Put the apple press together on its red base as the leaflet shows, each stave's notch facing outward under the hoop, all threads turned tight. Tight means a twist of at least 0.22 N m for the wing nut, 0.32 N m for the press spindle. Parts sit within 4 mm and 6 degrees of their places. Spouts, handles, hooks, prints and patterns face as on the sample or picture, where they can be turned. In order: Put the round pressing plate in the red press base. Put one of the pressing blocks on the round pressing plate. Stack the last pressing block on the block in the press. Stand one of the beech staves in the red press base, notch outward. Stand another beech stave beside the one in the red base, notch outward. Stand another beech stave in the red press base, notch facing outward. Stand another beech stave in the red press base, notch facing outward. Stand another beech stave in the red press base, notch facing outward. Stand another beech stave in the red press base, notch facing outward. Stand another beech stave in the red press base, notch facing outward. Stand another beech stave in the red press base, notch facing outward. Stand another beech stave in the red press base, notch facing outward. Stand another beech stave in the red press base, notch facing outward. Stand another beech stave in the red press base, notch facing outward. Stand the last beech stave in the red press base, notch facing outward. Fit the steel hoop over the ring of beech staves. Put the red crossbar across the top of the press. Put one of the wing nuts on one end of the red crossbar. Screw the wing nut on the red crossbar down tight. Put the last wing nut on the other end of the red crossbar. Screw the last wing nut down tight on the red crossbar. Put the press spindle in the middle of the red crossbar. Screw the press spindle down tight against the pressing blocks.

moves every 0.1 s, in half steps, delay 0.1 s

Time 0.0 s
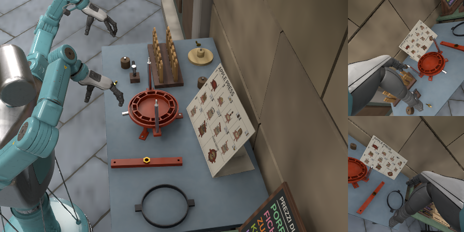C547 R446755506500600500600500496096t515488623i521606624m504606625e413721435 L428767619500600500400500504096t515512623i521394624m504394625e365775638

hold
R503498491500492500500
R511496477500480500500
R526500450501468501500
R543504422503460500500
R554508402503456500500
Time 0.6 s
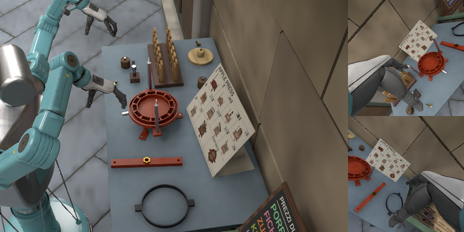C547 R450754499500600501599500513096t515488623i521606624m504606625e414724427 L428767619500600500400500504096t515512623i521394624m504394625e365775638

R559510395501458501500e501562397
R560512396500462500500
R563510396500464500500
R564510398497466500500
R567510398497468500500
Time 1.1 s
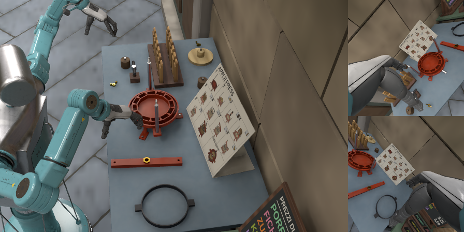C547 R466757471499600502588500547096t515488623i521606624m504606625e415741402 L428767619500600500400500504096t515512623i521394624m504394625e365776638

R566512405499470499500
R560516410499472499500
R545520432497478497500e503522489
R527524459497486497500e499512490
R511518483
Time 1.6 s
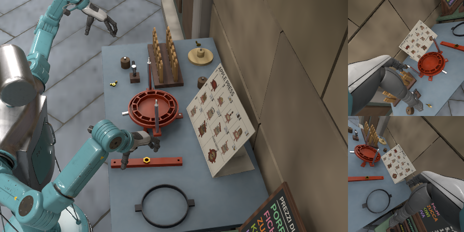C547 R480761449500600501575500567096t515488623i521606624m504606625e415751396 L428767619500600500400500504096t515512623i521394624m504394625e365775638

R504508496
hold
R500500500
hold
R499492501e507508504 L500494500
R497476500e520512514 L497478500e511488503
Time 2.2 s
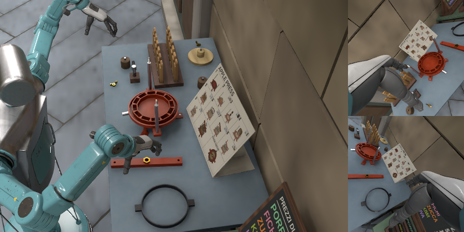C547 R481763448500600500574500568096t515488623i521606624m504606625e415752395 L428767619500600500400500504096t515512623i521394624m504394625e365775638

R497460500e528512525 L497460500e518476501
R497460500e524504527 L497460500e513470501
R500472500e514498523 L499472499500500500500e501474501
R501478501e509492517 L500478500e497476503
R501478501e507492518 L500476500e499476501
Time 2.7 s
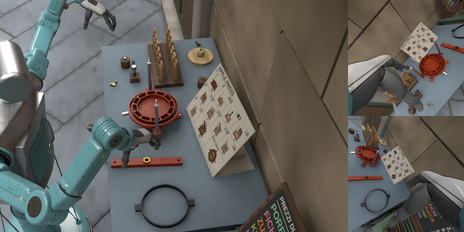C547 R481755448500600500574500568096t515488623i521606624m504606625e420753400 L427759619500600500400500504096t515512623i521394624m504394625e367770638

R500478500e507492518 L501478501e497476500
R503482500e510498521 L503482500e496476501
R503492500e510504521 L504490499e493482501
R503502500 L503498500
hold
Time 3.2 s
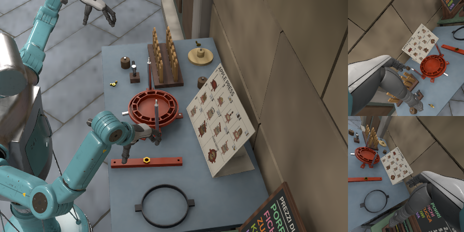C547 R481750448500600500574500568096t515488623i521606624m504606625e423753405 L428754619500600500400500504096t515512623i521394624m504394625e366763639

hold
Le511502500
hold
hold
hold
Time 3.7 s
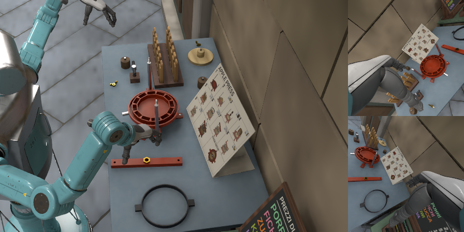C547 R481750448500600500574500568096t515488623i521606624m504606625e423753405 L428754619500600500400500504096t515512623i521394624m504394625e366764639

B501505500
B503513500
B505521500
B506529500
B508536499
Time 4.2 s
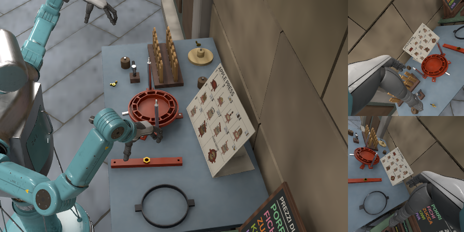C547 R483750452500600500574500568096t515488623i521606624m504606625e424753410 L429754623500600500400500504096t515512623i521394624m504394625e368764643

B510543499
B511549499
B512555499
B513559499
B514562499
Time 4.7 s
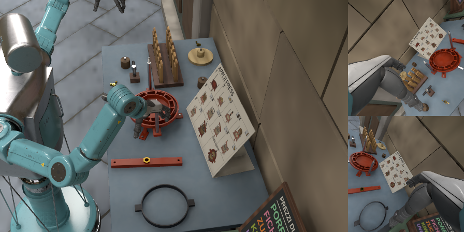C547 R489750477500600500574500568096t515488623i521606624m504606625e430753434 L436754648500600500400500504096t515512623i521394624m504394625e375764668

B515565499
B515567499
B515568499
B515567499
B515565499
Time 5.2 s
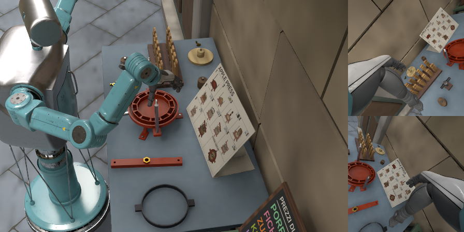C547 R499750512500600500574500567096t515488623i521606624m504606625e440753469 L447754683500600500400500505096t515512623i521394624m504394625e385764704

B514563499
B514560500
B513555500
B511550499
B510544499
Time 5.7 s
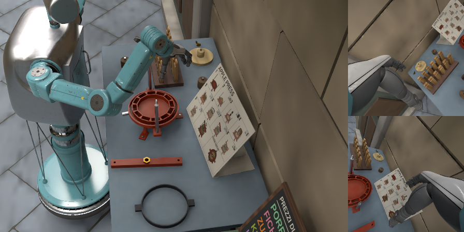C547 R508750546500600500574500567096t515488623i521606624m504606625e449753503 L456754717500600499400500505096t515512623i521394624m504394625e395764737

B508538499
B507531500
B505523500
B503514500
B501506500
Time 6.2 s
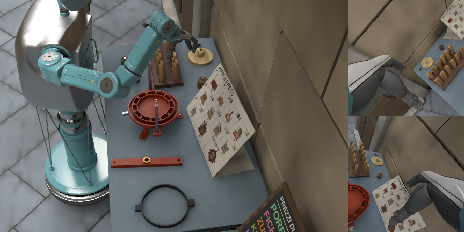C547 R513750565500600500574500567096t515488623i521606624m504606625e454753522 L462754736500600499400500505096t515512623i521394624m504394625e400764756

hold
hold
hold
hold
hold
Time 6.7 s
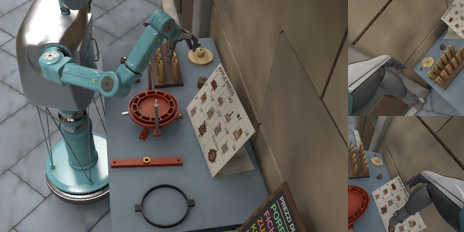C547 R513750566500600500574500567096t515488623i521606624m504606625e454753523 L462754737500600500400500505096t515512623i521394624m504394625e401764758

L500500500
L501502501500498500500
L504506504497496500500
L507508507496496501500
L509512508496494501500
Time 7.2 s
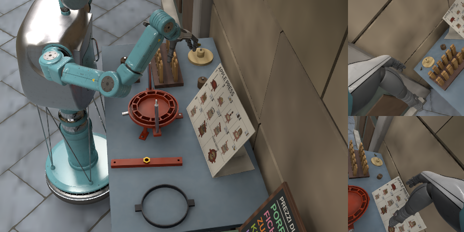C547 R514750566500600500574500567096t515488623i521606624m504606625e454753524 L463755738500600498400500503096t515512623i521394624m504394625e401764758

L511516508494492500500
Re499500501 L514518511493490501500e503514500
L518522513492490503500e507516499
L521524513490488501500e504520499
L523532514490486501500e501520499
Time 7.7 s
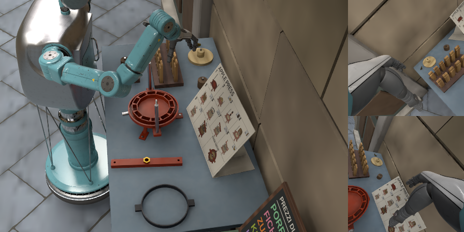C547 R513750566500600500574500567096t515488623i521606624m504606625e454753524 L466759740499600492400498496096t515512623i521394624m504394625e401767758

L526534514490486501500e501520499
L528538511489486503500e511522497
L533540510487486504500e514522497
L537544508489486503500e516526496
L538548504489488503500e513526496
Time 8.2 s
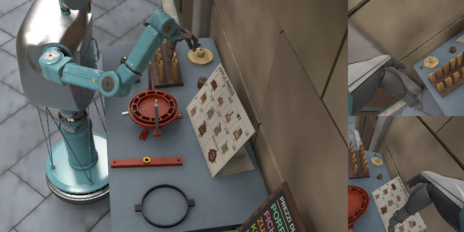C547 R514750566500600500574500567096t515488623i521606624m504606625e455753524 L474769743497598481402494483096t515512623i521394624m504394625e403772757

L541550498490488504500e520526494
L545552494490488504500e524526493
L548552488490490504500e528526491
L551552483493490504500e532526490
L554552477496492504500e537524488
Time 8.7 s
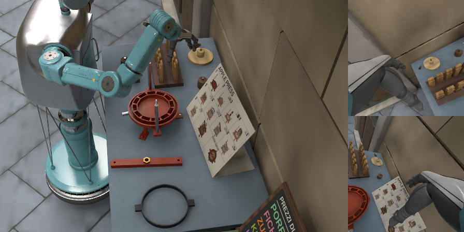C547 R514750566500600500574500567096t515488623i521606624m504606625e454753524 L486782741496596472404488474096t515512623i521394624m504394625e408779756

L556550471496494504500e538520487
L555548467497496503500e538516487
L553544463500496503500
L555542459
L553538457504498501500e541504484
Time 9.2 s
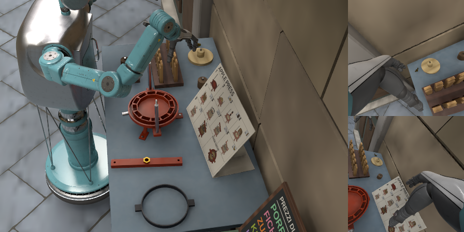C547 R514750566500600500574500567096t515488623i521606624m504606625e455753524 L500795733493595470406484469096t515512623i521394624m504394625e418783753

L552534456507500501500e539496486
L548528457508500500500e539492486
L545524457510500499500e538492484
L544520459510500499500e535488484
L539516463511502497500e534484486
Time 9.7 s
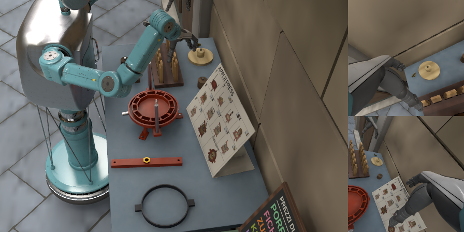C547 R514750566500600500574500567096t515488623i521606624m504606625e454753524 L513803722493597477406485468096t515512623i521394624m504394625e430783748

L538512467513502496500e534482486
L534510471513502496500e530484487
L531506474513502496500e527482487
L527504479513500496500e523482489
L524502481513500496500e518482490
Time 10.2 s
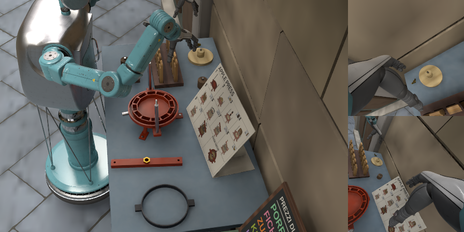C547 R514750566500600500574500567096t515488623i521606624m504606625e455753524 L523805714495599488406492468096t515512623i521394624m504394625e438779744

L521502484513502496500e517482491
L518498490510502496500e513486493
L515498493508500497500e513486493
L511498494507500496500e507490496
L507500496506500497500e506492497
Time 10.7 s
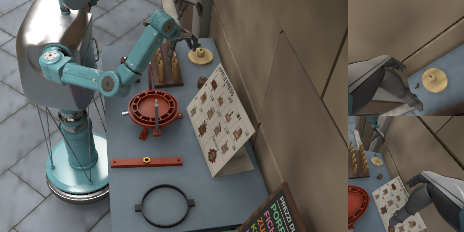C547 R514750566500600500574500567096t515488623i521606624m504606625e454753524 L528806711499600498405498468096t515512623i521394624m504394625e443774741

L506500497e506492497
L504500499501500499500
hold
L499500501
hold
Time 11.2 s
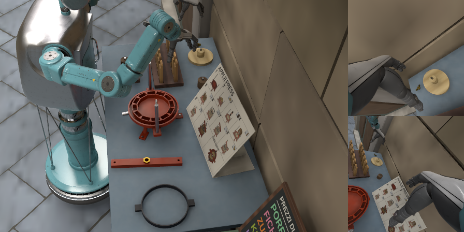C547 R514750566500600500574500567096t515488623i521606624m504606625e454753524 L529805711500600500405500468096t515512623i521394624m504394625e444773741

hold
L507514496500506500500t500496501i500504501m500504500
L513530490499512501500t500490501i500510501m500510500
L522560483499520501500t500490501i500512501m500512500
L534586477497524500500t500488500i500512500m500512500
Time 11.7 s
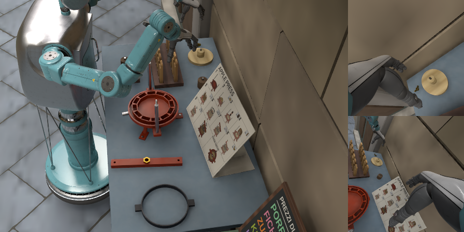C547 R513750566500600500574500567096t515488623i521606624m504606625e454753524 L531810710500600499404500474089t515505624i521402626m504401625e444774740

L542602477497528500500t500488500i500511500m500512500
L546606478500528500500t500488500i500510500m500512500
L548604485501530499500t500490500m500504500
L545598491503530497500t500499500i500501500m500501500
L531578497503526497500t500495500i500503500m500503500
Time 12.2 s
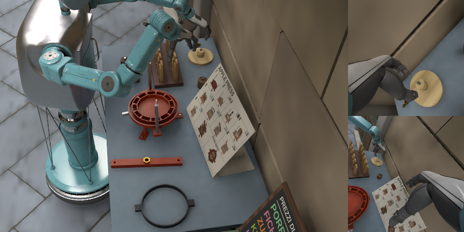C547 R514750566500600500574500567096t515488623i521606624m504606625e454753524 L542836705499600499400499499057t515489624i521417626m504415625e450784733

L516556498501518499500t501483498i500512499m500508499
L506528500t500498500i500502500m500501500
Lt500505500i500497500m500499500
hold
hold
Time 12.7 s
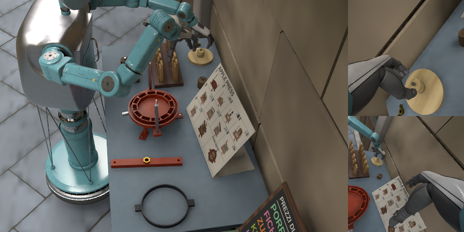C547 R514750566500600500574500567096t515488623i521606624m504606625e454753524 L545846704500600500401500510052t515486624i521419626m504418625e452789728

L500522500500502500500t500497500i500503500m500503500
L499542499t500494500i500505500m500505500e501510493
L499550499i500505500
L501544499t500496500i500505500m500505500
L500532497t500496500i500505500m500505500
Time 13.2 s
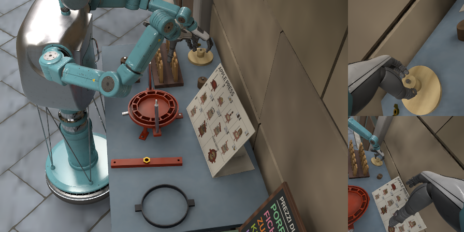C547 R514750566500600500574500567096t515488623i521606624m504606625e455753524 L545854704500600500401500511045t516483624i521423626m504422625e453791726

L500520500i500505500m500505500
Lt500496500i500505500m500505500
Lt500501500i500505500m500505500
Li500501500m500505500
Lm500502500
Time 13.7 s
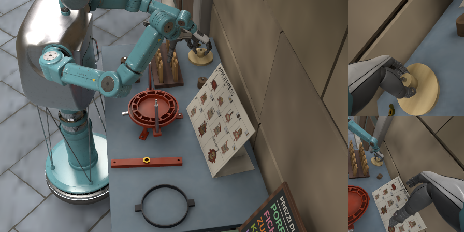C547 R514750566500600500574500567096t515488623i521606624m504606625e455753524 L545858704500600500401500511037t515481625i521429626m504430625e453793724

Lt500493499i500504499m500499500
Lt500488498i500507498m500500499
L500496500t500492499i500504499
L500472497t500492499i500505499m500502499
L499442490t501492499i500506499
L494416466t501490499i499507499m500503500
L488406441t501489498i499508498m500503499
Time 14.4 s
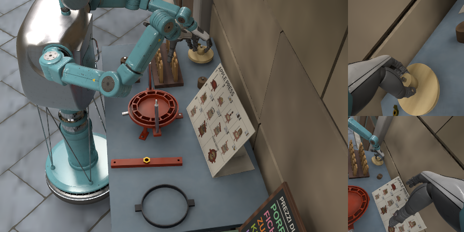C547 R514750566500600500574500567096t515488623i521606624m504606625e455753524 L545850702500600500401500511034t515479624i522430625m504430625e453791726

L485408418t501488498i499509498m500504499
L482418407500500500500t501487498e517472491
L479428398e524474479
L478434394t501487497e528480469
L476440390e532484459
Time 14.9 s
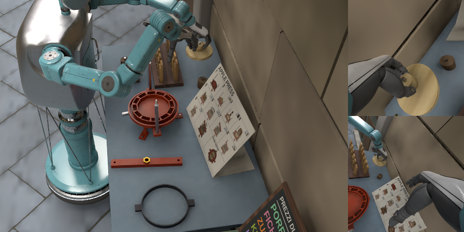C547 R514750566500600500574500567096t515488623i521606624m504606625e455753524 L540829679500600500401500511033t515479625i521430625m504430625e456784726

L475446388e535484453
L471452387e534484449
L464460389e531488443
L457468387e528492440
L448476387e526494436
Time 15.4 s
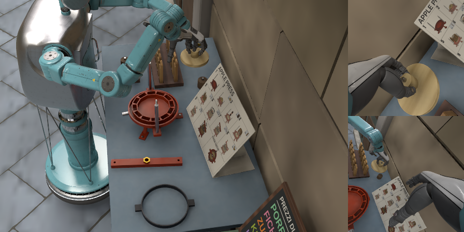C547 R514750566500600500574500567096t515488623i521606624m504606625e455753524 L532816650500600500401500511033t515479624i521430625m504430625e464780713

L441490389e522500435
L437496393e518504433
L428506399e514508432
L424516403e508512432
L420526407e504518431
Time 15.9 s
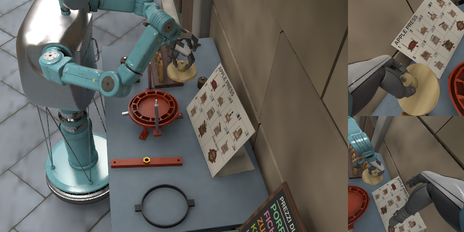C547 R514750566500600500574500567096t515488623i521606624m504606625e455753524 L515815622500600500401500511033t515479624i521430625m504430625e470780696

L419532409e501522428
L417534413
L419536414
L422538417e485522424
L430540426e488500429
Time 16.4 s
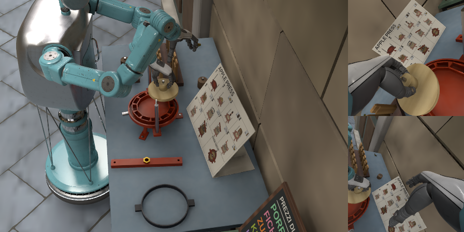C547 R514750566500600500574500567096t515488623i521606624m504606625e455753524 L493824598500600500401500511033t515479624i521430625m504430625e469786676

L450538448e494486452
L473532473e500484475
L490518490499500501500e501490490
hold
hold
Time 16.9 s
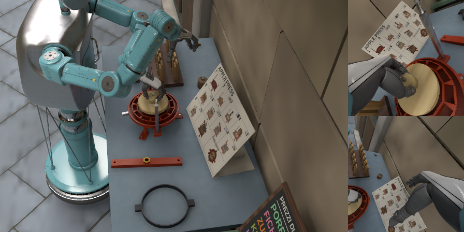C547 R514750566500600500574500567096t515488623i521606624m504606625e454753524 L484832588500600500401500511033t515479624i521430625m504430625e467785664

hold
L500508500501500499500
L499518499
L499526499501500499500
L500528500
L500528500
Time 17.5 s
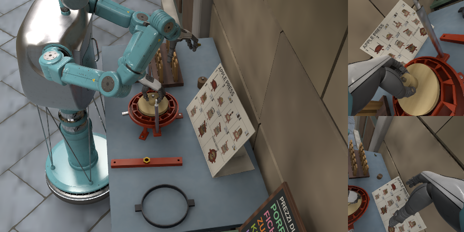C547 R514750566500600500574500567096t515488623i521606624m504606625e454753524 L484836588500600501401500511033t515479624i521430625m504430625e467786664

L501526501
L500516500
hold
hold
hold
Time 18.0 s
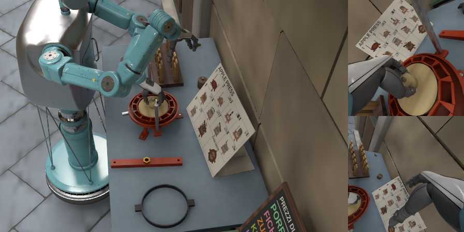C547 R514750566500600500574500567096t515488623i521606624m504606625e454753524 L484841588501600501401501511033t515479624i521430625m504430625e466789664

Lt501494499i500505499m500502499
Lt500499500i500500501m500501500
L500500500t500501500i500499500m500499500
L499494501t500501500i500498500m500498500
L501474501t500502500i500498499m500497500
L504452504t500503500i500497500m500497500
L523446520t500508500i500491500m500491500e516466521
L544456541499500501500t500513500i500486500m500486500
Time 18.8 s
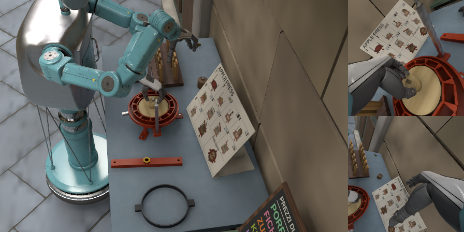C547 R513750566500600500574500567096t515488623i521606624m504606625e454753524 L485834589501600501401500511041t515483624i521426626m504426625e467787664

L568476562497500503500t500510500
L583494576499500504500t500505500
L588508581499500504500
L588516581497500503500e501496574
L590520583e498496568
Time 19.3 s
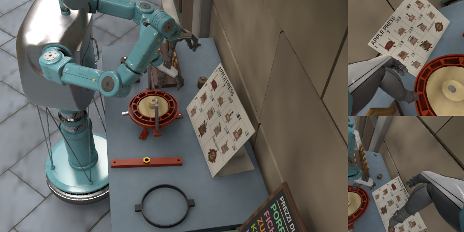C547 R514750566500600500574500567096t515488623i521606624m504606625e455753524 L504831607498600499401498511065t515493624i521413625m504413625e470783681

L588522584e495498559
L586524584
L584524583
L583526584501500499500
L581528583501500496500
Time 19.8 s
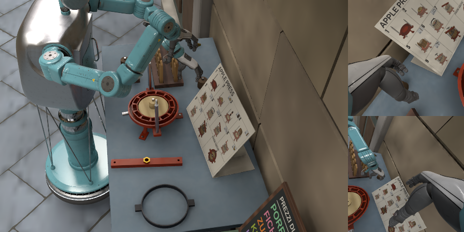C547 R514750566500600500574500567096t515488623i521606624m504606625e454753524 L527837629497600498401497511065t515493624i521413625m504413625e469783696

L577534581501500496500
L568540573501500496500
L547542549
L524538524
L509522508501500499500
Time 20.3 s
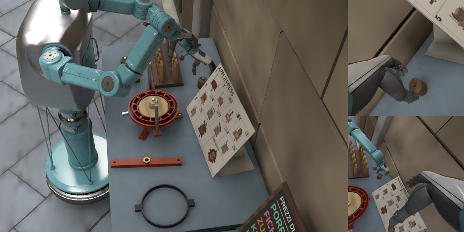C547 R514750566500600500574500567096t515488623i521606624m504606625e454753524 L544846646500600499401500511065t515493624i521413625m504413625e467786699

hold
hold
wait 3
L500500497
Le503492500
hold
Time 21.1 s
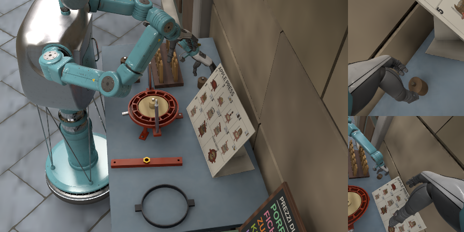C547 R514750566500600500574500567096t515488623i521606624m504606625e454753524 L545848647500600500401500511065t515493624i521413625m504413625e467787698

hold
hold
L500520500t500496500i500503500m500503500
L500540503500498500500t500494500i500505500m500505500
L499550501t500494500i500505500
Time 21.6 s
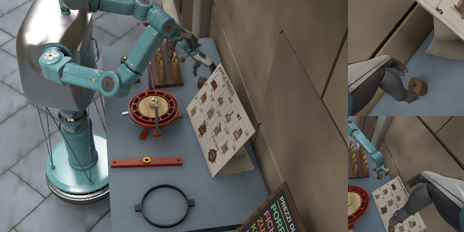C547 R513750566500600500574500567096t515488623i521606624m504606625e455753524 L545849647500600500401500511064t515492624i521414625m504414625e467787698

L500544500t500495500i500505500m500505500
L500534500t500496500i500505500m500505500
L500520500t500496500i500505500m500505500
Lt500496500i500505500m500505500
Lt500496500i500505500m500505500
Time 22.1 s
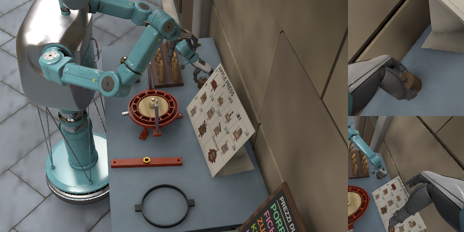C547 R514750566500600500574500567096t515488623i521606624m504606625e455753524 L545859647500600500401500510048t515485624i521422625m504422625e466792695

Lt500501500i500501500m501500500
Lt500495500i500503500m501500500
Lt501489498i500505499m500502499
Lt501486498i500508499m500504499
L500496500
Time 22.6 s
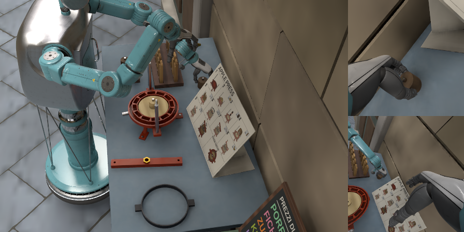C547 R514750566500600500574500567096t515488623i521606624m504606625e455753524 L545860647500600500401500510045t515484625i521424626m504424625e466792695

L499474499t501487498i499510498m500506499
L491448492
L471430472
L449424452t501486498e506468520
L430432434e507470510
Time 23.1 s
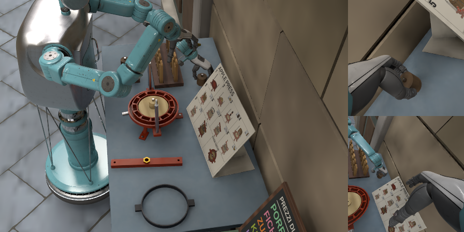C547 R514750566500600500574500567096t515488623i521606624m504606625e455753524 L542851644500600500401500510044t515483624i521425625m504425625e467789698

L420444427e507478496
L415456421e507488482
L413460417499502501500e508490472
L413462417
L416460417
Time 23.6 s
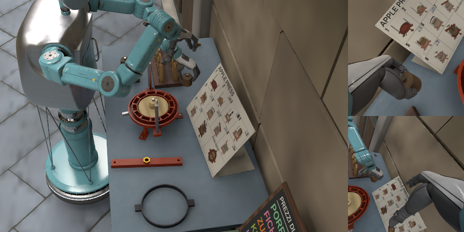C547 R514750566500600500574500567096t515488623i521606624m504606625e454753524 L521836625501600500401501511044t515483624i521425625m504425625e469783696

L416460417
L416462417
L417462416e505484424
L420464416e501482417
L423470421e495482417
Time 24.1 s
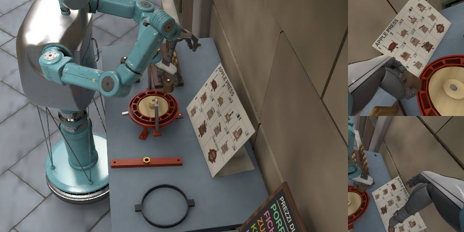C547 R514750566500600500574500567096t515488623i521606624m504606625e455753524 L499826603500600500401500511044t515483624i521425625m504425625e471781680

L432478430e494470427
L454494452e494476449
L477508475e496494473
L491510492
hold
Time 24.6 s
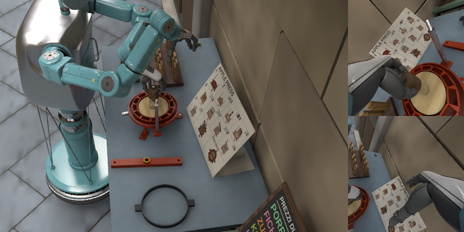C547 R513750566500600500574500567096t515488623i521606624m504606625e454753524 L484822588500600500401500511044t515483624i521425625m504425625e469776664

hold
Lt500486498i500508499
hold
L500510500
L499518501501498501500
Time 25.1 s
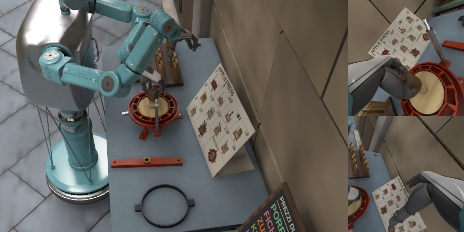C547 R514750566500600500574500567096t515488623i521606624m504606625e454753524 L484823588500600500401500511044t515483624i521425625m504425625e469777664

L499522501
L500518500
L500518500
L500516500
L500510500
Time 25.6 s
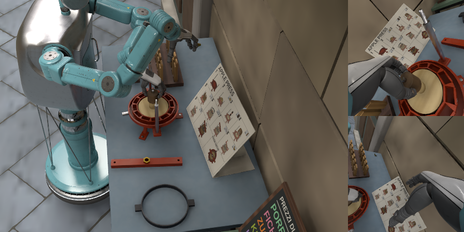C547 R514750566500600500574500567096t515488623i521606624m504606625e454753524 L484828588499600500401499510044t515483624i521425625m504425625e469780664

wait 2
Lt500493499i500504499m500502499
L500500500t500501500i500501500m500501500
L500498500i500499500m500499500
L500494500500502500500t500501500i500498500m500498500
L499472501500506500500t500501500i500498500m500497500
L497450506500516500500t500503500i500497500m500497500
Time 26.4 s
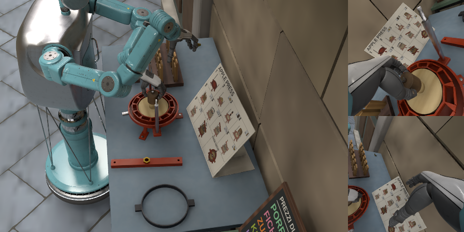C547 R514750566500600500574500567096t515488623i521606624m504606625e454753524 L484828588499600500401499511047t515485624i521423625m504423625e468780664

L489442523500540500500t500508500i500492500m500492500e516466552
L476448544500562500500i500492500m500492500e519466592
L464464568500576500500e512478624
L454482587500580503500e498492641
L447498599500578503500e483498651
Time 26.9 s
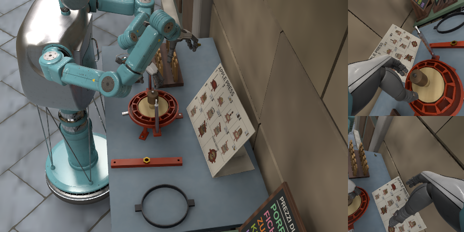C547 R514750566500600500574500567096t515488623i521606624m504606625e454753524 L479816597500600500413500550063t515493624i521414625m504414625e472773681

L443510607500578503500e466504652
L443518609501576504500
L444524611501574504500
L449530612501572501500
L451534612501570501500
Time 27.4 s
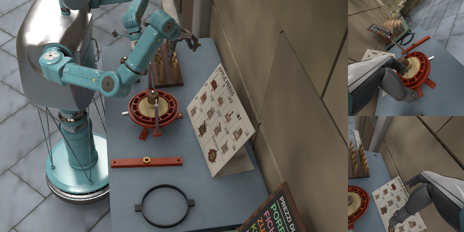C547 R514750566500600500574500567096t515488623i521606624m504606625e455753524 L465818624499600501465499594064t515493624i521414625m504413625e462773719

L454538612500568503500
L457540612500568503500
L460544612501566501500
L461546611501564501500
L461550611500564503500
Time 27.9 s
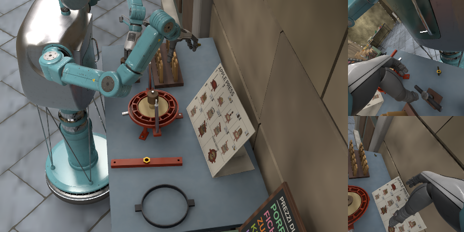C547 R514750566500600500574500567096t515488623i521606624m504606625e455753524 L454828654501600501526499597064t515493624i521414625m504413625e441774743

L463554609500562503500
L463558604501558501500
L467562594501552501500
L476558567501538501500
L486548537501522501500e497504500
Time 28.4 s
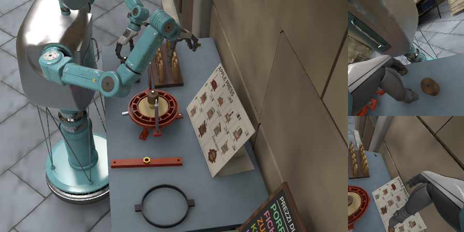C547 R513750566500600500574500567096t515488623i521606624m504606625e455753524 L444842681501600500571500570064t515493624i521414625m504413625e426775751

L494528514
hold
hold
hold
L501522499t501494500i500505500m500505500
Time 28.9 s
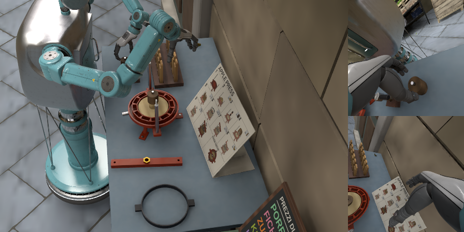C547 R514750566500600500574500567096t515488623i521606624m504606625e454753524 L442848685500600500578500563064t515493624i521414625m504413625e425776751

L500542497
L499548499t500494500i500505500m500505500
L500544500t500495500i500505500m500505500
L500532500t500496500i500505500m500505500
L500520500t500496500i500505500m500505500
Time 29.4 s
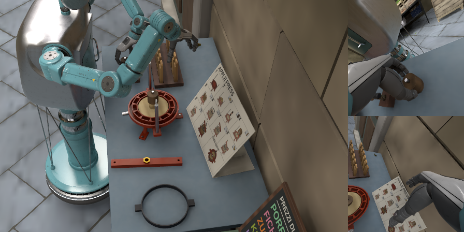C547 R514750566500600500574500567096t515488623i521606624m504606625e454753524 L442857685500600500578500563052t515487624i521420625m504419625e427780750

L500508500t500496500i500505500m500505500
Lt500501500i499500500m500505500
Lt500501500i500501500m500501500
Lt500494499i500503499
Lt501488498i500507499m500501499
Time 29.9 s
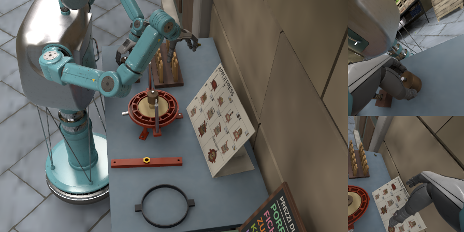C547 R514750566500600500574500567096t515488623i521606624m504606625e454753524 L443860685500600500578500563047t515486625i521423625m504425625e428781749

Lt501485498i500508499m500503499
L500496500i499509499m500504499
L500472497i499510499m500505499
L500444489
L503422463
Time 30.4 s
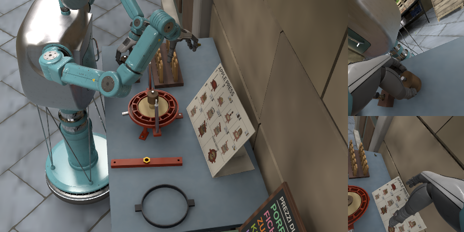C547 R514750566500600500574500567096t515488623i521606624m504606625e454753524 L443856685500600500578500563043t515483624i521424626m504425625e427780750

L507412436
L508420412e563494467
L508432398e582496451
L510444390e591500436
L512452385e593500423
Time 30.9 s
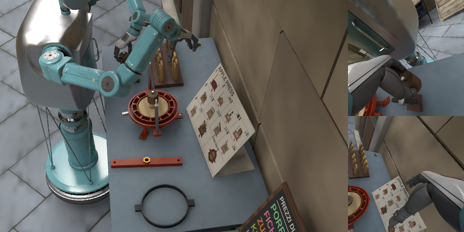C547 R514750566500600500574500567096t515488623i521606624m504606625e454753524 L444836664500600501578499563043t515483624i521425626m504425625e439777744

L516456384
L522456384
L529458385
L537460388
L547460392e550480395
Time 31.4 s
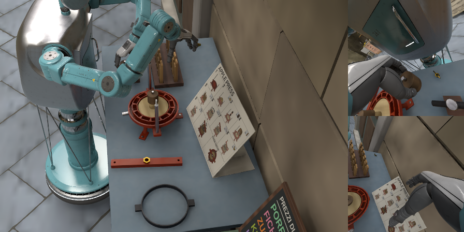C547 R514750566500600500574500567096t515488623i521606624m504606625e454753524 L450824634500600501578500563043t515483624i521425626m504425625e462777719

L556462398e540476396
L566464402e530478395
L574466405e520480397
L581468409
L583470413
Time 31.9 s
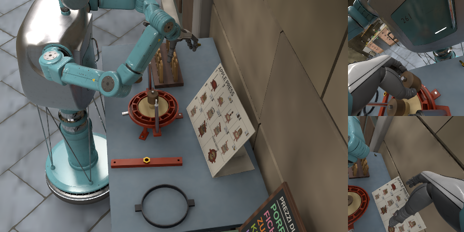C547 R514750566500600500574500567096t515488623i521606624m504606625e454753524 L466815607499600501578500563043t515483624i521425626m504425625e472772691

L579476420501500499500
L570484429e486464391
L548496452e485470424
L528506474
L513510493t500487498m501504499
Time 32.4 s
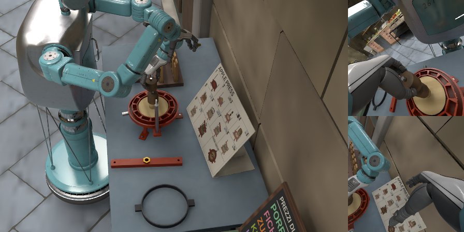C547 R514750566500600500574500567096t515488623i521606624m504606625e455753524 L483810589499600501578500563043t515483624i521425626m504425625e470765663

L506506500
hold
hold
L501510501500498500500
L503520500500498503500
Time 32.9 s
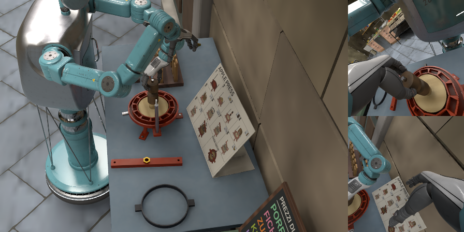C547 R514750566500600500574500567096t515488623i521606624m504606625e454753524 L484812589500600501578499563043t515483624i521425626m504425625e469765661

L503522500
L501518499
L500518500
L500524500
L500520500501500501500
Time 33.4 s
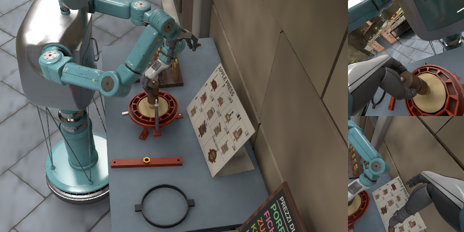C547 R513750566500600500574500567096t515488623i521606624m504606625e454753524 L484816589499600501577501563043t514484624i521425626m504426625e469768660

hold
hold
L500498500
L500488500
L499480499
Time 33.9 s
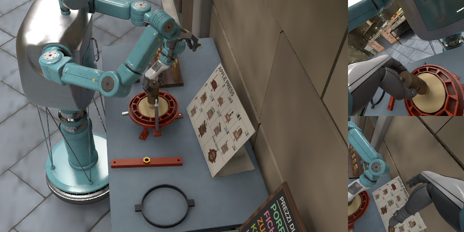C547 R514750566500600500574500567096t515488623i521606624m504606625e454753524 L484816589498600501577501563044t514484624i521425626m504425625e469769660

L497476500
L500484500
hold
hold
hold
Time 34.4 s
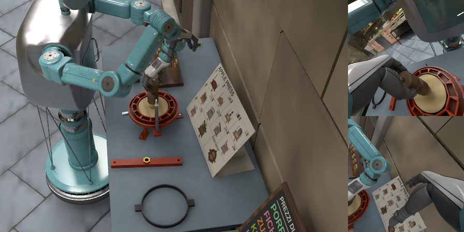C547 R514750566500600500574500567096t515488623i521606624m504606625e454753524 L484813589498600501577501563044t514484624i521425626m504425625e469767660

L496504501500500489500
L493510501500502477500
L493512501500502483500e506490525
L497514500
L500516500
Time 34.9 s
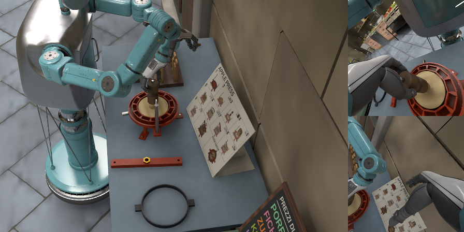C547 R513750566500600500574500567096t515488623i521606624m504606625e454753524 L484815589509600501578492563044t514484624i521425626m504425625e470766664

L500518500t502486498
L500518500
L500520500
L501520501
hold
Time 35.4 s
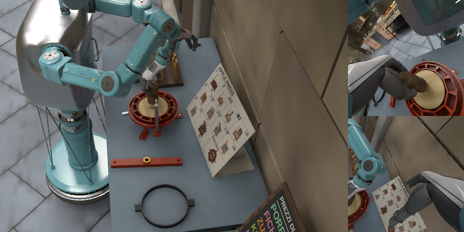C547 R513750566500600500574500567096t515488623i521606624m504606625e454753524 L484818589508600501578493563044t515484624i521425626m504425625e470767664

hold
hold
hold
Lt501489499i500506499m500503500
L500498500t500496500i500502500m500501500
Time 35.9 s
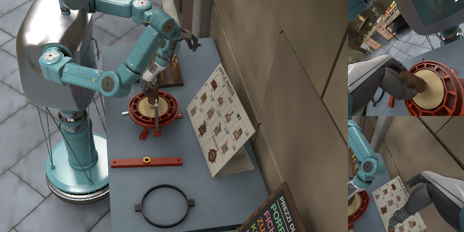C547 R514750566500600500574500567096t515488623i521606624m504606625e455753524 L484819589508600501578493563044t515484624i521425626m504425625e470768664

L500496500t500501500i500499500m500499500
L500490500t500501500i500499500
L499468501500502500500t500502500i500498500m500498500
L499444507500504500500t500502500i500498500m500498500
L495430534499510501500t500505500i500493500m500494500
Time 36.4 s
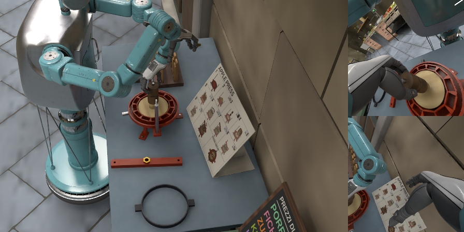C547 R514750566500600500574500567096t515488623i521606624m504606625e455753524 L484814589508600501578493562048t515486624i521423626m504423625e470767664

L489432565500516503500t500506500i500492500m500492500e510464555
L485454598500520503500t500504500e512476585
L481478619501520504500e507492607
L480498629501520504500e500506615
L481508630501520504500e491512612
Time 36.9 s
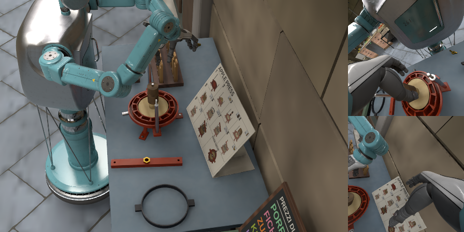C547 R514750566500600500574500567096t515488623i521606624m504606625e454753524 L480802611507600500587494549062t515491624i521415626m504415625e472760681

L481516630501518504500e484516608
L484520630501516504500e474518609
L488524632501516504500e467518602
L493524630501516504500e461516594
L497526629503514503500e457516587
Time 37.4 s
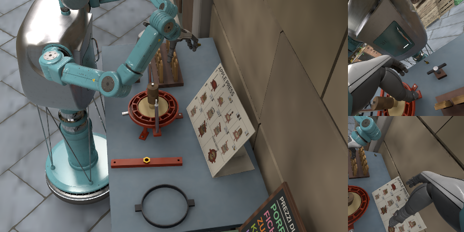C547 R514750566500600500574500567096t515488623i521606624m504606625e454753524 L476807646505600499593496535062t515491624i521414626m504415625e467764710

L502530629503514503500e455514577
L510532627501512504500e454514570
L515534627501512504500e454512561
L519536626503510503500e459512550
L521538624503510503500e462506541
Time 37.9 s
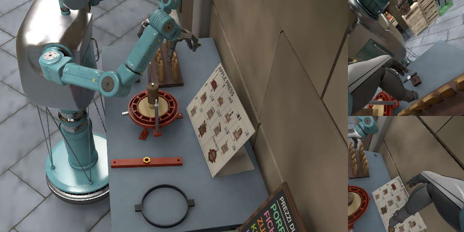C547 R514750566500600500574500567096t515488623i521606624m504606625e454753524 L478814679502600499597498524062t515491624i521414626m504415625e455768730

L522542620503510503500e469496531
L521542607501512501500e475496523
L515540576501510501500
L509536545503508503500
L504520518
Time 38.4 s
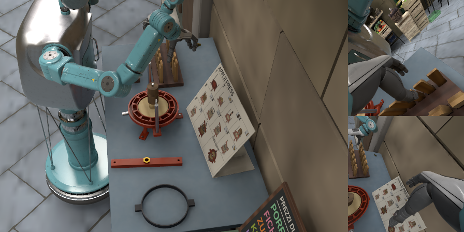C547 R513750566500600500574500567096t515488623i521606624m504606625e454753524 L483825705500600499599500516062t515491624i521414626m504415625e448768738

L501508504
hold
hold
L499504499t500496500i500501500m500503500
L494508497500498497500t500494500i500503500m500505500
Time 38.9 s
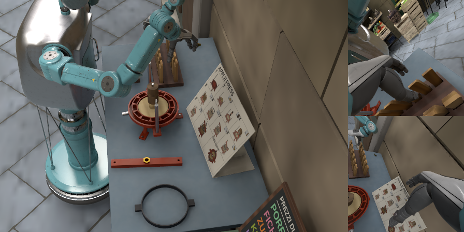C547 R514750566500600500574500567096t515488623i521606624m504606625e454753524 L483826706500600500599500514062t515491624i521414626m504415625e448769738

L496510499t500494500m500505500
L497510500t500495500i500504500m500505500
L500510500t500496500i500504500m500505500
L500510500t500496500i500504500m500505500
L500510500t500497500i500505500m500505500
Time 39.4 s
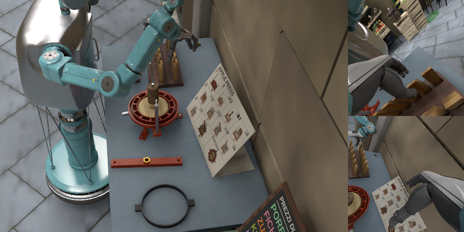C547 R514750566500600500574500567096t515488623i521606624m504606625e454753524 L483829706501600500599499515047t515484624i521420626m504423625e447770738

L500510500t500496500i500506500m500505500
L500510500t500496500i500506500m500505500
L500510500t500496500i500506500m500505500
L500510500t500496500i500507500m500505500
L500512500t500496500i500507500m500505500
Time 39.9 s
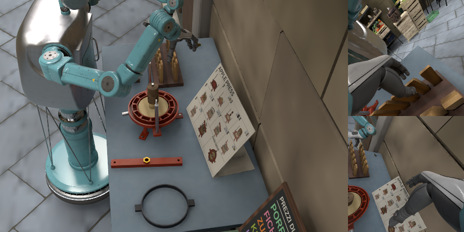C547 R514750566500600500574500567096t515488623i521606624m504606625e454753524 L482832706501600500599499515034t515478624i521428626m504430625e447771738

L500528500t500496500i500507500m500505500
L500544500t500496500i500507500m500505500
L500540500t500495500i500507500m500505500
L500524500t500495500i500507500m500505500
L500510500t500495500i500507500m500506500
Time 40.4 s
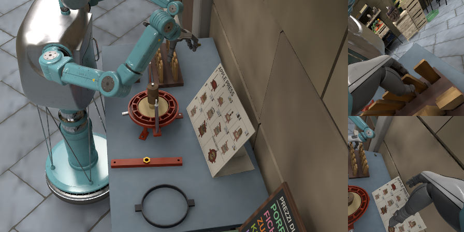C547 R514750566500600500574500567096t515488623i521606624m504606625e454753524 L482840706500600500599500515018t516472625i521439626m504438626e448775737

Lt499495500i500507499m500506500
Lt499500500i500502499m500506500
Lt500494498i500505498m500501499
Lt501487496i499508497m500501498
Lt502481494i499511496m500503497
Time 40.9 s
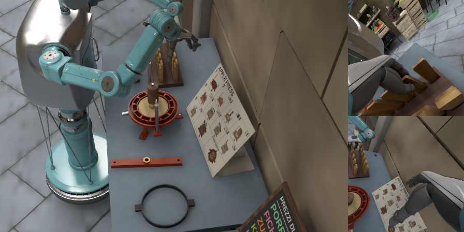C547 R514750566500600500574500567096t515488623i521606624m504606625e454753524 L482840706501600500599499515013t515471625i521444626m504443626e448775737

L500496500i499512496
L500472500m500505498
L501442499500494500500e497472509
L501412499500476500500e492462514
L503392497500458500500e479460521
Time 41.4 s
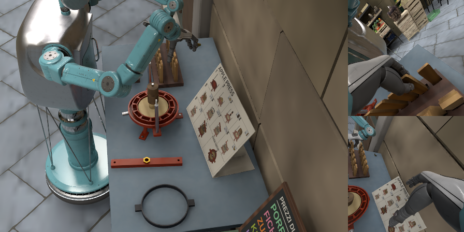C547 R514750566500600500574500567096t515488623i521606624m504606625e454753524 L483832706501600500598499519011t515469624i522444626m504442625e447772738

L504382493500446500500e478460520
L506380489499438501500e480462517
L511380480499434501500e480462514
L518386470499428501500
L525400457500424500500
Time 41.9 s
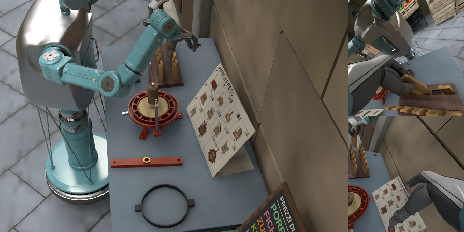C547 R514750566500600500574500567096t515488623i521606624m504606625e454753524 L485801703501600500575499566011t515469624i522444626m504442625e442762743

L532420445500422500500
L542450429500424500500
L552480413499426501500e510486490
L553508401497432500500e518488484
L547524392499438499500
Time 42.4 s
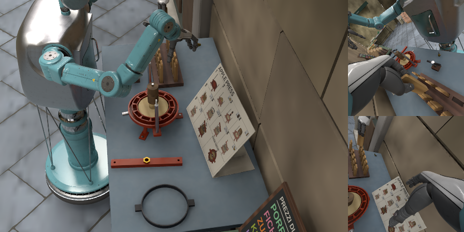C547 R514750566500600500574500567096t515488623i521606624m504606625e454753524 L495786684500600500515500599011t515469624i522444626m504442625e443756742

L539532387499448499500
L530532384499454499500
L520532380500462500500e543486453
L513532378501466499500
L508530378500470497500
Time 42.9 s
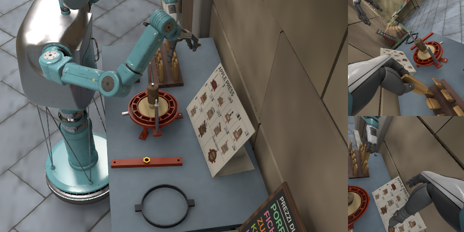C547 R514750566500600500574500567096t515488623i521606624m504606625e454753524 L503794654499600500473499596011t515469624i522444626m504442625e452754733

L502530378499474499500
L496530378499478499500e547482418
L493528378500480497500e542476412
L491528378501484499500e539484404
L489526377500484500500e535492396
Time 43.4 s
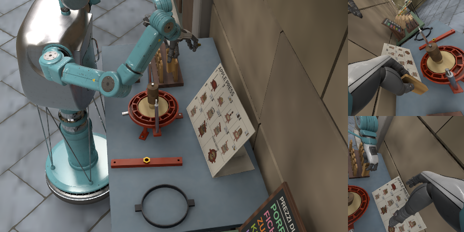C547 R514750566500600500574500567096t515488623i521606624m504606625e455753524 L503801622500600500452500588011t515469624i522444626m504442625e464749713

L488530378499484499500e529496388
L489530380500486497500e520500385
L489530380501486499500e512506383
L486532380501486499500e503512377
L489536386500486497500e498532385
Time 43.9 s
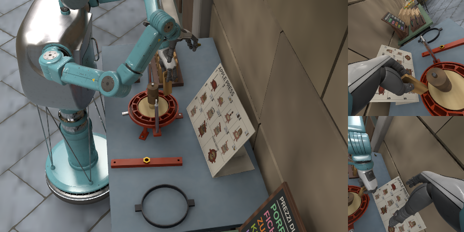C547 R513750566500600500574500567096t515488623i521606624m504606625e454753524 L500807590499600500440499580011t515469624i522444626m504442625e470748684

L491536398500488497500e495556397
L492536428499492499500e495562431
L497532460499496499500e497554460
L500520486
L499508496
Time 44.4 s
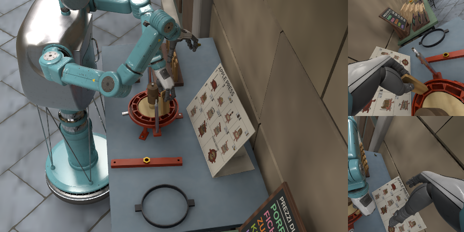C547 R514750566500600500574500567096t515488623i521606624m504606625e455753524 L498816571500600500434500575011t515469624i522444626m504442625e469760662

hold
hold
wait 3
L500500503
Lt503484495i498513495
hold
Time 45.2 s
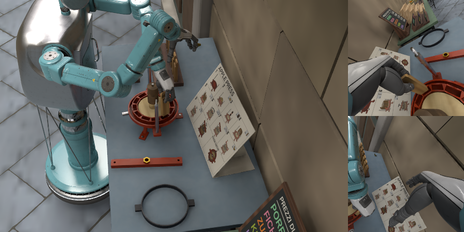C547 R514750566500600500574500567096t515488623i521606624m504606625e454753524 L498816571500600500434500575011t515469624i522444626m504442625e469761662

hold
L499504501499498501500
L499508501494496503500e503520508
L499512501e503528508
L499514501e501528504
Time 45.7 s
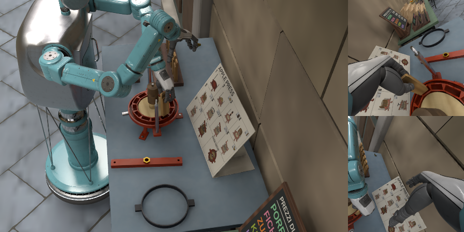C547 R514750566500600500574500567096t515488623i521606624m504606625e454753524 L498817571499600498433501575011t516469624i520444626m504443625e470762663

L500520500e500532500
L500526500e499536501
L501530501e499530499
L501528501
L500518500
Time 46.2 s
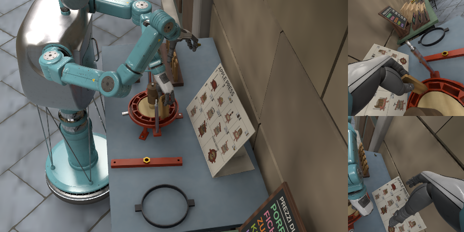C547 R514750566500600500574500567096t515488623i521606624m504606625e454753524 L498823571499600497433502574011t515469624i520444626m504443625e470771663

hold
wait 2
L501502501t502488497i500509497m501504499
Lt501496499i500503499m500501499
L501500501t500501500i500499500m500499500
L501494501t500501500
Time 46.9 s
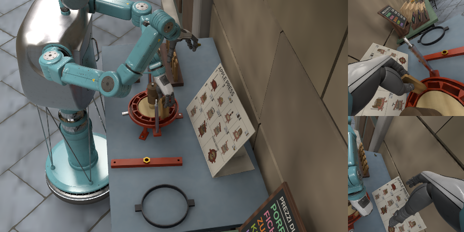C547 R513750566500600500574500567096t515488623i521606624m504606625e454753524 L498824571499600497433502574012t515470624i520443626m504442625e470772663

L501468501500504500500t500502500i500498500m500498500
L500440503500514500500t500502500i500498500m500497500
L503424520501536499500t500505500i499493500m500493500
L509426540501556499500t500508500i500487499m500490500
L518454568503572497500t500505500i500490499
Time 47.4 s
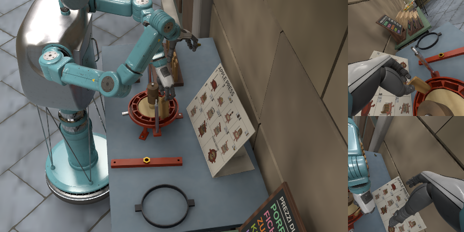C547 R513750566500600500574500567096t515488623i521606624m504606625e454753524 L498812574499600498447501585022t515475624i520438626m504436625e470767666

L523490593503578494500t500501500m500495500
L525522609501580496500i501498500
L522540617501580496500
L512544622501580496500i501500500
L502538626500580497500
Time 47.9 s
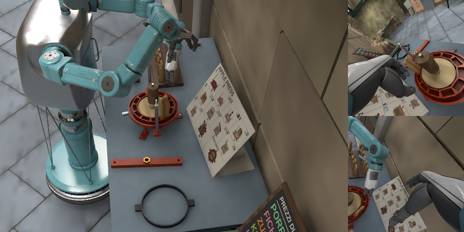C547 R514750566500600500574500567096t515488623i521606624m504606625e454753524 L504813600503600498515501599033t515477624i521429625m504430625e472773683

L487530627501580501500e493516544
L476522627503580503500e495504542
L466514626506580503500e493500541
L457510623506578503500e493496544
L456516613509578503500
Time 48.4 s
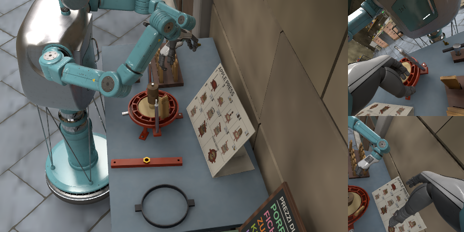C547 R514750566500600500574500567096t515488623i521606624m504606625e454753524 L499819633502600497576501564033t515477624i521430625m504430625e470777695

L460526598509576503500e493492530
L472536565506560503500e499486516
L486536534504538501500e501486504
L494524514503520500500
hold
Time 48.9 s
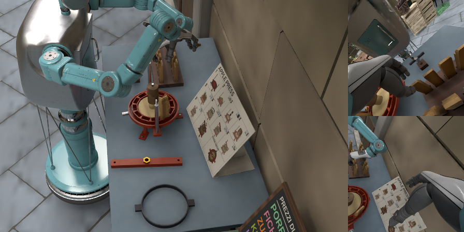C547 R514750566500600500574500567096t515488623i521606624m504606625e454753524 L492826651500600499598500518033t515477624i521430625m504430625e469775703

hold
L500502500
hold
hold
L497524497501502501500t500494500i500505500m500505500
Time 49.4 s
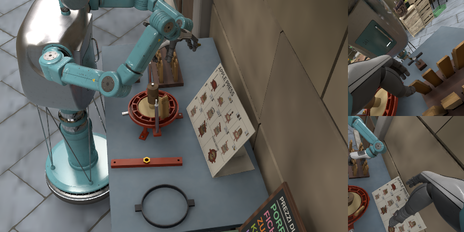C547 R514750566500600500574500567096t515488623i521606624m504606625e455753524 L492826651500600500599500517033t515477625i521430625m504430625e469775702

L496548496501504501500
L497558497i500505500m500505500
L500554500t500495500i500505500m500505500
L499540501t500496500i500505500m500505500
L499524501t500496500i500505500m500505500
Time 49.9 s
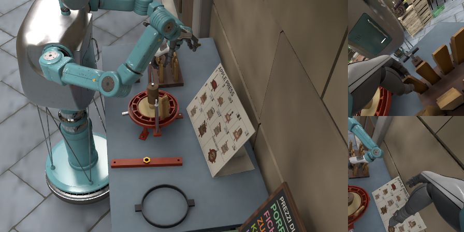C547 R514750566500600500574500567096t515488623i521606624m504606625e455753524 L491838651499600500599501515018t515470625i521437625m504437626e469781700

L500510500t500495500i500505500m500506500
Lt500500499i500505500m500506500
Lt500496499i500502499m500501499
Lt501489497i499505498m501502498
Lt501482495i499507497m501502498
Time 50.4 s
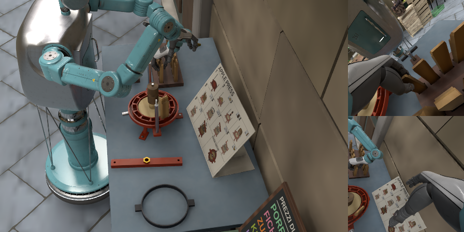C547 R513750566500600500574500567096t515488623i521606624m504606625e455753524 L491840651500600500599500515013t515469625i521441625m504441626e468782700

Li499509497m500504498
L500496500t501484495i499510497m500506498
L501474499500498500500e501482504
L500448497500490500500i500511496e503470511
L503432491500466500500e500468525
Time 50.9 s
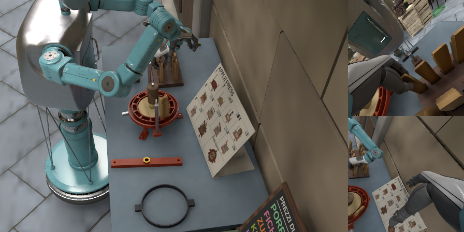C547 R514750566500600500574500567096t515488623i521606624m504606625e454753524 L491837651500600500599500517011t515467624i520441626m504441626e468781700

L504430482500440500500
L510440470500426500500
L511452460500424500500
L512466450500424500500e492486526
L514474446500422500500e492486523
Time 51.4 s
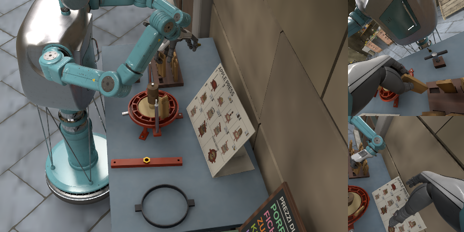C547 R514750566500600500574500567096t515488623i521606624m504606625e455753524 L493821643500600501574500567011t515467624i522441625m504441626e467775708

L515478439500422500500e494484517
L516478432499422499500
L516480421499422499500
L518478411499424499500
L518478402499424499500
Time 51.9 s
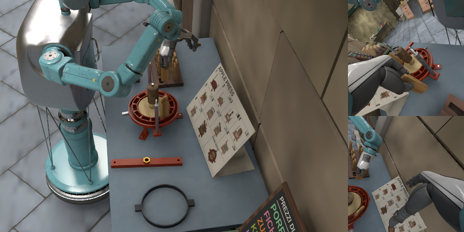C547 R514750566500600500574500567096t515488623i521606624m504606625e455753524 L497815625499600501512499599011t515467624i522441625m504441626e467770710

L518478394499422499500
L519480387499422499500e521446414
L519482384499424499500
L517488388500424497500
L516498398500422497500
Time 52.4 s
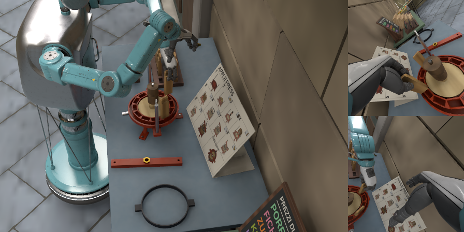C547 R514750566500600500574500567096t515488623i521606624m504606625e454753524 L501810597498600500446499584011t515467624i522441625m504441626e472759691

L516510418500424497500
L512522439500430497500t502484494i499509496m500506497e488518398
L507530465500446497500e490538428
L504530484500464497500e493542459
L503518497e497528483
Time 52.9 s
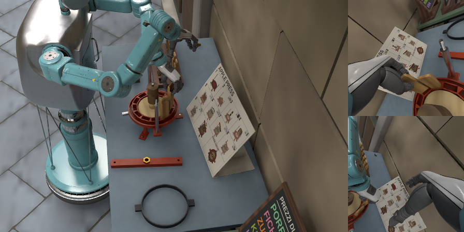C547 R514750566500600500574500567096t515488623i521606624m504606625e454753524 L504815580499600499408500540011t515467624i521441625m504441625e470760664

L500506500
hold
hold
L499504501501500499500
L499508501503500497500e500514500
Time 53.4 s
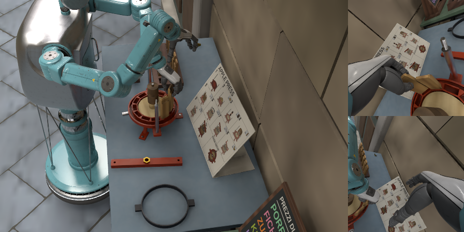C547 R514750566500600500574500567096t515488623i521606624m504606625e454753524 L504816580500600499407500536011t515467624i521441625m504441625e470764662

L499512501e500522500
L499516501e500522500
L500520500
L500526500
L500530500
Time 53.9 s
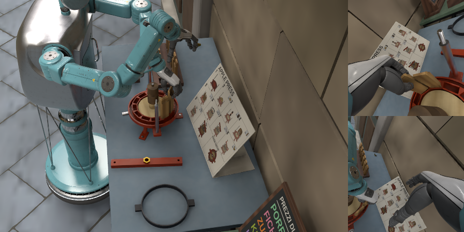C547 R514750566500600500574500567096t515488623i521606624m504606625e454753524 L504820581501600501407501536011t515467624i521441625m504441625e470768662

L500528500
L500518500
hold
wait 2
L500502500t501492498i500505499m500503499
Lt500499500i500500501m500500501
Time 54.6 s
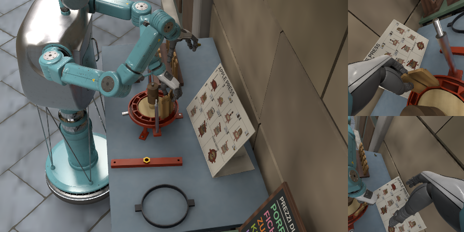C547 R513750566500600500574500567096t515488623i521606624m504606625e454753524 L504825580501600500407501536012t515467624i521441625m504441625e469771662

L500500500t500501500i500499500m500499500
L499496501t500501500i500498500m500498500
L499480501500502500500t500502499i500498499m500498499
L503464506500506500500t500502500i500497500m500497500
L510462530501522501500t500508500i500492500m500491500
L520472556503542506500t500507500
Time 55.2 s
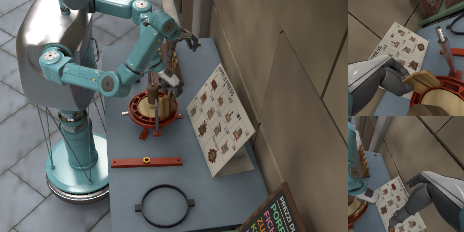C547 R513750566500600500574500567096t515488623i521606624m504606625e454753524 L504820581501600501408501540018t515470624i521437625m504437625e470769663

L532480587504560507500t500505500
L538484607506572508500i500498500
L538486618506578508500i500499500
L536488620507580507500
L531494620509580506500
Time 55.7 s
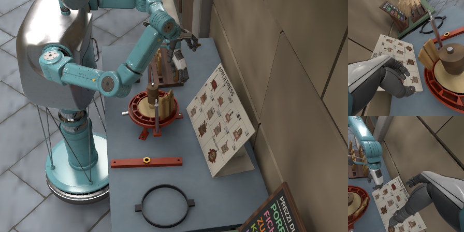C547 R514750566500600500574500567096t515488623i521606624m504606625e454753524 L513815607497600506446493584032t515477624i522430625m504430625e472768688

L522498620507582504500
L509504622506582503500e492504540
L500510623506582503500
L491514623506582500500
L481518622503582500500
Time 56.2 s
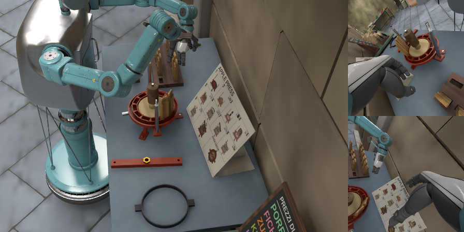C547 R514750566500600500574500567096t515488623i521606624m504606625e455753524 L516815639502599511517488598032t515477624i522430625m504430625e470771702

L473522622501580501500
L466526620501580501500
L466528612501582501500e486502534
L467528602504582501500
L472526585504580501500
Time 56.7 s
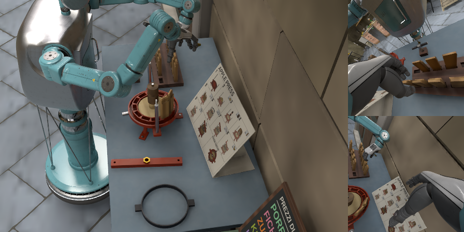C547 R514750566500600500574500567096t515488623i521606624m504606625e455753524 L509821670510599506578489562032t515477624i522430625m504430625e466773712

L481522565504574501500e497486509
L489520540503554500500e503478503
L494514517503534500500e501480499
L497510506503518500500
L500504500
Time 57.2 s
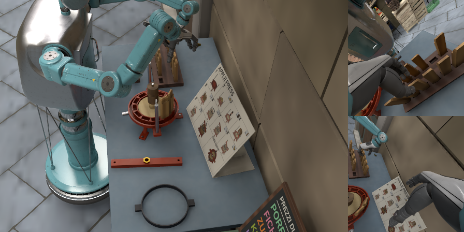C547 R514750566500600500574500567096t515488623i521606624m504606625e455753524 L506826682512599502598488517032t515477624i522430625m504430625e465770715

hold
hold
L499524499t500498500i500503500m500503500
L496548499t500496500i500505500m500505500
L496560499t500496500m500505500
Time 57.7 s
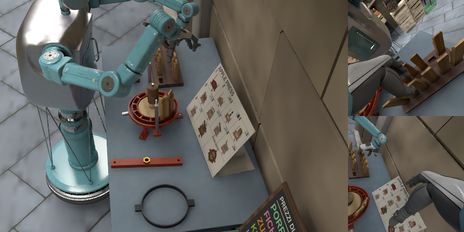C547 R513750566500600500574500567096t515488623i521606624m504606625e454753524 L506830681512599502598488516029t515476624i521432625m504431625e465771714

L500554500t500496500i500505500m500506500
L500540500t500497500i500505500m500506500
L500524500t500497500i500505500m500506500
L500510500t500497500i500505500m500506500
Lt500496500i500505500m500506500
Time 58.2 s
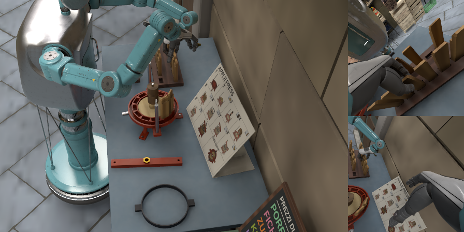C547 R514750566500600500574500567096t515488623i521606624m504606625e454753524 L505840681512599503598488516016t515471624i522439625m504440626e465777713

Lt500501500i500505500m500501499
Lt500497499i499502499m501502499
Lt501490497i499504498m501503498
Lt501484496i499507497m500505498
L500496500t501483496i500509497
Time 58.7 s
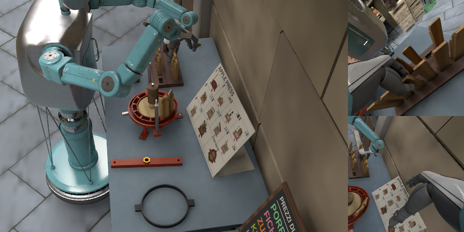C547 R514750566500600500574500567096t515488623i521606624m504606625e454753524 L505840681512599503598488516013t515470624i521442625m504443625e465777713

L500472500499498499500m500506498
L500444500499492499500t501485495i499510496e502468513
L499414499499468501500m501507497
L500394497500440503500
L499388496500426500500
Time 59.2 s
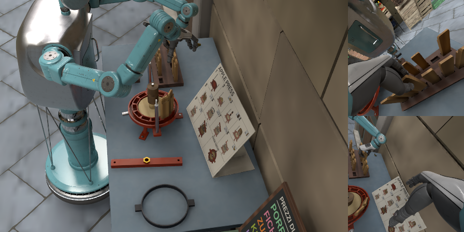C547 R514750566500600500574500567096t515488623i521606624m504606625e454753524 L505827681511599504594488532011t515469624i521442625m504443626e464772716

L496392493500424500500
L491404492499424501500e475460543
L489418486497424503500e468464544
L484446476497424503500e465478544
L480472463497428503500e466490540
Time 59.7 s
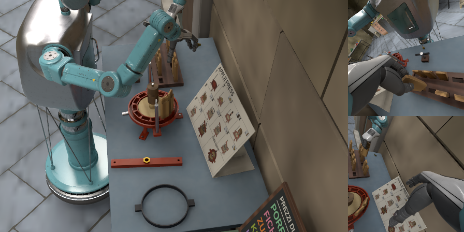C547 R514750566500600500574500567096t515488623i521606624m504606625e454753524 L503801679506599509552489585011t515469624i521442625m504443626e458762727

L485494441499428501500
L492502419499424501500
L501506402499422501500
L505506392497422500500e518480476
L508508387497422500500
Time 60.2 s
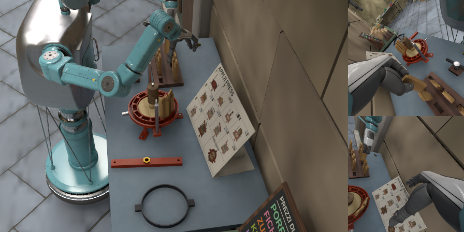C547 R514750566500600500574500567096t515488623i521606624m504606625e454753524 L500800659498599510487490599011t515469624i521442625m504443626e454760732

L509508383499422499500
L512508380499424499500
L513508378497424497500
L513510378497424497500e546464385
L515512380500424497500
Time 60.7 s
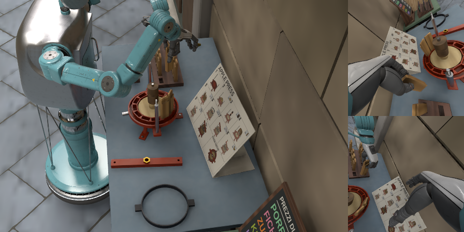C547 R514750566500600500574500567096t515488623i521606624m504606625e454753524 L502802628492600505427491568011t516469624i521442625m504443626e464752715

L516516381500422497500
L516522381500422497500
L513534390500424497500
L511544404500430497500e493540350
L507548436500450497500e492560397
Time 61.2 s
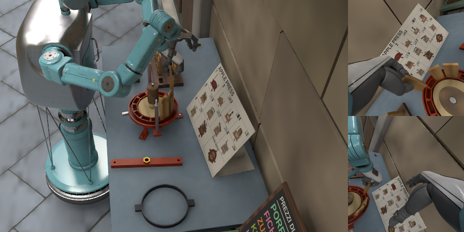C547 R514750566500600500574500567096t515488623i521606624m504606625e454753524 L506809598491600499401491506011t516469624i521442625m504443626e471750676

L503544469500472497500e495558445
L501528493501488499500
L501510499501496499500
hold
hold
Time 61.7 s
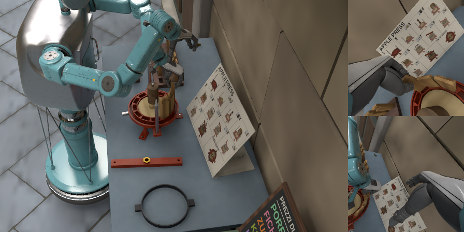C547 R514750566500600500574500567096t515488623i521606624m504606625e455753524 L507816592492600498401492487011t516469624i521442625m504443626e469760661

L499506501501502501500
L497510503503504506500e500514503
L497512503e501522501
L500514503e501524501
L500520500e501526499
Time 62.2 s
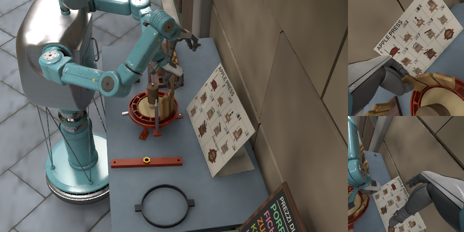C547 R514750566500600500574500567096t515488623i521606624m504606625e454753524 L506818592490600499401490489011t516469624i521442625m504443626e469762661

L500526500e500528497
L500530500e499528499
L500528500e499526499
L499518499
hold
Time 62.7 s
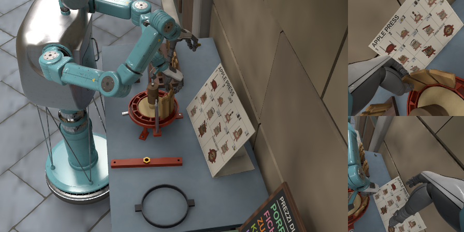C547 R513750566500600500574500567096t515488623i521606624m504606625e454753524 L506824592490600499401490489011t516469624i521442625m504443625e469769661

hold
Lt500493498i500505499m500503499
L500502500t500500501i500501500m500501500
L500500500t500501500i500499500m500499500
L500496500t500501500i500498500m500498500
L500478503503500500500t500501499i500497500m500497500
L497460509t500502500i500497500m500497500
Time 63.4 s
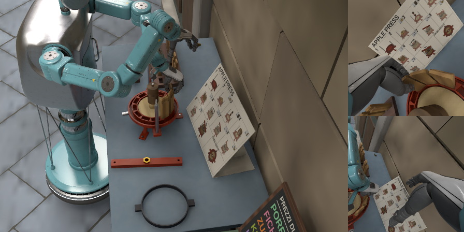C547 R514750566500600500574500567096t515488623i521606624m504606625e454753524 L506824592490600499401490489015t515471624i521440625m504441626e469770661

L493460533507500499500t500508500i500490500m500489500
L489472565511498497500t500506500
L484486596511498497500t500503500
L480494615508498497500e512488605
L478502625508498497500e505488612
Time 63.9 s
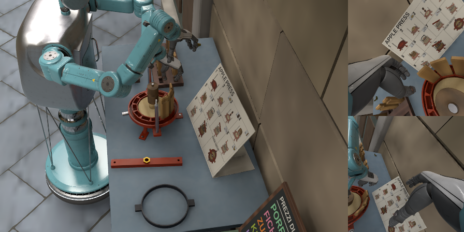C547 R514750566500600500574500567096t515488623i521606624m504606625e454753524 L503816608493600506401493487032t515477624i521430625m504430626e472765672

L477506626510498499500
L478508627508498500500
L481508627508498500500
L484510627508498500500e470496611
L488510626e458494611
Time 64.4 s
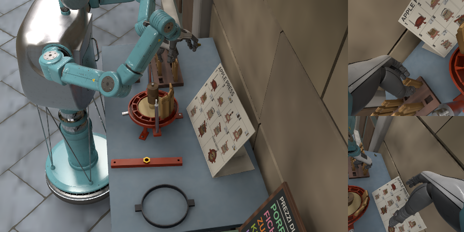C547 R514750566500600500574500567096t515488623i521606624m504606625e454753524 L498818641495599513401497485032t515477624i521430625m504430626e470764702

L493508625506500500500e449496609
L495508627508500500500e440498604
L498510627508500500500e431500598
L501510624506498500500e423502593
L504508624506498500500e416502586
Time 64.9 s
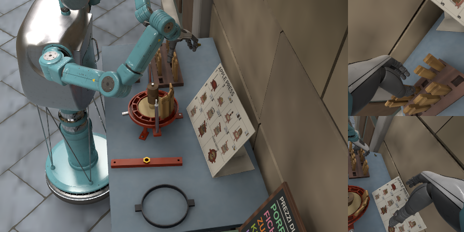C547 R514750566500600500574500567096t515488623i521606624m504606625e455753524 L497820675495598519401498485032t515477624i521430625m504430626e455763730

L505508626506500500500e412500576
L507510627507500499500
L508512626507500499500
L509512619506500500500
L507514605506500500500
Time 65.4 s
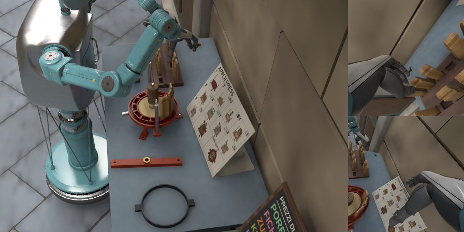C547 R514750566500600500574500567096t515488623i521606624m504606625e455753524 L499823708496597523401499485032t515477624i521430625m504430626e432765749

L505516572
L503516540
L502510516
hold
hold
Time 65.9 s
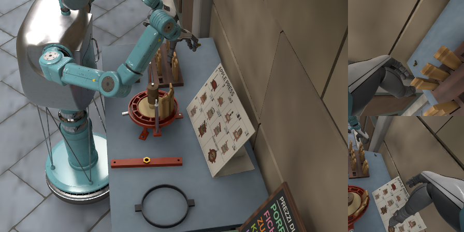C547 R514750566500600500574500567096t515488623i521606624m504606625e455753524 L500826722496597525401500485032t515477624i521430625m504430626e422766754

hold
hold
hold
L501500499
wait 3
L500526500t500495500i500505500m500506500
L500550500
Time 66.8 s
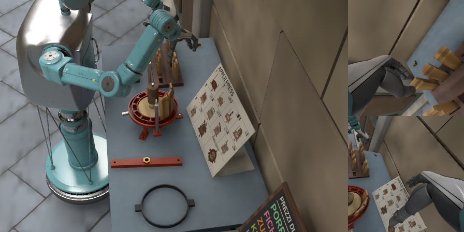C547 R514750566500600500574500567096t515488623i521606624m504606625e455753524 L500826722496597525401500485032t515477624i521430625m504430626e422766754

L499562501t500495500i500505500m500506500
L499556501t500496500i500506500m500506499
L499540499t500496500i500505500m500506499
L500522500501498499500t500496500i500506500m500506500e510500496
L500510500t500496500i500506500m500505500
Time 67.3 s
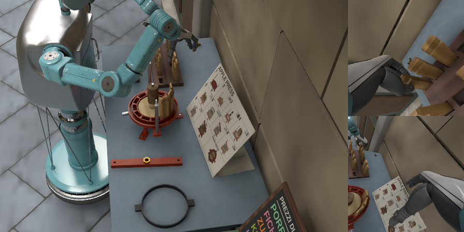C547 R514750566500600500574500567096t515488623i521606624m504606625e455753524 L499839722496597525401500485016t515470624i521438626m504439625e425769753

L500504500500500500500t500501500i500504500m500499500
L500502500t500494498i500503498m500501499
Lt501487496i500506497m500503498
Lt502482495i500509496m500505498
Lt502485496
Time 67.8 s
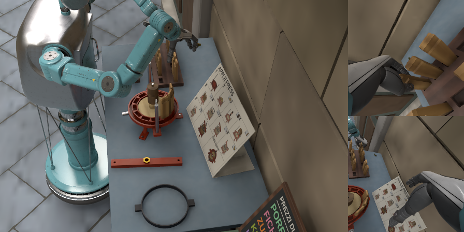C547 R514750566500600500574500567096t515488623i521606624m504606625e455753524 L500840722496597526401500484012t515469624i521441625m504441625e426769752

L500494500i499510497m500506498
L500470500500504500500
L499440499500512500500t501485495
L496412499500538500500
L491394497500564500500
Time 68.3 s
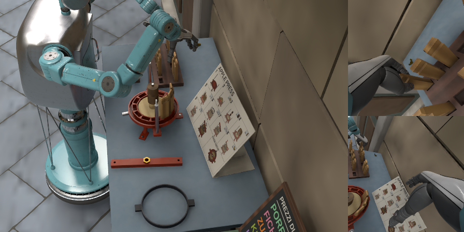C547 R514750566500600500574500567096t515488623i521606624m504606625e455753524 L500834722497597526401500488011t516468624i521442626m504442625e423768753

L484388493500578500500
L476394487501580501500
L464406479500580503500
L453418471500580503500
L449440450500576500500
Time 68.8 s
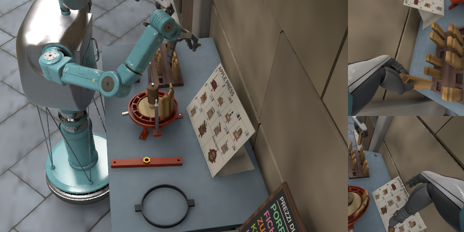C547 R514750566500600500574500567096t515488623i521606624m504606625e455753524 L495807719513596523414499551011t515467624i521441626m504442625e406764757

L451464427500570500500
L468482401500566503500
L485494381500562503500
L499500373500556503500e590480482
L506502374500550503500e600474472
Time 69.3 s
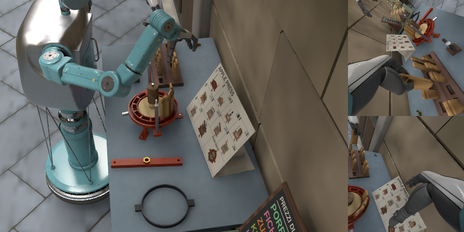C547 R513750566500600500574500567096t515488623i521606624m504606625e454753524 L485798698524596511461499592011t515467624i521441626m504442625e410763757

L513504375499546501500e604474462
L516508375500544500500e608480450
L520508377500542500500e608486438
L522506375500542500500e605488427
L522508375499540499500e600492416
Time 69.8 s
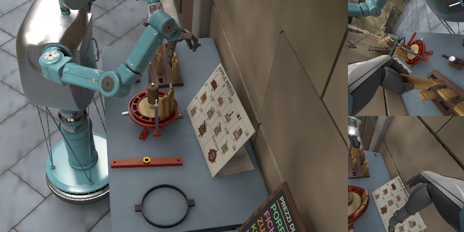C547 R514750566500600500574500567096t515488623i521606624m504606625e455753524 L489799664526597501503498600011t515467624i521441626m504442625e438757745

L523510377499540499500e594500404
L524514378499542501500e587508395
L523516377500544500500e577516388
L522520378499546499500e567520378
L522526381499548499500e557526365
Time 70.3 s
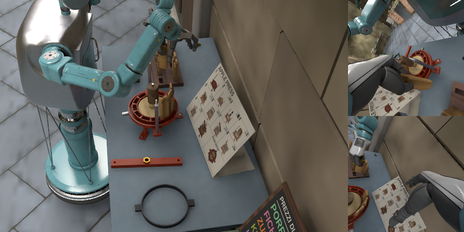C547 R514750566500600500574500567096t515488623i521606624m504606625e454753524 L495802631524597491540498591011t515467624i521441626m504442625e463757718

L522538387500552500500e541534361
L520548399500554500500e527538356
L514550432499544499500
L508544466497530497500
L503528491500514497500
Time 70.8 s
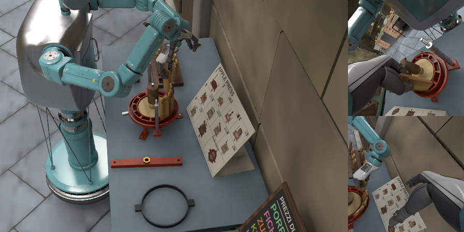C547 R514750566500600500574500567096t515488623i521606624m504606625e454753524 L499812604517597481576499564011t515467624i521441626m504442625e472766684

hold
hold
hold
hold
hold
L503500500
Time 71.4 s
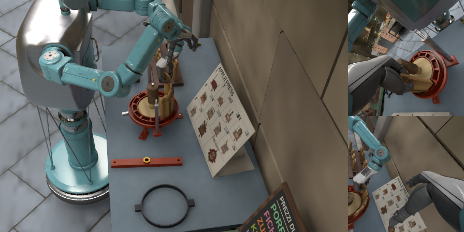C547 R514750566500600500574500567096t515488623i521606624m504606625e454753524 L500816602517597480580498560011t515467624i521441626m504442625e472768680

hold
hold
hold
L501502501497502503500
L503506503496504504500
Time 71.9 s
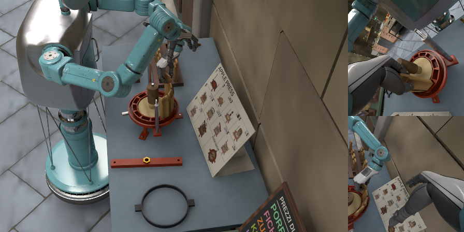C547 R514750566500600500574500567096t515488623i521606624m504606625e454753524 L500816602516597480580499560011t515467624i521441626m504442625e472768680

L501510501
L500514500499500501500
L500520500t500486496m501506497
L500526500
L500530500
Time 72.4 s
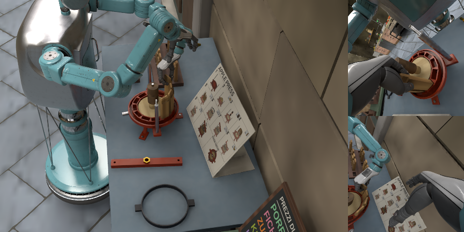C547 R514750566500600500574500567096t515488623i521606624m504606625e454753524 L500820603514596478581502559011t515468624i521442626m504442625e472771680

L500528500
L500518500
hold
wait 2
L501500501t501489496i500507497m500504498
Lt500496499i500502499m500501499
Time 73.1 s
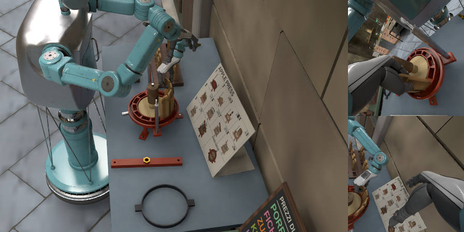C547 R513750566500600500574500567096t515488623i521606624m504606625e454753524 L500824603514596478581502559011t515468624i521442626m504442625e472774679

L500498500t500501500i500499500m500499500
L500492500t500501500i500499500m500499500
L499470501500498500500t500502500i500498500m500498500e503478506
L494448503501492501500t500502500i500498500m500498500e503466517
L480442514503472503500t500505500i500493500m500493500e502462555
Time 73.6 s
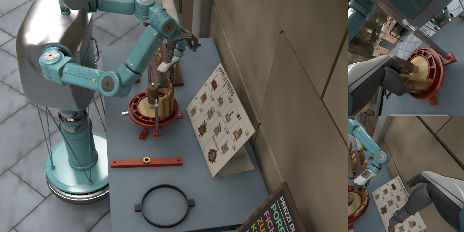C547 R514750566500600500574500567096t515488623i521606624m504606625e454753524 L500822603514596478581502559015t515470624i521440626m504440625e472772680

L463450529504450507500t500507500i500490500m500490500e496462589
L452466543506434511500t500505500i500492500e488460606
L450480551504426513500e478458608
L465490558502422513500e471454598
L486492565500420511500
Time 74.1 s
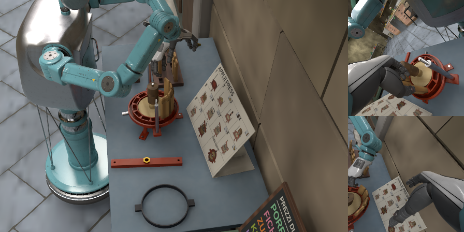C547 R514750566500600500574500567096t515488623i521606624m504606625e455753524 L491811611516598489546502589032t515477624i521430626m504430625e470761702

L509494571501420510500
L527496575501420510500
L543498579500420508500
L552500579500418506500
L553504575500418506500e476480527
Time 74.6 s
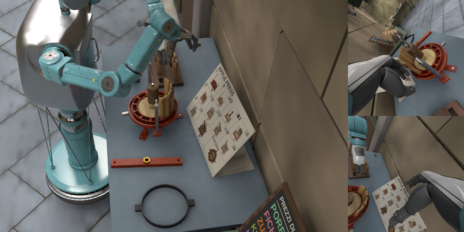C547 R514750566500600500574500567096t515488623i521606624m504606625e454753524 L495810631512599500475503597032t515477624i521430626m504430625e460750721

L550510566500418506500e487486516
L543518556497418506500
L537524548496418504500
L529532539496418504500
L521538530494420503500e521516473
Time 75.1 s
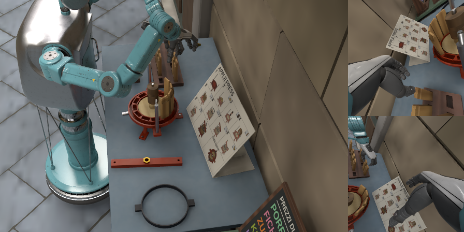C547 R513750566500600500574500567096t515488623i521606624m504606625e454753524 L507813648504600505416501554032t515477624i521430626m504430625e457749725

L516542518496422501500
L511544514494426500500
L506540506494444500500
L501532501497464500500
L500518500499482499500
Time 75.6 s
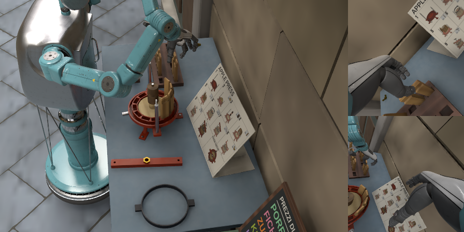C547 R514750566500600500574500567096t515488623i521606624m504606625e455753524 L511824653500600501400500491032t515477624i521430626m504430625e463755718

hold
hold
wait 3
L499500499
hold
hold
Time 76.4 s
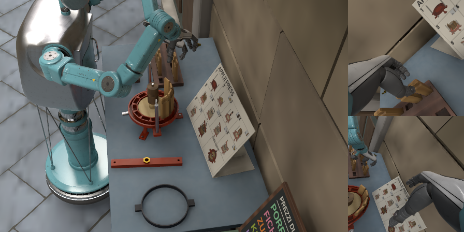C547 R514750566500600500574500567096t515488623i521606624m504606625e455753524 L510826653501600500401501483032t515477624i521430626m504430625e464757716

hold
L497526500500500503500t500494500i500506500m500505500e504510493
L496550501e504520496
L496560501t500494500i500506500m500505500e506530494
L500554500t500495500i500506500m500505500e506528491
L500540500t500496500i500506500m500505500
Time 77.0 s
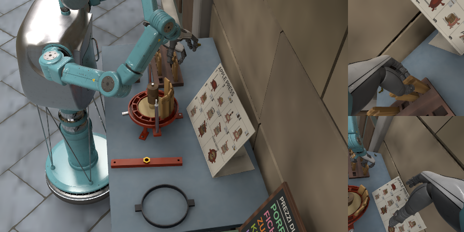C547 R514750566500600500574500567096t515488623i521606624m504606625e454753524 L510834653499600500401499483022t515471624i521435626m504434625e465760715

L500522500t500496500i500506500m500505500
L500512500t500495500i500506500m500505500
Lt500500499i500501500m500502500
Lt501493498i500505498m500501499
Lt501487496i500508497m500502499
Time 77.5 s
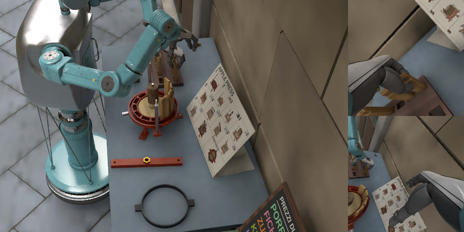C547 R514750566500600500574500567096t515488623i521606624m504606625e454753524 L510840653499600500401499483014t515469625i521441626m504440626e466764714

Lt502482495i499511496m500504498
Lt502484495
L500496500t502484495i499512496m500505498
L500474500500502500500
L499448499500508500500
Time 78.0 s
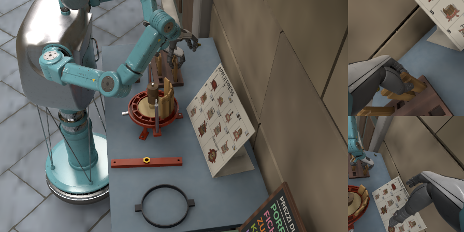C547 R514750566500600500574500567096t515488623i521606624m504606625e454753524 L510840653499600500401499483011t515467624i521441626m504440625e466764714

L490436487500534500500
L480440475500560500500e478462537
L467452462499574501500e479464530
L459466451499576501500e485470519
L453476442500576500500
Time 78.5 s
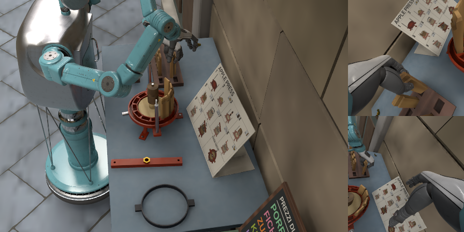C547 R514750566500600500574500567096t515488623i521606624m504606625e455753524 L504826647499600500404499527011t515467624i521442626m504440625e462755720

L454480438500576500500
L460480435499578501500
L468476432499578501500
L475474431500578500500
L482472429499576499500
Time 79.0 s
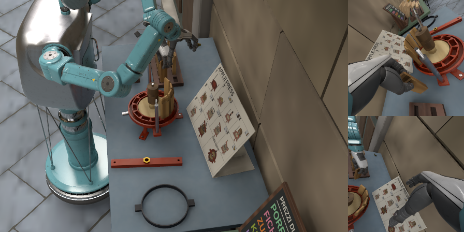C547 R514750566500600500574500567096t515488623i521606624m504606625e454753524 L494820630499600501444499583011t515467624i521442626m504440625e462750718

L490470428499576501500
L492472431499578501500
L494480435500578500500
L492492445499572499500
L494508463497554500500
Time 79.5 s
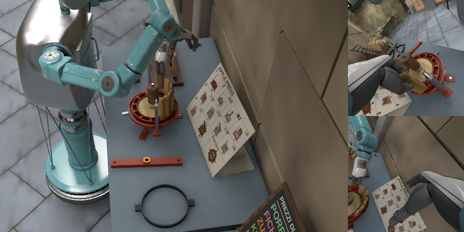C547 R514750566500600500574500567096t515488623i521606624m504606625e454753524 L491813612500600501510499599011t515467624i521442626m504440625e469756703

L498518482500534500500
L500514494500516500500
hold
hold
hold
hold
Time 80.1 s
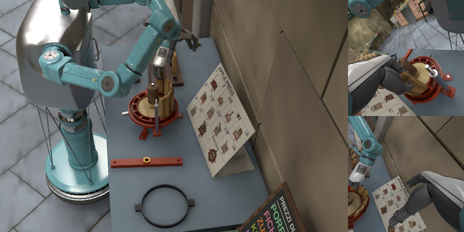C547 R514750566500600500574500567096t515488623i521606624m504606625e454753524 L491816608499600500532500595011t515467624i521442626m504440625e471763694

hold
L501500501
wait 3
L501504501e500494500
L503508503501498499500
L501512501
L500514500500500500500
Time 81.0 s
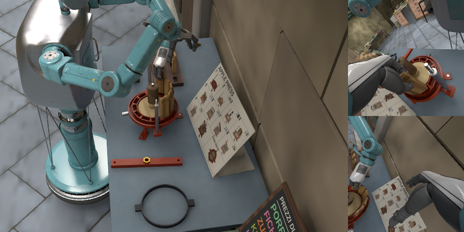C547 R514750566500600500574500567096t515488623i521606624m504606625e454753524 L491817609500600500531500595011t515467624i521442626m504440625e471762694

L499522501
L499526501
L500528500
L500526500
L500518500
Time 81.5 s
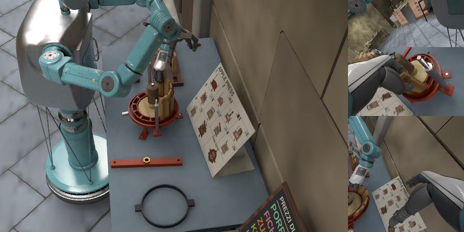C547 R514750566500600500574500567096t515488623i521606624m504606625e454753524 L491822609499600500531500595011t515467624i521442626m504440625e471765694

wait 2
Lt501488497i500509497m500503499
Lt500496499i500503499m500501500
L500500500t500501500i500499500m500499500
L500494500t500501500m500499500
L501472501500502500500t500502500i500498500m500498500
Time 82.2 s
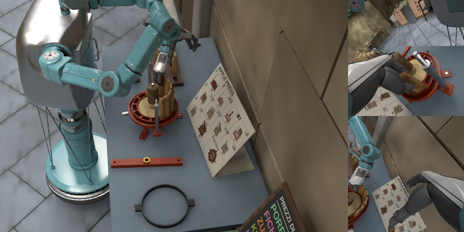C547 R514750566500600500574500567096t515488623i521606624m504606625e454753524 L491824609500600500531500595014t515469625i521440626m504439625e471767694

L501446501499506501500t500502500i500498500m500497500
L504424510494516503500t500505500i500493500m500494500e501470499
L507420521492526506500t500507500i500490500m500492500
L514444537492528509500i500492499
L519480552489526511500t501503500
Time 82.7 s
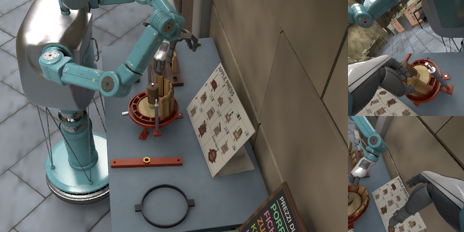C547 R513750566500600500574500567096t515488623i521606624m504606625e454753524 L492808612497600496544505590028t514475625i521432626m504432625e471761695

L518512576489530514500
L512532596490538513500e495534523
L502536609492548509500e495526523
L492532613493556504500e495520520
L485528615494562503500e495516520
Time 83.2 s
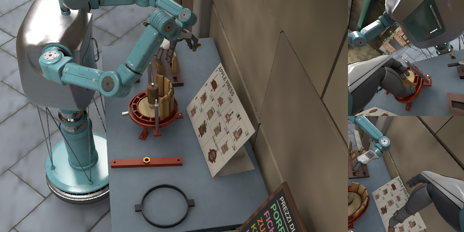C547 R514750566500600500574500567096t515488623i521606624m504606625e454753524 L495813635485598490570518569032t515477625i521429625m504430625e470768700

L481528613496564501500e495512520
L481534608497562503500e494512517
L481538596497558503500e494504514
L486542565500542503500e499502504
L495538534501526501500e500504494
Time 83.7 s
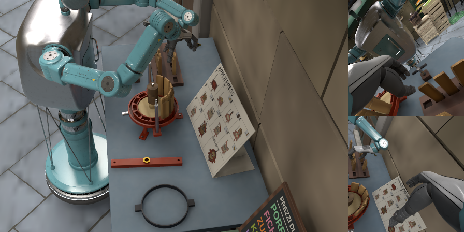C547 R514750566500600500574500567096t515488623i521606624m504606625e454753524 L490821662478597494595522522032t515477625i521429625m504430625e468772705

L499524513
hold
hold
L500500500500500500500
hold
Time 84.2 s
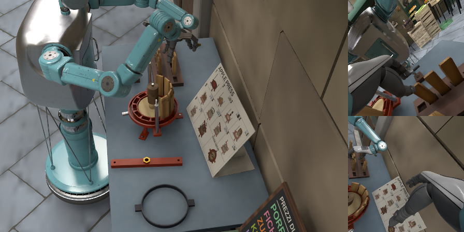C547 R513750566500600500574500567096t515488623i521606624m504606625e454753524 L489825665478597497596523515032t515477625i521429625m504430625e468772705

L500502500t500496500i500501500m500502500
L499522499t500493500i500504500m500505500
L496546499500502500500m500505500
L496558499t500494500i500504500m500505500
L499554499t500495500i500504500m500505500
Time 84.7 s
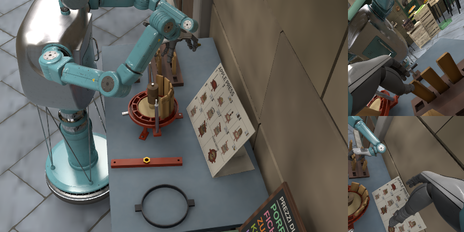C547 R514750566500600500574500567096t515488623i521606624m504606625e454753524 L489831665477597497596523514022t515470625i521433625m504434625e468775704

L499540499t500495500i500504500m500505500
L500526500t500495500i500504500m500505500
Lt500500499i500504500m500500499
L500504500t500498499i500501500m500502499
Lt500492498i500503499m500503499
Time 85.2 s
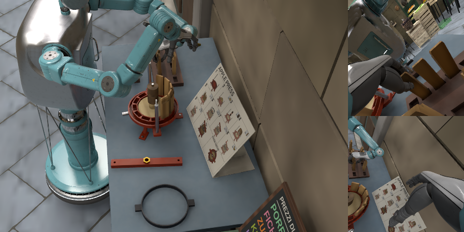C547 R514750566500600500574500567096t515488623i521606624m504606625e454753524 L489839665477597497596523514014t515467625i521438626m504438625e468780702

Lt501485496i500506498m501505499
Lt501482495i499509497m501506498
Lt501484495m501507497
L500498500i499510497m500508497
L500478500e501482507
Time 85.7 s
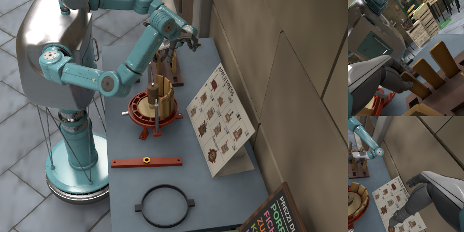C547 R514750566500600500574500567096t515488623i521606624m504606625e454753524 L489839665478597497596523514011t515464625i521438625m504438626e468780702

L499452499500496500500
L487436482500484500500
L474430461500470500500
L458436437501460499500e488472544
L448446418501456499500e486476540
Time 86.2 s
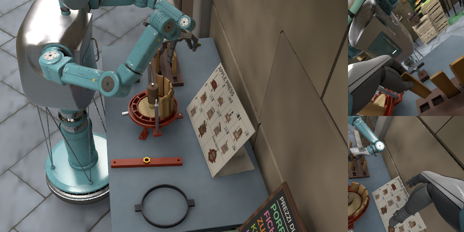C547 R514750566500600500574500567096t515488623i521606624m504606625e454753524 L485825659479598494593522528011t516465625i521438625m504439626e467774708

L440458407500454500500e489484528
L437466402497454500500e490488521
L436470400499456499500e494488514
L437474399500458500500e501488501
L441476397499456501500e507484487
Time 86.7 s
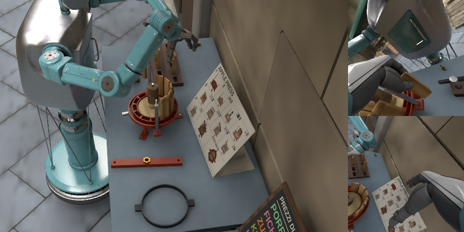C547 R513750566500600500574500567096t515488623i521606624m504606625e454753524 L469815634485598488575520563011t516465625i521438625m504439626e465769715

L447476394497456500500e511474474
L457476390499454499500e517464457
L471478384500452500500e521452439
L492478383500452500500e519440426
L513480384499452499500e513430412
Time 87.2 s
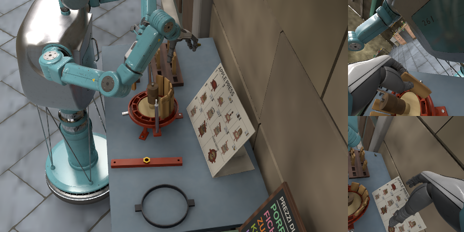C547 R514750566500600500574500567096t515488623i521606624m504606625e454753524 L459810606490598484544519588011t516465625i521438625m504439626e469760706

L540484391500456497500
L564488400500460497500
L583496410500462497500
L591502419500464497500
L589514427501466499500e495500422
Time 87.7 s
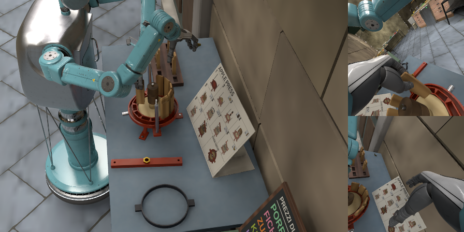C547 R514750566500600500574500567096t515488623i521606624m504606625e454753524 L473807580497599483509517598011t516465625i521438625m504439626e471748683

L579528434501468499500e494512427
L553536454500476497500e497524449
L528538477499484499500e501532476
L511526494
L504512499
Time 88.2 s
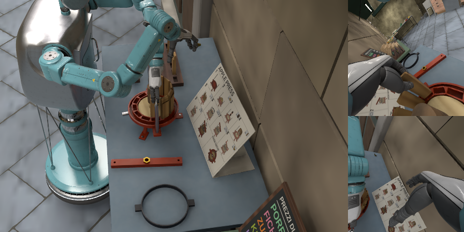C547 R514750566500600500574500567096t515488623i521606624m504606625e454753524 L487814568500599484488516598011t516465625i521438625m504439626e470753668

L501502499500500497500
hold
hold
L501504501497502497500
L501508501494504497500e504520513
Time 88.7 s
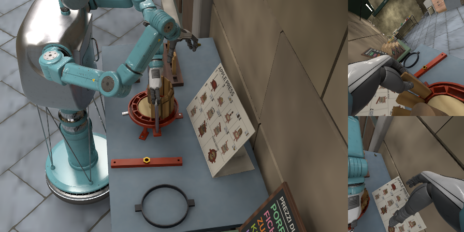C547 R514750566500600500574500567096t515488623i521606624m504606625e454753524 L487815568502599483488517598011t516465625i521438625m504439626e470754668

L501512501e506530511
L501514501499502499500e504526504
L500520500e503526503
L500524500e503534500
L500528500
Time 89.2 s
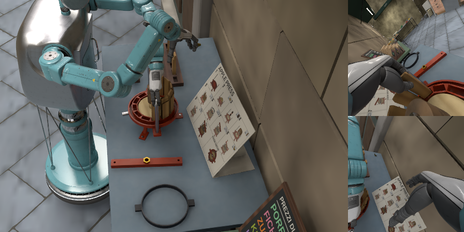C547 R514750566500600500574500567096t515488623i521606624m504606625e455753524 L487819568503598481491519598011t516465625i521438625m504439626e471760669

L500528500
L499518499
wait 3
Lt500492498i500505499m500503499
L501502501t500501500i500501500m500501500
L501500501i500499500m500499500
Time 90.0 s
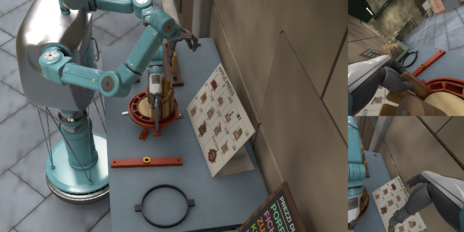C547 R513750566500600500574500567096t515488623i521606624m504606625e454753524 L487823568503598481491520598011t516465625i521438625m504439626e471764669

L501496501t500501500i500498500m500498500
L500472500500498500500t500501500i500497500m500497500
L500444503501492499500t500502500i500497500m500497500
L504416516503478494500t500509500i500492500m500493500e492402511
L509404534506462491500t500509500e483378520
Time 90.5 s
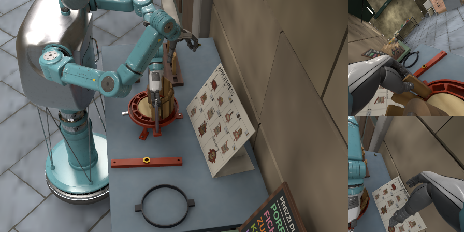C547 R514750566500600500574500567096t515488623i521606624m504606625e454753524 L487817568504598481488519597017t516468625i521435626m504436626e471760670

L517418559507446490500i500497500e481398540
L526442582507436490500t500503499m500498499e483430548
L535468599508428489500
L536490606510426490500
L538510607511428491500e490476524
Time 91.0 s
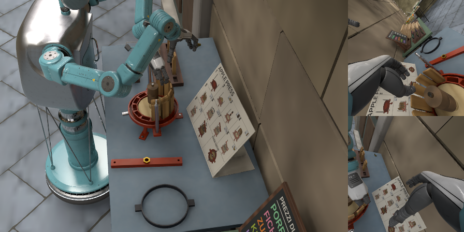C547 R514750566500600500574500567096t515488623i521606624m504606625e454753524 L494799586519598493445516582032t516476624i521430626m504430625e467737680

L540520610511430494500e492482514
L539526611513434496500e496492510
L535528613516438498500e499498510
L531530614516444501500e500502514
L528530614517448503500e504514527
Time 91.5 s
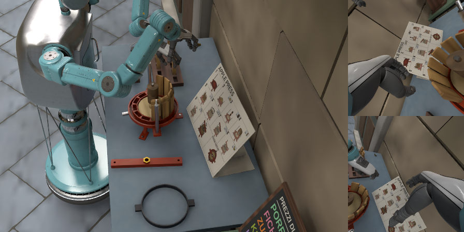C547 R514750566500600500574500567096t515488623i521606624m504606625e454753524 L504804616522596517409515538032t516477624i521430626m504429625e465733685

L524532616517458506500e507526541
L518534616517466506500e505524547
L509534616517476508500
L501538613518484510500
L498548605520482511500
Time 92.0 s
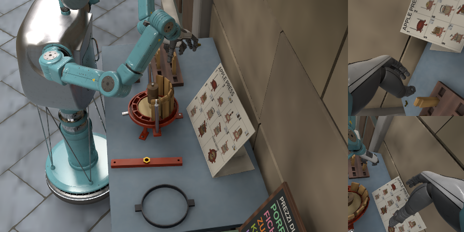C547 R514750566500600500574500567096t515488623i521606624m504606625e454753524 L509811647509593536400508505032t516477624i521430626m504429625e466737696

L501560591520478511500
L502560558514476508500e511530494
L502550527509478506500e515526476
L500528506506486503500
L500510500
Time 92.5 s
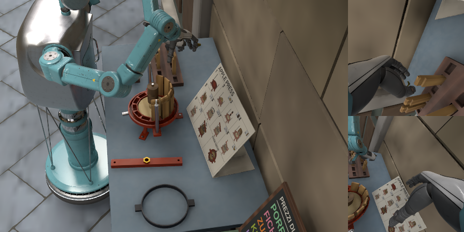C547 R514750566500600500574500567096t515488623i521606624m504606625e455754524 L508825667494587549401500487032t516477624i521430626m504429625e467744700

hold
hold
L499526499t500499500i500502500m500501500
L499550499t500495500i500506500m500504500e510548504
L499560499e511562503
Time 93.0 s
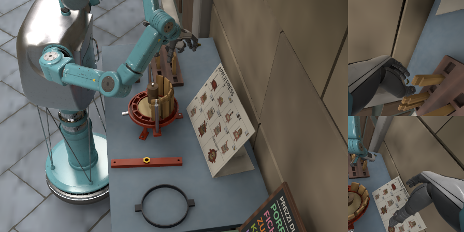C547 R513750566500600500574500567096t515488623i521606624m504606625e455753524 L508828667492587550401500485032t516477624i521430626m504429625e468747698

L500554500i500506500m500504500e508546494
L500540500t499497500i500506500m500504500
L500524500t499497500i500506499m500504500
L500512500t500497500i500506499m500504500
Lt500496500i500505500m500504500
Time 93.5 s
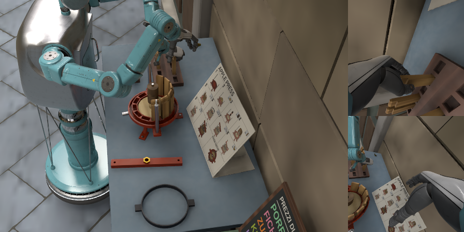C547 R514750566500600500574500567096t515488623i521606624m504606625e454753524 L508840667492586550401500485018t515471624i521440625m504436625e470757698

Lt500501500i500499500m500504500
Lm500505500
Lm500505500
Lm500505500
Lt501493498i500503499m500500499
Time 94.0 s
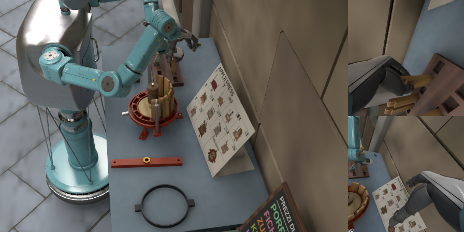C547 R514750566500600500574500567096t515488623i521606624m504606625e454753524 L508841667492587550401500485015t515471624i521440625m504442625e470757698

Lt501486497i500507498m500501499
Lt502482495i500510497m501502498
Lt501486496m501505498
Lt501486496i499510497m501506497
hold
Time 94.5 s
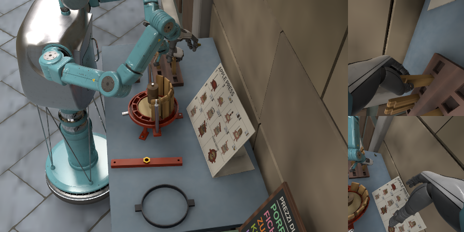C547 R514750566500600500574500567096t515488623i521606624m504606625e454753524 L508841667492587550401500485011t515468624i521442625m504441625e470757698

hold
L500470500500502500500
L497438497500512500500
L493406485500536500500e479432536
Re500498500 L487394465501560501500e469420540
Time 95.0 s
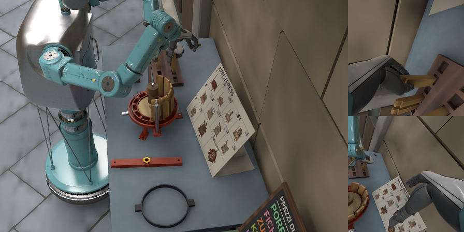C547 R514750566500600500574500567096t515488623i521606624m504606625e454753524 L507832666496587550400500491011t515468624i520442625m505442625e469753700

L478406434501568501500e475430520
L471430407500562503500e487452490
L464448391500554503500e495460468
L458454389500548500500e500468452
L450450394500546500500e497468455
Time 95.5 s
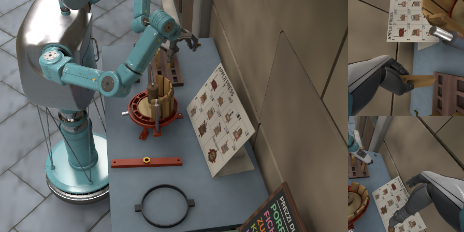C547 R514750566500600500574500567096t515488623i521606624m504606625e454753524 L501812645522586545411499545011t515468624i520442625m505442625e465737701

L444444400500546500500e493466462
L438442409500548500500e488464472
L437446413501550501500e489468477
L443472424500556503500e493484485
L451508438500560503500
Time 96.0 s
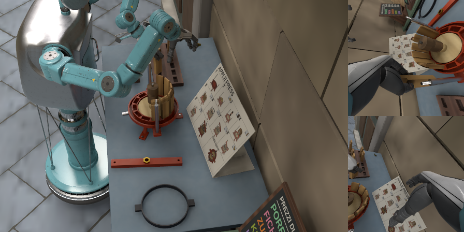C547 R514750566500600500574500567096t515488623i521606624m504606625e454753524 L486798619539586532439498579011t515468624i520442625m505442625e463729691

L466554458500564500500
L477586475500562500500
L489586489499546501500
L494564497499528501500
L497534500500514500500
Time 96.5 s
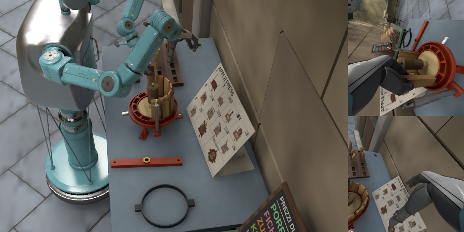C547 R514750566500600500574500567096t515488623i521606624m504606625e454753524 L480813610550586510484498599011t515468624i520442625m505442625e467739693

L499512501
L501502501
Le499494499
hold
hold
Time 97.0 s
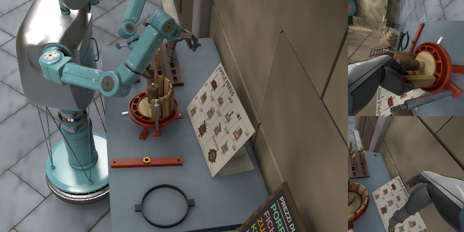C547 R514750566500600500574500567096t515488623i521606624m504606625e454753524 L480816610550586508488498599011t515468624i520442625m505442625e468742694

L503502500497500506500
L504506499496500510500
L504510499
L501514499
L500520500
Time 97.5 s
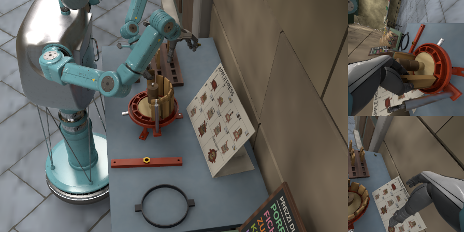C547 R514750566500600500574500567096t515488623i521606624m504606625e454753524 L480818609546589506488499599011t515468624i520442625m505442625e468743695

L501526501
L501530501
L500528500t501486496i500510496m500505498
L497518500
hold
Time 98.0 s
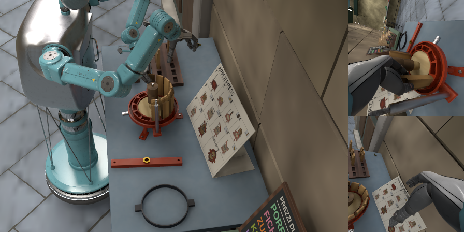C547 R514750566500600500574500567096t515488623i521606624m504606625e454753524 L480825609546588506488499599011t515468624i521442625m505442625e470749695

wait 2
Lt501489497i500507498m500503499
L500498500t500496499i500502499m500501499
Lt500501500i500499500m500499500
L501492499t500501500i500499500m500499500
L501468499t500502500i500498500m500498500e493468501
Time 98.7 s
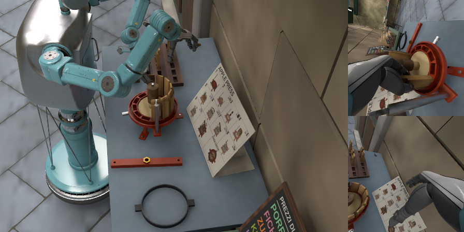C547 R514750566500600500574500567096t515488623i521606624m504606625e454753524 L480825609546589506488499599014t515470624i521441625m504441625e470749695

L501440501t500502500i500498500m500498500e483442506
L501410504499502501500t500506500i500494500m500493500
L504392510500506503500t500507500i500491500m500491500
L509386523500512506500t500504500i500492500m500492500
L514394534501518510500
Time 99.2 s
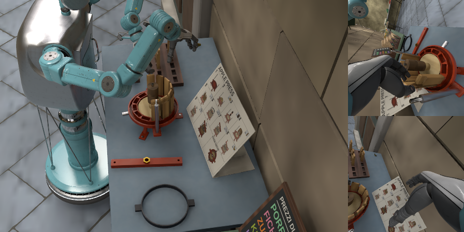C547 R514750566500600500574500567096t515488623i521606624m504606625e455753524 L481804611545589505492499600028t515476624i521433625m504433625e464734698

L522424546500528514500
L524460555499534516500e488538578
L529498568502542518500e515602582
L532532585506550523500e519628572
L529552596509558523500e513614547
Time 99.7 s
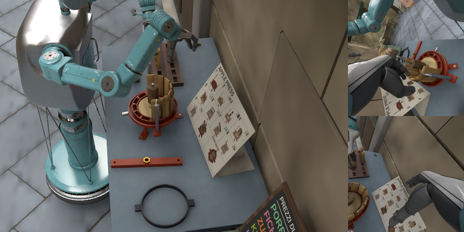C547 R514750566500600500574500567096t515488623i521606624m504606625e454753524 L487792625532594494521500598031t515476624i521430625m504430625e457735717

L523558602509564520500e506588528
L516558606510568518500e506562511
L508558609511568517500e506544503
L498558610514568514500e506530497
L492558610516566510500e504522496
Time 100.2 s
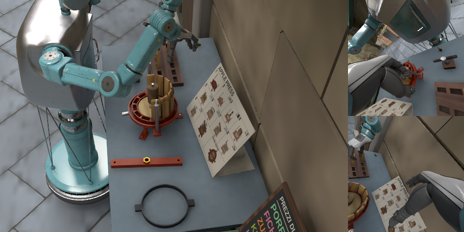C547 R514750566500600500574500567096t515488623i521606624m504606625e455753524 L490806652510599488571501570031t515476624i521430625m504430625e459757725

L488558606516566507500e504518496
L487564599517566506500e507514493
L491564581517558506500e508512489
L495556548514542503500
L496540521508524500500
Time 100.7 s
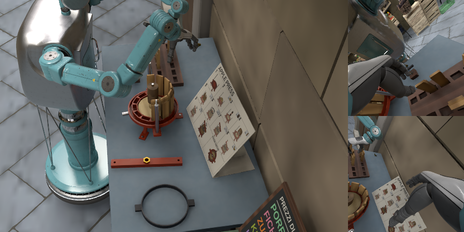C547 R514750566500600500574500567096t515488623i521606624m504606625e454753524 L488822677500600497597501523031t515476624i521430625m504430625e460762724

L499520507506510500500
hold
L500502500
hold
L499512499500502500500t500494500i500504500m500505500
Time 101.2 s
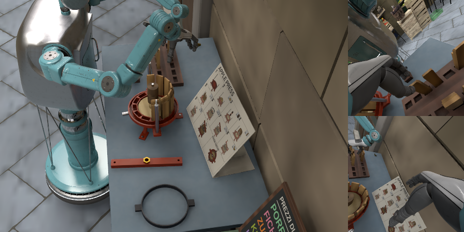C547 R514750566500600500574500567096t515488623i521606624m504606625e454753524 L487826679500600500599500516031t515476624i521430625m504430625e461764723

L499536499501504499500
L497554500501504499500i500504500m500505500
L497558500t500495500i500504500m500505500
L499548499i500504500m500505500e504518493
L500532500t500496500i500504500m500505500e503508494
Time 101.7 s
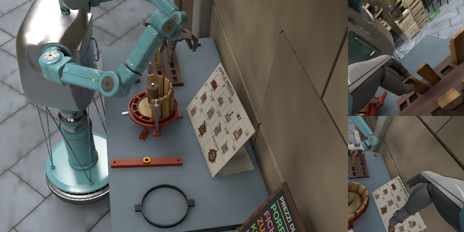C547 R514750566500600500574500567096t515488623i521606624m504606625e454753524 L487837679500600501599500514018t515469624i521436625m504437625e461769722

L500518500t500496500i500505500m500505500
L500508500t500501500i500505500m499500500
Li500503500m500499500
Lt501493498i500502499m500502499
Lt501485496i499505498m500505498
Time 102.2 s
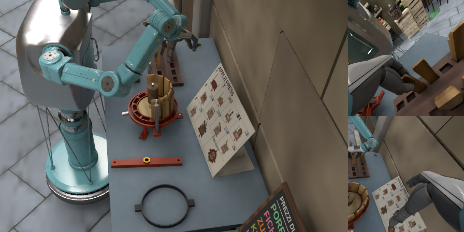C547 R514750566500600500574500567096t515488623i521606624m504606625e454753524 L487840679500600501599500514015t515470625i521440626m504439625e462770721

Lt502481494i499508496m500506497
Lt501484495i499509497m500506498
L500488500i500510497
L500462500i500510497
L494440489500498500500
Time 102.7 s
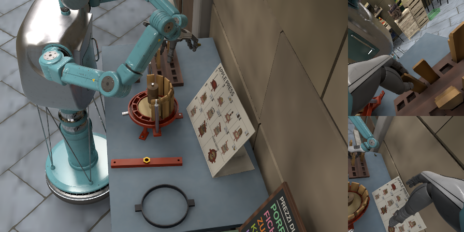C547 R514750566500600500574500567096t515488623i521606624m504606625e454753524 L487839679500600501599500514011t515466624i521440625m504440625e462770721

L483428469500492500500
L471432444500490500500e501466499
L458442420500492500500e508472486
L450456406e517476469
L445468399e521484459
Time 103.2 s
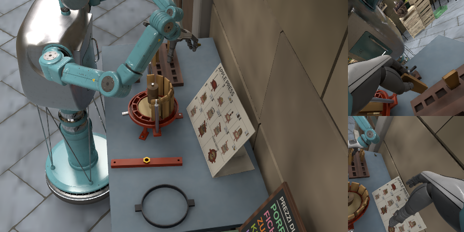C547 R514750566500600500574500567096t515488623i521606624m504606625e454753524 L480822665501600501598499520011t515466624i521440625m504440626e462762721

L444474394499498501500e525488449
L445480393e525490443
L451482393499496501500e526492430
L458482389499492501500e523490425
L465480384499486499500e521490419
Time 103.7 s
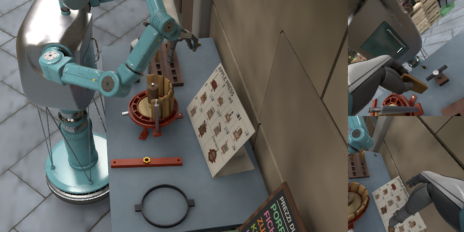C547 R514750566500600500574500567096t515488623i521606624m504606625e454753524 L466816637500600501598500522011t515466624i521440625m504440626e468759706

L475480383499480499500e515488419
L486482383499472501500e511492418
L500482383499462501500e505492424
L515482382499454499500e501490425
L530484384499448499500e497490426
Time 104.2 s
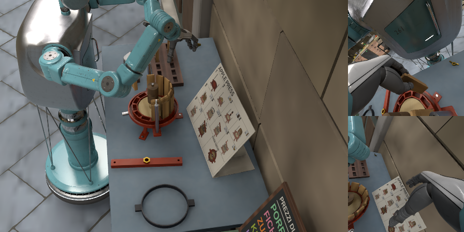C547 R514750566500600500574500567096t515488623i521606624m504606625e454753524 L461811606500600502589500545011t515466624i521440625m504440626e472756684

L540486385499442499500e492490431
L547490386499438499500e490502434
L549500394499438499500e490522439
L546516402496442499500e491542441
L538530425497454497500e490538453
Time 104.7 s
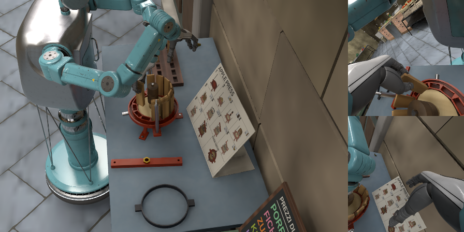C547 R513750566500600500574500567096t515488623i521606624m504606625e454753524 L471809577499600502554499584011t515466624i521440625m504440626e470756665

L522538457499472499500e493530473
L513534484499486499500e499526490
L507520499
hold
hold
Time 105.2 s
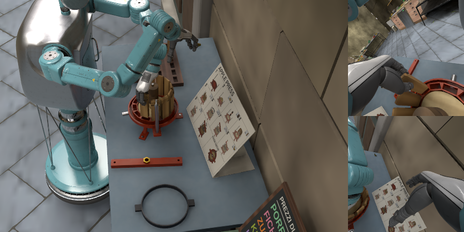C547 R514750566500600500574500567096t515488623i521606624m504606625e454753524 L475816569499600500538500592011t515466624i521440625m504440626e468764658

hold
L506506500499500499500
L507510501496500499500t500485495m501507497
L506512503
L501514501
L501522499
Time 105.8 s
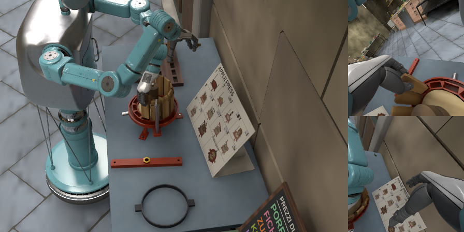C547 R514750566500600500574500567096t515488623i521606624m504606625e454753524 L476818569500600498538502592011t515466624i521440625m504440625e469765659

L501526499
L500528500e499530499
L500528500
L500518500
hold
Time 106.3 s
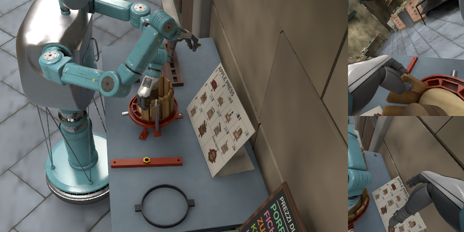C547 R514750566500600500574500567096t515488623i521606624m504606625e454753524 L476824569500600498538502592011t515466624i521440625m504440625e468771659

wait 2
Lt500493498i500505499m500503499
L501502501t499500500i500501500m500501500
Lt500501500i500499500m500499500
L501496501t500501500i500498500m500498500
L501472501t500501500i500497500m500497500
L503444503t500502500i500497500m500497500
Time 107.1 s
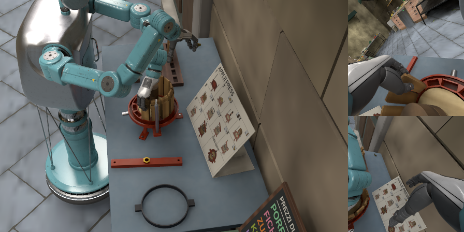C547 R514750566500600500574500567096t515488623i521606624m504606625e454753524 L476824569500600498538501592015t515469625i522439626m504439626e468771659

L506416514t500508500i500492500m500492500
L510400530500502497500m500492500
L520408556499508496500e512448551
L530430583499510496500
L538458602500512494500
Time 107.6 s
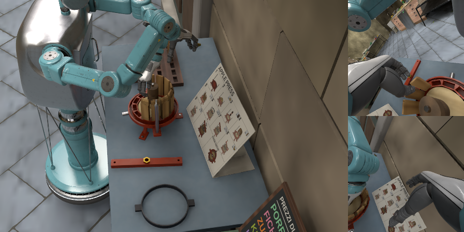C547 R513750566500600500574500567096t515488623i521606624m504606625e454753524 L479804575502600498540501591031t514476625i522430626m504430626e470760665

L540482610499514493500
L541502613499514493500e504510590
L539512614499514496500t501500500e498512588
L535518616499516496500e491516589
L528520617497518494500
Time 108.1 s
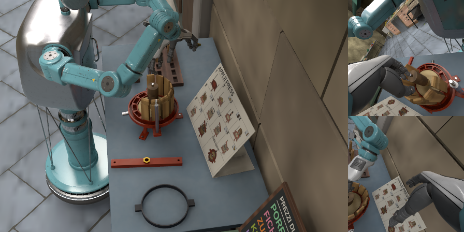C547 R514750566500600500574500567096t515488623i521606624m504606625e454753524 L489799604508600495551500586032t515476624i522430626m504429626e472760689

L521522619499522493500
L515522619499524496500
L507522619499524496500e472516577
L498524619497526497500e468512575
L492526619497530497500e464514571
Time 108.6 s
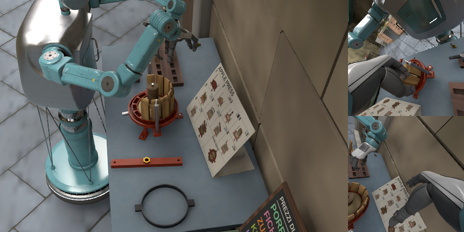C547 R514750566500600500574500567096t515488623i521606624m504606625e454753524 L495804635512599490567500574032t515476624i522430626m504429626e467766711

L487526619497532497500e462518564
L483526618497532497500e459514561
L478528616499532499500e458512557
L477532615499536499500e458512551
L475536613496538499500e458514546
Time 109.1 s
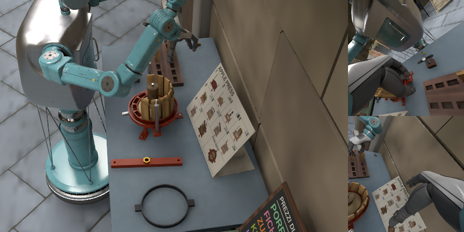C547 R513750566500600500574500567096t515488623i521606624m504606625e454753524 L491811666511598483585500553032t515476624i522430626m504429626e456770729

L478544608496540499500e464512537
L481550596496542499500e472512526
L488550564496536499500
L495544531496526499500
L499526510
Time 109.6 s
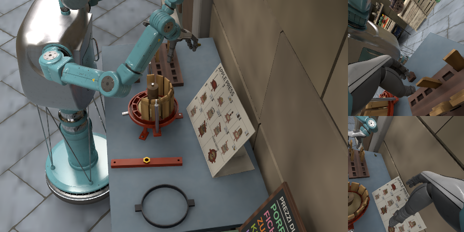C547 R514750566500600500574500567096t515488623i521606624m504606625e454753524 L485823692505597475598500520032t515476624i522430626m504429626e447774738

L500510503500504500500
hold
hold
L500524497t500497500i499504500m500504500
L499548499t500495500i499506500m500506500
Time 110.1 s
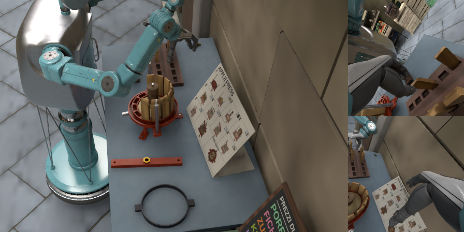C547 R514750566500600500574500567096t515488623i521606624m504606625e454753524 L485826693504597474599500514032t515476624i522430626m504429626e447775738

L499558499t500495500i500506500m500506500
L500554500t500495500i500506500m500506500
L500540500t500496500i500506500m500506500
L500524500t500496500i500506500m500506500
L500510500t500496500i500506500m500506500
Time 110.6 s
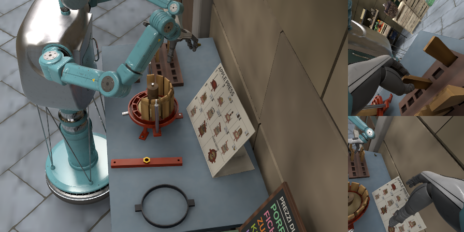C547 R514750566500600500574500567096t515488623i521606624m504606625e454753524 L485839693504597474599500515016t516470624i521439626m504438626e447780736

Lt499500500i500501500
Lt500494498i500504498m500502498
Lt501487496i500508497m500503498
Lt502482494i499510496m500504497
hold
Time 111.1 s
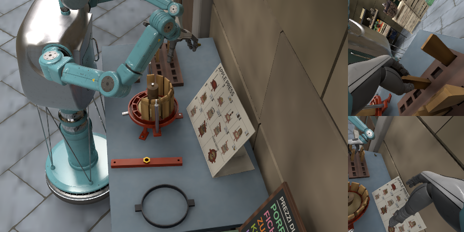C547 R514750566500600500574500567096t515488623i521606624m504606625e454753524 L485840693504597474599500515012t515469624i521442625m504441625e447781736

L500496500i499511496m500505498
L500474500
L499448496e501474507
L490430476500496500500
L480426452501490501500
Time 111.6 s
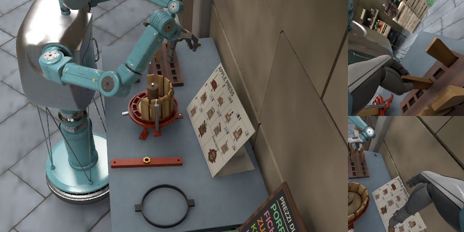C547 R514750566500600500574500567096t515488623i521606624m504606625e454753524 L485835692504597474599500515011t515468624i521442625m504441625e447778737

L468436424501488501500
L460450404500490500500
L455462394500492500500e520492483
L454472390499492501500e527494473
L457478387499492501500e534498463
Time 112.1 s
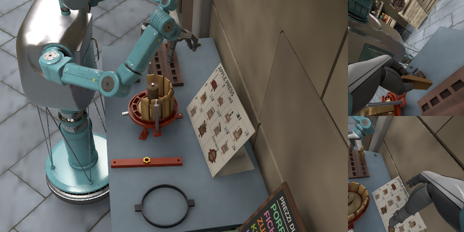C547 R514750566500600500574500567096t515488623i521606624m504606625e454753524 L476820672506597476597499523011t515468624i521442626m504441625e450774736

L459480384497492500500e539500454
L464482383497490500500e545500443
L469484383499490501500e548500432
L476486379499490501500e549498422
L482488379499490499500e546496413
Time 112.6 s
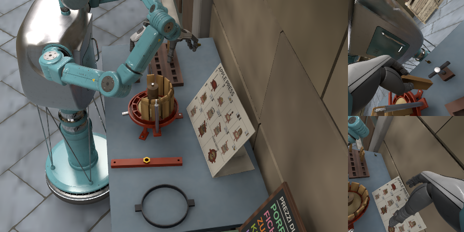C547 R514750566500600500574500567096t515488623i521606624m504606625e454753524 L466814642508597477595500531011t515468624i521442626m504441625e460773722

L489490377499488499500e540496408
L496492376497486500500e535494402
L502494376497486500500e529492397
L509496377499486499500e520492394
L512496377499486499500e512492391
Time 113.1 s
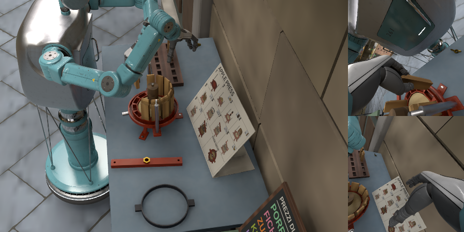C547 R514750566500600500574500567096t515488623i521606624m504606625e454753524 L463812610510597477591500541011t515468624i521442626m504441625e471772697

L513500378499482499500e505490392
L512508385499478499500e498494402
L512514397499476499500e491498415
L508520429499476499500
L505524463499480499500
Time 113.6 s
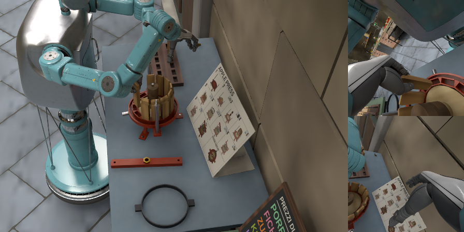C547 R514750566500600500574500567096t515488623i521606624m504606625e454753524 L466813580513597480583500556011t515468624i521442626m504441625e471770670

L506518486499488499500
hold
hold
hold
L501504501497500500500
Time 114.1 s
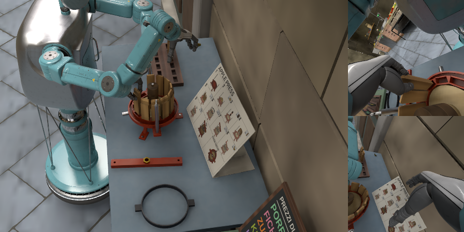C547 R514750566500600500574500567096t515488623i521606624m504606625e454753524 L466816575516597481577500564011t515468624i521442626m504441625e470771667

L503510503
L501512501
L500514500
L500520500
L501526501
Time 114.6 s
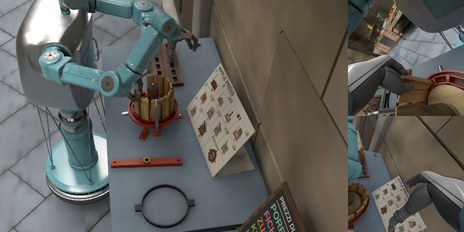C547 R514750566500600500574500567096t515488623i521606624m504606625e454753524 L467818575516597480577501564011t515468624i521442626m504441625e470773668

L501530501
L501528499
L500516500
L500506500
hold
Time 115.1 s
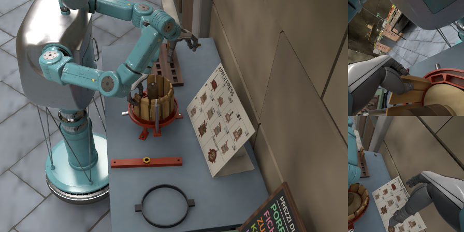C547 R513750566500600500574500567096t515488623i521606624m504606625e454753524 L467824575516597480577501563011t515467624i521442625m504441625e470776668

hold
Lt501492498i500506498m500503499
L501504501t501500500i500501500m500501500
L501502501t500501500i500499500m500499500
L503496500t500501500i500498500m500498500
L501470499t500501500i500497500m500497500
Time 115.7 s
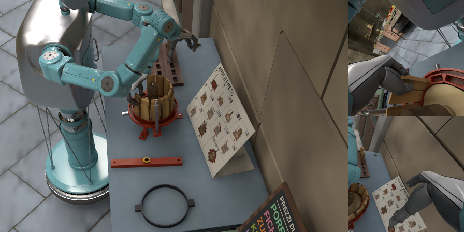C547 R514750566500600500574500567096t515488623i521606624m504606625e454753524 L467824575516597480577501564014t515470624i521441626m504441626e470776668

L501438501500494500500t500502500i500497500m500497500e507458507
L509410517500482500500t500508500i500490500m500490500e510438530
L520400537501466501500t500507500e510430552
L534416565501450501500t500504500e508434581
L549444587501438501500e501444607
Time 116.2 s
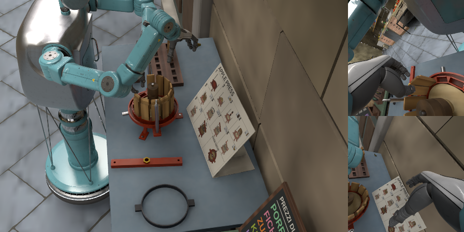C547 R513750566500600500574500567096t515488623i521606624m504606625e454753524 L470805581519597483565500576031t515476624i521431626m504430626e472765673

L559476603499432501500e491458617
L562502608499430501500e483474615
L559518611499432501500e475482605
L557526610500432503500
L555526613500432503500
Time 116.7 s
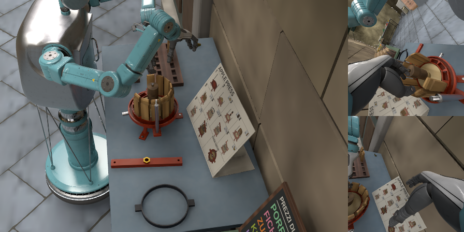C547 R514750566500600500574500567096t515488623i521606624m504606625e454753524 L486803609525597496509501600032t515476624i521430626m504429626e469755703

L550526614499430504500
L545526617499428507500
L541526618499426507500e458506571
L533524620497424509500
L528522623494424509500
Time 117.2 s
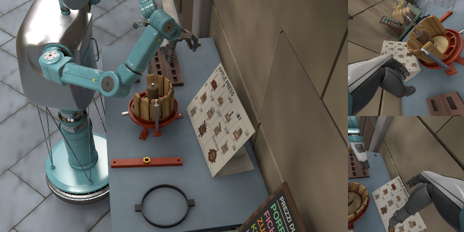C547 R514750566500600500574500567096t515488623i521606624m504606625e454753524 L498810640518598509446502584032t515476624i521430626m504429626e459756725

L522522626492422509500
L518522627490420507500
L512522627490422507500e445514550
L512524627489422506500e445510544
L511532623487424504500
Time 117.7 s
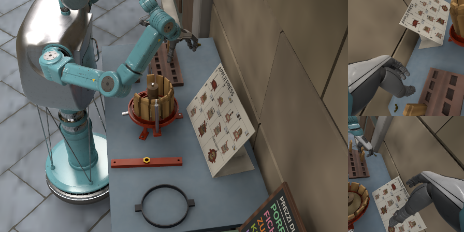C547 R514750566500600500574500567096t515488623i521606624m504606625e454753524 L502816674503600508404501528032t515476624i521430626m504429626e445761741

L508540612487432502500
L505542578492452500500
L503538542497474500500
L502524516500490500500
hold
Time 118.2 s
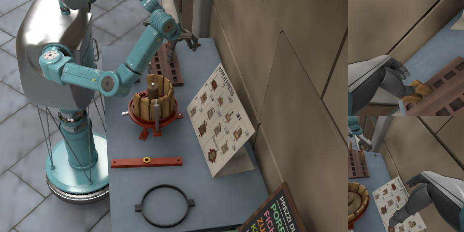C547 R514750566500600500574500567096t515488623i521606624m504606625e454753524 L504825695500600500401500484032t515476624i521430626m504429626e435766748

L500502500
L500500500
L500504500t500497500i500504500m500504500
L499526499t500495500i500506500m500506500
L497550500t500495500i500507500m500506500
L497560500t500496500i500507500m500506500
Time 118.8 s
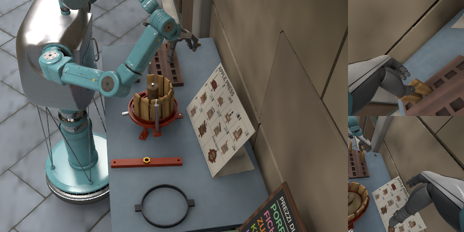C547 R513750566500600500574500567096t515488623i521606624m504606625e454753524 L504828695500600500401500483026t515474624i521433626m504433626e435767748

L499554501t500496500i500507499m500506499
L500540500t500496500i500507499m500506499e507508496
L500524500t500496500i500506500m500506500
Lt500501500i500499500m500502500
L500504500t500494498i499502498m500500499
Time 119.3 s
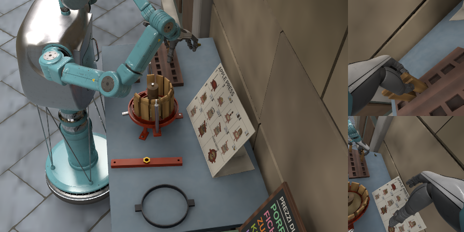C547 R514750566500600500574500567096t515488623i521606624m504606625e454753524 L504840695500600500401500483013t515470625i521442626m504441625e436770747

Lt501487496i499506497m500501498
L500502500t502483495i499509497m500504498
hold
Lt501486496i500510497
L500496500m501505498
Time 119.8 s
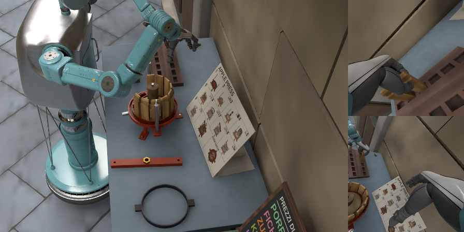C547 R514750566500600500574500567096t515488623i521606624m504606625e454753524 L504840695500600500401500483011t515467624i521441625m504441625e436771747

L500472500
L497444494500502500500
L484424473500508500500
L471416449500514500500
L460422427500516500500e518468490
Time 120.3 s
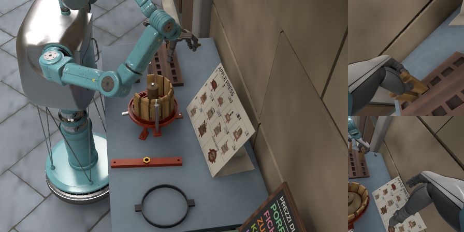C547 R514750566500600500574500567096t515488623i521606624m504606625e454753524 L502830693500600500401500486011t515468624i522442625m504441625e435768748

L451432410500516500500
L445440401501514501500
L443446399500512503500
L443452399499512501500
L443456396500512500500e572466424
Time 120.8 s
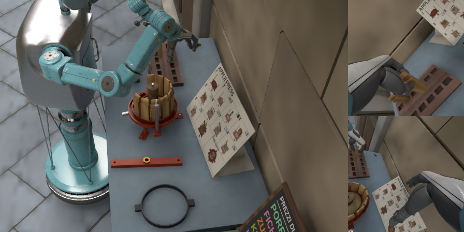C547 R514750566500600500574500567096t515488623i521606624m504606625e454753524 L489813670500600501400500499011t515468624i522442625m504441625e445760740

L444458394500512500500e571458413
L445458393500514500500e566456402
L447462392499516501500e557460393
L450464389499520501500
L455470386501526501500
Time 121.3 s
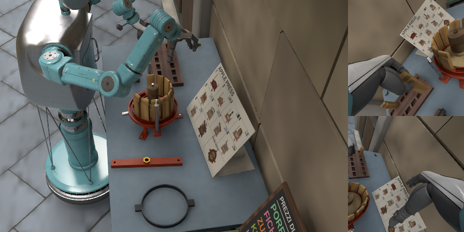C547 R514750566500600500574500567096t515488623i521606624m504606625e454753524 L474801642501600500401501511011t515468624i522442625m504441625e463750717

L467480383500536500500
L486502388499548501500
L506524402499560501500e514526460
L518558425500566500500e513548490
L519582446499566499500t502486495e510566507
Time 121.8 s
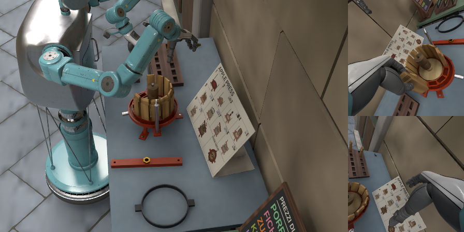C547 R513750566500600500574500567096t515488623i521606624m504606625e454753524 L468799612500600501412499547011t515468624i522442625m504441625e470749693

L514580469497550500500e506562514
L508560489497530500500
L503534500
hold
L501502501
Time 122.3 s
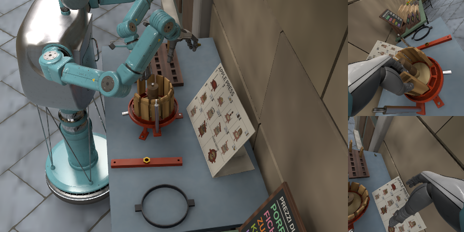C547 R513750566500600500574500567096t515488623i521606624m504606625e454753524 L470815605500600501435500576011t516468624i522442625m504441625e471761694

hold
hold
L501504504497500497500
L501510504494498497500
L501512504
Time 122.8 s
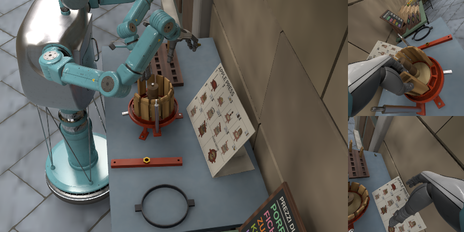C547 R514750566500600500574500567096t515488623i521606624m504606625e454753524 L471816605501600499434502575011t516468624i522442625m504441625e471762695

L500516503499498499500
L500522500
L500526500
L500528500
L500528500
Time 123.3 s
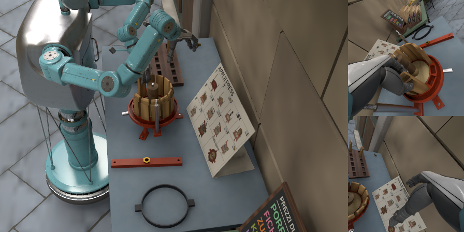C547 R514750566500600500574500567096t515488623i521606624m504606625e454753524 L471822605502600498434503575011t516468624i522442625m504441625e471766696

L500516500
L500506500
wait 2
L501502501t502490497i499508497m500504498
Lt501497499i500503499m500501499
L501500501t500501500i500499500m500499500
L500494500i500498500m500498500
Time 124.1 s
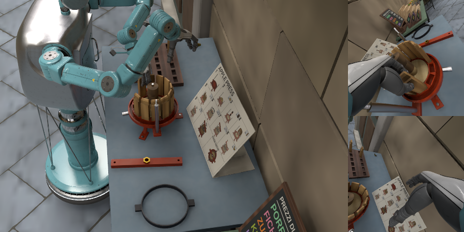C547 R513750566500600500574500567096t515488623i521606624m504606625e454753524 L471824605502600497434503575012t516469624i522442625m504441625e471768696

L500472500t500501500i500498500m500498500e501474501
L500444503500498500500t500502500i500498500m500497500
L503414508500494500500t500506500i500493500m500494500
L509396517500488500500t500507500i500490500m500492500
L519398535501482501500t500505500
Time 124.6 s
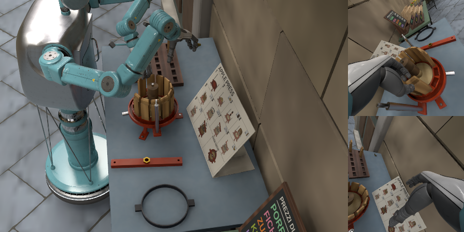C547 R514750566500600500574500567096t515488623i521606624m504606625e454753524 L471811607502600497431503573023t516473624i522436625m504435625e471761697

L527414558501476501500e479442547
L537446582501468501500e474462567
L543476599501464501500i499500500e470488579
L545498609500466503500e463506587
L541512613501468501500e457514589
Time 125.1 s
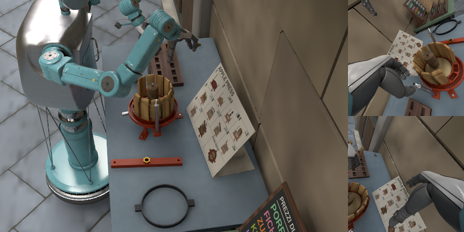C547 R514750566500600500574500567096t515488623i521606624m504606625e454753524 L480795626502600498415502552032t516477624i521430625m504430625e465750711

L536522614501470501500e450518588
L533526614501472501500
L532526613500474500500
L529528613501474499500
L528532612503476500500
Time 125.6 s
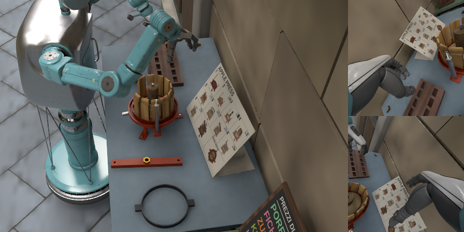C547 R514750566500600500574500567096t515488623i521606624m504606625e454753524 L490801656501600498404502528032t515477624i521430625m504430625e451755734

L526534613501476501500
L526536613501476501500
L526538613503476500500e434514542
L525540609503476500500
L523544607500476500500
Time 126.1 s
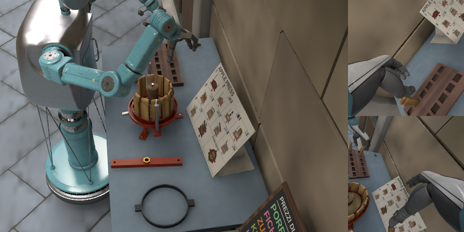C547 R514750566500600500574500567096t515488623i521606624m504606625e454753524 L497810686501600500400501507032t515477624i521430625m504430625e433762749

L523552602500474500500
L521556590500474500500
L515552559501480501500
L507544530503488500500
L503526508501494499500
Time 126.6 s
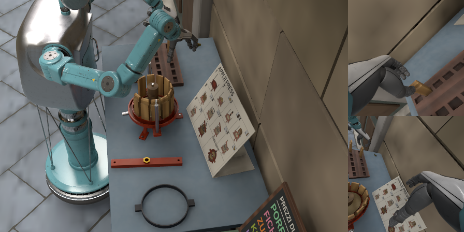C547 R514750566500600500574500567096t515488623i521606624m504606625e454753524 L502824708500600500401500486032t515477624i521430625m504430625e423766753

hold
L500500500
hold
L500504500t500499501i500503500m500502501
L499524499t500496501i500505500m500504501
L499548499500498500500i500505500m500504500
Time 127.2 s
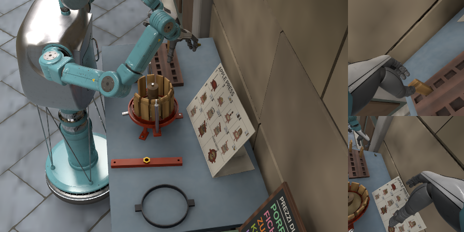C547 R514750566500600500574500567096t515488623i521606624m504606625e454753524 L502826708500600500401500484031t515477624i521430625m504431625e423767753

L499558499t500495500i500505500m500506500
L499554499t499494500i500505500m500506500
L500540500i500505500m500505500
L500524500t500495500i500505500m500506500
L500510500t500494500i500505500m500506500
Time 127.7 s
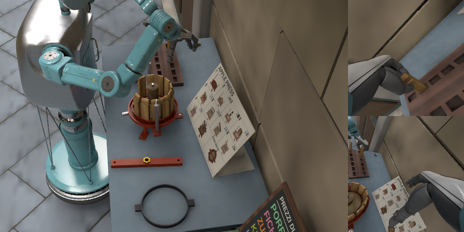C547 R514750566500600500574500567096t515488623i521606624m504606625e454753524 L502839708500600500401500483016t515469625i521438625m504439626e425770752

Lt500498499i500501499m500501499
Lt501492497i500504498m500501498
Lt501486495i500507497m500503498
Lt502483495i500510497m500505498
hold
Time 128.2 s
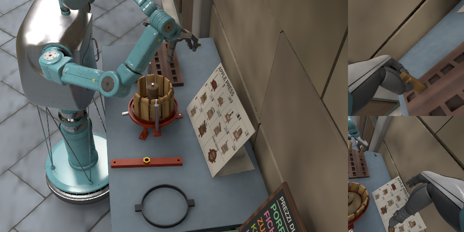C547 R514750566500600500574500567096t515488623i521606624m504606625e454753524 L501840708500600500401500484012t515467624i521440625m504440625e425771752

L500496500m500506498
L500472500t501485495
L499444496e493478504
L493418476500502500500
L487406453
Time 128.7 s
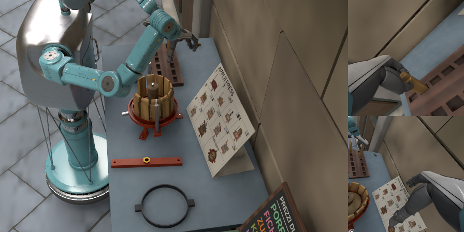C547 R514750566500600500574500567096t515488623i521606624m504606625e454753524 L501834708500600500401500484011t515467624i522441625m504440626e425769753

L478412428500504500500
L472424411499506501500
L469434400499506501500
L468442396500506500500e569474461
L467446391500508500500e577466447
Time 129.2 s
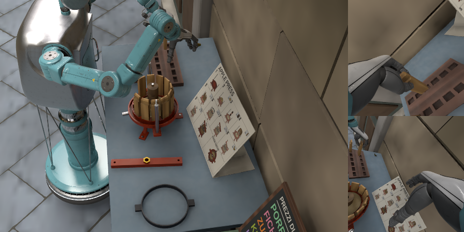C547 R514750566500600500574500567096t515488623i521606624m504606625e454753524 L495813689500600500401500487011t515467624i522441625m504440626e432763749

L467446391501508501500e580460439
L468442396499508501500e574458430
L468438398499508501500
L468432401500508500500
L470428403500510500500
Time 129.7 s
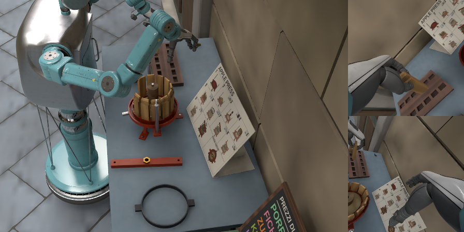C547 R514750566500600500574500567096t515488623i521606624m504606625e454753524 L487798661500600500400500494011t515467624i522441625m504440626e452753733

L470424405500510500500
L470420408500510500500e528434412
L470418411499510501500e512426416
L472416414499510501500e495418422
L472414417500512500500e488424424
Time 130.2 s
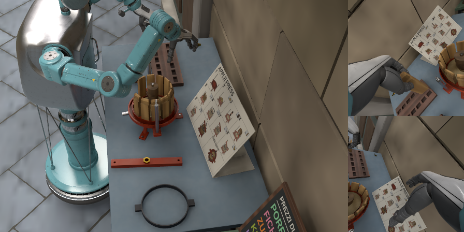C547 R514750566500600500574500567096t515488623i521606624m504606625e454753524 L478777636500600500400500503011t515466624i522441625m504440626e462737709

L471414415500512500500
L468424413500514500500
L468446410500516500500e475448425
L471486415497516500500e480462435
L474528424497516500500
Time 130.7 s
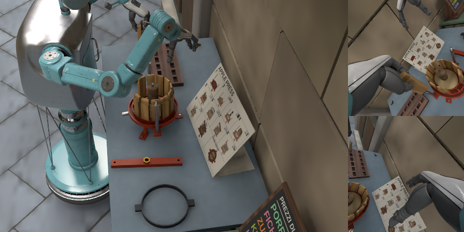C547 R514750566500600500574500567096t515488623i521606624m504606625e454753524 L470757613500600501401500515011t515466624i522441625m504440626e458720688

L481572439499516499500
L487604453500516500500
L490618468499514501500
L491620477497512500500
L493622487499510499500
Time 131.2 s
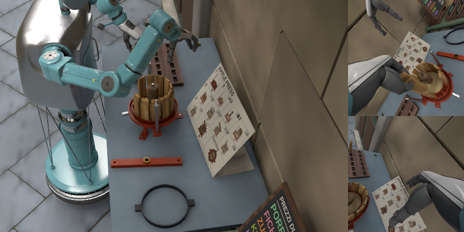C547 R514750566500600500574500567096t515488623i521606624m504606625e454753524 L465777598500600501404500529011t515466624i522441625m504440626e461726676

L494622492500510500500
L497612494500508500500
L500598497500506500500
L499580499500506500500
L499564499
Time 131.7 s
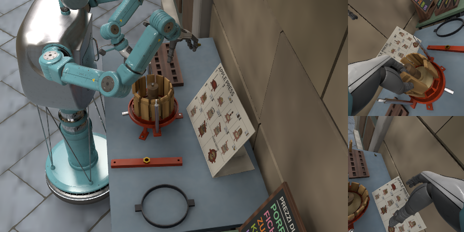C547 R514750566500600500574500567096t515488623i521606624m504606625e454753524 L464807596500600500407500536011t515466624i522441625m504440626e468741671

L500536500
hold
Lt501486495i499511496m501506497
hold
hold
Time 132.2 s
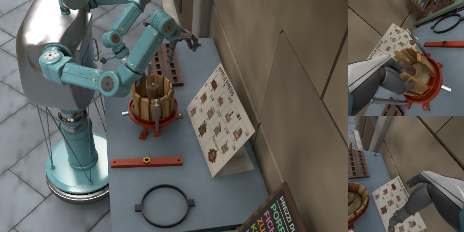C547 R514750566500600500574500567096t515488623i521606624m504606625e454753524 L464816595500600500407500538011t515467624i522441625m504440626e469747669

hold
L501504501499500499500
L500508503499498496500e504514501
L500512503e506526500
L499514501e506528500
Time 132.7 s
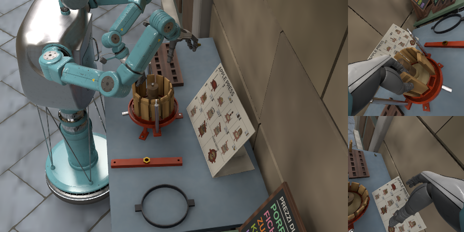C547 R514750566500600500574500567096t515488623i521606624m504606625e454753524 L464816596501600500407501537011t515467624i521441625m505441625e469748670

L500520500
L500526500
L500530500e504534499
L500528500e506546503
L500518500e504534504
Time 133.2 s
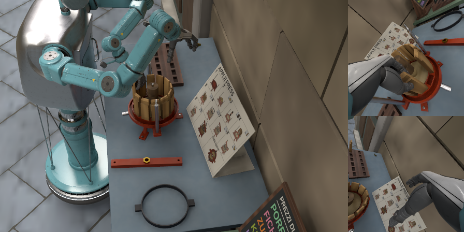C547 R513750566500600500574500567096t515488623i521606624m504606625e454753524 L464822596502600500407502537011t515467624i521441625m505441625e471755669

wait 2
Lt502488496i499507497m500504498
L500500500t501496499i500502499m500501499
Lt500501500i500499500m500499500
L500494500t500501500i500499500m500499500
L500470500t500502500i500498500m500498500
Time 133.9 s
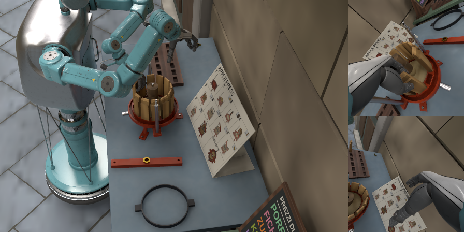C547 R514750566500600500574500567096t515488623i521606624m504606625e454753524 L464824596502600500407502537013t515468624i521440625m505440625e471759670

L500440503t500502500i500498500m500498500
L501412510500506500500t500505500i500494500m500494500
L503396523500514500500t500507500i500491500m500492500e496436552
L506396548501530501500m499493500
L510410572501546501500
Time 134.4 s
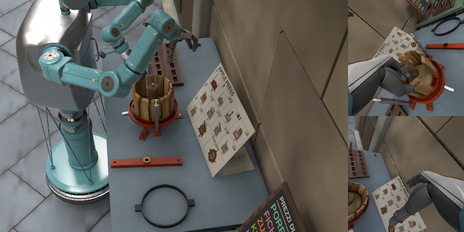C547 R514750566500600500574500567096t515488623i521606624m504606625e454753524 L464807598502600499409502541025t515474624i521434625m505434625e471750675

L514440597501562501500
L516470612501572501500
L517498617504574501500
L515512616504574501500
L515522616504574499500
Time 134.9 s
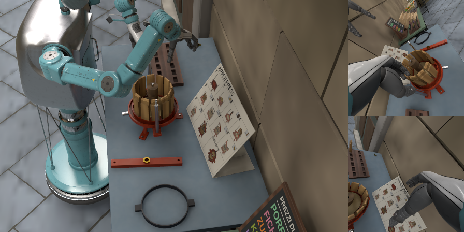C547 R514750566500600500574500567096t515488623i521606624m504606625e454753524 L468793623501600500444500583032t515477624i521430625m504430625e463751716

L516526614504572499500
L515528616506572497500
L517530617506574494500
L515534619504574493500
L514536620504572493500e456518533
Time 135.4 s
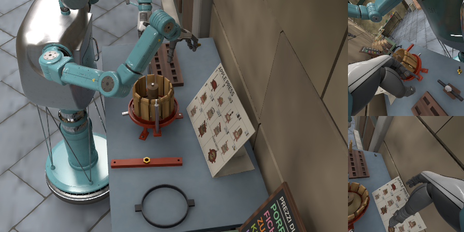C547 R514750566500600500574500567096t515488623i521606624m504606625e454753524 L472799654506600501507498600032t515477624i521430625m504430625e445763741

L514536620504570490500e465510524
L514536620503570489500e470510519
L514540620501570490500e473512516
L514542620499568490500e476510513
L512544622499566490500
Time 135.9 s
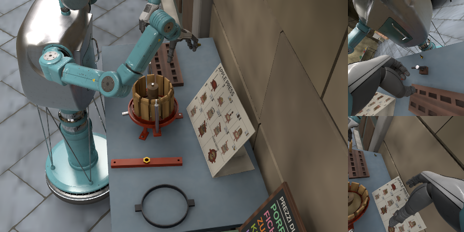C547 R514750566500600500574500567096t515488623i521606624m504606625e454753524 L476808685515599495564494576032t515477624i521430625m504430625e434767748

L514546620497566489500
L514548614496564490500
L512552607496558493500
L509550579499544496500
L506544545500526497500
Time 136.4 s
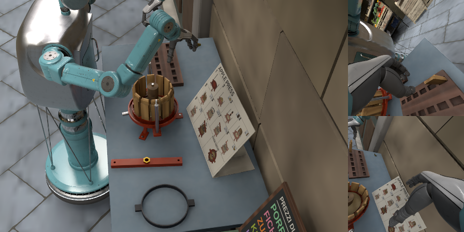C547 R514750566500600500574500567096t515488623i521606624m504606625e454753524 L480820714518596479595489530032t515477624i521430625m504430625e430770750

L502528518503512500500
L500512506
hold
L500502500500500500500
hold
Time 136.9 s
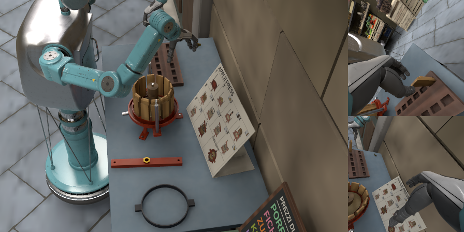C547 R514750566500600500574500567096t515488623i521606624m504606625e454753524 L480826720516596477598488519032t515477624i521430625m504430625e431771750

L500500500
L500500500t500498500i500501500m500501500
L500520500t500495500i500504500m500505500
L499544501500502500500
L499558501t500495500i500504500m500505500
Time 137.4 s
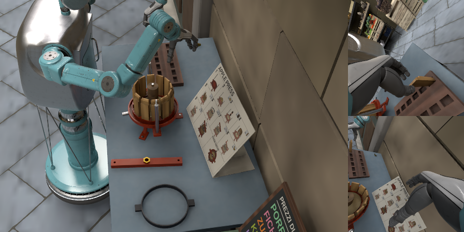C547 R513750566500600500574500567096t515488623i521606624m504606625e454753524 L480829720516596476598488518027t515474624i521432625m504433625e431772750

L500558500t500496500i500504500m500505500e504510496
L500544500t500496500i500504500m500505500
L500526500t500496500i500504500m500505500
Lt500496500i500504500m500505500
L500504500t500501500i500504500m500500499
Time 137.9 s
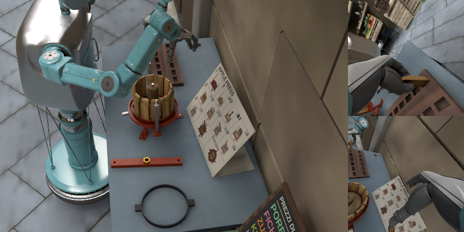C547 R514750566500600500574500567096t515488623i521606624m504606625e454753524 L480840720516596476598488518015t515468624i521438625m504440625e432775749

Li500505500m500499500
Lt500495498i500502499m500502499
Lt501487497i499504498m500505499
Lt502481495i499507497m500506498
L500498500t502483495i499508497
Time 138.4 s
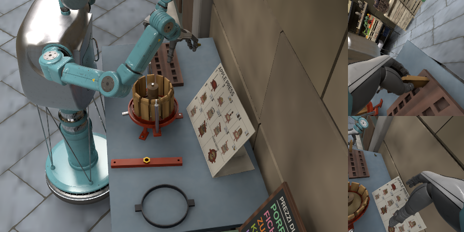C547 R514750566500600500574500567096t515488623i521606624m504606625e454753524 L480840720516596476598488518012t515467624i521440625m504441625e432775749

L500478500t502485495i500509497m501506498
L500450497
L494432475t501486495
L485428446m500507497
L478436417
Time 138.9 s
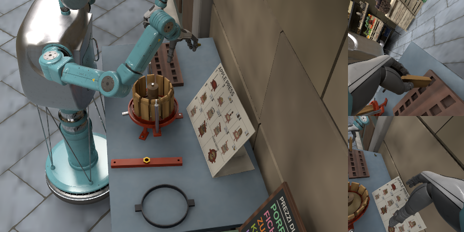C547 R514750566500600500574500567096t515488623i521606624m504606625e454753524 L479830717516596476598488518011t515466624i522440625m505440626e431773749

L472448397
L468460384e523492489
L467468380e537492480
L467472380499502501500
L468476379
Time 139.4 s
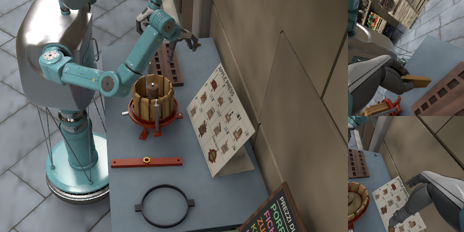C547 R513750566500600500574500567096t515488623i521606624m504606625e454753524 L471818689516596477598488517011t515466624i522440625m504441626e435770747

L468480376
L466482377
L466484377e566498439
L468484376e569494427
L468484376e569494413
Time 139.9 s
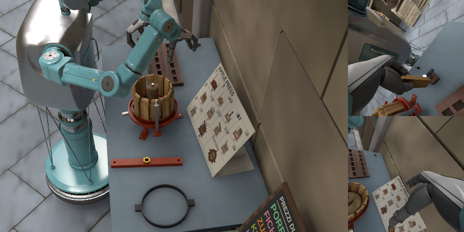C547 R514750566500600500574500567096t515488623i521606624m504606625e454753524 L462813657516596477598488517011t515466624i522440625m504441626e451771734

L469486374e564496406
L469486374497502500500e559494398
L472486374e551492391
L474488373e543488382
L476488373e532488380
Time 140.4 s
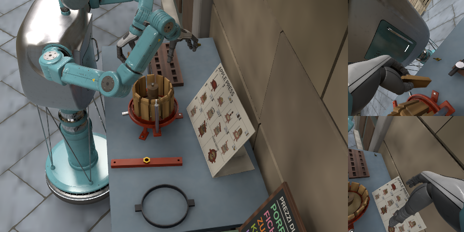C547 R514750566500600500574500567096t515488623i521606624m504606625e454753524 L454809624515596476598488516011t515466624i522440625m504441626e468769709

L479488373497500500500e520490377
L486490374e510490378
L502494387497500500500e501492391
L520500408e494498412
L545514437497502500500e492506442
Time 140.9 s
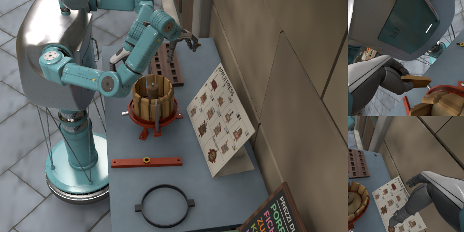C547 R514750566500600500574500567096t515488623i521606624m504606625e454753524 L451806593514596476598489516011t515466624i522440625m504441626e472766677

L562532463e495502465
L556544483e497502483
L532546493e499512493
L511532497e499514499
Lt500486496m500508496
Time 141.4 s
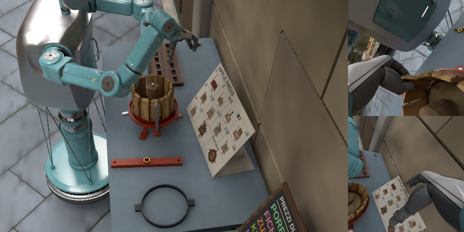C547 R514750566500600500574500567096t515488623i521606624m504606625e454753524 L462816586514596475598490515011t515466624i522440625m504441626e471767667

hold
hold
L501504501500500503500
L503508500500502506500
L501512499500502506500
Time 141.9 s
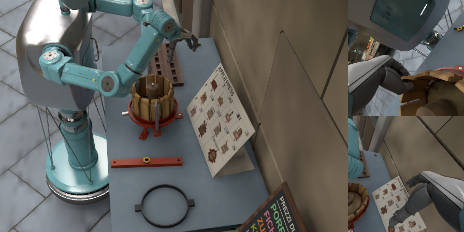C547 R514750566500600500574500567096t515488623i521606624m504606625e454753524 L462817586513596475598491515011t515467624i521440625m504441625e471768667

L501514499
L500520500
L500526500
L500530500
L500528500
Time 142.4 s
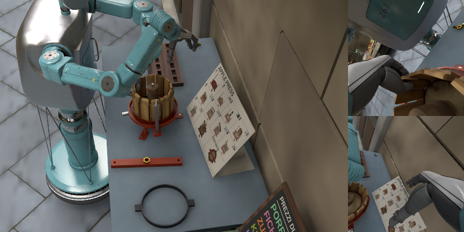C547 R514750566500600500574500567096t515488623i521606624m504606625e454753524 L462822586511596475599492514011t515467624i521440625m504441625e470772667

L500518500
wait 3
L500504500t500493498i500504499m500504499
L500502500t500499500i500500501m500500501
Lt500501500i500499500m500499500
L500496500t500501500i500498500m500498500
L500476500t500502499i500498499m500498499
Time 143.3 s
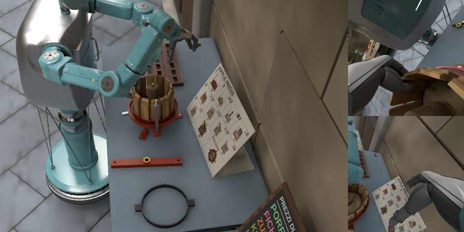C547 R513750566500600500574500567096t515488623i521606624m504606625e454753524 L462824586511596475599492514014t515468625i522439626m503440626e470774667

L500448500t500502500i500497500m500497500e504468501
L500420500t500508500i500492500m500491500e503452503
L499402501497502500500t500512500i500486500m500486500e503434500
L497404500t501516500i500483500m500483500e500430497
L500420500500500500500m501487500e496440499
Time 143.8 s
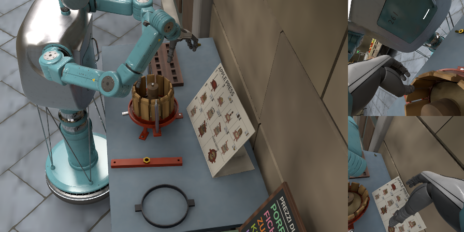C547 R514750566500600500574500567096t515488623i521606624m504606625e454753524 L462809586511596474599492513030t515476624i522431625m503431625e471764667

L501450499
L501480499t500503500
L501498499
hold
L500500500
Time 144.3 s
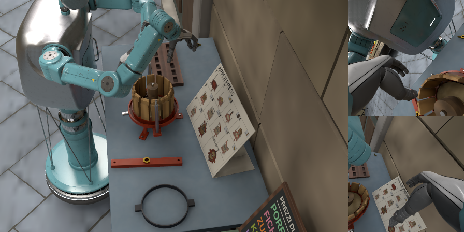C547 R514750566500600500574500567096t515488623i521606624m504606625e454753524 L462798586511596474599492513054t515488624i522419625m504418625e470756667

hold
B500499500
B500496499
B501489498
B501482496
L501502496503500500500 B502474494
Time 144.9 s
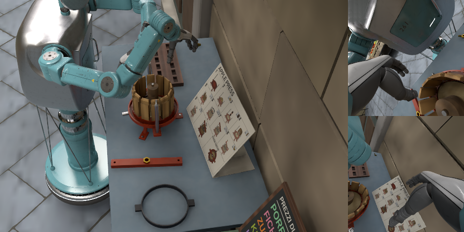C547 R513750564500600500575500567096t515488623i521606624m504606625e454753521 L462797584511596474599492513055t515488624i522419625m504418625e470756664

B502467493
B503460492
B503454490
B503449489
B503444488
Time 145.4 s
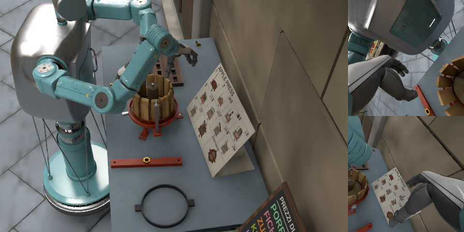C547 R512750541500600500576500565096t515488623i521606624m504606625e451753500 L461798562510596474599492510055t515488624i522419625m504418625e471756642

B503440487
B504436486
B504433486
B504431485
B504430485
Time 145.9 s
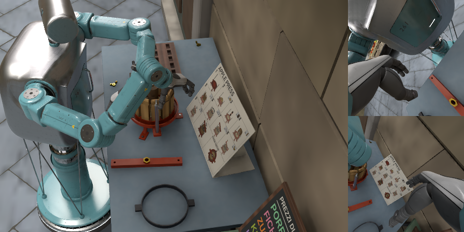C547 R507750500500600500580500561096t515488623i521606624m504606625e445753462 L458798523509596474600492505055t515488624i522419625m504418625e472756603

B504430485
B504430485
B504431485
B504434486
B504437486
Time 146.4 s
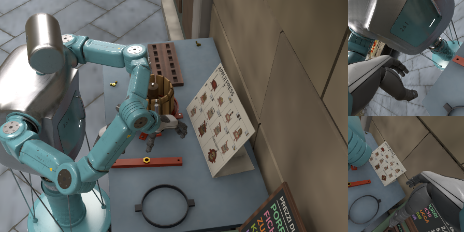C547 R499750453500600500583500556096t515488623i521606624m504606625e435753420 L452798480507596474600492499055t515488624i522419625m504418625e470756558

B504440487
B503444488
B503449489
B503455490
B503461492
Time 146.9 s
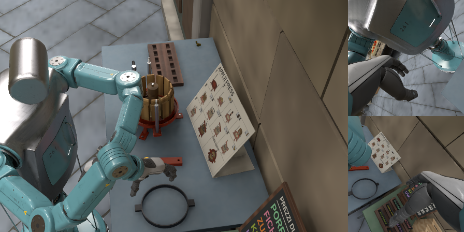C547 R491750415500600500586500552096t515488623i521606624m504606625e425753385 L444798444506596473600492495055t515488624i522419625m504418625e467756522

B502468493
B501475495
B501482496
B501490498
hold
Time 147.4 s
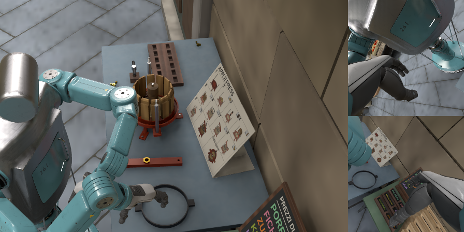C547 R485750395500600500587500550096t515488623i521606624m504606625e419753367 L440798426506596473599492492055t515488624i522419625m504418625e464756503

hold
hold
hold
L499500499
hold
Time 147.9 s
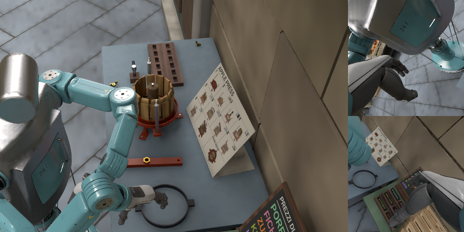C547 R485750395500600500587500550096t515488623i521606624m504606625e419753366 L440798425505596473599492492055t515488624i522419625m504418625e464756502

hold
hold
Rt500501500i500499500m500499500 L513504507500490500500
R500502503t500506501i500494501m500493500 L530512518501478501500
R497514514t500511501i500489501m500488500 L554532534501466504500
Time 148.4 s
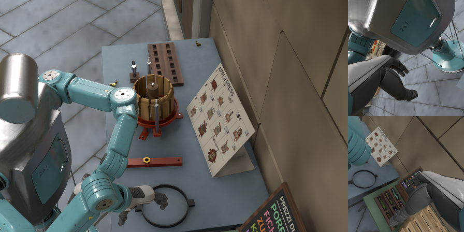C547 R485750395500600500587500550096t515488623i521605624m504606625e419753366 L441798426506596473600492495055t515488624i522419625m504418625e465756503

R495532526t500515501i500486501m500488500 L573552546501458504500
R492558542t500513500i500488500m500488500 L585566553501454504500e525530586
R489582559t500512500i500489500m500488500 L587570554501452504500
R485596569t500504500i500499500m500498500 L590568554501452504500
R484600571t501518499i500489500m500494500 L590566554500452503500
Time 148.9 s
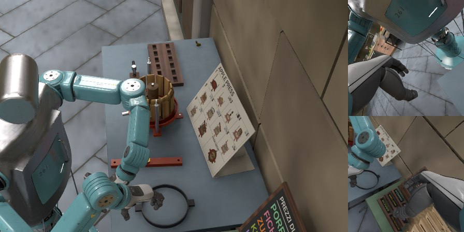C547 R484762404500600500587500549066t515507624i521587626m504588625e418762364 L460811437512597478595495532055t515488624i522419625m504418625e471763522

R484600571500496500500t500503500i500496500 L592564552500448503500
R485600572500494500500t500510499i500493499m500495499 L594562550500446503500e498522559
R485600572500488500500t499495500i500502500m500498500 L597560550500444503500e496518552
R485600572500482500500i500502500 L598558549501442501500e495518542
R485600572501474501500 L601556549500438500500e495518537
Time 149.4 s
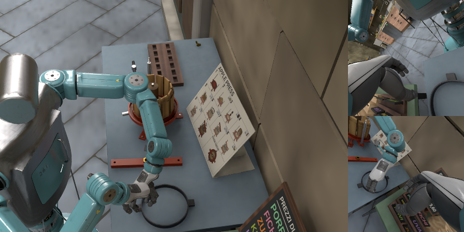C547 R480788423501600499585500553048t515517624i521579625m504582625e417779366 L484828451517597486569498572055t515488624i522419625m504418625e471771539

R484598574501468501500 L601554549500438500500e495516528
R485598575500460500500 L601554546500438500500e494518517
R485598575500452500500 L602554544500436500500e497518503
R485598575501446501500 L597556542500438500500e497520494
R486600574501440501500 L588556539499444499500e498522487
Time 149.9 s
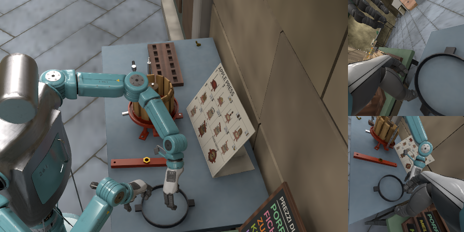C547 R476815442500600499563500578054t515512624i521582625m504582625e418793373 L512843464521598497519499598055t515488624i522419625m504418625e470776545

R486602571500436500500 L561550526499462499500
R488602567500436500500 L535538515499478499500
R489604557501436499500 L513522504
R490602544501440499500
R493582527501456499500
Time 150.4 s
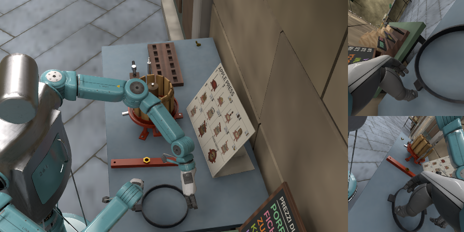C547 R472842460500600500511500599054t515512624i521582625m504582625e422804388 L526854471521598503488500599055t515488624i522419625m504418625e469781542

R497558511500472500500
R500530503500486500500
hold
R500500500
hold
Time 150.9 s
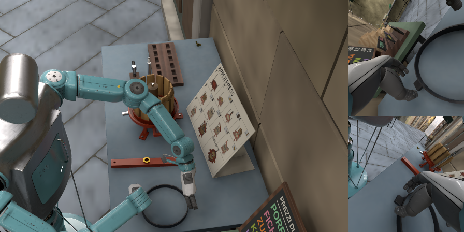C547 R471855464500600500487500599054t515512624i521582625m504582625e423807396 L526854471521598503488500599055t515488624i522419625m504418625e469781542

R500502500t500503500i500497500m500497500 L500502500t500496500i500503500m500503500
R503516508t500505500i500495500m500495500 L501518504500498500500t500494500i500505500m500505500
R504532516t500505500i500495500m500495500 L503532508499498501500
R503538511t500504500i500495500m500495500 L503538508t500496500i500505500m500505500
R501534504499500499500t500504500i500495500m500495500 L501536504t500496500i500505500m500505500
R500524500t500504500i500495500m500495500 L499526499t500496500i500505500m500505500
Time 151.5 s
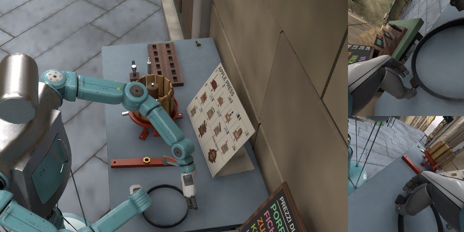C547 R472861466500600500488500599044t515517624i521576626m504576625e423809399 L526860472520598503487500599044t515483624i522424625m504423625e468785541

R500516500t500504500i500495500m500495500 L499516499t500496500i500504500m500505500
Rt500504500i500495500m500495500 Lt500496500i500504500m500505500
Rt500504500i500495500m500495500 Lt500496500i500504500m500505500
Rt500504500i500494500m500495500 Lt500496500i500504500m500505500
Rt500504500i500494500m500495500 Lt500495500i500504500m500505500
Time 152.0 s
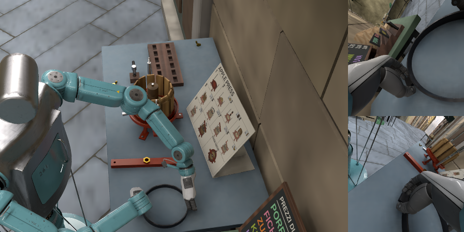C547 R472864466500600500488500599031t515523624i521568626m504569625e422810400 L526864472520598503487500599031t515477625i522431625m504431625e468788539

Rt500504500i500494500m500495500 Lt500495500i500504500m500505500
Rt500501500i500498500m500499500 Lt499500500i500504500m499500500
Rt501508498i500495498m500498499 Lt500496499i499501500m500501499
Rt501515496i500491497m500497498 Lt500488497i499505498m500504498
Rt502519495i499488496m500494498 Lt501481495i499509497m500506498
Lt501481495i500511497m500507498
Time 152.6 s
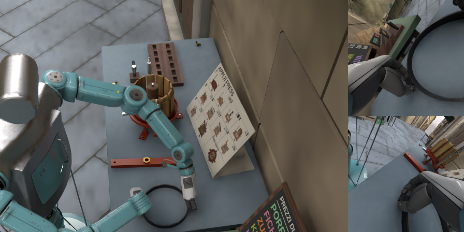C547 R472864466500600500488500599023t515526624i521564625m504565625e422810400 L526864472521598503487500599024t515473624i521435625m504434625e468788539

R500496500t502519495i499487496m500493498 L500496500t502481495i500511497
R500472500 L500472500
R500444500 L501444499e510458515
R500418503500502500500 L500418497500502500500t501482494m500507497e513442521
R499404504500504500500e518464479 L499404496
R500398506500506500500e520460480 L501398496501504501500
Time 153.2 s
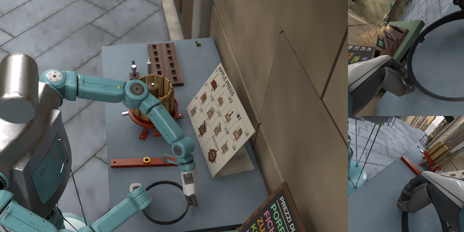C547 R472854466500600500488500599022t515526624i521563625m504564626e424806397 L526854472521598502488500599023t516473624i521435625m504435625e469781543

R500398506500506500500e520458486 L501396493500506500500
R499398507501506501500 L499398493500508500500
R499398507500508500500 L500398494500508500500
R499398507500506500500 L500398494
R499400504 L501400496500502500500
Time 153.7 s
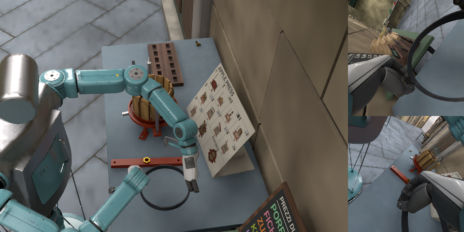C547 R472828468500600500494500600022t515526624i521563625m504564626e429796394 L526827470521598501494500600023t515473624i521435625m504435625e471767546

R499400501 L500400500e497448503
R499400499 L499398501500498500500e497446500
R500398494500496500500 L500398503500496500500e494444497
R500400494500492500500 L500398506500492500500
R500406494500492500500 L500404506500492500500
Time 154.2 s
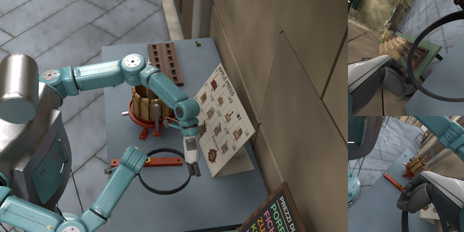C547 R472801468500600500494500600022t515526624i521563625m504564626e434782395 L526801470521598501493500600023t515473624i521435625m504435625e470754547

R500416494500492500500 L500418508500492500500
R500446494 L500448506500494500500
R499478496 L500478503500496500500
R500496497499498501500
hold
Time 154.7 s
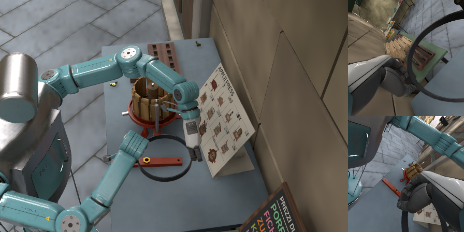C547 R472784467501600500488500599022t515526624i521563625m504564626e437772398 L526784472520598502488500599023t515473624i521435625m504435625e468746547

R500500500500500500500 L500498500
hold
hold
hold
B500502500
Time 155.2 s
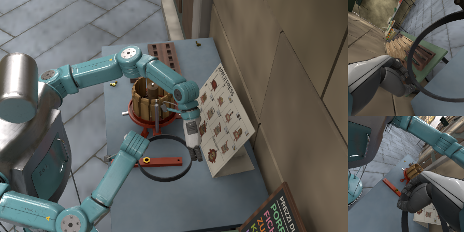C547 R472784466500600500488500599022t515526624i521563625m504564626e437771398 L526784472520598503487500599023t515473624i521435625m504435625e468746547

B498506500
B496512500
B495519500
B493526500
R500498503 B491532500
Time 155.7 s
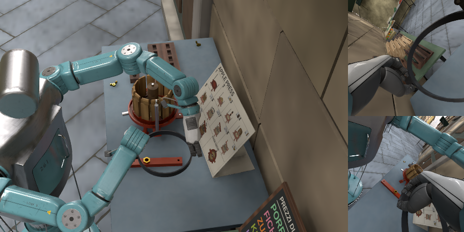C547 R472784473500600500488500599022t515526624i521563625m504564626e437772403 L526784478521598503487500599023t515473624i521435625m504435625e468746552

B490537500
B488542500
B487547500
L500498503 B485552500
B484556500
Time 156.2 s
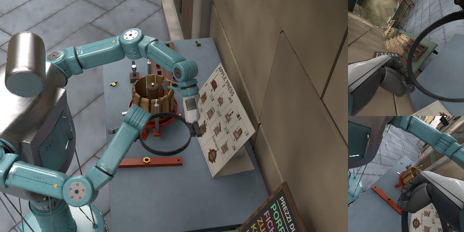C547 R472784496500600500488500599022t515526624i521563625m504564626e437771425 L526784502520598503487500599023t515473624i521435625m504435625e468746574

B483560500
B483563500
B482565500
B481566500
B481568500
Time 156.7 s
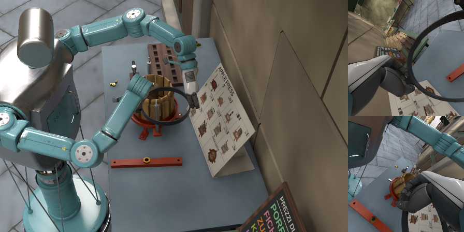C547 R472784532500600500488500599022t515526624i521563625m504564626e436771460 L526784538520598503487500599023t515473624i521435625m504435625e468746609

B481569500
B481569500
B481568500
B481567500
B482565500
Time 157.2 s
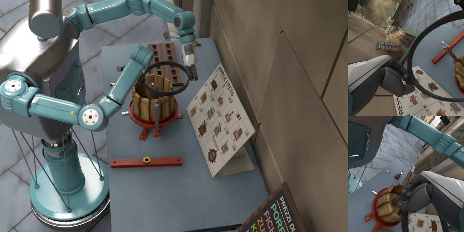C547 R471784572500600500488500599022t515526624i521563625m504564626e436771499 L526784577520598503487500599023t515473624i521435625m504435625e468746648

Rt501519494i500488496 B483562500
B483559500
B484556499
B486552499
B487548500
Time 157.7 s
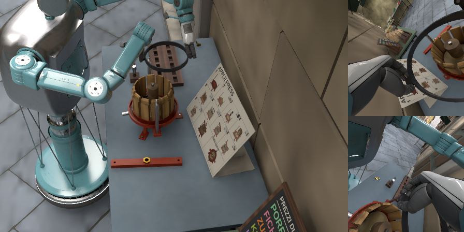C547 R471784606500600500488500599022t515526624i521563625m504564626e436771535 L525784612520598502488500599023t515473624i521435625m504435625e468746683

B488543501
B489537500
B491531500
B493525500
B495519500
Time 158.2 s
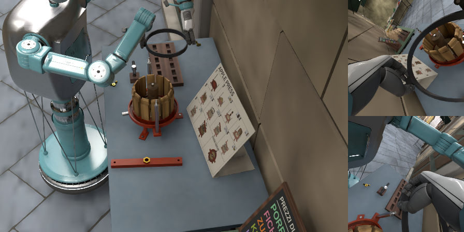C547 R471784628500600500488500599022t515526624i521563625m504564626e436771558 L525784634520598502487500599023t515473624i521435625m504435625e468746707

B497513500
B498507500
hold
hold
hold
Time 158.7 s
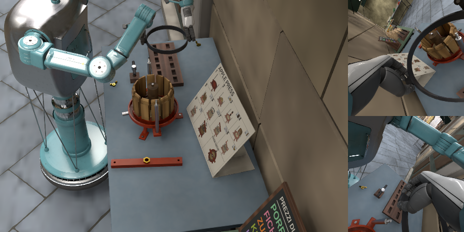C547 R471784633500600500488500599022t515526624i521563625m504564626e436771565 L525784639520598502488500599023t515473624i521435625m504435625e468746713

hold
hold
hold
R497498497 L497496497
R494492486e496490482 L494492486
R490488468e491484466 L490490470t500482495i499512496m501507498
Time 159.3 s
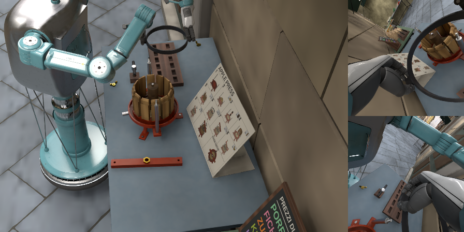C547 R471784633500600500488500599022t515526624i521563625m504564626e436772564 L525784638520598503487500599023t515473624i521435625m504435625e468746713

R483498441e481498445 L483500444500498500500
R474514421500498500500e470518431 L475514422
R471524410e463528427 L471524413500498500500
R471526410499498501500e457532430 L471526413
R471528410499496501500e456528434 L471528415500498500500
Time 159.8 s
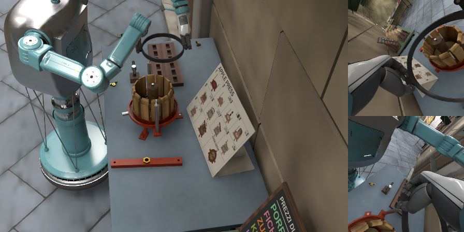C547 R466786617501600500487500599022t515526624i521563625m504564626e430773550 L520786623520598503486500599023t515473624i521435625m505435625e468745703

R472528411e451524435 L472526414
R471530413 L472528414499498499500
R471534415499498501500 L474536418
R477550427 L478550431500498500500
R481564442 L484562448
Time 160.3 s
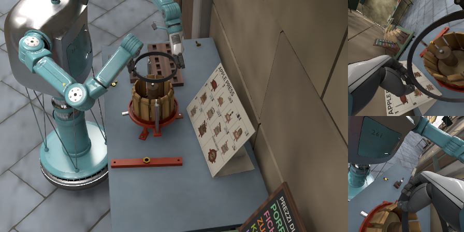C547 R459794593500600500485500599022t515526624i521563625m504564626e416781533 L513794600520598503485500599023t515473624i521435625m505435625e468748686

R488562466 L490562470e497522472
R494546486t503519495i499488496m501493497 L497548489e499516490
R497524500 L500524500
R499508501
R499500501499498499500
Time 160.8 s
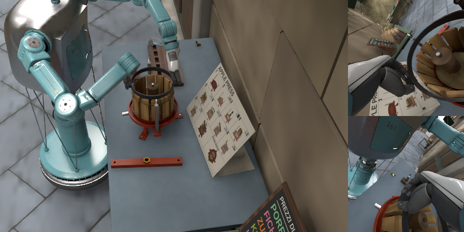C547 R456808585500600500485500599022t515526624i521563625m505564625e408787528 L510808592520598503484500599023t515473624i521435625m505435625e467754679

R499498501
hold
L503498503
R501500504 L504502504
R501506504 L504506504500500497500
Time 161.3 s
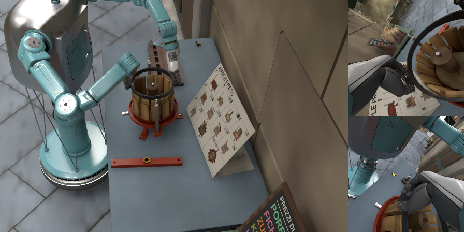C547 R456808585500600499484501599022t515526624i521563625m505564625e408787528 L510808592520598503484500599023t515473624i521435625m505435625e467754679

R501512504500502500500 L504510504
R500516503 L503514503
R500518503500500500500 L503518503
R499518501 L503518503
R500518503 L503518503
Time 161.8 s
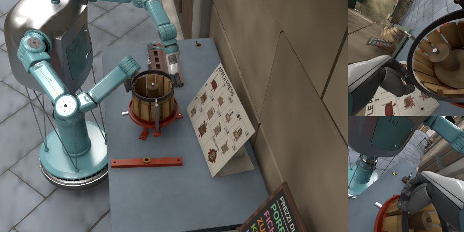C547 R456812585500600499485501599022t515526624i521563625m505564625e407789528 L510812592521598503484500599023t515473624i521435625m505435625e467756679

R499518501 L503518503
R499520501 L503520503
R499518501 L503518503
R500510503
hold
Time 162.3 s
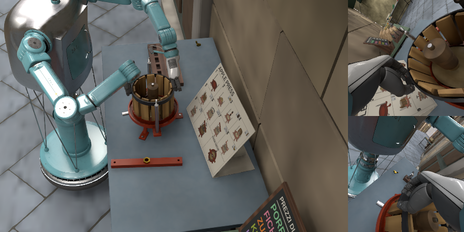C547 R456818585501600499485501599022t515526624i521563625m505564625e406792528 L510817592521598503484500599023t515473624i521436625m505435625e467759679

R499500501
L501500504
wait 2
Rt502515497i499491498m500495498 Lt500486496i500508497m500505498
Rt501505499i500497499m500498499 L504498504t500495499i500503499m500502499
R501496501t500499500i500501500m500501500 Lt500501500i500499500m500499500
R501496501t500499500i500501500m500501500 L503496503t500501500i500499500m500499500
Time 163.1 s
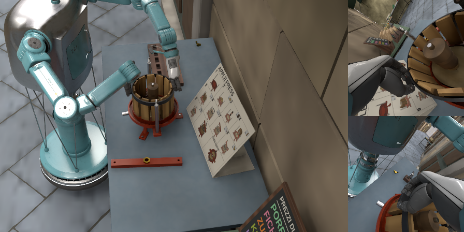C547 R456818585501600499485501599024t515525624i521564626m505564625e406792528 L510817593521598503484500599024t516474624i521435625m505434625e468759679

R500496503t500499500i500502500m500502500 Lt499502500i500498500m500498500
R499492501501502499500t500498500i500502500m500502500 L501492501t500502500i500498500m500498500
R500474500501506499500t501495500i500507500m500507500 L499478501t500505500i500495500m500494500
R501456496500514500500t501489500i500512500m500512500 L499464504t500508500i500491500m500490500
R506448483499538501500t500491500i500512500m500511500 L497466523499492504500
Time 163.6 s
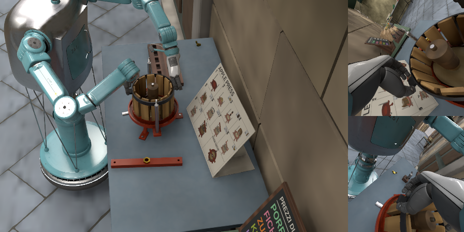C547 R456814585501600500488500599034t515520625i521569626m505570626e406791528 L511814593521598503484500599033t515478625i521430625m505429626e468758679

R511454466499562501500t500496500 L496474547496482510500e509466548
R517468446499574499500 L492486576494474514500
R521482431499578499500 L489496599493468516500i500499501
R526496416499578501500 L487508610493472516500
R530506406497578503500e446480469 L485516612496478516500i500499500e494484606
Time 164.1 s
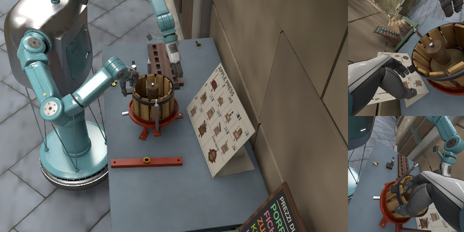C547 R460805572500600498545502589050t515514625i521579626m505579626e397785520 L509810611511599502464502593046t515484624i521423626m505423626e469750695

R532514397497578503500 L484522605497482514500
R533520392497578503500 L482526589499484513500
R533526392497576503500 L488528561500490508500
R533526392497576503500 L495528531500494506500
R532524397499578501500 L499518510500496503500
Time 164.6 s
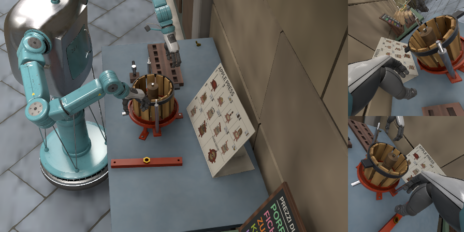C547 R469810545495600498592505538050t515514625i521579626m505579626e385782514 L505816633501600500452500588046t515484624i521422625m505423626e467749718

R530522406499578501500 L500506503
R526518419499578501500
R524512433499578501500
R521506448499578499500
R517502460497578497500
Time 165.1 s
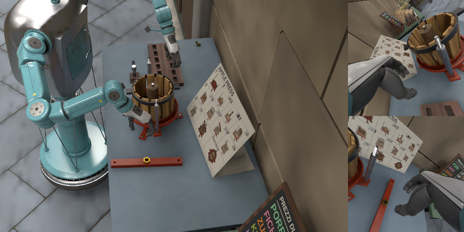C547 R475814522493600503594507468050t515514625i521579626m505579626e386783515 L505817634500600500451500587046t515484624i521422625m505423626e467750720

R511498477497578497500
R508494491497578497500e545502519
R506498506497578497500e551502525
R503510514494576497500
R502540516494570497500
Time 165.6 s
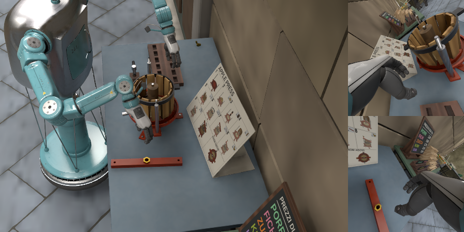C547 R478814519499600504550504414050t515514625i521579626m505579626e396784519 L505817634500600500451500587046t515484624i521422625m505423626e467750720

R503574514496562499500 L500502500
R501602510497548500500
R500616508497532500500
R500616506497518500500
R500608503497510500500e500536523
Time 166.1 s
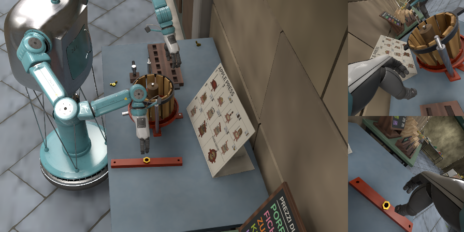C547 R478837521500600501508501400050t515514625i521579626m505579626e405794529 L505818634500600500451500587046t515484624i521422625m505423626e467750719

R501586501
R500560500
R499532501
hold
R500500500
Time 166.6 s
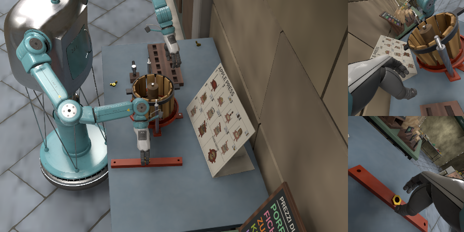C547 R478854522500600500505500400050t515514625i521579626m505579626e405801533 L505818634500600500451500587046t515484624i521422625m505423626e467750720

hold
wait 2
R504518501t500507500i500495500m500495500
R507538504503500500500
R506546506t500507500i500494500m500495500
R503540503t500505500i500494500m499495500
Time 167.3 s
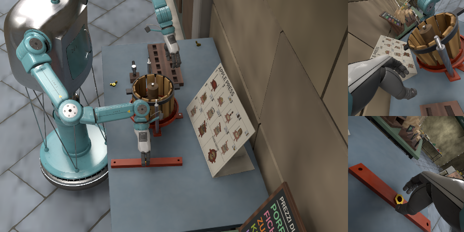C547 R479858522500600500505500400041t515519625i521576626m505575626e405802535 L505818634500600500451500587046t515484624i521422625m505423626e467750720

R500530500t500504500i500494500m499495500
R500518500t500504500i500494500m500494500
R500508500t500501500i500498500m500494500
Rt500506499i500495499m500498499
Rt501517495i500489497m500496498
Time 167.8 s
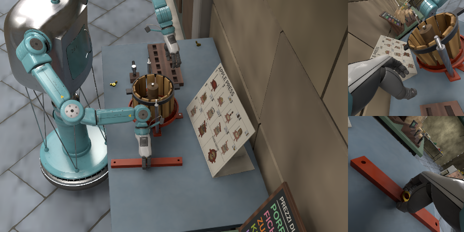C547 R479864522500600501505501400031t515523625i521569626m504569626e406805537 L505818634500600500451500587046t515484624i521422625m505423626e467750719

Rt502528491i500483495m500492497
Rt503529490i499482494m501491497
Ri499480493m501489496
R500496500
R500470500
R501438499i499481494m500490497
R507398499499498499500e504462473
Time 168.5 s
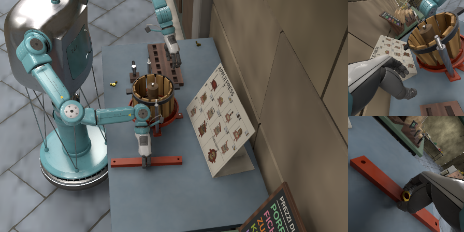C547 R479861522500600501505501400028t515525624i521568625m505569625e405804536 L505818634500600500451500587046t515484624i521422625m505423626e467750720

R511374500500496500500e511452474
R523366500500492500500e522446483
R535370501500488500500e531444494
R555382504500480500500e544440507
R572394506500474500500e552438521
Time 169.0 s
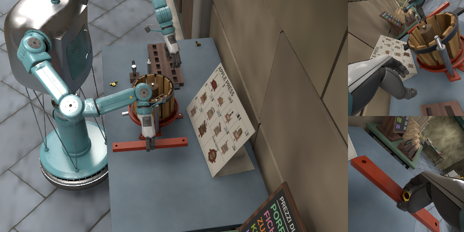C547 R485830522500600501513501401028t515525624i521568625m504569625e409793532 L505818634500600500451500587046t515484624i521422625m505423626e467750720

R589412512500464500500e557440533
R596428522500456500500e556444543
R577434545499448499500e537458531
R547432569499442499500e514470511
R512432590500438497500e496484490
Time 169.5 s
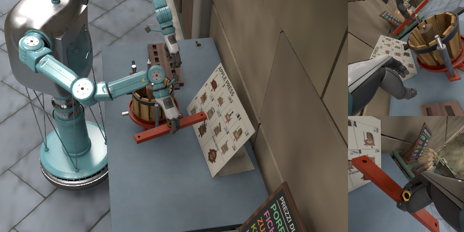C547 R506809529500600501549501413028t516525624i521568625m504569625e423778540 L505818634500600500451500587046t515484624i521422625m505423626e467750720

R487434602501440499500e487492482
R467440605500442500500e486496480
R456444608500446500500e487496485
R449446609500448500500e491494489
R444450611501448501500e496498496
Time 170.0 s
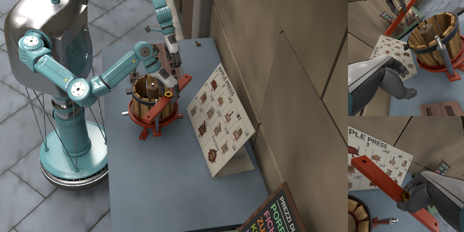C547 R501794556500600500586500450028t516525624i521568625m504569625e421776536 L505818634500600500451500587046t515484624i521422625m505423626e467750720

R443460609501444501500e500498500
R444470608501442501500e501500501
R448492598501442501500e500510503
R458514582501446501500e497522503
R474534553501460501500e491528497
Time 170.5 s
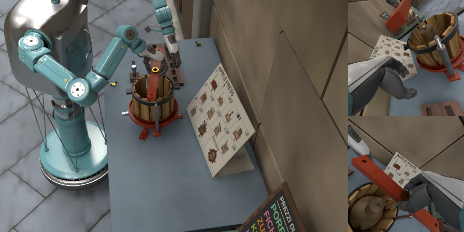C547 R487787583501600500600499499028t516525624i521568625m504569625e420776536 L505818634500600500451500587046t515484624i521422625m505423626e467750720

R486540526501476501500
R496526507501488501500
R499508501
hold
hold
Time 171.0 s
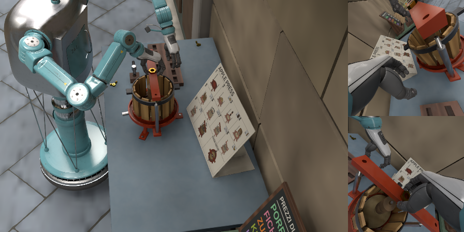C547 R484794589500600500599500516028t516525624i521568625m504569625e419781536 L505818634500600500451500587046t515484624i521422625m505423626e467750720

R499502501
R497508503
R499510504499498501500
R500508503
hold
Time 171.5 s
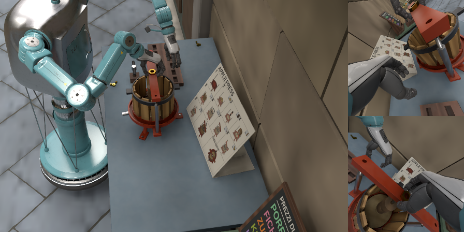C547 R484796589499600500599501516028t516525624i521568625m504569625e418782536 L505818634500600500451500587046t515484624i521422625m505423626e467750720

hold
hold
hold
hold
R497496500499498499500
R497500500
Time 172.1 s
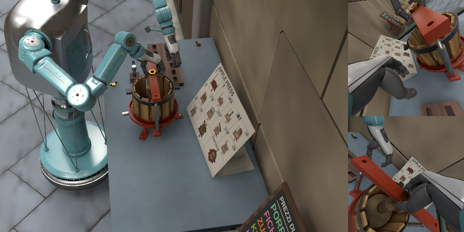C547 R484797589499600499599501516028t516525624i521568625m504569625e418782536 L505818634500600500451500587046t515484624i521422625m505423626e467750720

R499508501
R500514500
R500518500
R500520500
R499520501
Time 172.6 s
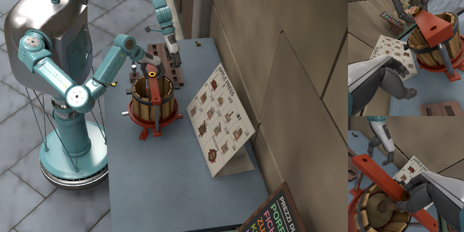C547 R484801589500600499599500517028t516525624i521568625m504569625e417784535 L505818634500600500451500587046t515484624i521422625m505423626e467750720

R499518501
R499518501
R500510500
hold
hold
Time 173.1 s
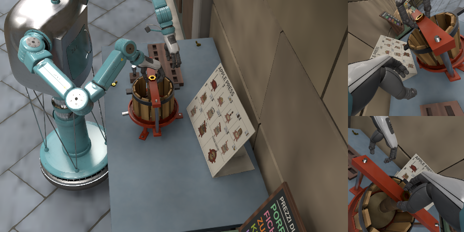C547 R484805589500600499599500517028t516525624i521568625m504569625e416787535 L505818634500600500451500587046t515484624i521422625m505423626e467750720

R500500500t501515496i500490497m500495498 L506504517500492500500t500495500i500505500m500505500
R500498500t501500500i500499500m500499500 L516508538500484500500
R499496501t500499500i500501500m500501500 L527520569499472501500t500495500i500505500m500505500e486500543
R499492501t500499500i500502500m500502500 L539532592499464501500t500499500i499500500m500501500e482504552
R499474501t500499500i500502500m500502500 L543538604500458500500t500494499i500503500m500502499e481512554
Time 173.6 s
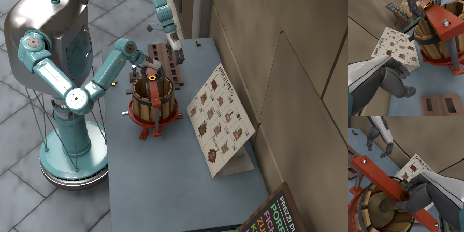C547 R484805589500600499599500517032t516523625i521570626m504570626e416787535 L509821644500600500438500579036t515479625i521428625m505428626e466750724

R500450500t500498500i500502500m500503500 L545540609500456500500t500498500i500502500m500502500e478520557
R500420497t500492500i500507500m500508500 L545540611500456500500t500496499i500503499m500502499e478520551
R500404497500502500500t499491500i500508500 L545542611500454500500t500490498i500507499m500505499e481524543
R500402500t499494500 L545540609500452500500t500501500i500500501m499500500e482520536
R499418501 L543538610500450500500i500498501
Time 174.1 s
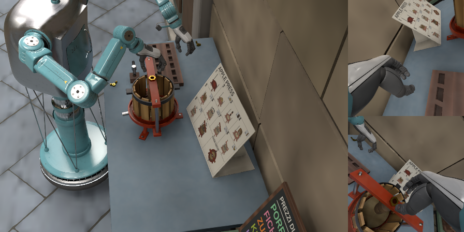C547 R484787589500600499599500516047t515516625i521578626m504578626e420778536 L521831673499600499412500547024t516471623i521433624m505432624e460755738

R500450500501498501500 L543536613500446500500m500498501
R501480501 L543536613500444500500
R500496500 L542534611501440499500
L541532613503438500500e497514503
L541534613503436500500e506516491
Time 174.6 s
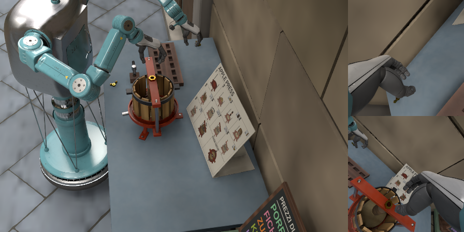C547 R484778589500600500598500517049t515515625i521579626m504579626e423771538 L532841703500600499400500498032t515477624i521430626m504430625e456762745

R500502500 L540536610501436499500e510520484
L536542606501438499500e518530476
L535546596503444500500e520534466
L525546566503460500500
L514540534501478499500
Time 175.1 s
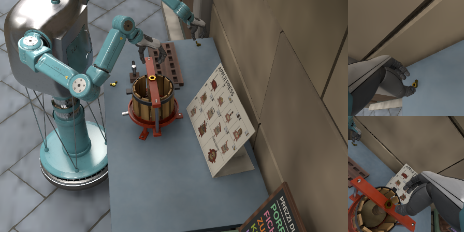C547 R484778589500600500599500517049t515515625i521579626m504579626e423771538 L542852730500600500416500446032t515477624i521429626m504430625e460768740

L504524510
L501508501500498500500
L500500500
hold
L500504500t500498500i500503500m500503500
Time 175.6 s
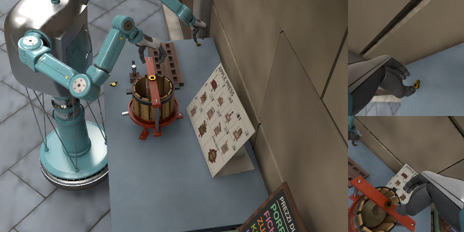C547 R484778589500600500599500517049t515515625i521579626m504579626e423771538 L543856733500600500419500441032t515477624i521429626m504430625e461772736

L500516497500494500500t500495500i500506500m500505500
L497532494500488500500m500505500
L497538497t500496500i500506500m500505500
L499534499t500497500i500506500m500505500
L500524500t499497500i500506500m500505500
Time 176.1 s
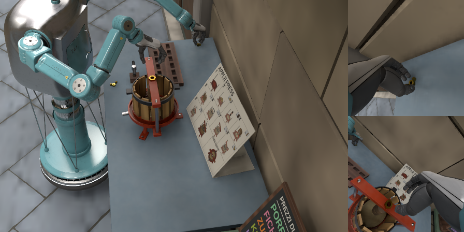C547 R484778589500600500599500517049t515515625i521579626m504579626e423771538 L543862733500600500423500437020t516472624i521437626m504436625e462776733

L500514500t499496500i500506500m500505500
L500506500t500496500i500506500m500505500
Lt500501500m500505500
Li500501499m500503500
Lt501494499i500505498m500501499
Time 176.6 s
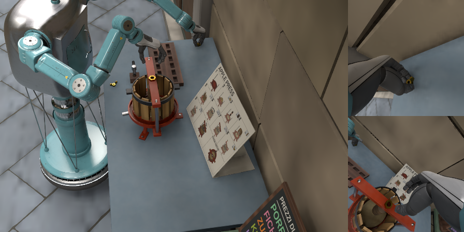C547 R484778589500600500599500517049t515515625i521579626m504579626e423771538 L543865732500600500423500437013t515471625i521443626m504443626e463779732

Lt501487497i500507498m500501499
Lt502483495i499509497m500502498
Lt502485496m500504498
Li499509497m500505498
L500498500
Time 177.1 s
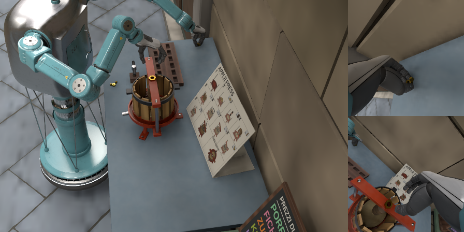C547 R484778589500600500599500517049t515515625i521579626m504579626e423771538 L543865732500600500423500437009t515468624i521445626m504443625e463779732

L499476499500506500500
L494452492500516500500
L480430469500538500500
L466420441500558500500
L456422423500570500500
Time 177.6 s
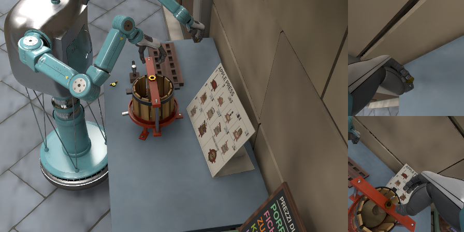C547 R484778589500600500598500517049t515515625i521579626m504579626e423771538 L540854728500600500412500453009t515467624i522444626m504443625e460772739

L448430413499572501500
L446436407499572501500
L444440403499572501500
L444442403499572501500
L444444403500570503500e489470509
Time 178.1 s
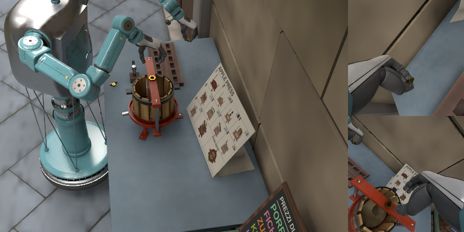C547 R484778589500600500599500517049t515515625i521579626m504579626e423771538 L526836704500600500401500515009t515467624i522444626m504443625e450762752

L444444403500568503500
L443444401499566501500
L443444401499566501500
L443444401499564501500
L444444400499564501500e524474470
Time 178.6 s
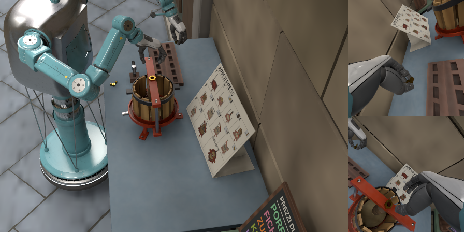C547 R484778589500600500599500517049t515515625i521579626m504579626e422771538 L511821679500600500428500569009t515467624i522444626m504443625e450756752

L443444401499562501500
L444444403501562501500
L444444403501560501500
L444448403499560501500
L443448401499560501500e538482428
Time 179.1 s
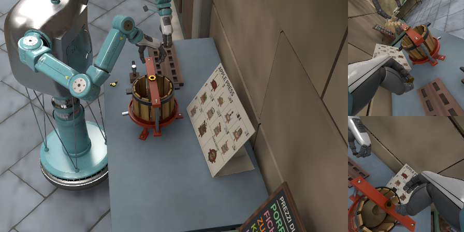C547 R484778589500600500598500517049t515515625i521579626m504579626e423771538 L496807654500600501476499597009t515467624i522444626m504443625e458751741

L444450400499560501500
L445452401500560500500
L447464409500556500500
L451476418500550500500e522494412
L467496445500534500500e514502438
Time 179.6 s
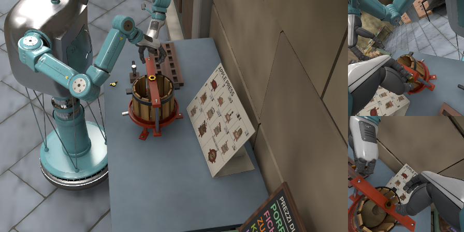C547 R484778589500600500599500517049t515515625i521579626m504579626e423771538 L481795628500600501529499596009t515467624i522444626m504443625e467748719

L484512470500518500500e508512466
L496514490e504510487
Le501502496
hold
hold
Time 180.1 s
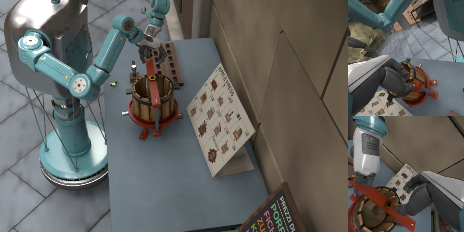C547 R484778589500600500598500517049t515515625i521579626m504579626e423771538 L478797622500600501541499591009t515467624i522444626m504443625e469749710

L501504501497494503500
L503508503496488504500
L503508503496488504500
L501508501497492503500
L500504500499496501500
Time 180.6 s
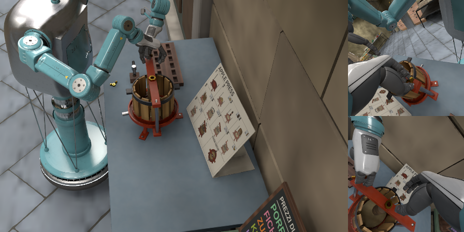C547 R484778589500600500599500517049t515515625i521579626m504579626e423771538 L478798623498600499534502594009t515467624i522444626m504443625e469750712

L500502500
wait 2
L500502500500498503500
L500506500499498504500
L500508500
L500508500499500501500
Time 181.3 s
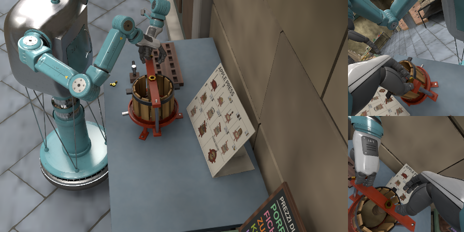C547 R484778589500600500599500517049t515515625i521579626m504579626e423771538 L478799623496600498532503595009t515467624i522444626m504443625e469751713

L500506500
hold
hold
L500502497501500499500t501493498i499505498m500503499
L499502496t499500500i500501500m500500501
L499500493503500497500t500501500i500499500m500499500
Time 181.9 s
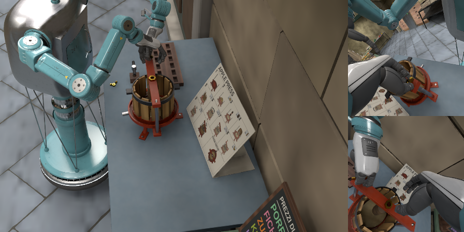C547 R484778589500600500599500517049t515515625i521579626m504579626e423771538 L478800623495600497532504595009t515468624i521445626m504443625e469752713

L499500493t500501500i500498500m500498500
L500500492501500496500t501500500i500497500m500497500
L500498492t500500499i500496500m500496500
L500496492501502496500t500505499i500488500m500491500
L500496492t500511499i500484500m500486500
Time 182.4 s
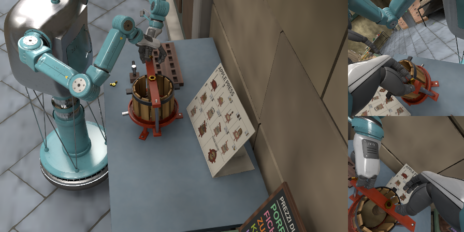C547 R484778589500600500599500517049t515515625i521579626m504579626e423771538 L478799621498600499532502595018t515474625i521442626m504440626e469751712

L499498493503500497500t500514499i500484500m500486500
Lt500512499
L500500500500500500500t500503500
Lt500496501
hold
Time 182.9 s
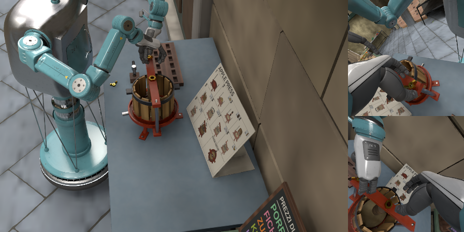C547 R484778589500600500599500517049t515515625i521579626m504579626e423771538 L478799620500600500533500595050t515489624i522423626m504424626e469750710

hold
L507500496
L514500489
L517500477
L512500470e503496466
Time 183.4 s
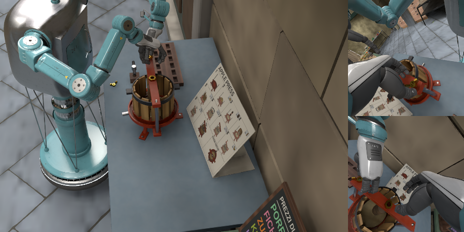C547 R484778589500600500599500517049t515515625i521579626m504579626e423771538 L479799619499600500533500595045t515483625i522423626m504424626e469750709

L501500467
L488500469
L477500475t499498499
L470500482t500496499
L465500496t501494499
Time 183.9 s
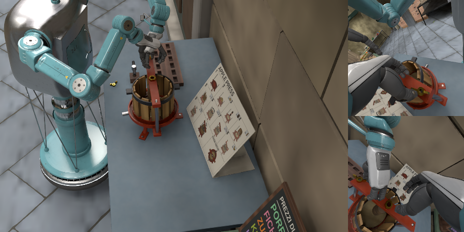C547 R484778589500600500598500517049t515515625i521579626m504579626e423771538 L479799612499600500533500595049t514487625i522423626m504424626e469750702

L465500510
L472500523t503495500
L480502531t505495500
L493502535e496494533
L507502535t507500501
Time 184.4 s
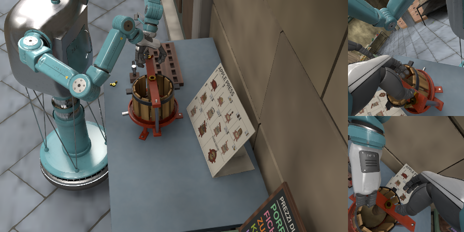C547 R484778589500600500599500517049t515515625i521579626m504579626e423771538 L472799614500600500533500594041t511480624i522423626m504424626e469748706

L521502530t504504501
L531504520t502506501
L537502505t500507501
L534500491t498507500
L527500479t496506500
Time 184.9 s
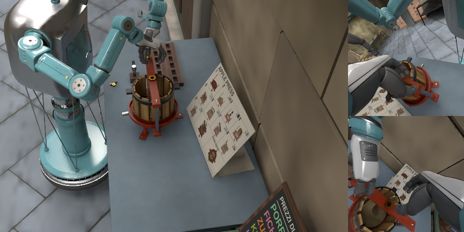C547 R484778589500600500599500517049t515515625i521579626m504579626e423771538 L477799620499600500533500595041t520480624i522423626m504424626e469749710

L517500469t494504500
L504500465t493502500
L491500466t494499500
L479500473t495496500e498488482
L470500482t497494499
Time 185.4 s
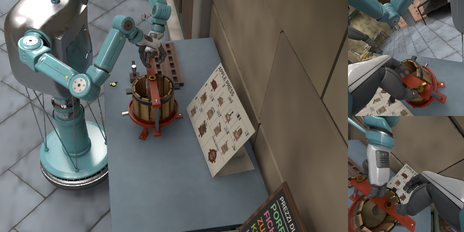C547 R484778589500600500599500517049t515515625i521579626m504579626e423771538 L480799613499600500532500595051t515489625i522423626m504424626e470751702

L465500496t499493499
L465500507t502492499
L472500520t504493500
L479502530t506494500
L493502535t507496501
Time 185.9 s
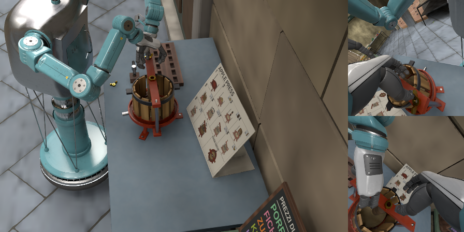C547 R484778589500600500598500517049t515515625i521579626m504579626e423771538 L473799613500600500533500594045t509483623i522423626m504424626e469748704

L506502537t508499501
L520504531t507503501
L530504521t505506501
L537502508t502507501e500502500
L535502495t499508501
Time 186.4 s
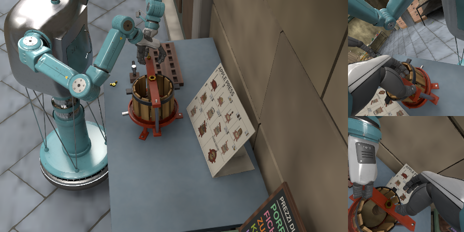C547 R484778589500600500599500517049t515515625i521579626m504579626e423771538 L475799620499600500533500594039t519477624i522423626m504424626e469749710

L528502480t496507500
L520502472t494505500
L507500467t493502500
L493500465t493499500
L479500470t494496499
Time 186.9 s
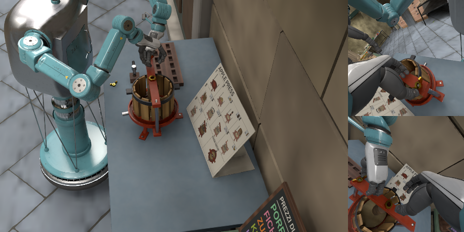C547 R484778589500600500599500517049t515515625i521579626m504579626e423771538 L481800615499600500532500595050t518488625i522423626m504424626e469750704

L472500480t496494499
L466500495t498493499
L463500506t501493500
L470500519t504493500e496486524
L478500528t507494500
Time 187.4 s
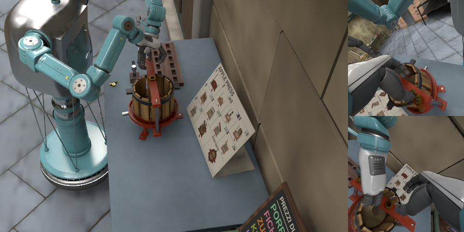C547 R484778589500600500598500517049t515515625i521579626m504579626e423771538 L474800611500600500533500594047t508486624i522423626m504424626e469749703

L490500535t508496500
L503504537t509499501
L517504531t508503501
L530504524t504505501
L535502510t501507501
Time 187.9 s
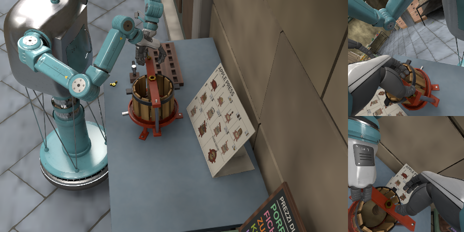C547 R484778589500600500599500517049t515515625i521579626m504579626e423771538 L473800619500600500533500594038t518476624i522423626m504424626e469748710

L535502495t499507501
L528500480t497507501
L520500472t495505500
L508500466t493503500
L495502465t493500499e500494472
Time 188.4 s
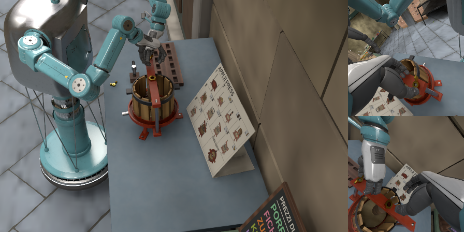C547 R484778589500600500599500517049t515515625i521579626m504579626e423771538 L480800617499600500532500595048t521486625i522423626m504424626e469751706

L481500470t493497499
L472500478t495494499
L465500490t498492500
L465500505t501492500
L470500519t503492500
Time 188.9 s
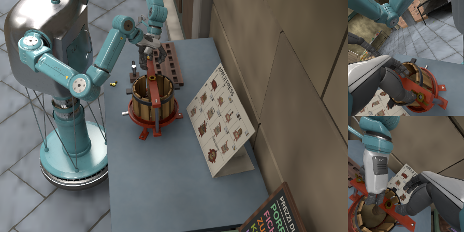C547 R484778589500600500598500517049t515515625i521579626m504579626e423771538 L476800611500600500533500595050t510488624i522423626m504424626e469749702

L475500528t506494500
L489500534t507496500
L500502537t509499501
L514504531t509502501e497502525
L527504524t507506501e499504516
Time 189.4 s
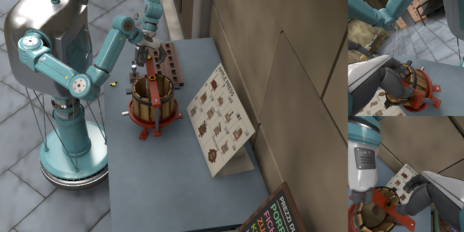C547 R484778589500600500599500517049t515515625i521579626m504579626e423771538 L472800617500600500533500594037t512476623i522423626m504424626e469748709

L534502511t502507501e501504499
L535502498t499508501
L530502484t497507501
L521502473t495506500
L510500467t494503500
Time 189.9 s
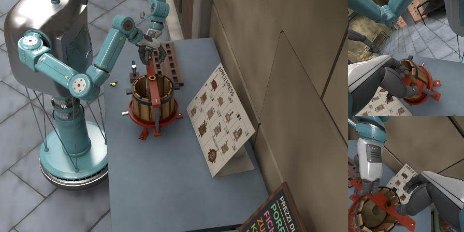C547 R484778589500600500599500517049t515515625i521579626m504579626e423771538 L479800619499600500532500595045t521483625i522423626m504424626e469750708

L497500466t493500499
L487498473t493497499
L483498480t494494499
L483498486t496491500
L484498487t498488500
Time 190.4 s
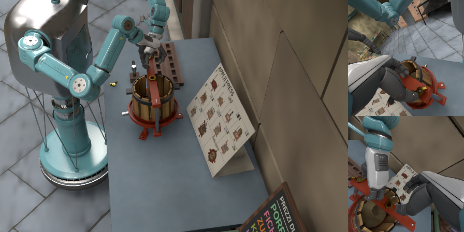C547 R484778589500600500598500517049t515515625i521579626m504579626e423771538 L479800613499600501532500595055t514493624i522423626m504424626e470750702

Lt500485500
Lt502483499
Lt504483499
Lt505484499
Lt506484499
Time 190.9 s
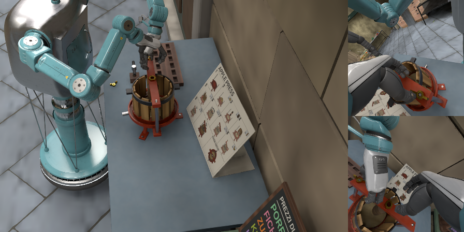C547 R484778589500600500598500517049t515515625i521579626m504579626e423771538 L478801612500600500533500595050t510488624i522423626m504424626e470750702

L491498494t507484499
L489498494t507485498
L487498493t508485498
hold
Lt509485498
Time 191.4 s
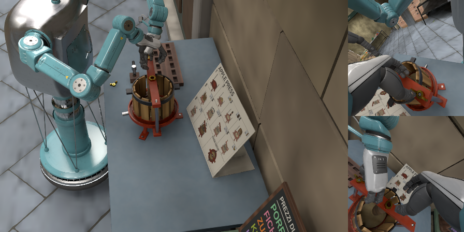C547 R484778589500600500598500517049t515515625i521579626m504579626e423771538 L478801612500600500533500595046t511484624i522423626m504424626e470750702

Lt510485498
hold
Lt510485498
Rt500507500i500495500m500495500 L490498493t510485498
Rm500494500 L496498496t511484498
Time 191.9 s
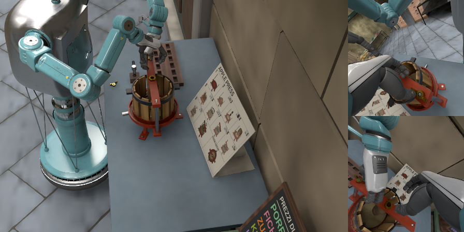C547 R484778589500600500599500517049t515515625i521579626m504579626e423771538 L478801612500600500533500594046t512484624i522423626m504424626e470750702

Rt500507500i500494500m500494500 L500496497
Rt500502499i500498499m500499499 L501494499
Rt500510498i500493499m500496499 L501488499
Rt500499500i500499500m500499500 L499470499t506488498e496478499
R494500503500496500500t500507499i500494499m500496499 L503462503500496500500t505491498e494474503
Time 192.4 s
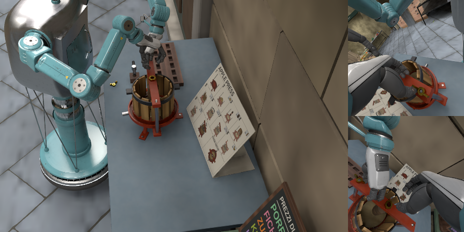C547 R484778589500600500599500517034t515523624i521572625m504573625e423771538 L480800612500600500533500594040t518478624i522423626m504424626e470750702

R485504513500484500500t500497501i500500501m500499500 L519472518500492500500t505495498
R471520527500468500500 L544492541500488500500t502500499
R454546547500454500500 L573510563500482500500t495510502
R440566558500446500500 L587520574500480500500t493511502e498516548
R433576563499446501500i500500499 L587526577500480500500t494509502e498518542
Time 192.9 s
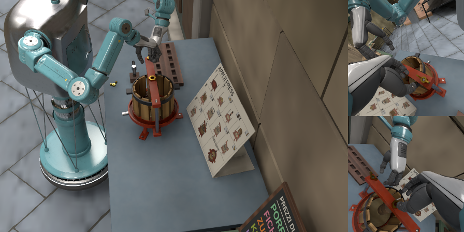C547 R478782595500600499593500538031t515524624i521570626m504570625e421776537 L489796620500600500525500597035t521474623i522423626m504424626e469749708

R431580564500446503500 L571528564500482500500t497505500e496518535
R431582564500446503500 L546528542501484499500
R433582563501446501500 L524524521501490499500
R434582564501444501500
R435584566501442501500
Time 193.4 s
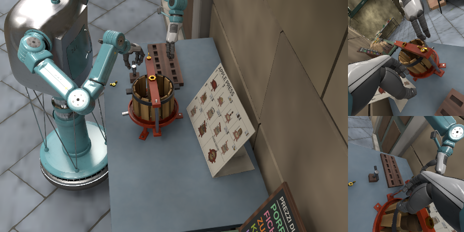C547 R460803612500600499563501577032t515523625i521570625m504570625e416791538 L504802634500600500510500599045t515483624i522423626m504424626e469753715

R437584567500440500500
R438584566500436500500
R441584566500432500500
R443586567501428501500
R445588567501424501500
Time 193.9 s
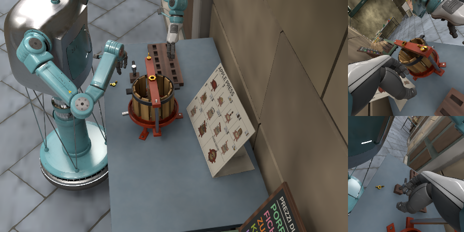C547 R444826629501600499511501599032t515523625i521570625m504570625e415804546 L504803634500600500510500600045t515483624i522423626m504424626e469753715

R452590563500424500500
R459594555500428500500
R468588544501438501500
R480570526501458501500
R492548509501476499500
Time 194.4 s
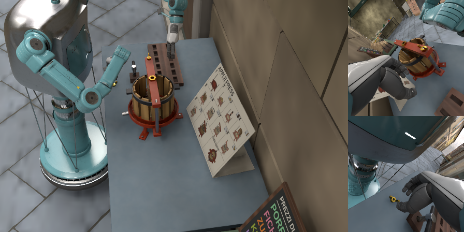C547 R431850645499600500449500586032t515523625i521570625m504570625e418812562 L504803634500600500510500600045t515483624i522423626m504424626e469753715

R497522500
R500506500
hold
hold
R501514501500500500500t500505500i500497500m500496500
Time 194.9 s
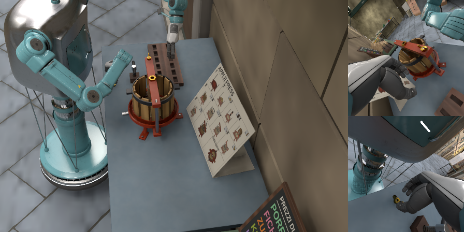C547 R430856646500600500440500580032t515523625i521570625m504570625e417813565 L504803634500600500510500600045t515483624i522423626m504424626e469753715

R501528504500498500500i500496500
R500536503t500505500m500495500
R500534500t500505500i500496500m500495500
R500526500t500504500i500496500m500495500
R500514500t500504500i500496500m500495500
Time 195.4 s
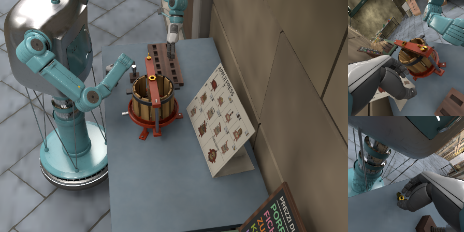C547 R431864647500600500439500579019t515530625i521565625m504564625e416815567 L504803634500600500510500600045t515483624i522423626m504424626e469753715

R500506500t500505500i500496500m500495500
Rt500505500i500496500m500495500
Rt499500500i500496500m500495500
Rt500504499i500499500m500499500
Rt501509497i500497499m500499499
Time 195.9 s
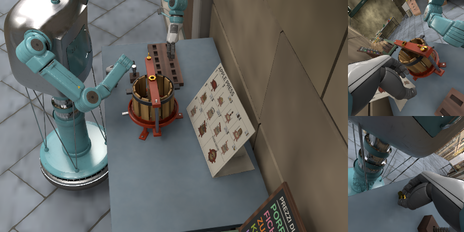C547 R431865647500600500439500579012t515532625i521560625m504558626e415816567 L504803634500600500510500600045t515483624i522423626m504424626e469753715

Rt501515495i499494498m500498498
Ri499493497
Rt501513496i499491497m500495498
R500496500t501510497i500493497
R501472499500502500500t501508498i500494498m501496498
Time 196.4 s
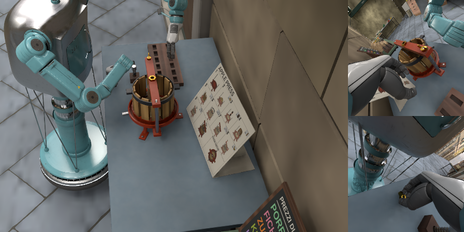C547 R431865647500600500439500579009t515535624i521561625m503559625e415816567 L504803634500600500510500600045t515483624i522423626m504424626e469753715

R503444491500504500500
R511418469500508500500
R518406448499510501500i499495499
R523404431
R528410421499504501500t502511496i499494498
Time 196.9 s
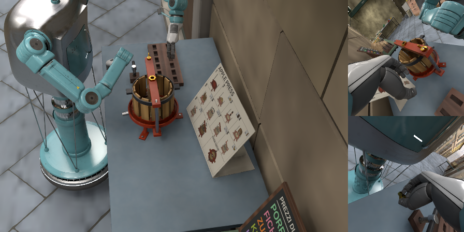C547 R433846639500600500444500583010t515535624i521560625m504559625e418810560 L504803634500600500510500600045t515483624i522423626m504424626e469753715

R530414415t502513496i500492497m500495498
R532418413501502501500e500448441
R536422412501506501500
R542426409499512501500
R549430411499518501500
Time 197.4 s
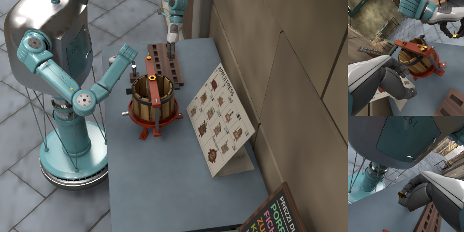C547 R442824616500600501448499585009t515535624i522560625m504559625e418798544 L504803634500600500510500600045t515483624i522423626m504424626e469753715

R554434410499522501500
R560440410500528500500
R563444410500532500500t502511497i499494498m500496499
R567446412499536501500t502509498i499495499
R571448413497540500500
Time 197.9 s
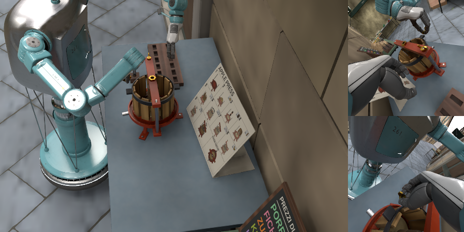C547 R457808592499600501470499595009t515535624i521560625m504559625e414787534 L504803634500600500510500600045t515483624i522423626m504424626e469753715

R574452413499544499500t501510497i499494498
R576456412499546499500t501511496i499492497
R578460412500548500500t501513496m501495498
R577466413500552500500e508456497
R576478417499554499500
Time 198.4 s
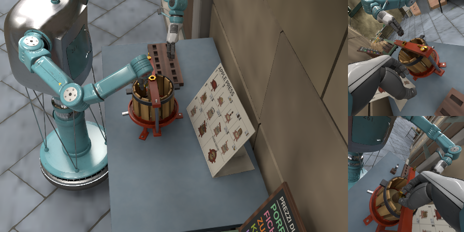C547 R477796568498600502511499599009t516535624i521560625m504558625e415777531 L504803634500600500510500600045t515483624i522423626m504424626e469753715

R569490424499554499500
R546508450499542499500
R524522476499528499500
R510520493499514499500
L500500500
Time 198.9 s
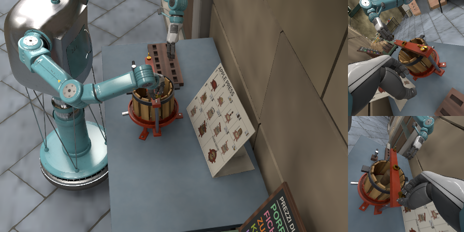C547 R489796555499600502546499589009t516535624i521560625m504558625e415772530 L504803634500600500510500600045t515483624i522423626m504424626e469753715

R500502500
hold
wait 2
R500504503499504501500
R499506504
R500508503497504500500
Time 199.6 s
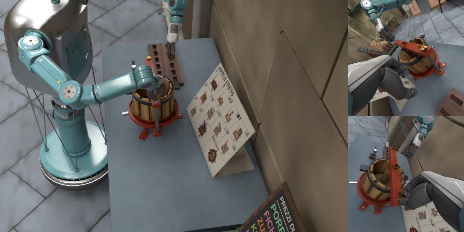C547 R489797555499600501548500588009t516535624i521560625m504558625e415773530 L504803634500600500510500600045t515483624i522423626m504424626e469753715

R500506503499504499500
R500504503500502500500
R500502500
hold
hold
R500504500501502499500
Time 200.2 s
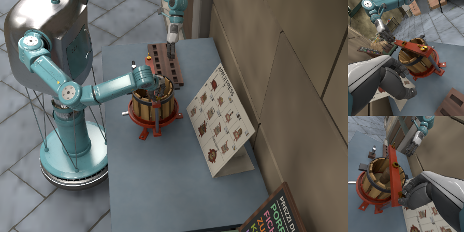C547 R489798555499600500550500587009t516535624i521560625m504558625e414774529 L504803634500600500510500600045t515483624i522423626m504424626e469753715

R500508500
R499510499
R500510500
R501510499
hold
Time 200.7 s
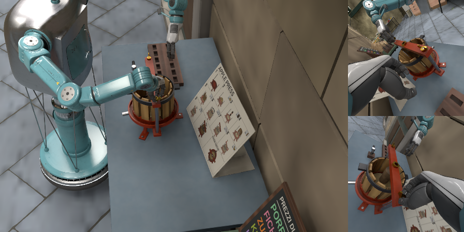C547 R489799555500600501550499586009t515535624i521560625m504558625e413775529 L504803634500600500510500600045t515483624i522423626m504424626e469753715

hold
R500504497
R500498497
R501496499
R500494500
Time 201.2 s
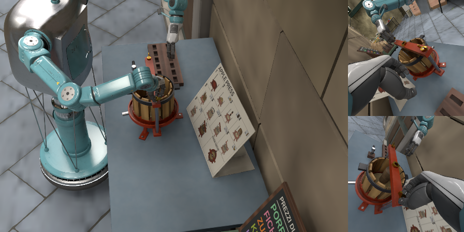C547 R489799555500600501550499586009t516535624i521560625m504558625e414774529 L504803634500600500510500600045t515483624i522423626m504424626e469753715

hold
hold
hold
R501500499507502501500
R501500499513504504500
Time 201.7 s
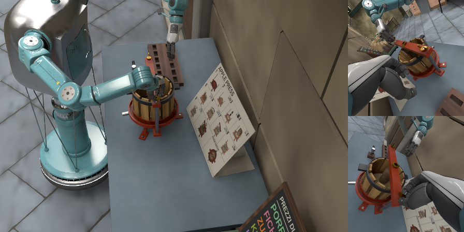C547 R489798555500600501550499586009t516535624i521560625m504558625e414774529 L504803634500600500510500600045t515483624i522423626m504424626e469753715

R501504499
R500508500
R500510500
R500510500
R500510500
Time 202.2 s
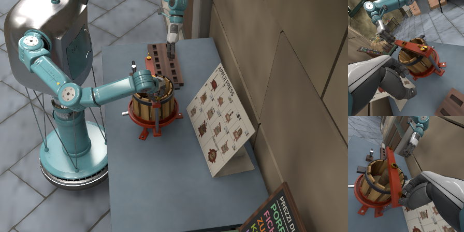C547 R489799555498600507552495585009t516535624i521560625m504558625e414775529 L504803634500600500510500600045t515483624i522423626m504424626e469753715

hold
hold
R500504497
R500500497
R500496500t500512496
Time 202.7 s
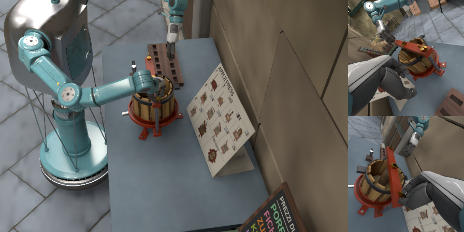C547 R489799555498600507552495585009t516535624i521560625m504558625e414775529 L504803634500600500510500600045t515483624i522423626m504424626e469753715

R500494500
hold
hold
hold
R500504500500504497500
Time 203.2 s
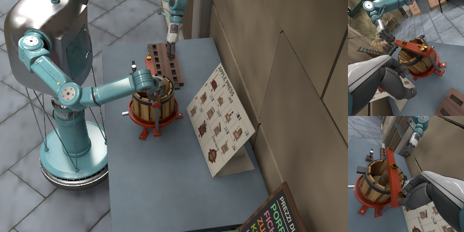C547 R489798555498600507552495585009t515535624i521560625m504558625e414775529 L504803634500600500510500600045t515483624i522423626m504424626e469753715

R499508501501506496500
R499510501
R499510499
R501510499
hold
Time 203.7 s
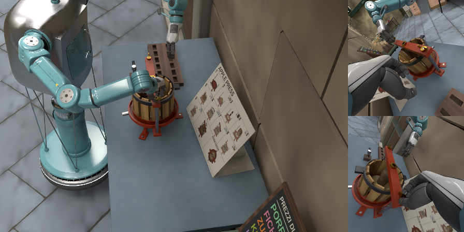C547 R489799555500600507554494584009t515535624i521560625m504558625e412776528 L504803634500600500510500600045t515483624i522423626m504424626e469753715

hold
R500504500
R500500500
R499496499
R500494500
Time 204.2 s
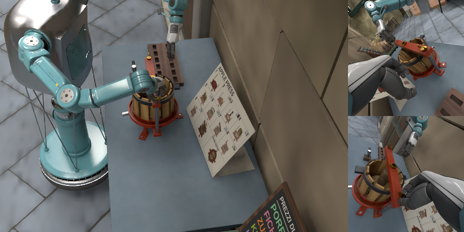C547 R489799555500600507554494584009t515535624i521560625m504558625e412776528 L504803634500600500510500600045t515483624i522423626m504424626e469753715

R500496500499500499500t501512496m500494497
R500498500
hold
hold
R500500497
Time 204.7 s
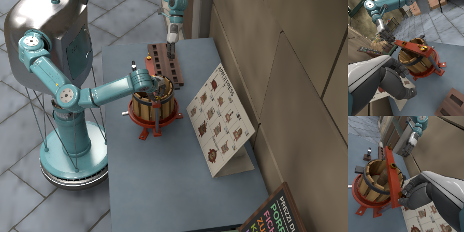C547 R489798555501600507554494584009t515535624i521560625m504558625e412776528 L504803634500600500510500600045t515483624i522423626m504424626e469753715

hold
R500500497
R499504499
R500508500
R500512500
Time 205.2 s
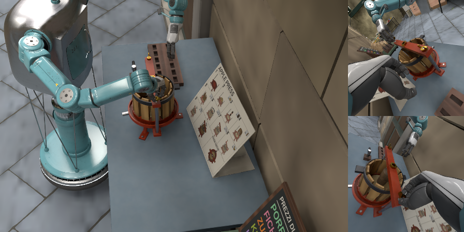C547 R489799555501600507554494584009t515535624i521560625m504558625e412776528 L504803634500600500510500600045t515483624i522423626m504424626e469753715

hold
hold
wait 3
R501500501t501506498i500496499m500497499
R504500504497500500500t500499500i500499500m500499500
R506500506496500501500i500501500m500501500
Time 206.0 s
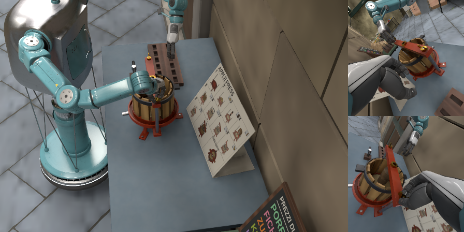C547 R489800555501600507554494584009t515535624i521560625m504558625e412777528 L504803634500600500510500600045t515483624i522423626m504424626e469753715

R504498507496500501500t500499500i500502500m500502500
R506498508496500501500i500503500m500504500
R507496510496500499500t500500499i500504500m500504500
R507496510496500499500t500494499i500509500m500509500
R507496510494500500500t499488498i500514500m500514500
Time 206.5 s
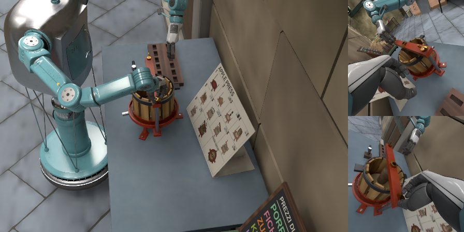C547 R490799556500600503554498584019t516528625i521563625m504561625e414775529 L504803634500600500510500600045t515483624i522423626m504424626e469753715

Rt499487498i500513500m500513500
Rt499489498i500506500
Rt500497500
Rt500501501
R499500501t500503501
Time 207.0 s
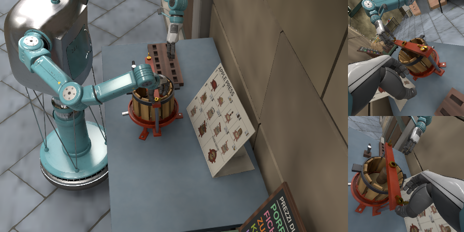C547 R491799557500600500554500584048t515513623i521577625m504576625e415775530 L504803634500600500510500600045t515483624i522423626m504424626e469753715

R493500507e493498493
R487500516e490500490
R489500526
R495502531
R507500532
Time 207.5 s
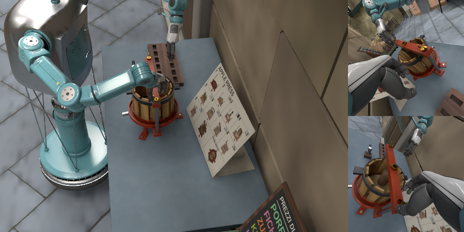C547 R489799560500600500554500584045t515516624i521576625m504576625e413775529 L504803634500600500510500600045t515483624i522423626m504424626e469753715

R519500530
R528500522t502504500
R534500511
R535500495t500507500
R531502483t498507500
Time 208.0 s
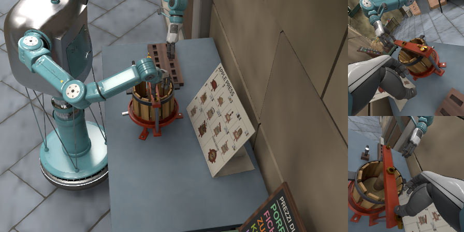C547 R494799566499600500554500584048t518513624i521576625m504576625e418774533 L504803634500600500510500600045t515483624i522423626m504424626e469753715

R522502472t496506500
R511500466
R497502463t494501500
R486502466t495497500
R473502476t497495500
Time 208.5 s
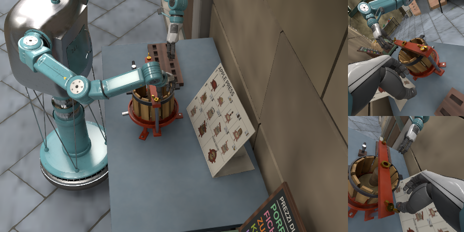C547 R498799560500600500554500584038t516523624i521576625m504576625e420772535 L505803634500600500510500600045t515483624i522423626m504424626e469753715

R467502488t499493500
R465502502t500493500
R469500514t501494500
R478500526t503495501
R489500534t504496501
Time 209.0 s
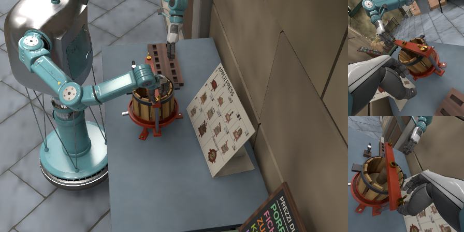C547 R490799558500600500554500584044t511517624i521576625m504576625e414775529 L504803634500600500510500600045t515483624i522423626m504424626e469753715

R502500535t505498501
R516500532t506501500e514496514
R527500524t506504500e523488520
R533500512t505506500
R534500500t502508500
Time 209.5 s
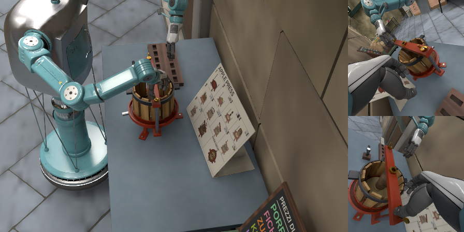C547 R492799565499600500554500584052t516510625i521576625m504576625e416775531 L504803634500600500510500600045t515483624i522423626m504424626e469753715

R532500487t499509499
R528500474t494510499
R518502467t493506499
R503502463t491503500
R490502465t491500500
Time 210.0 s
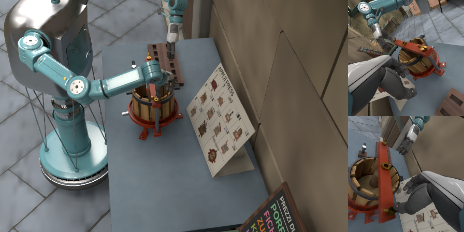C547 R498799562499600500554500584041t522520624i521576625m504576625e421772536 L504803634500600500510500600045t515483624i522423626m504424626e469753715

R476502470t492497500
R467502482t495495500
R465502496t498493501
R468502510t501493501
R478502523t503493501
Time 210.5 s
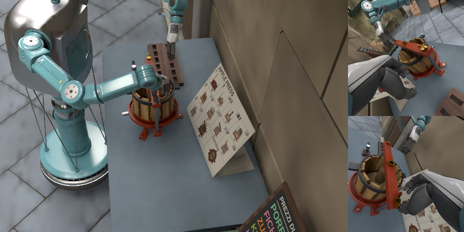C547 R492799557500600500554500584040t510521623i521576625m504576625e415774530 L504803634500600500510500600045t515483624i522423626m504424626e469753715

R486500531t505495500
R497500534t506497500
R510500532t507500500
R524500527t506503501
R533500518t506505501
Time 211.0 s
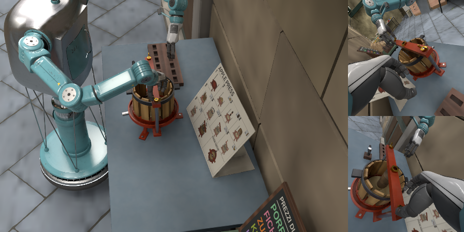C547 R490800564500600500554500584051t512510624i521576625m504576625e414776530 L504803634500600500510500600045t515483624i522423626m504424626e469753715

R535500504t504508500
R534500491t500509500
R530500479t496510499
R522500469
R507500465t491504499
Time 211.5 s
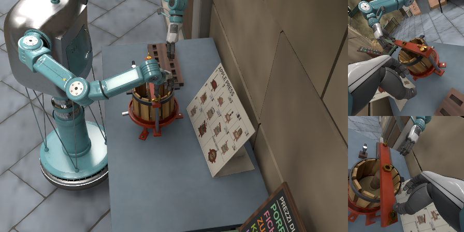C547 R497800564499600500554500584045t523516625i521576625m504576625e420774536 L504803634500600500510500600045t515483624i522423626m504424626e469753715

R493502465t490501500
R480504469t489498500
R472504478t492495500
R466502492t496493501e471504469
R466500506t500493501e471506472
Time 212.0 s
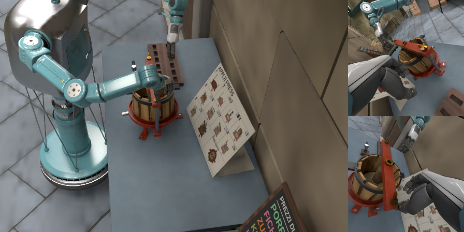C547 R495800557500600500554500584038t511523623i521576625m504576625e417774533 L505803634500600500510500600045t515483624i522423626m504424626e469753715

R472500520t502493501
R483500528t504495500
R497500534t506496500
R509500534t507499500
R519500530t508502501
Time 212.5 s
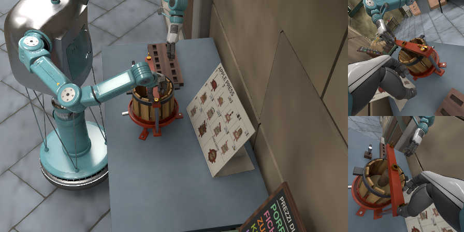C547 R489800562500600500554500584049t509513624i521576625m504576625e413776529 L504803634500600500510500600045t515483624i522423626m504424626e469753715

R528500522t507505501
R534500508t505508500
R537500494t501510500
R531500480t498510499
R524500470t494509499
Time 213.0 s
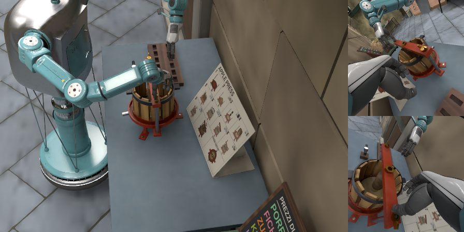C547 R495800565499600500554500584049t524512625i521576625m504576625e419774534 L504803634500600500510500600045t515483624i522423626m504424626e469753715

R511500466t492506499
R498502465t490502500
R484502468t489499500
R473504473t491495500
R466502489t495493501
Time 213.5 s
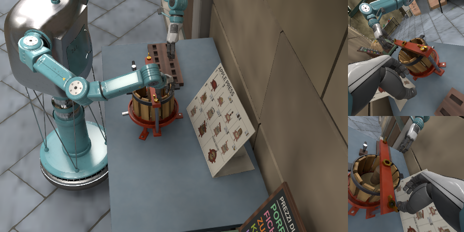C547 R497800558500600500554500584036t515525623i521576625m504576625e419773534 L505803634500600500510500600045t515483624i522423626m504424626e469753715

R466502503t499492501
R472502517t502493501
R480500526t504494501
R495500531t505495501
R505500532t507498501
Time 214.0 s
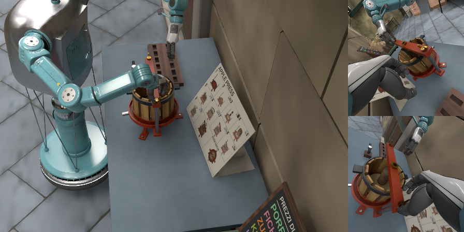C547 R490800560500600500554500584045t508516624i521576625m504576625e413776529 L505803634500600500510500600045t515483624i522423626m504424626e469753715

R512500528t508501500
R517500520t507504500
R518500513t506507500
R516498510t504509499
Rt502512499
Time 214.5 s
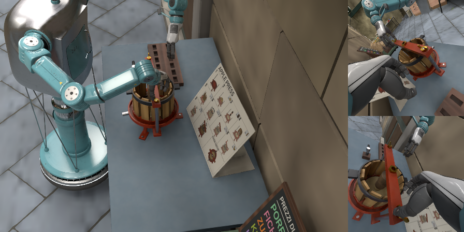C547 R492800565499600500554500584053t517508625i521576625m504576625e416776532 L504803634500600500510500600045t515483624i522423626m504424626e469753715

Rt500514499
Rt499516499
Rt498517499
Rt498518498
Rt497519498
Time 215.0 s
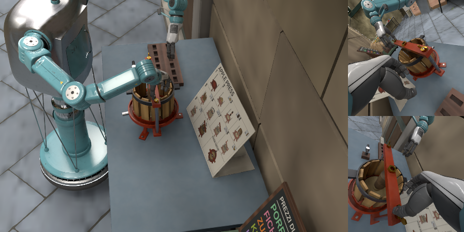C547 R492800565499600500555501584052t518509625i521576625m504576625e417776532 L504803634500600500510500600045t515483624i522423626m504424626e469753715

Rt497520498
Rt496520498
Rt496520497
Rt496520497
R509498508t496520497
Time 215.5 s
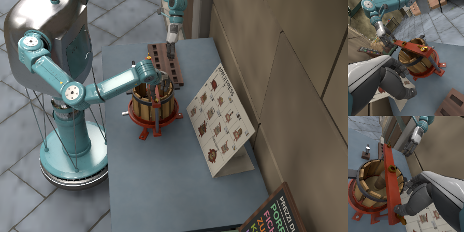C547 R492800565499600500555501584048t517513625i521576625m504576625e417776532 L504803634500600500510500600045t515483624i522423626m504424626e469753715

Rt496521497
hold
R511498508t495521496
Rt495521496
hold
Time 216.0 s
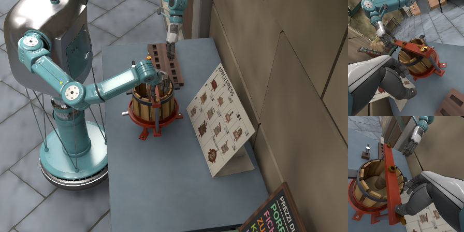C547 R492800564499600500555501584046t517515625i521576625m504576625e417776532 L504803634500600500510500600045t515483624i522423626m504424626e469753715

Rt494522496
hold
hold
R506498508t493522495
R501498507t493523495
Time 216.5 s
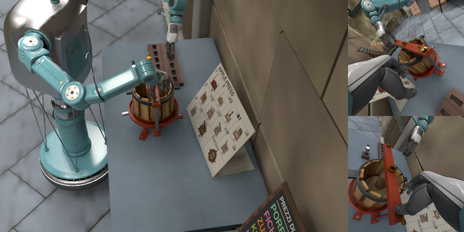C547 R492800564499600500555501583046t517515625i521576625m504576625e417776532 L504803634500600500510500600045t515483624i522423626m504424626e469753715

R499496504
R496494501e494492492
R499480504
R501456507501500499500t497517496
R495446523501504499500t497513496
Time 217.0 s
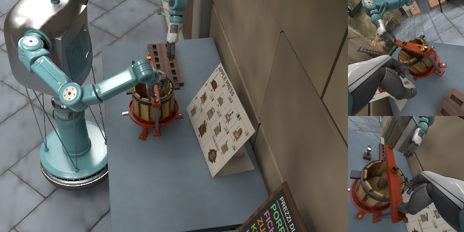C547 R490799564499600500555501584037t513524624i521576625m504576625e415775530 L504803634500600500510500600045t515483624i522423626m504424626e469753715

R476454544501512499500t497509497
R452476565500518500500t502490502
R436494585501522501500t504484504
R430510597501524501500t504484503
R429518601501524501500
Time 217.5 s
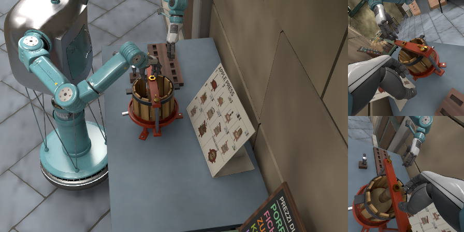C547 R479791580499600501566500575038t513523624i521576625m504576625e412774527 L504803634500600500510500600045t515483624i522423626m504424626e469753715

R429522601503524503500
R430528602503522503500
R437534604501524501500
R446540604503526500500
R453546605503526500500
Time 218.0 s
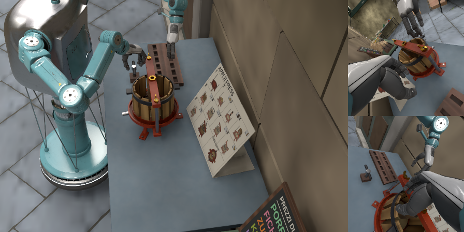C547 R462799607499600501581500559044t515517624i521576625m504576625e414778530 L504803634500600500510500600045t515483624i522423626m504424626e469753715

R463552606501526501500e557522576
R477558606500528500500
R490564605500530500500
R498570602500530500500
R506576599499528499500
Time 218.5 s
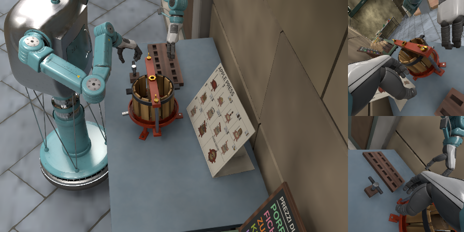C547 R455814635499600502593500536044t515517624i521576625m504576625e428785551 L504803634500600500510500600045t515483624i522423626m504424626e469753715

R511578595499526499500
R512578588499526499500e512524602
R509570568499520499500e505514578
R507556541499512499500e498516548
R504536518500506500500e496514521
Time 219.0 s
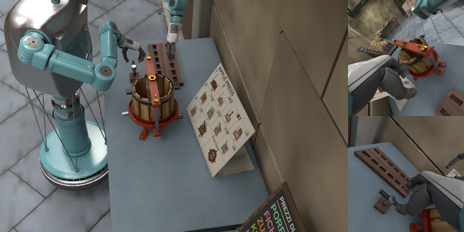C547 R457833657500600499599500516044t515517624i521576625m504576625e433794578 L504803634500600500510500600045t515483624i522423626m504424626e469753715

R503516506
R501504501
hold
Rt501501500
R499506501t501505500i500496500m501495500
R496514504503498500500
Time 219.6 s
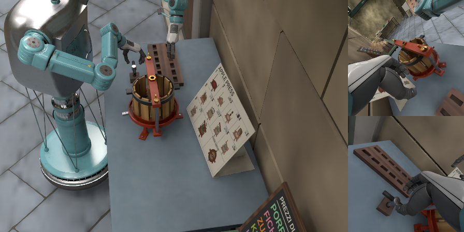C547 R458837658500600500599500514043t515518624i521576625m504576625e432795581 L504803634500600500510500600045t515483624i522423626m504424626e469753715

R496520504503496500500i500496500m500495500
R497522500500498500500t500503500i500496500m500495500
R500526500t500503500i500496500m500495500
R500534500i500496500m500495500e482532502
R500532500t500503500i500496500m500495500e480536500
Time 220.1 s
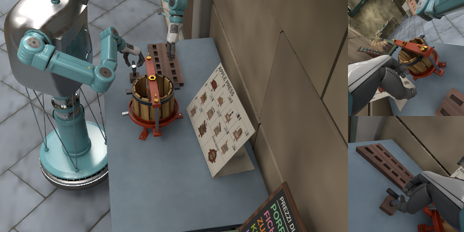C547 R457843659500600500599500515030t516524624i521569625m504568625e431798581 L504803634500600500510500600045t515483624i522423626m504424626e469753715

R500522500t499503500i500496500m500495500
R500510500t499503500i500496500m500495500
Rt500503500i500496500m500495500
Rt500504500i500496500m500495500
R500500500t500499500i500496500m500501500
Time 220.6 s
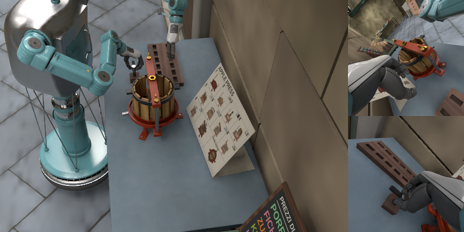C547 R457847659500600500599500515020t515527624i521563625m504561626e428803581 L504803634500600500510500600045t515483624i522423626m504424626e469753715

Ri500496500m500501499
Ri500496500
Rt500506499i500499499m500497499
Rt501511498i500496498m500496499
Rt501510498
R500482500i500495498
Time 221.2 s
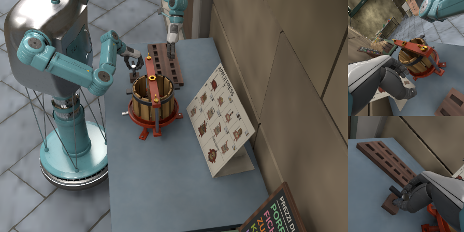C547 R457847659500600500599500515017t515528624i521560625m504560625e428803581 L504803634500600500510500600045t515483624i522423626m504424626e469753715

R500454500t501510498i500494498m500496499
R501420493t501512497i499493498m500495498
R503396480t501514496i499492497m500494498e534428483
R505388458500498500500t501515496i499490497e543386456
R507394436t501517495i500489496m501493497e533380435
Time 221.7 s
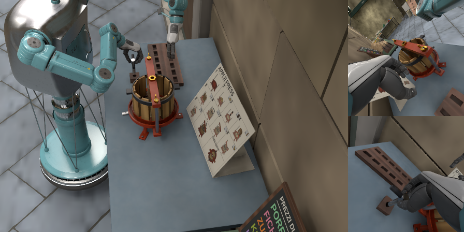C547 R457832657500600501599500515016t515529624i521560625m504560625e432795580 L504803634500600500510500600045t515483624i522423626m504424626e469753715

R509402419e511410421
R511410412499498501500e494440418
R513414407i499490497e482452412
R516418404e475458414
R520420402e468460415
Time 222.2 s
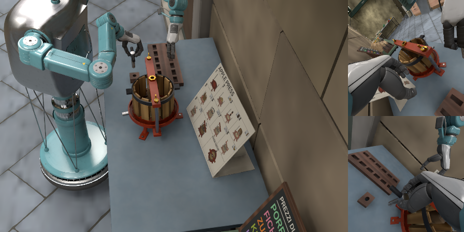C547 R459807637500600500599500517015t515529624i522559625m504560625e434774560 L504803634500600500510500600045t515483624i522423626m504424626e469753715

R526424402499504501500e465462424
R535426405499508501500e466462435
R544428406500512500500
R556432409499516499500
R564438412497520500500
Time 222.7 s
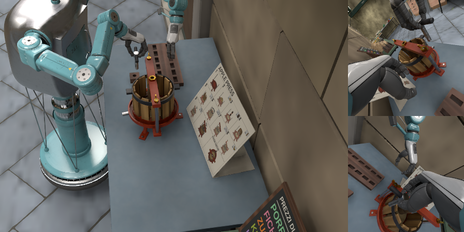C547 R467787611500600500599500512015t515529624i521559625m504560625e425764541 L504803634500600500510500600045t515483624i522423626m504424626e469753715

R566450419499524501500
R564462426500528500500
R550484443499526499500
R529506467499522499500
R511514489499514499500
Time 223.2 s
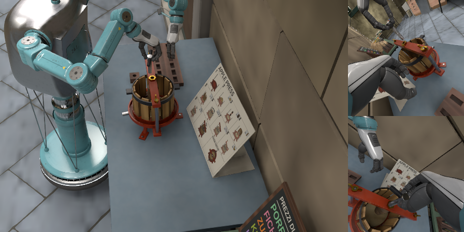C547 R483776591499600500600501491015t515529624i521559625m504560625e422758537 L504803634500600500510500600045t515483624i522423626m504424626e469753715

R503508497
hold
hold
R499500501
R499506501499502499500
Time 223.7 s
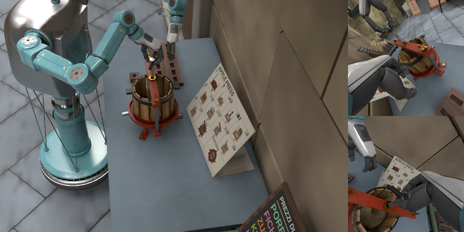C547 R485778589500600500599500485015t515529624i521559625m504560625e422759537 L504803634500600500510500600045t515483624i522423626m504424626e469753715

R497510503499504499500
R499510501
R499508501
R500508500
R500508500
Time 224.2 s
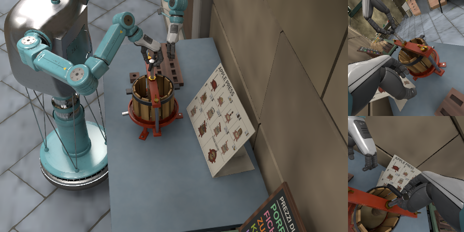C547 R485781589500600499599499483015t515529624i521559625m504560625e422760537 L504803634500600500510500600045t515483624i522423626m504424626e469753715

R500506500
R500506500
R500508500
R500508500
hold
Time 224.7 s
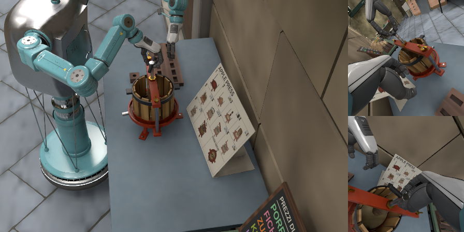C547 R485783589501600499599499483015t515529624i521559625m504560625e422762537 L504803634500600500510500600045t515483624i522423626m504424626e469753715

R501504499
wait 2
R501506499t501509498i499496499m500496499
R504506499t500499500i500499500m500499500
R506506497i500501500m500501500
R506506497t500499500i500502500m500502500
R506504497t500500499i500503500m500503500
R507502499t500499500i500504500m500504500
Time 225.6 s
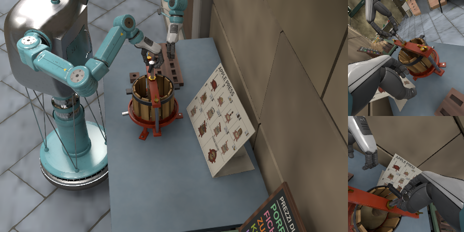C547 R485783589500600499599499483020t515525625i521560625m504560625e422762537 L504803634500600500510500600045t515483624i522423626m504424626e469753715

R507500499t500495499i500511500m500511500
R508500497t499489499i500516500m500515500
R508500497t499483499i500519500m500518500e499494499
R507500499501500501500t499477499i500518500m500518500
R504500499t500482500i500518500m500518500
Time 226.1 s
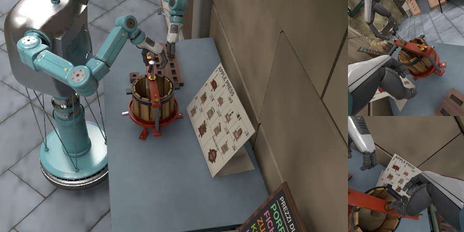C547 R487783589500600499599500483049t515513624i521577625m504577625e423762537 L504803634500600500510500600045t515483624i522423626m504424626e469753715

R504500499t500490500i500514500m500514500
R506500497t500498501
R507500499m500504500
hold
hold
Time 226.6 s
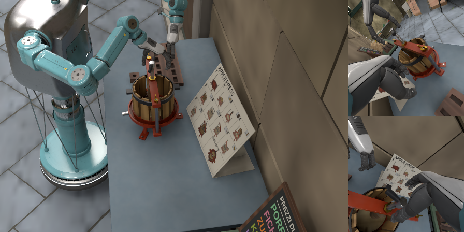C547 R488783588500600500599500483085t515496624i521596625m504596625e423761538 L504803634500600500510500600045t515483624i522423626m504424626e469753715

hold
R507500513
R516500527
R533500532
R548500525
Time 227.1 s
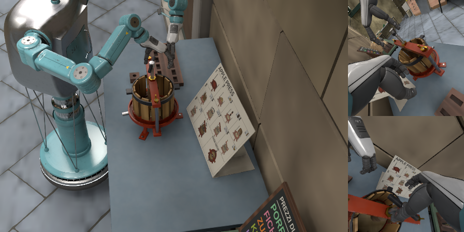C547 R491783592500600499599500483085t515496625i521597625m504597625e425761540 L504803634500600500510500600045t515483624i522423626m504424626e469753715

R557500505501500499500
R555502481t501502500
R541502459t502505501
R521502445t501507501
R494504441t498508501
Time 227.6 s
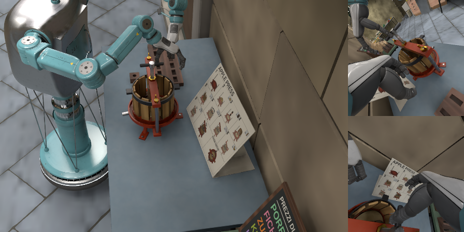C547 R503783589500600500599500483089t518492624i521597625m504597625e429761546 L504803634500600500510500600045t515483624i522423626m504424626e469753715

R471504446t496507501e468504452
R450504465t494504500
R439502488t493500499
R442504516t493497499
R454504539t495493499
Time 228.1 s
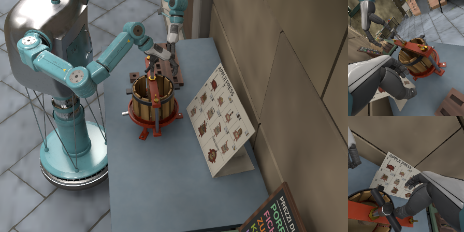C547 R494784580501600500598499483076t515506625i521597625m504597625e422762536 L505803634500600500510500600045t515483624i522423626m504424626e469753715

R478502554t498491499
R502502561t501490499
R529502554t504491499
R548502539t506493500
R558502512t508497500
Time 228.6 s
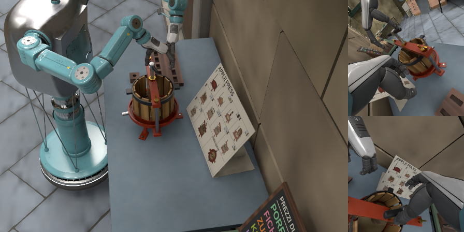C547 R493785593500600500599500483088t508493623i521597625m504597625e425762541 L504803634500600500510500600045t515483624i522423626m504424626e469753715

R558502487t509502501
R544502461t508507502e500494500
R525502446t504508502e489496480
R498504439t500509502e477502463
R474504444t496509502
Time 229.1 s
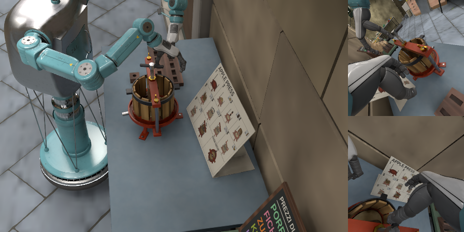C547 R503785586500600500599500483090t523491623i521597625m504597625e428761545 L504803634500600500510500600045t515483624i522423626m504424626e469753715

R453504462t492507501
R440502484t490502500
R442504513t490498499
R452504537t492494499
R476504555t496491499
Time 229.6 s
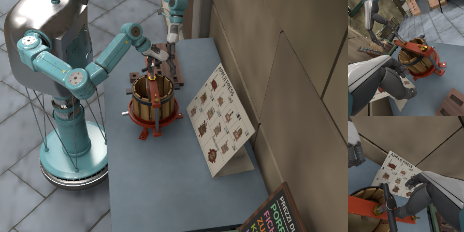C547 R491786582501600500598499483076t513505625i521597625m504597625e421763535 L504803634500600500510500600045t515483624i522423626m504424626e469753715

R501502562t500490499
R527502555t504491499
R546502539t507494499
R557502514t509498500
R558502490t509502501
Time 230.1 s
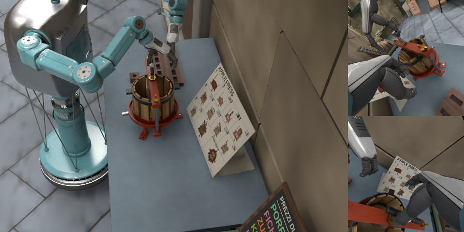C547 R496787594500600500599500484091t510491623i521597625m504597625e427763543 L504803634500600500510500600045t515483624i522423626m504424626e469753715

R545502463t507505501
R526502445t503506501e490496482
R500502441t500507501e477498463
R477502444t496507501
R454504461t493505501
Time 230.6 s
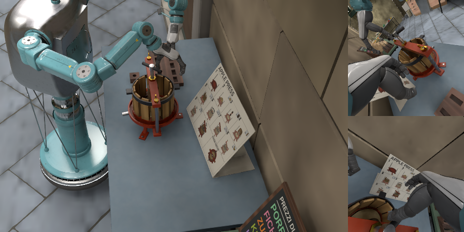C547 R502787584500600500599500483085t524496624i521597625m504597625e426762542 L505803634500600500510500600045t515483624i522423626m504424626e469753715

R442504482t490501500
R441504512t490497500
R451504536t493494499
R474502553t497492499
R499502561t501492499
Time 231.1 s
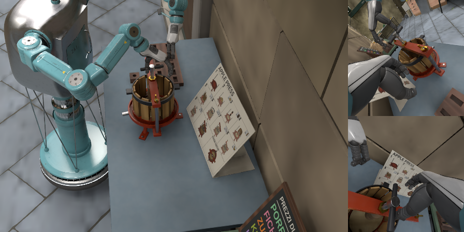C547 R490788584500600500599500483079t510502625i521597625m504597625e420764535 L504803634500600500510500600045t515483624i522423626m504424626e469753715

R524502555t504492499
R544502541t506495500
R557502517t508498500
R559502491t509502501
R548502466t507506502e501494504
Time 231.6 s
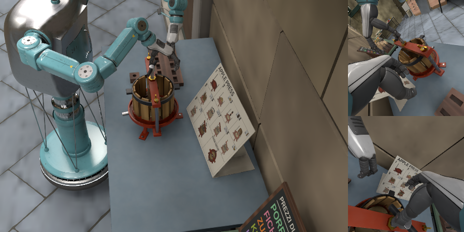C547 R498789593499600500599501484092t513489623i521597625m504597625e427764544 L504803634500600500510500600045t515483624i522423626m504424626e469753715

R529502447t504507502e490494485
R501502439t500509502
R478504442t497509502
R454504458t493507501
R440502481t491502500
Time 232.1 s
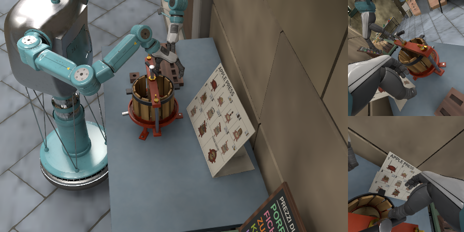C547 R500789581500600500598500483081t523500625i521597625m504597625e425764540 L505803634500600500510500600045t515483624i522423626m504424626e469753715

R441502509t490498499
R451504533t492494499
R474504553t495492498
R493504561t499491498
R512502554t503491499
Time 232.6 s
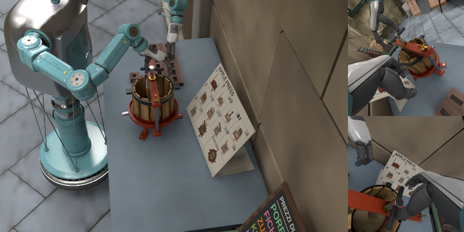C547 R490790587500600500599500483079t508502624i521597625m504597625e421765536 L504803634500600500510500600045t515483624i522423626m504424626e469753715

R523500539t506493499
R524500524t508496500
R520500514t509500501
R513500507t509502501e506490508
Rt510505502
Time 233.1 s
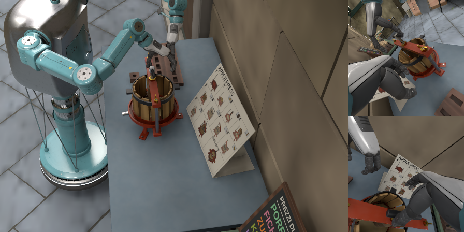C547 R494790594500600500599500484091t509490622i521597625m504597625e426765543 L504803634500600500510500600045t515483624i522423626m504424626e469753715

Rt511507502
Rt511508502
Rt512510502
Rt512510502
Rt513511502
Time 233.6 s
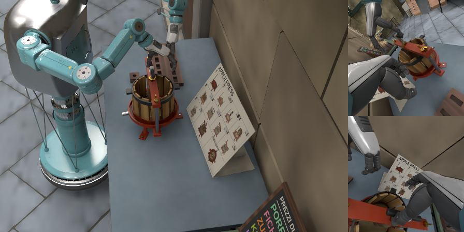C547 R494790594500600500599500484090t512492623i521597625m504597625e426764543 L504803634500600500510500600045t515483624i522423626m504424626e469753715

Rt513511502
Rt513512502
Rt513513502
Rt513514503
R506500506t513515503
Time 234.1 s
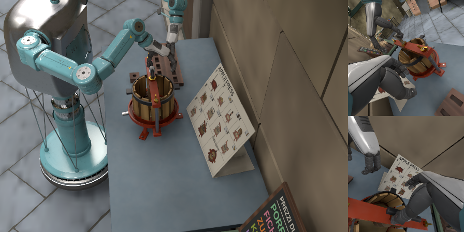C547 R494790594500600500599500484089t513493623i521597625m504597625e426764543 L504803634500600500510500600045t515483624i522423626m504424626e469753715

R496500501
R487500496t513516502
R486500492
R489492489
R491468492t505508500
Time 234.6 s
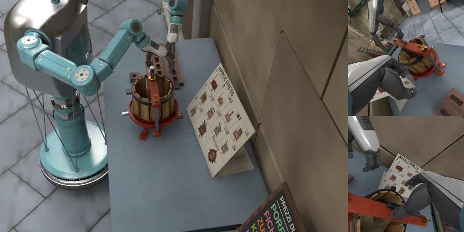C547 R491790592500600500599500484079t522502625i521597625m504597625e425764540 L504803634500600500510500600045t515483624i522423626m504424626e469753715

R496442490t501505500
R491426469503496500500t498501500
R483422441504492501500t492492499
R478426414503492500500t491490499
R477436401500494500500
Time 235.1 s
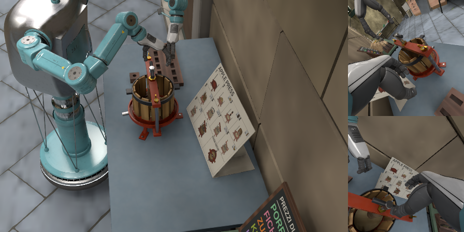C547 R488773583500600502599500487078t520503625i521597625m504597625e421758536 L504803634500600500510500600045t515483624i522423626m504424626e469753715

R482446401497496500500
R488456412t499498500
R494476441497498500500t499499500
R498494467
R500502486
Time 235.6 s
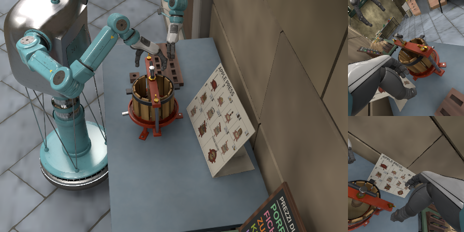C547 R484763562500600501600500491084t515497625i521597625m504597625e411754527 L504803634500600500510500600045t515483624i522423626m504424626e469753715

hold
hold
hold
hold
hold
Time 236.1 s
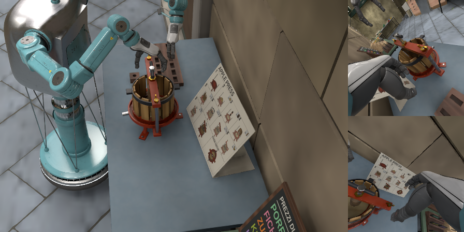C547 R484763561500600500600500490084t515497625i521597625m504597625e411755526 L504803634500600500510500600045t515483624i522423626m504424626e469753715

hold
hold
hold
hold
hold
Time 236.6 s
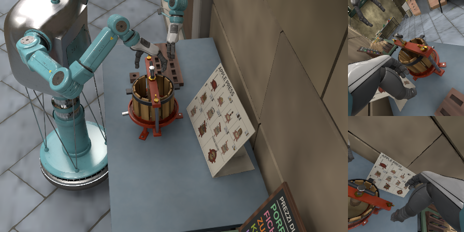C547 R484763561500600500600500490084t515497625i521597625m504597625e411755526 L504803634500600500510500600045t515483624i522423626m504424626e469753715

done
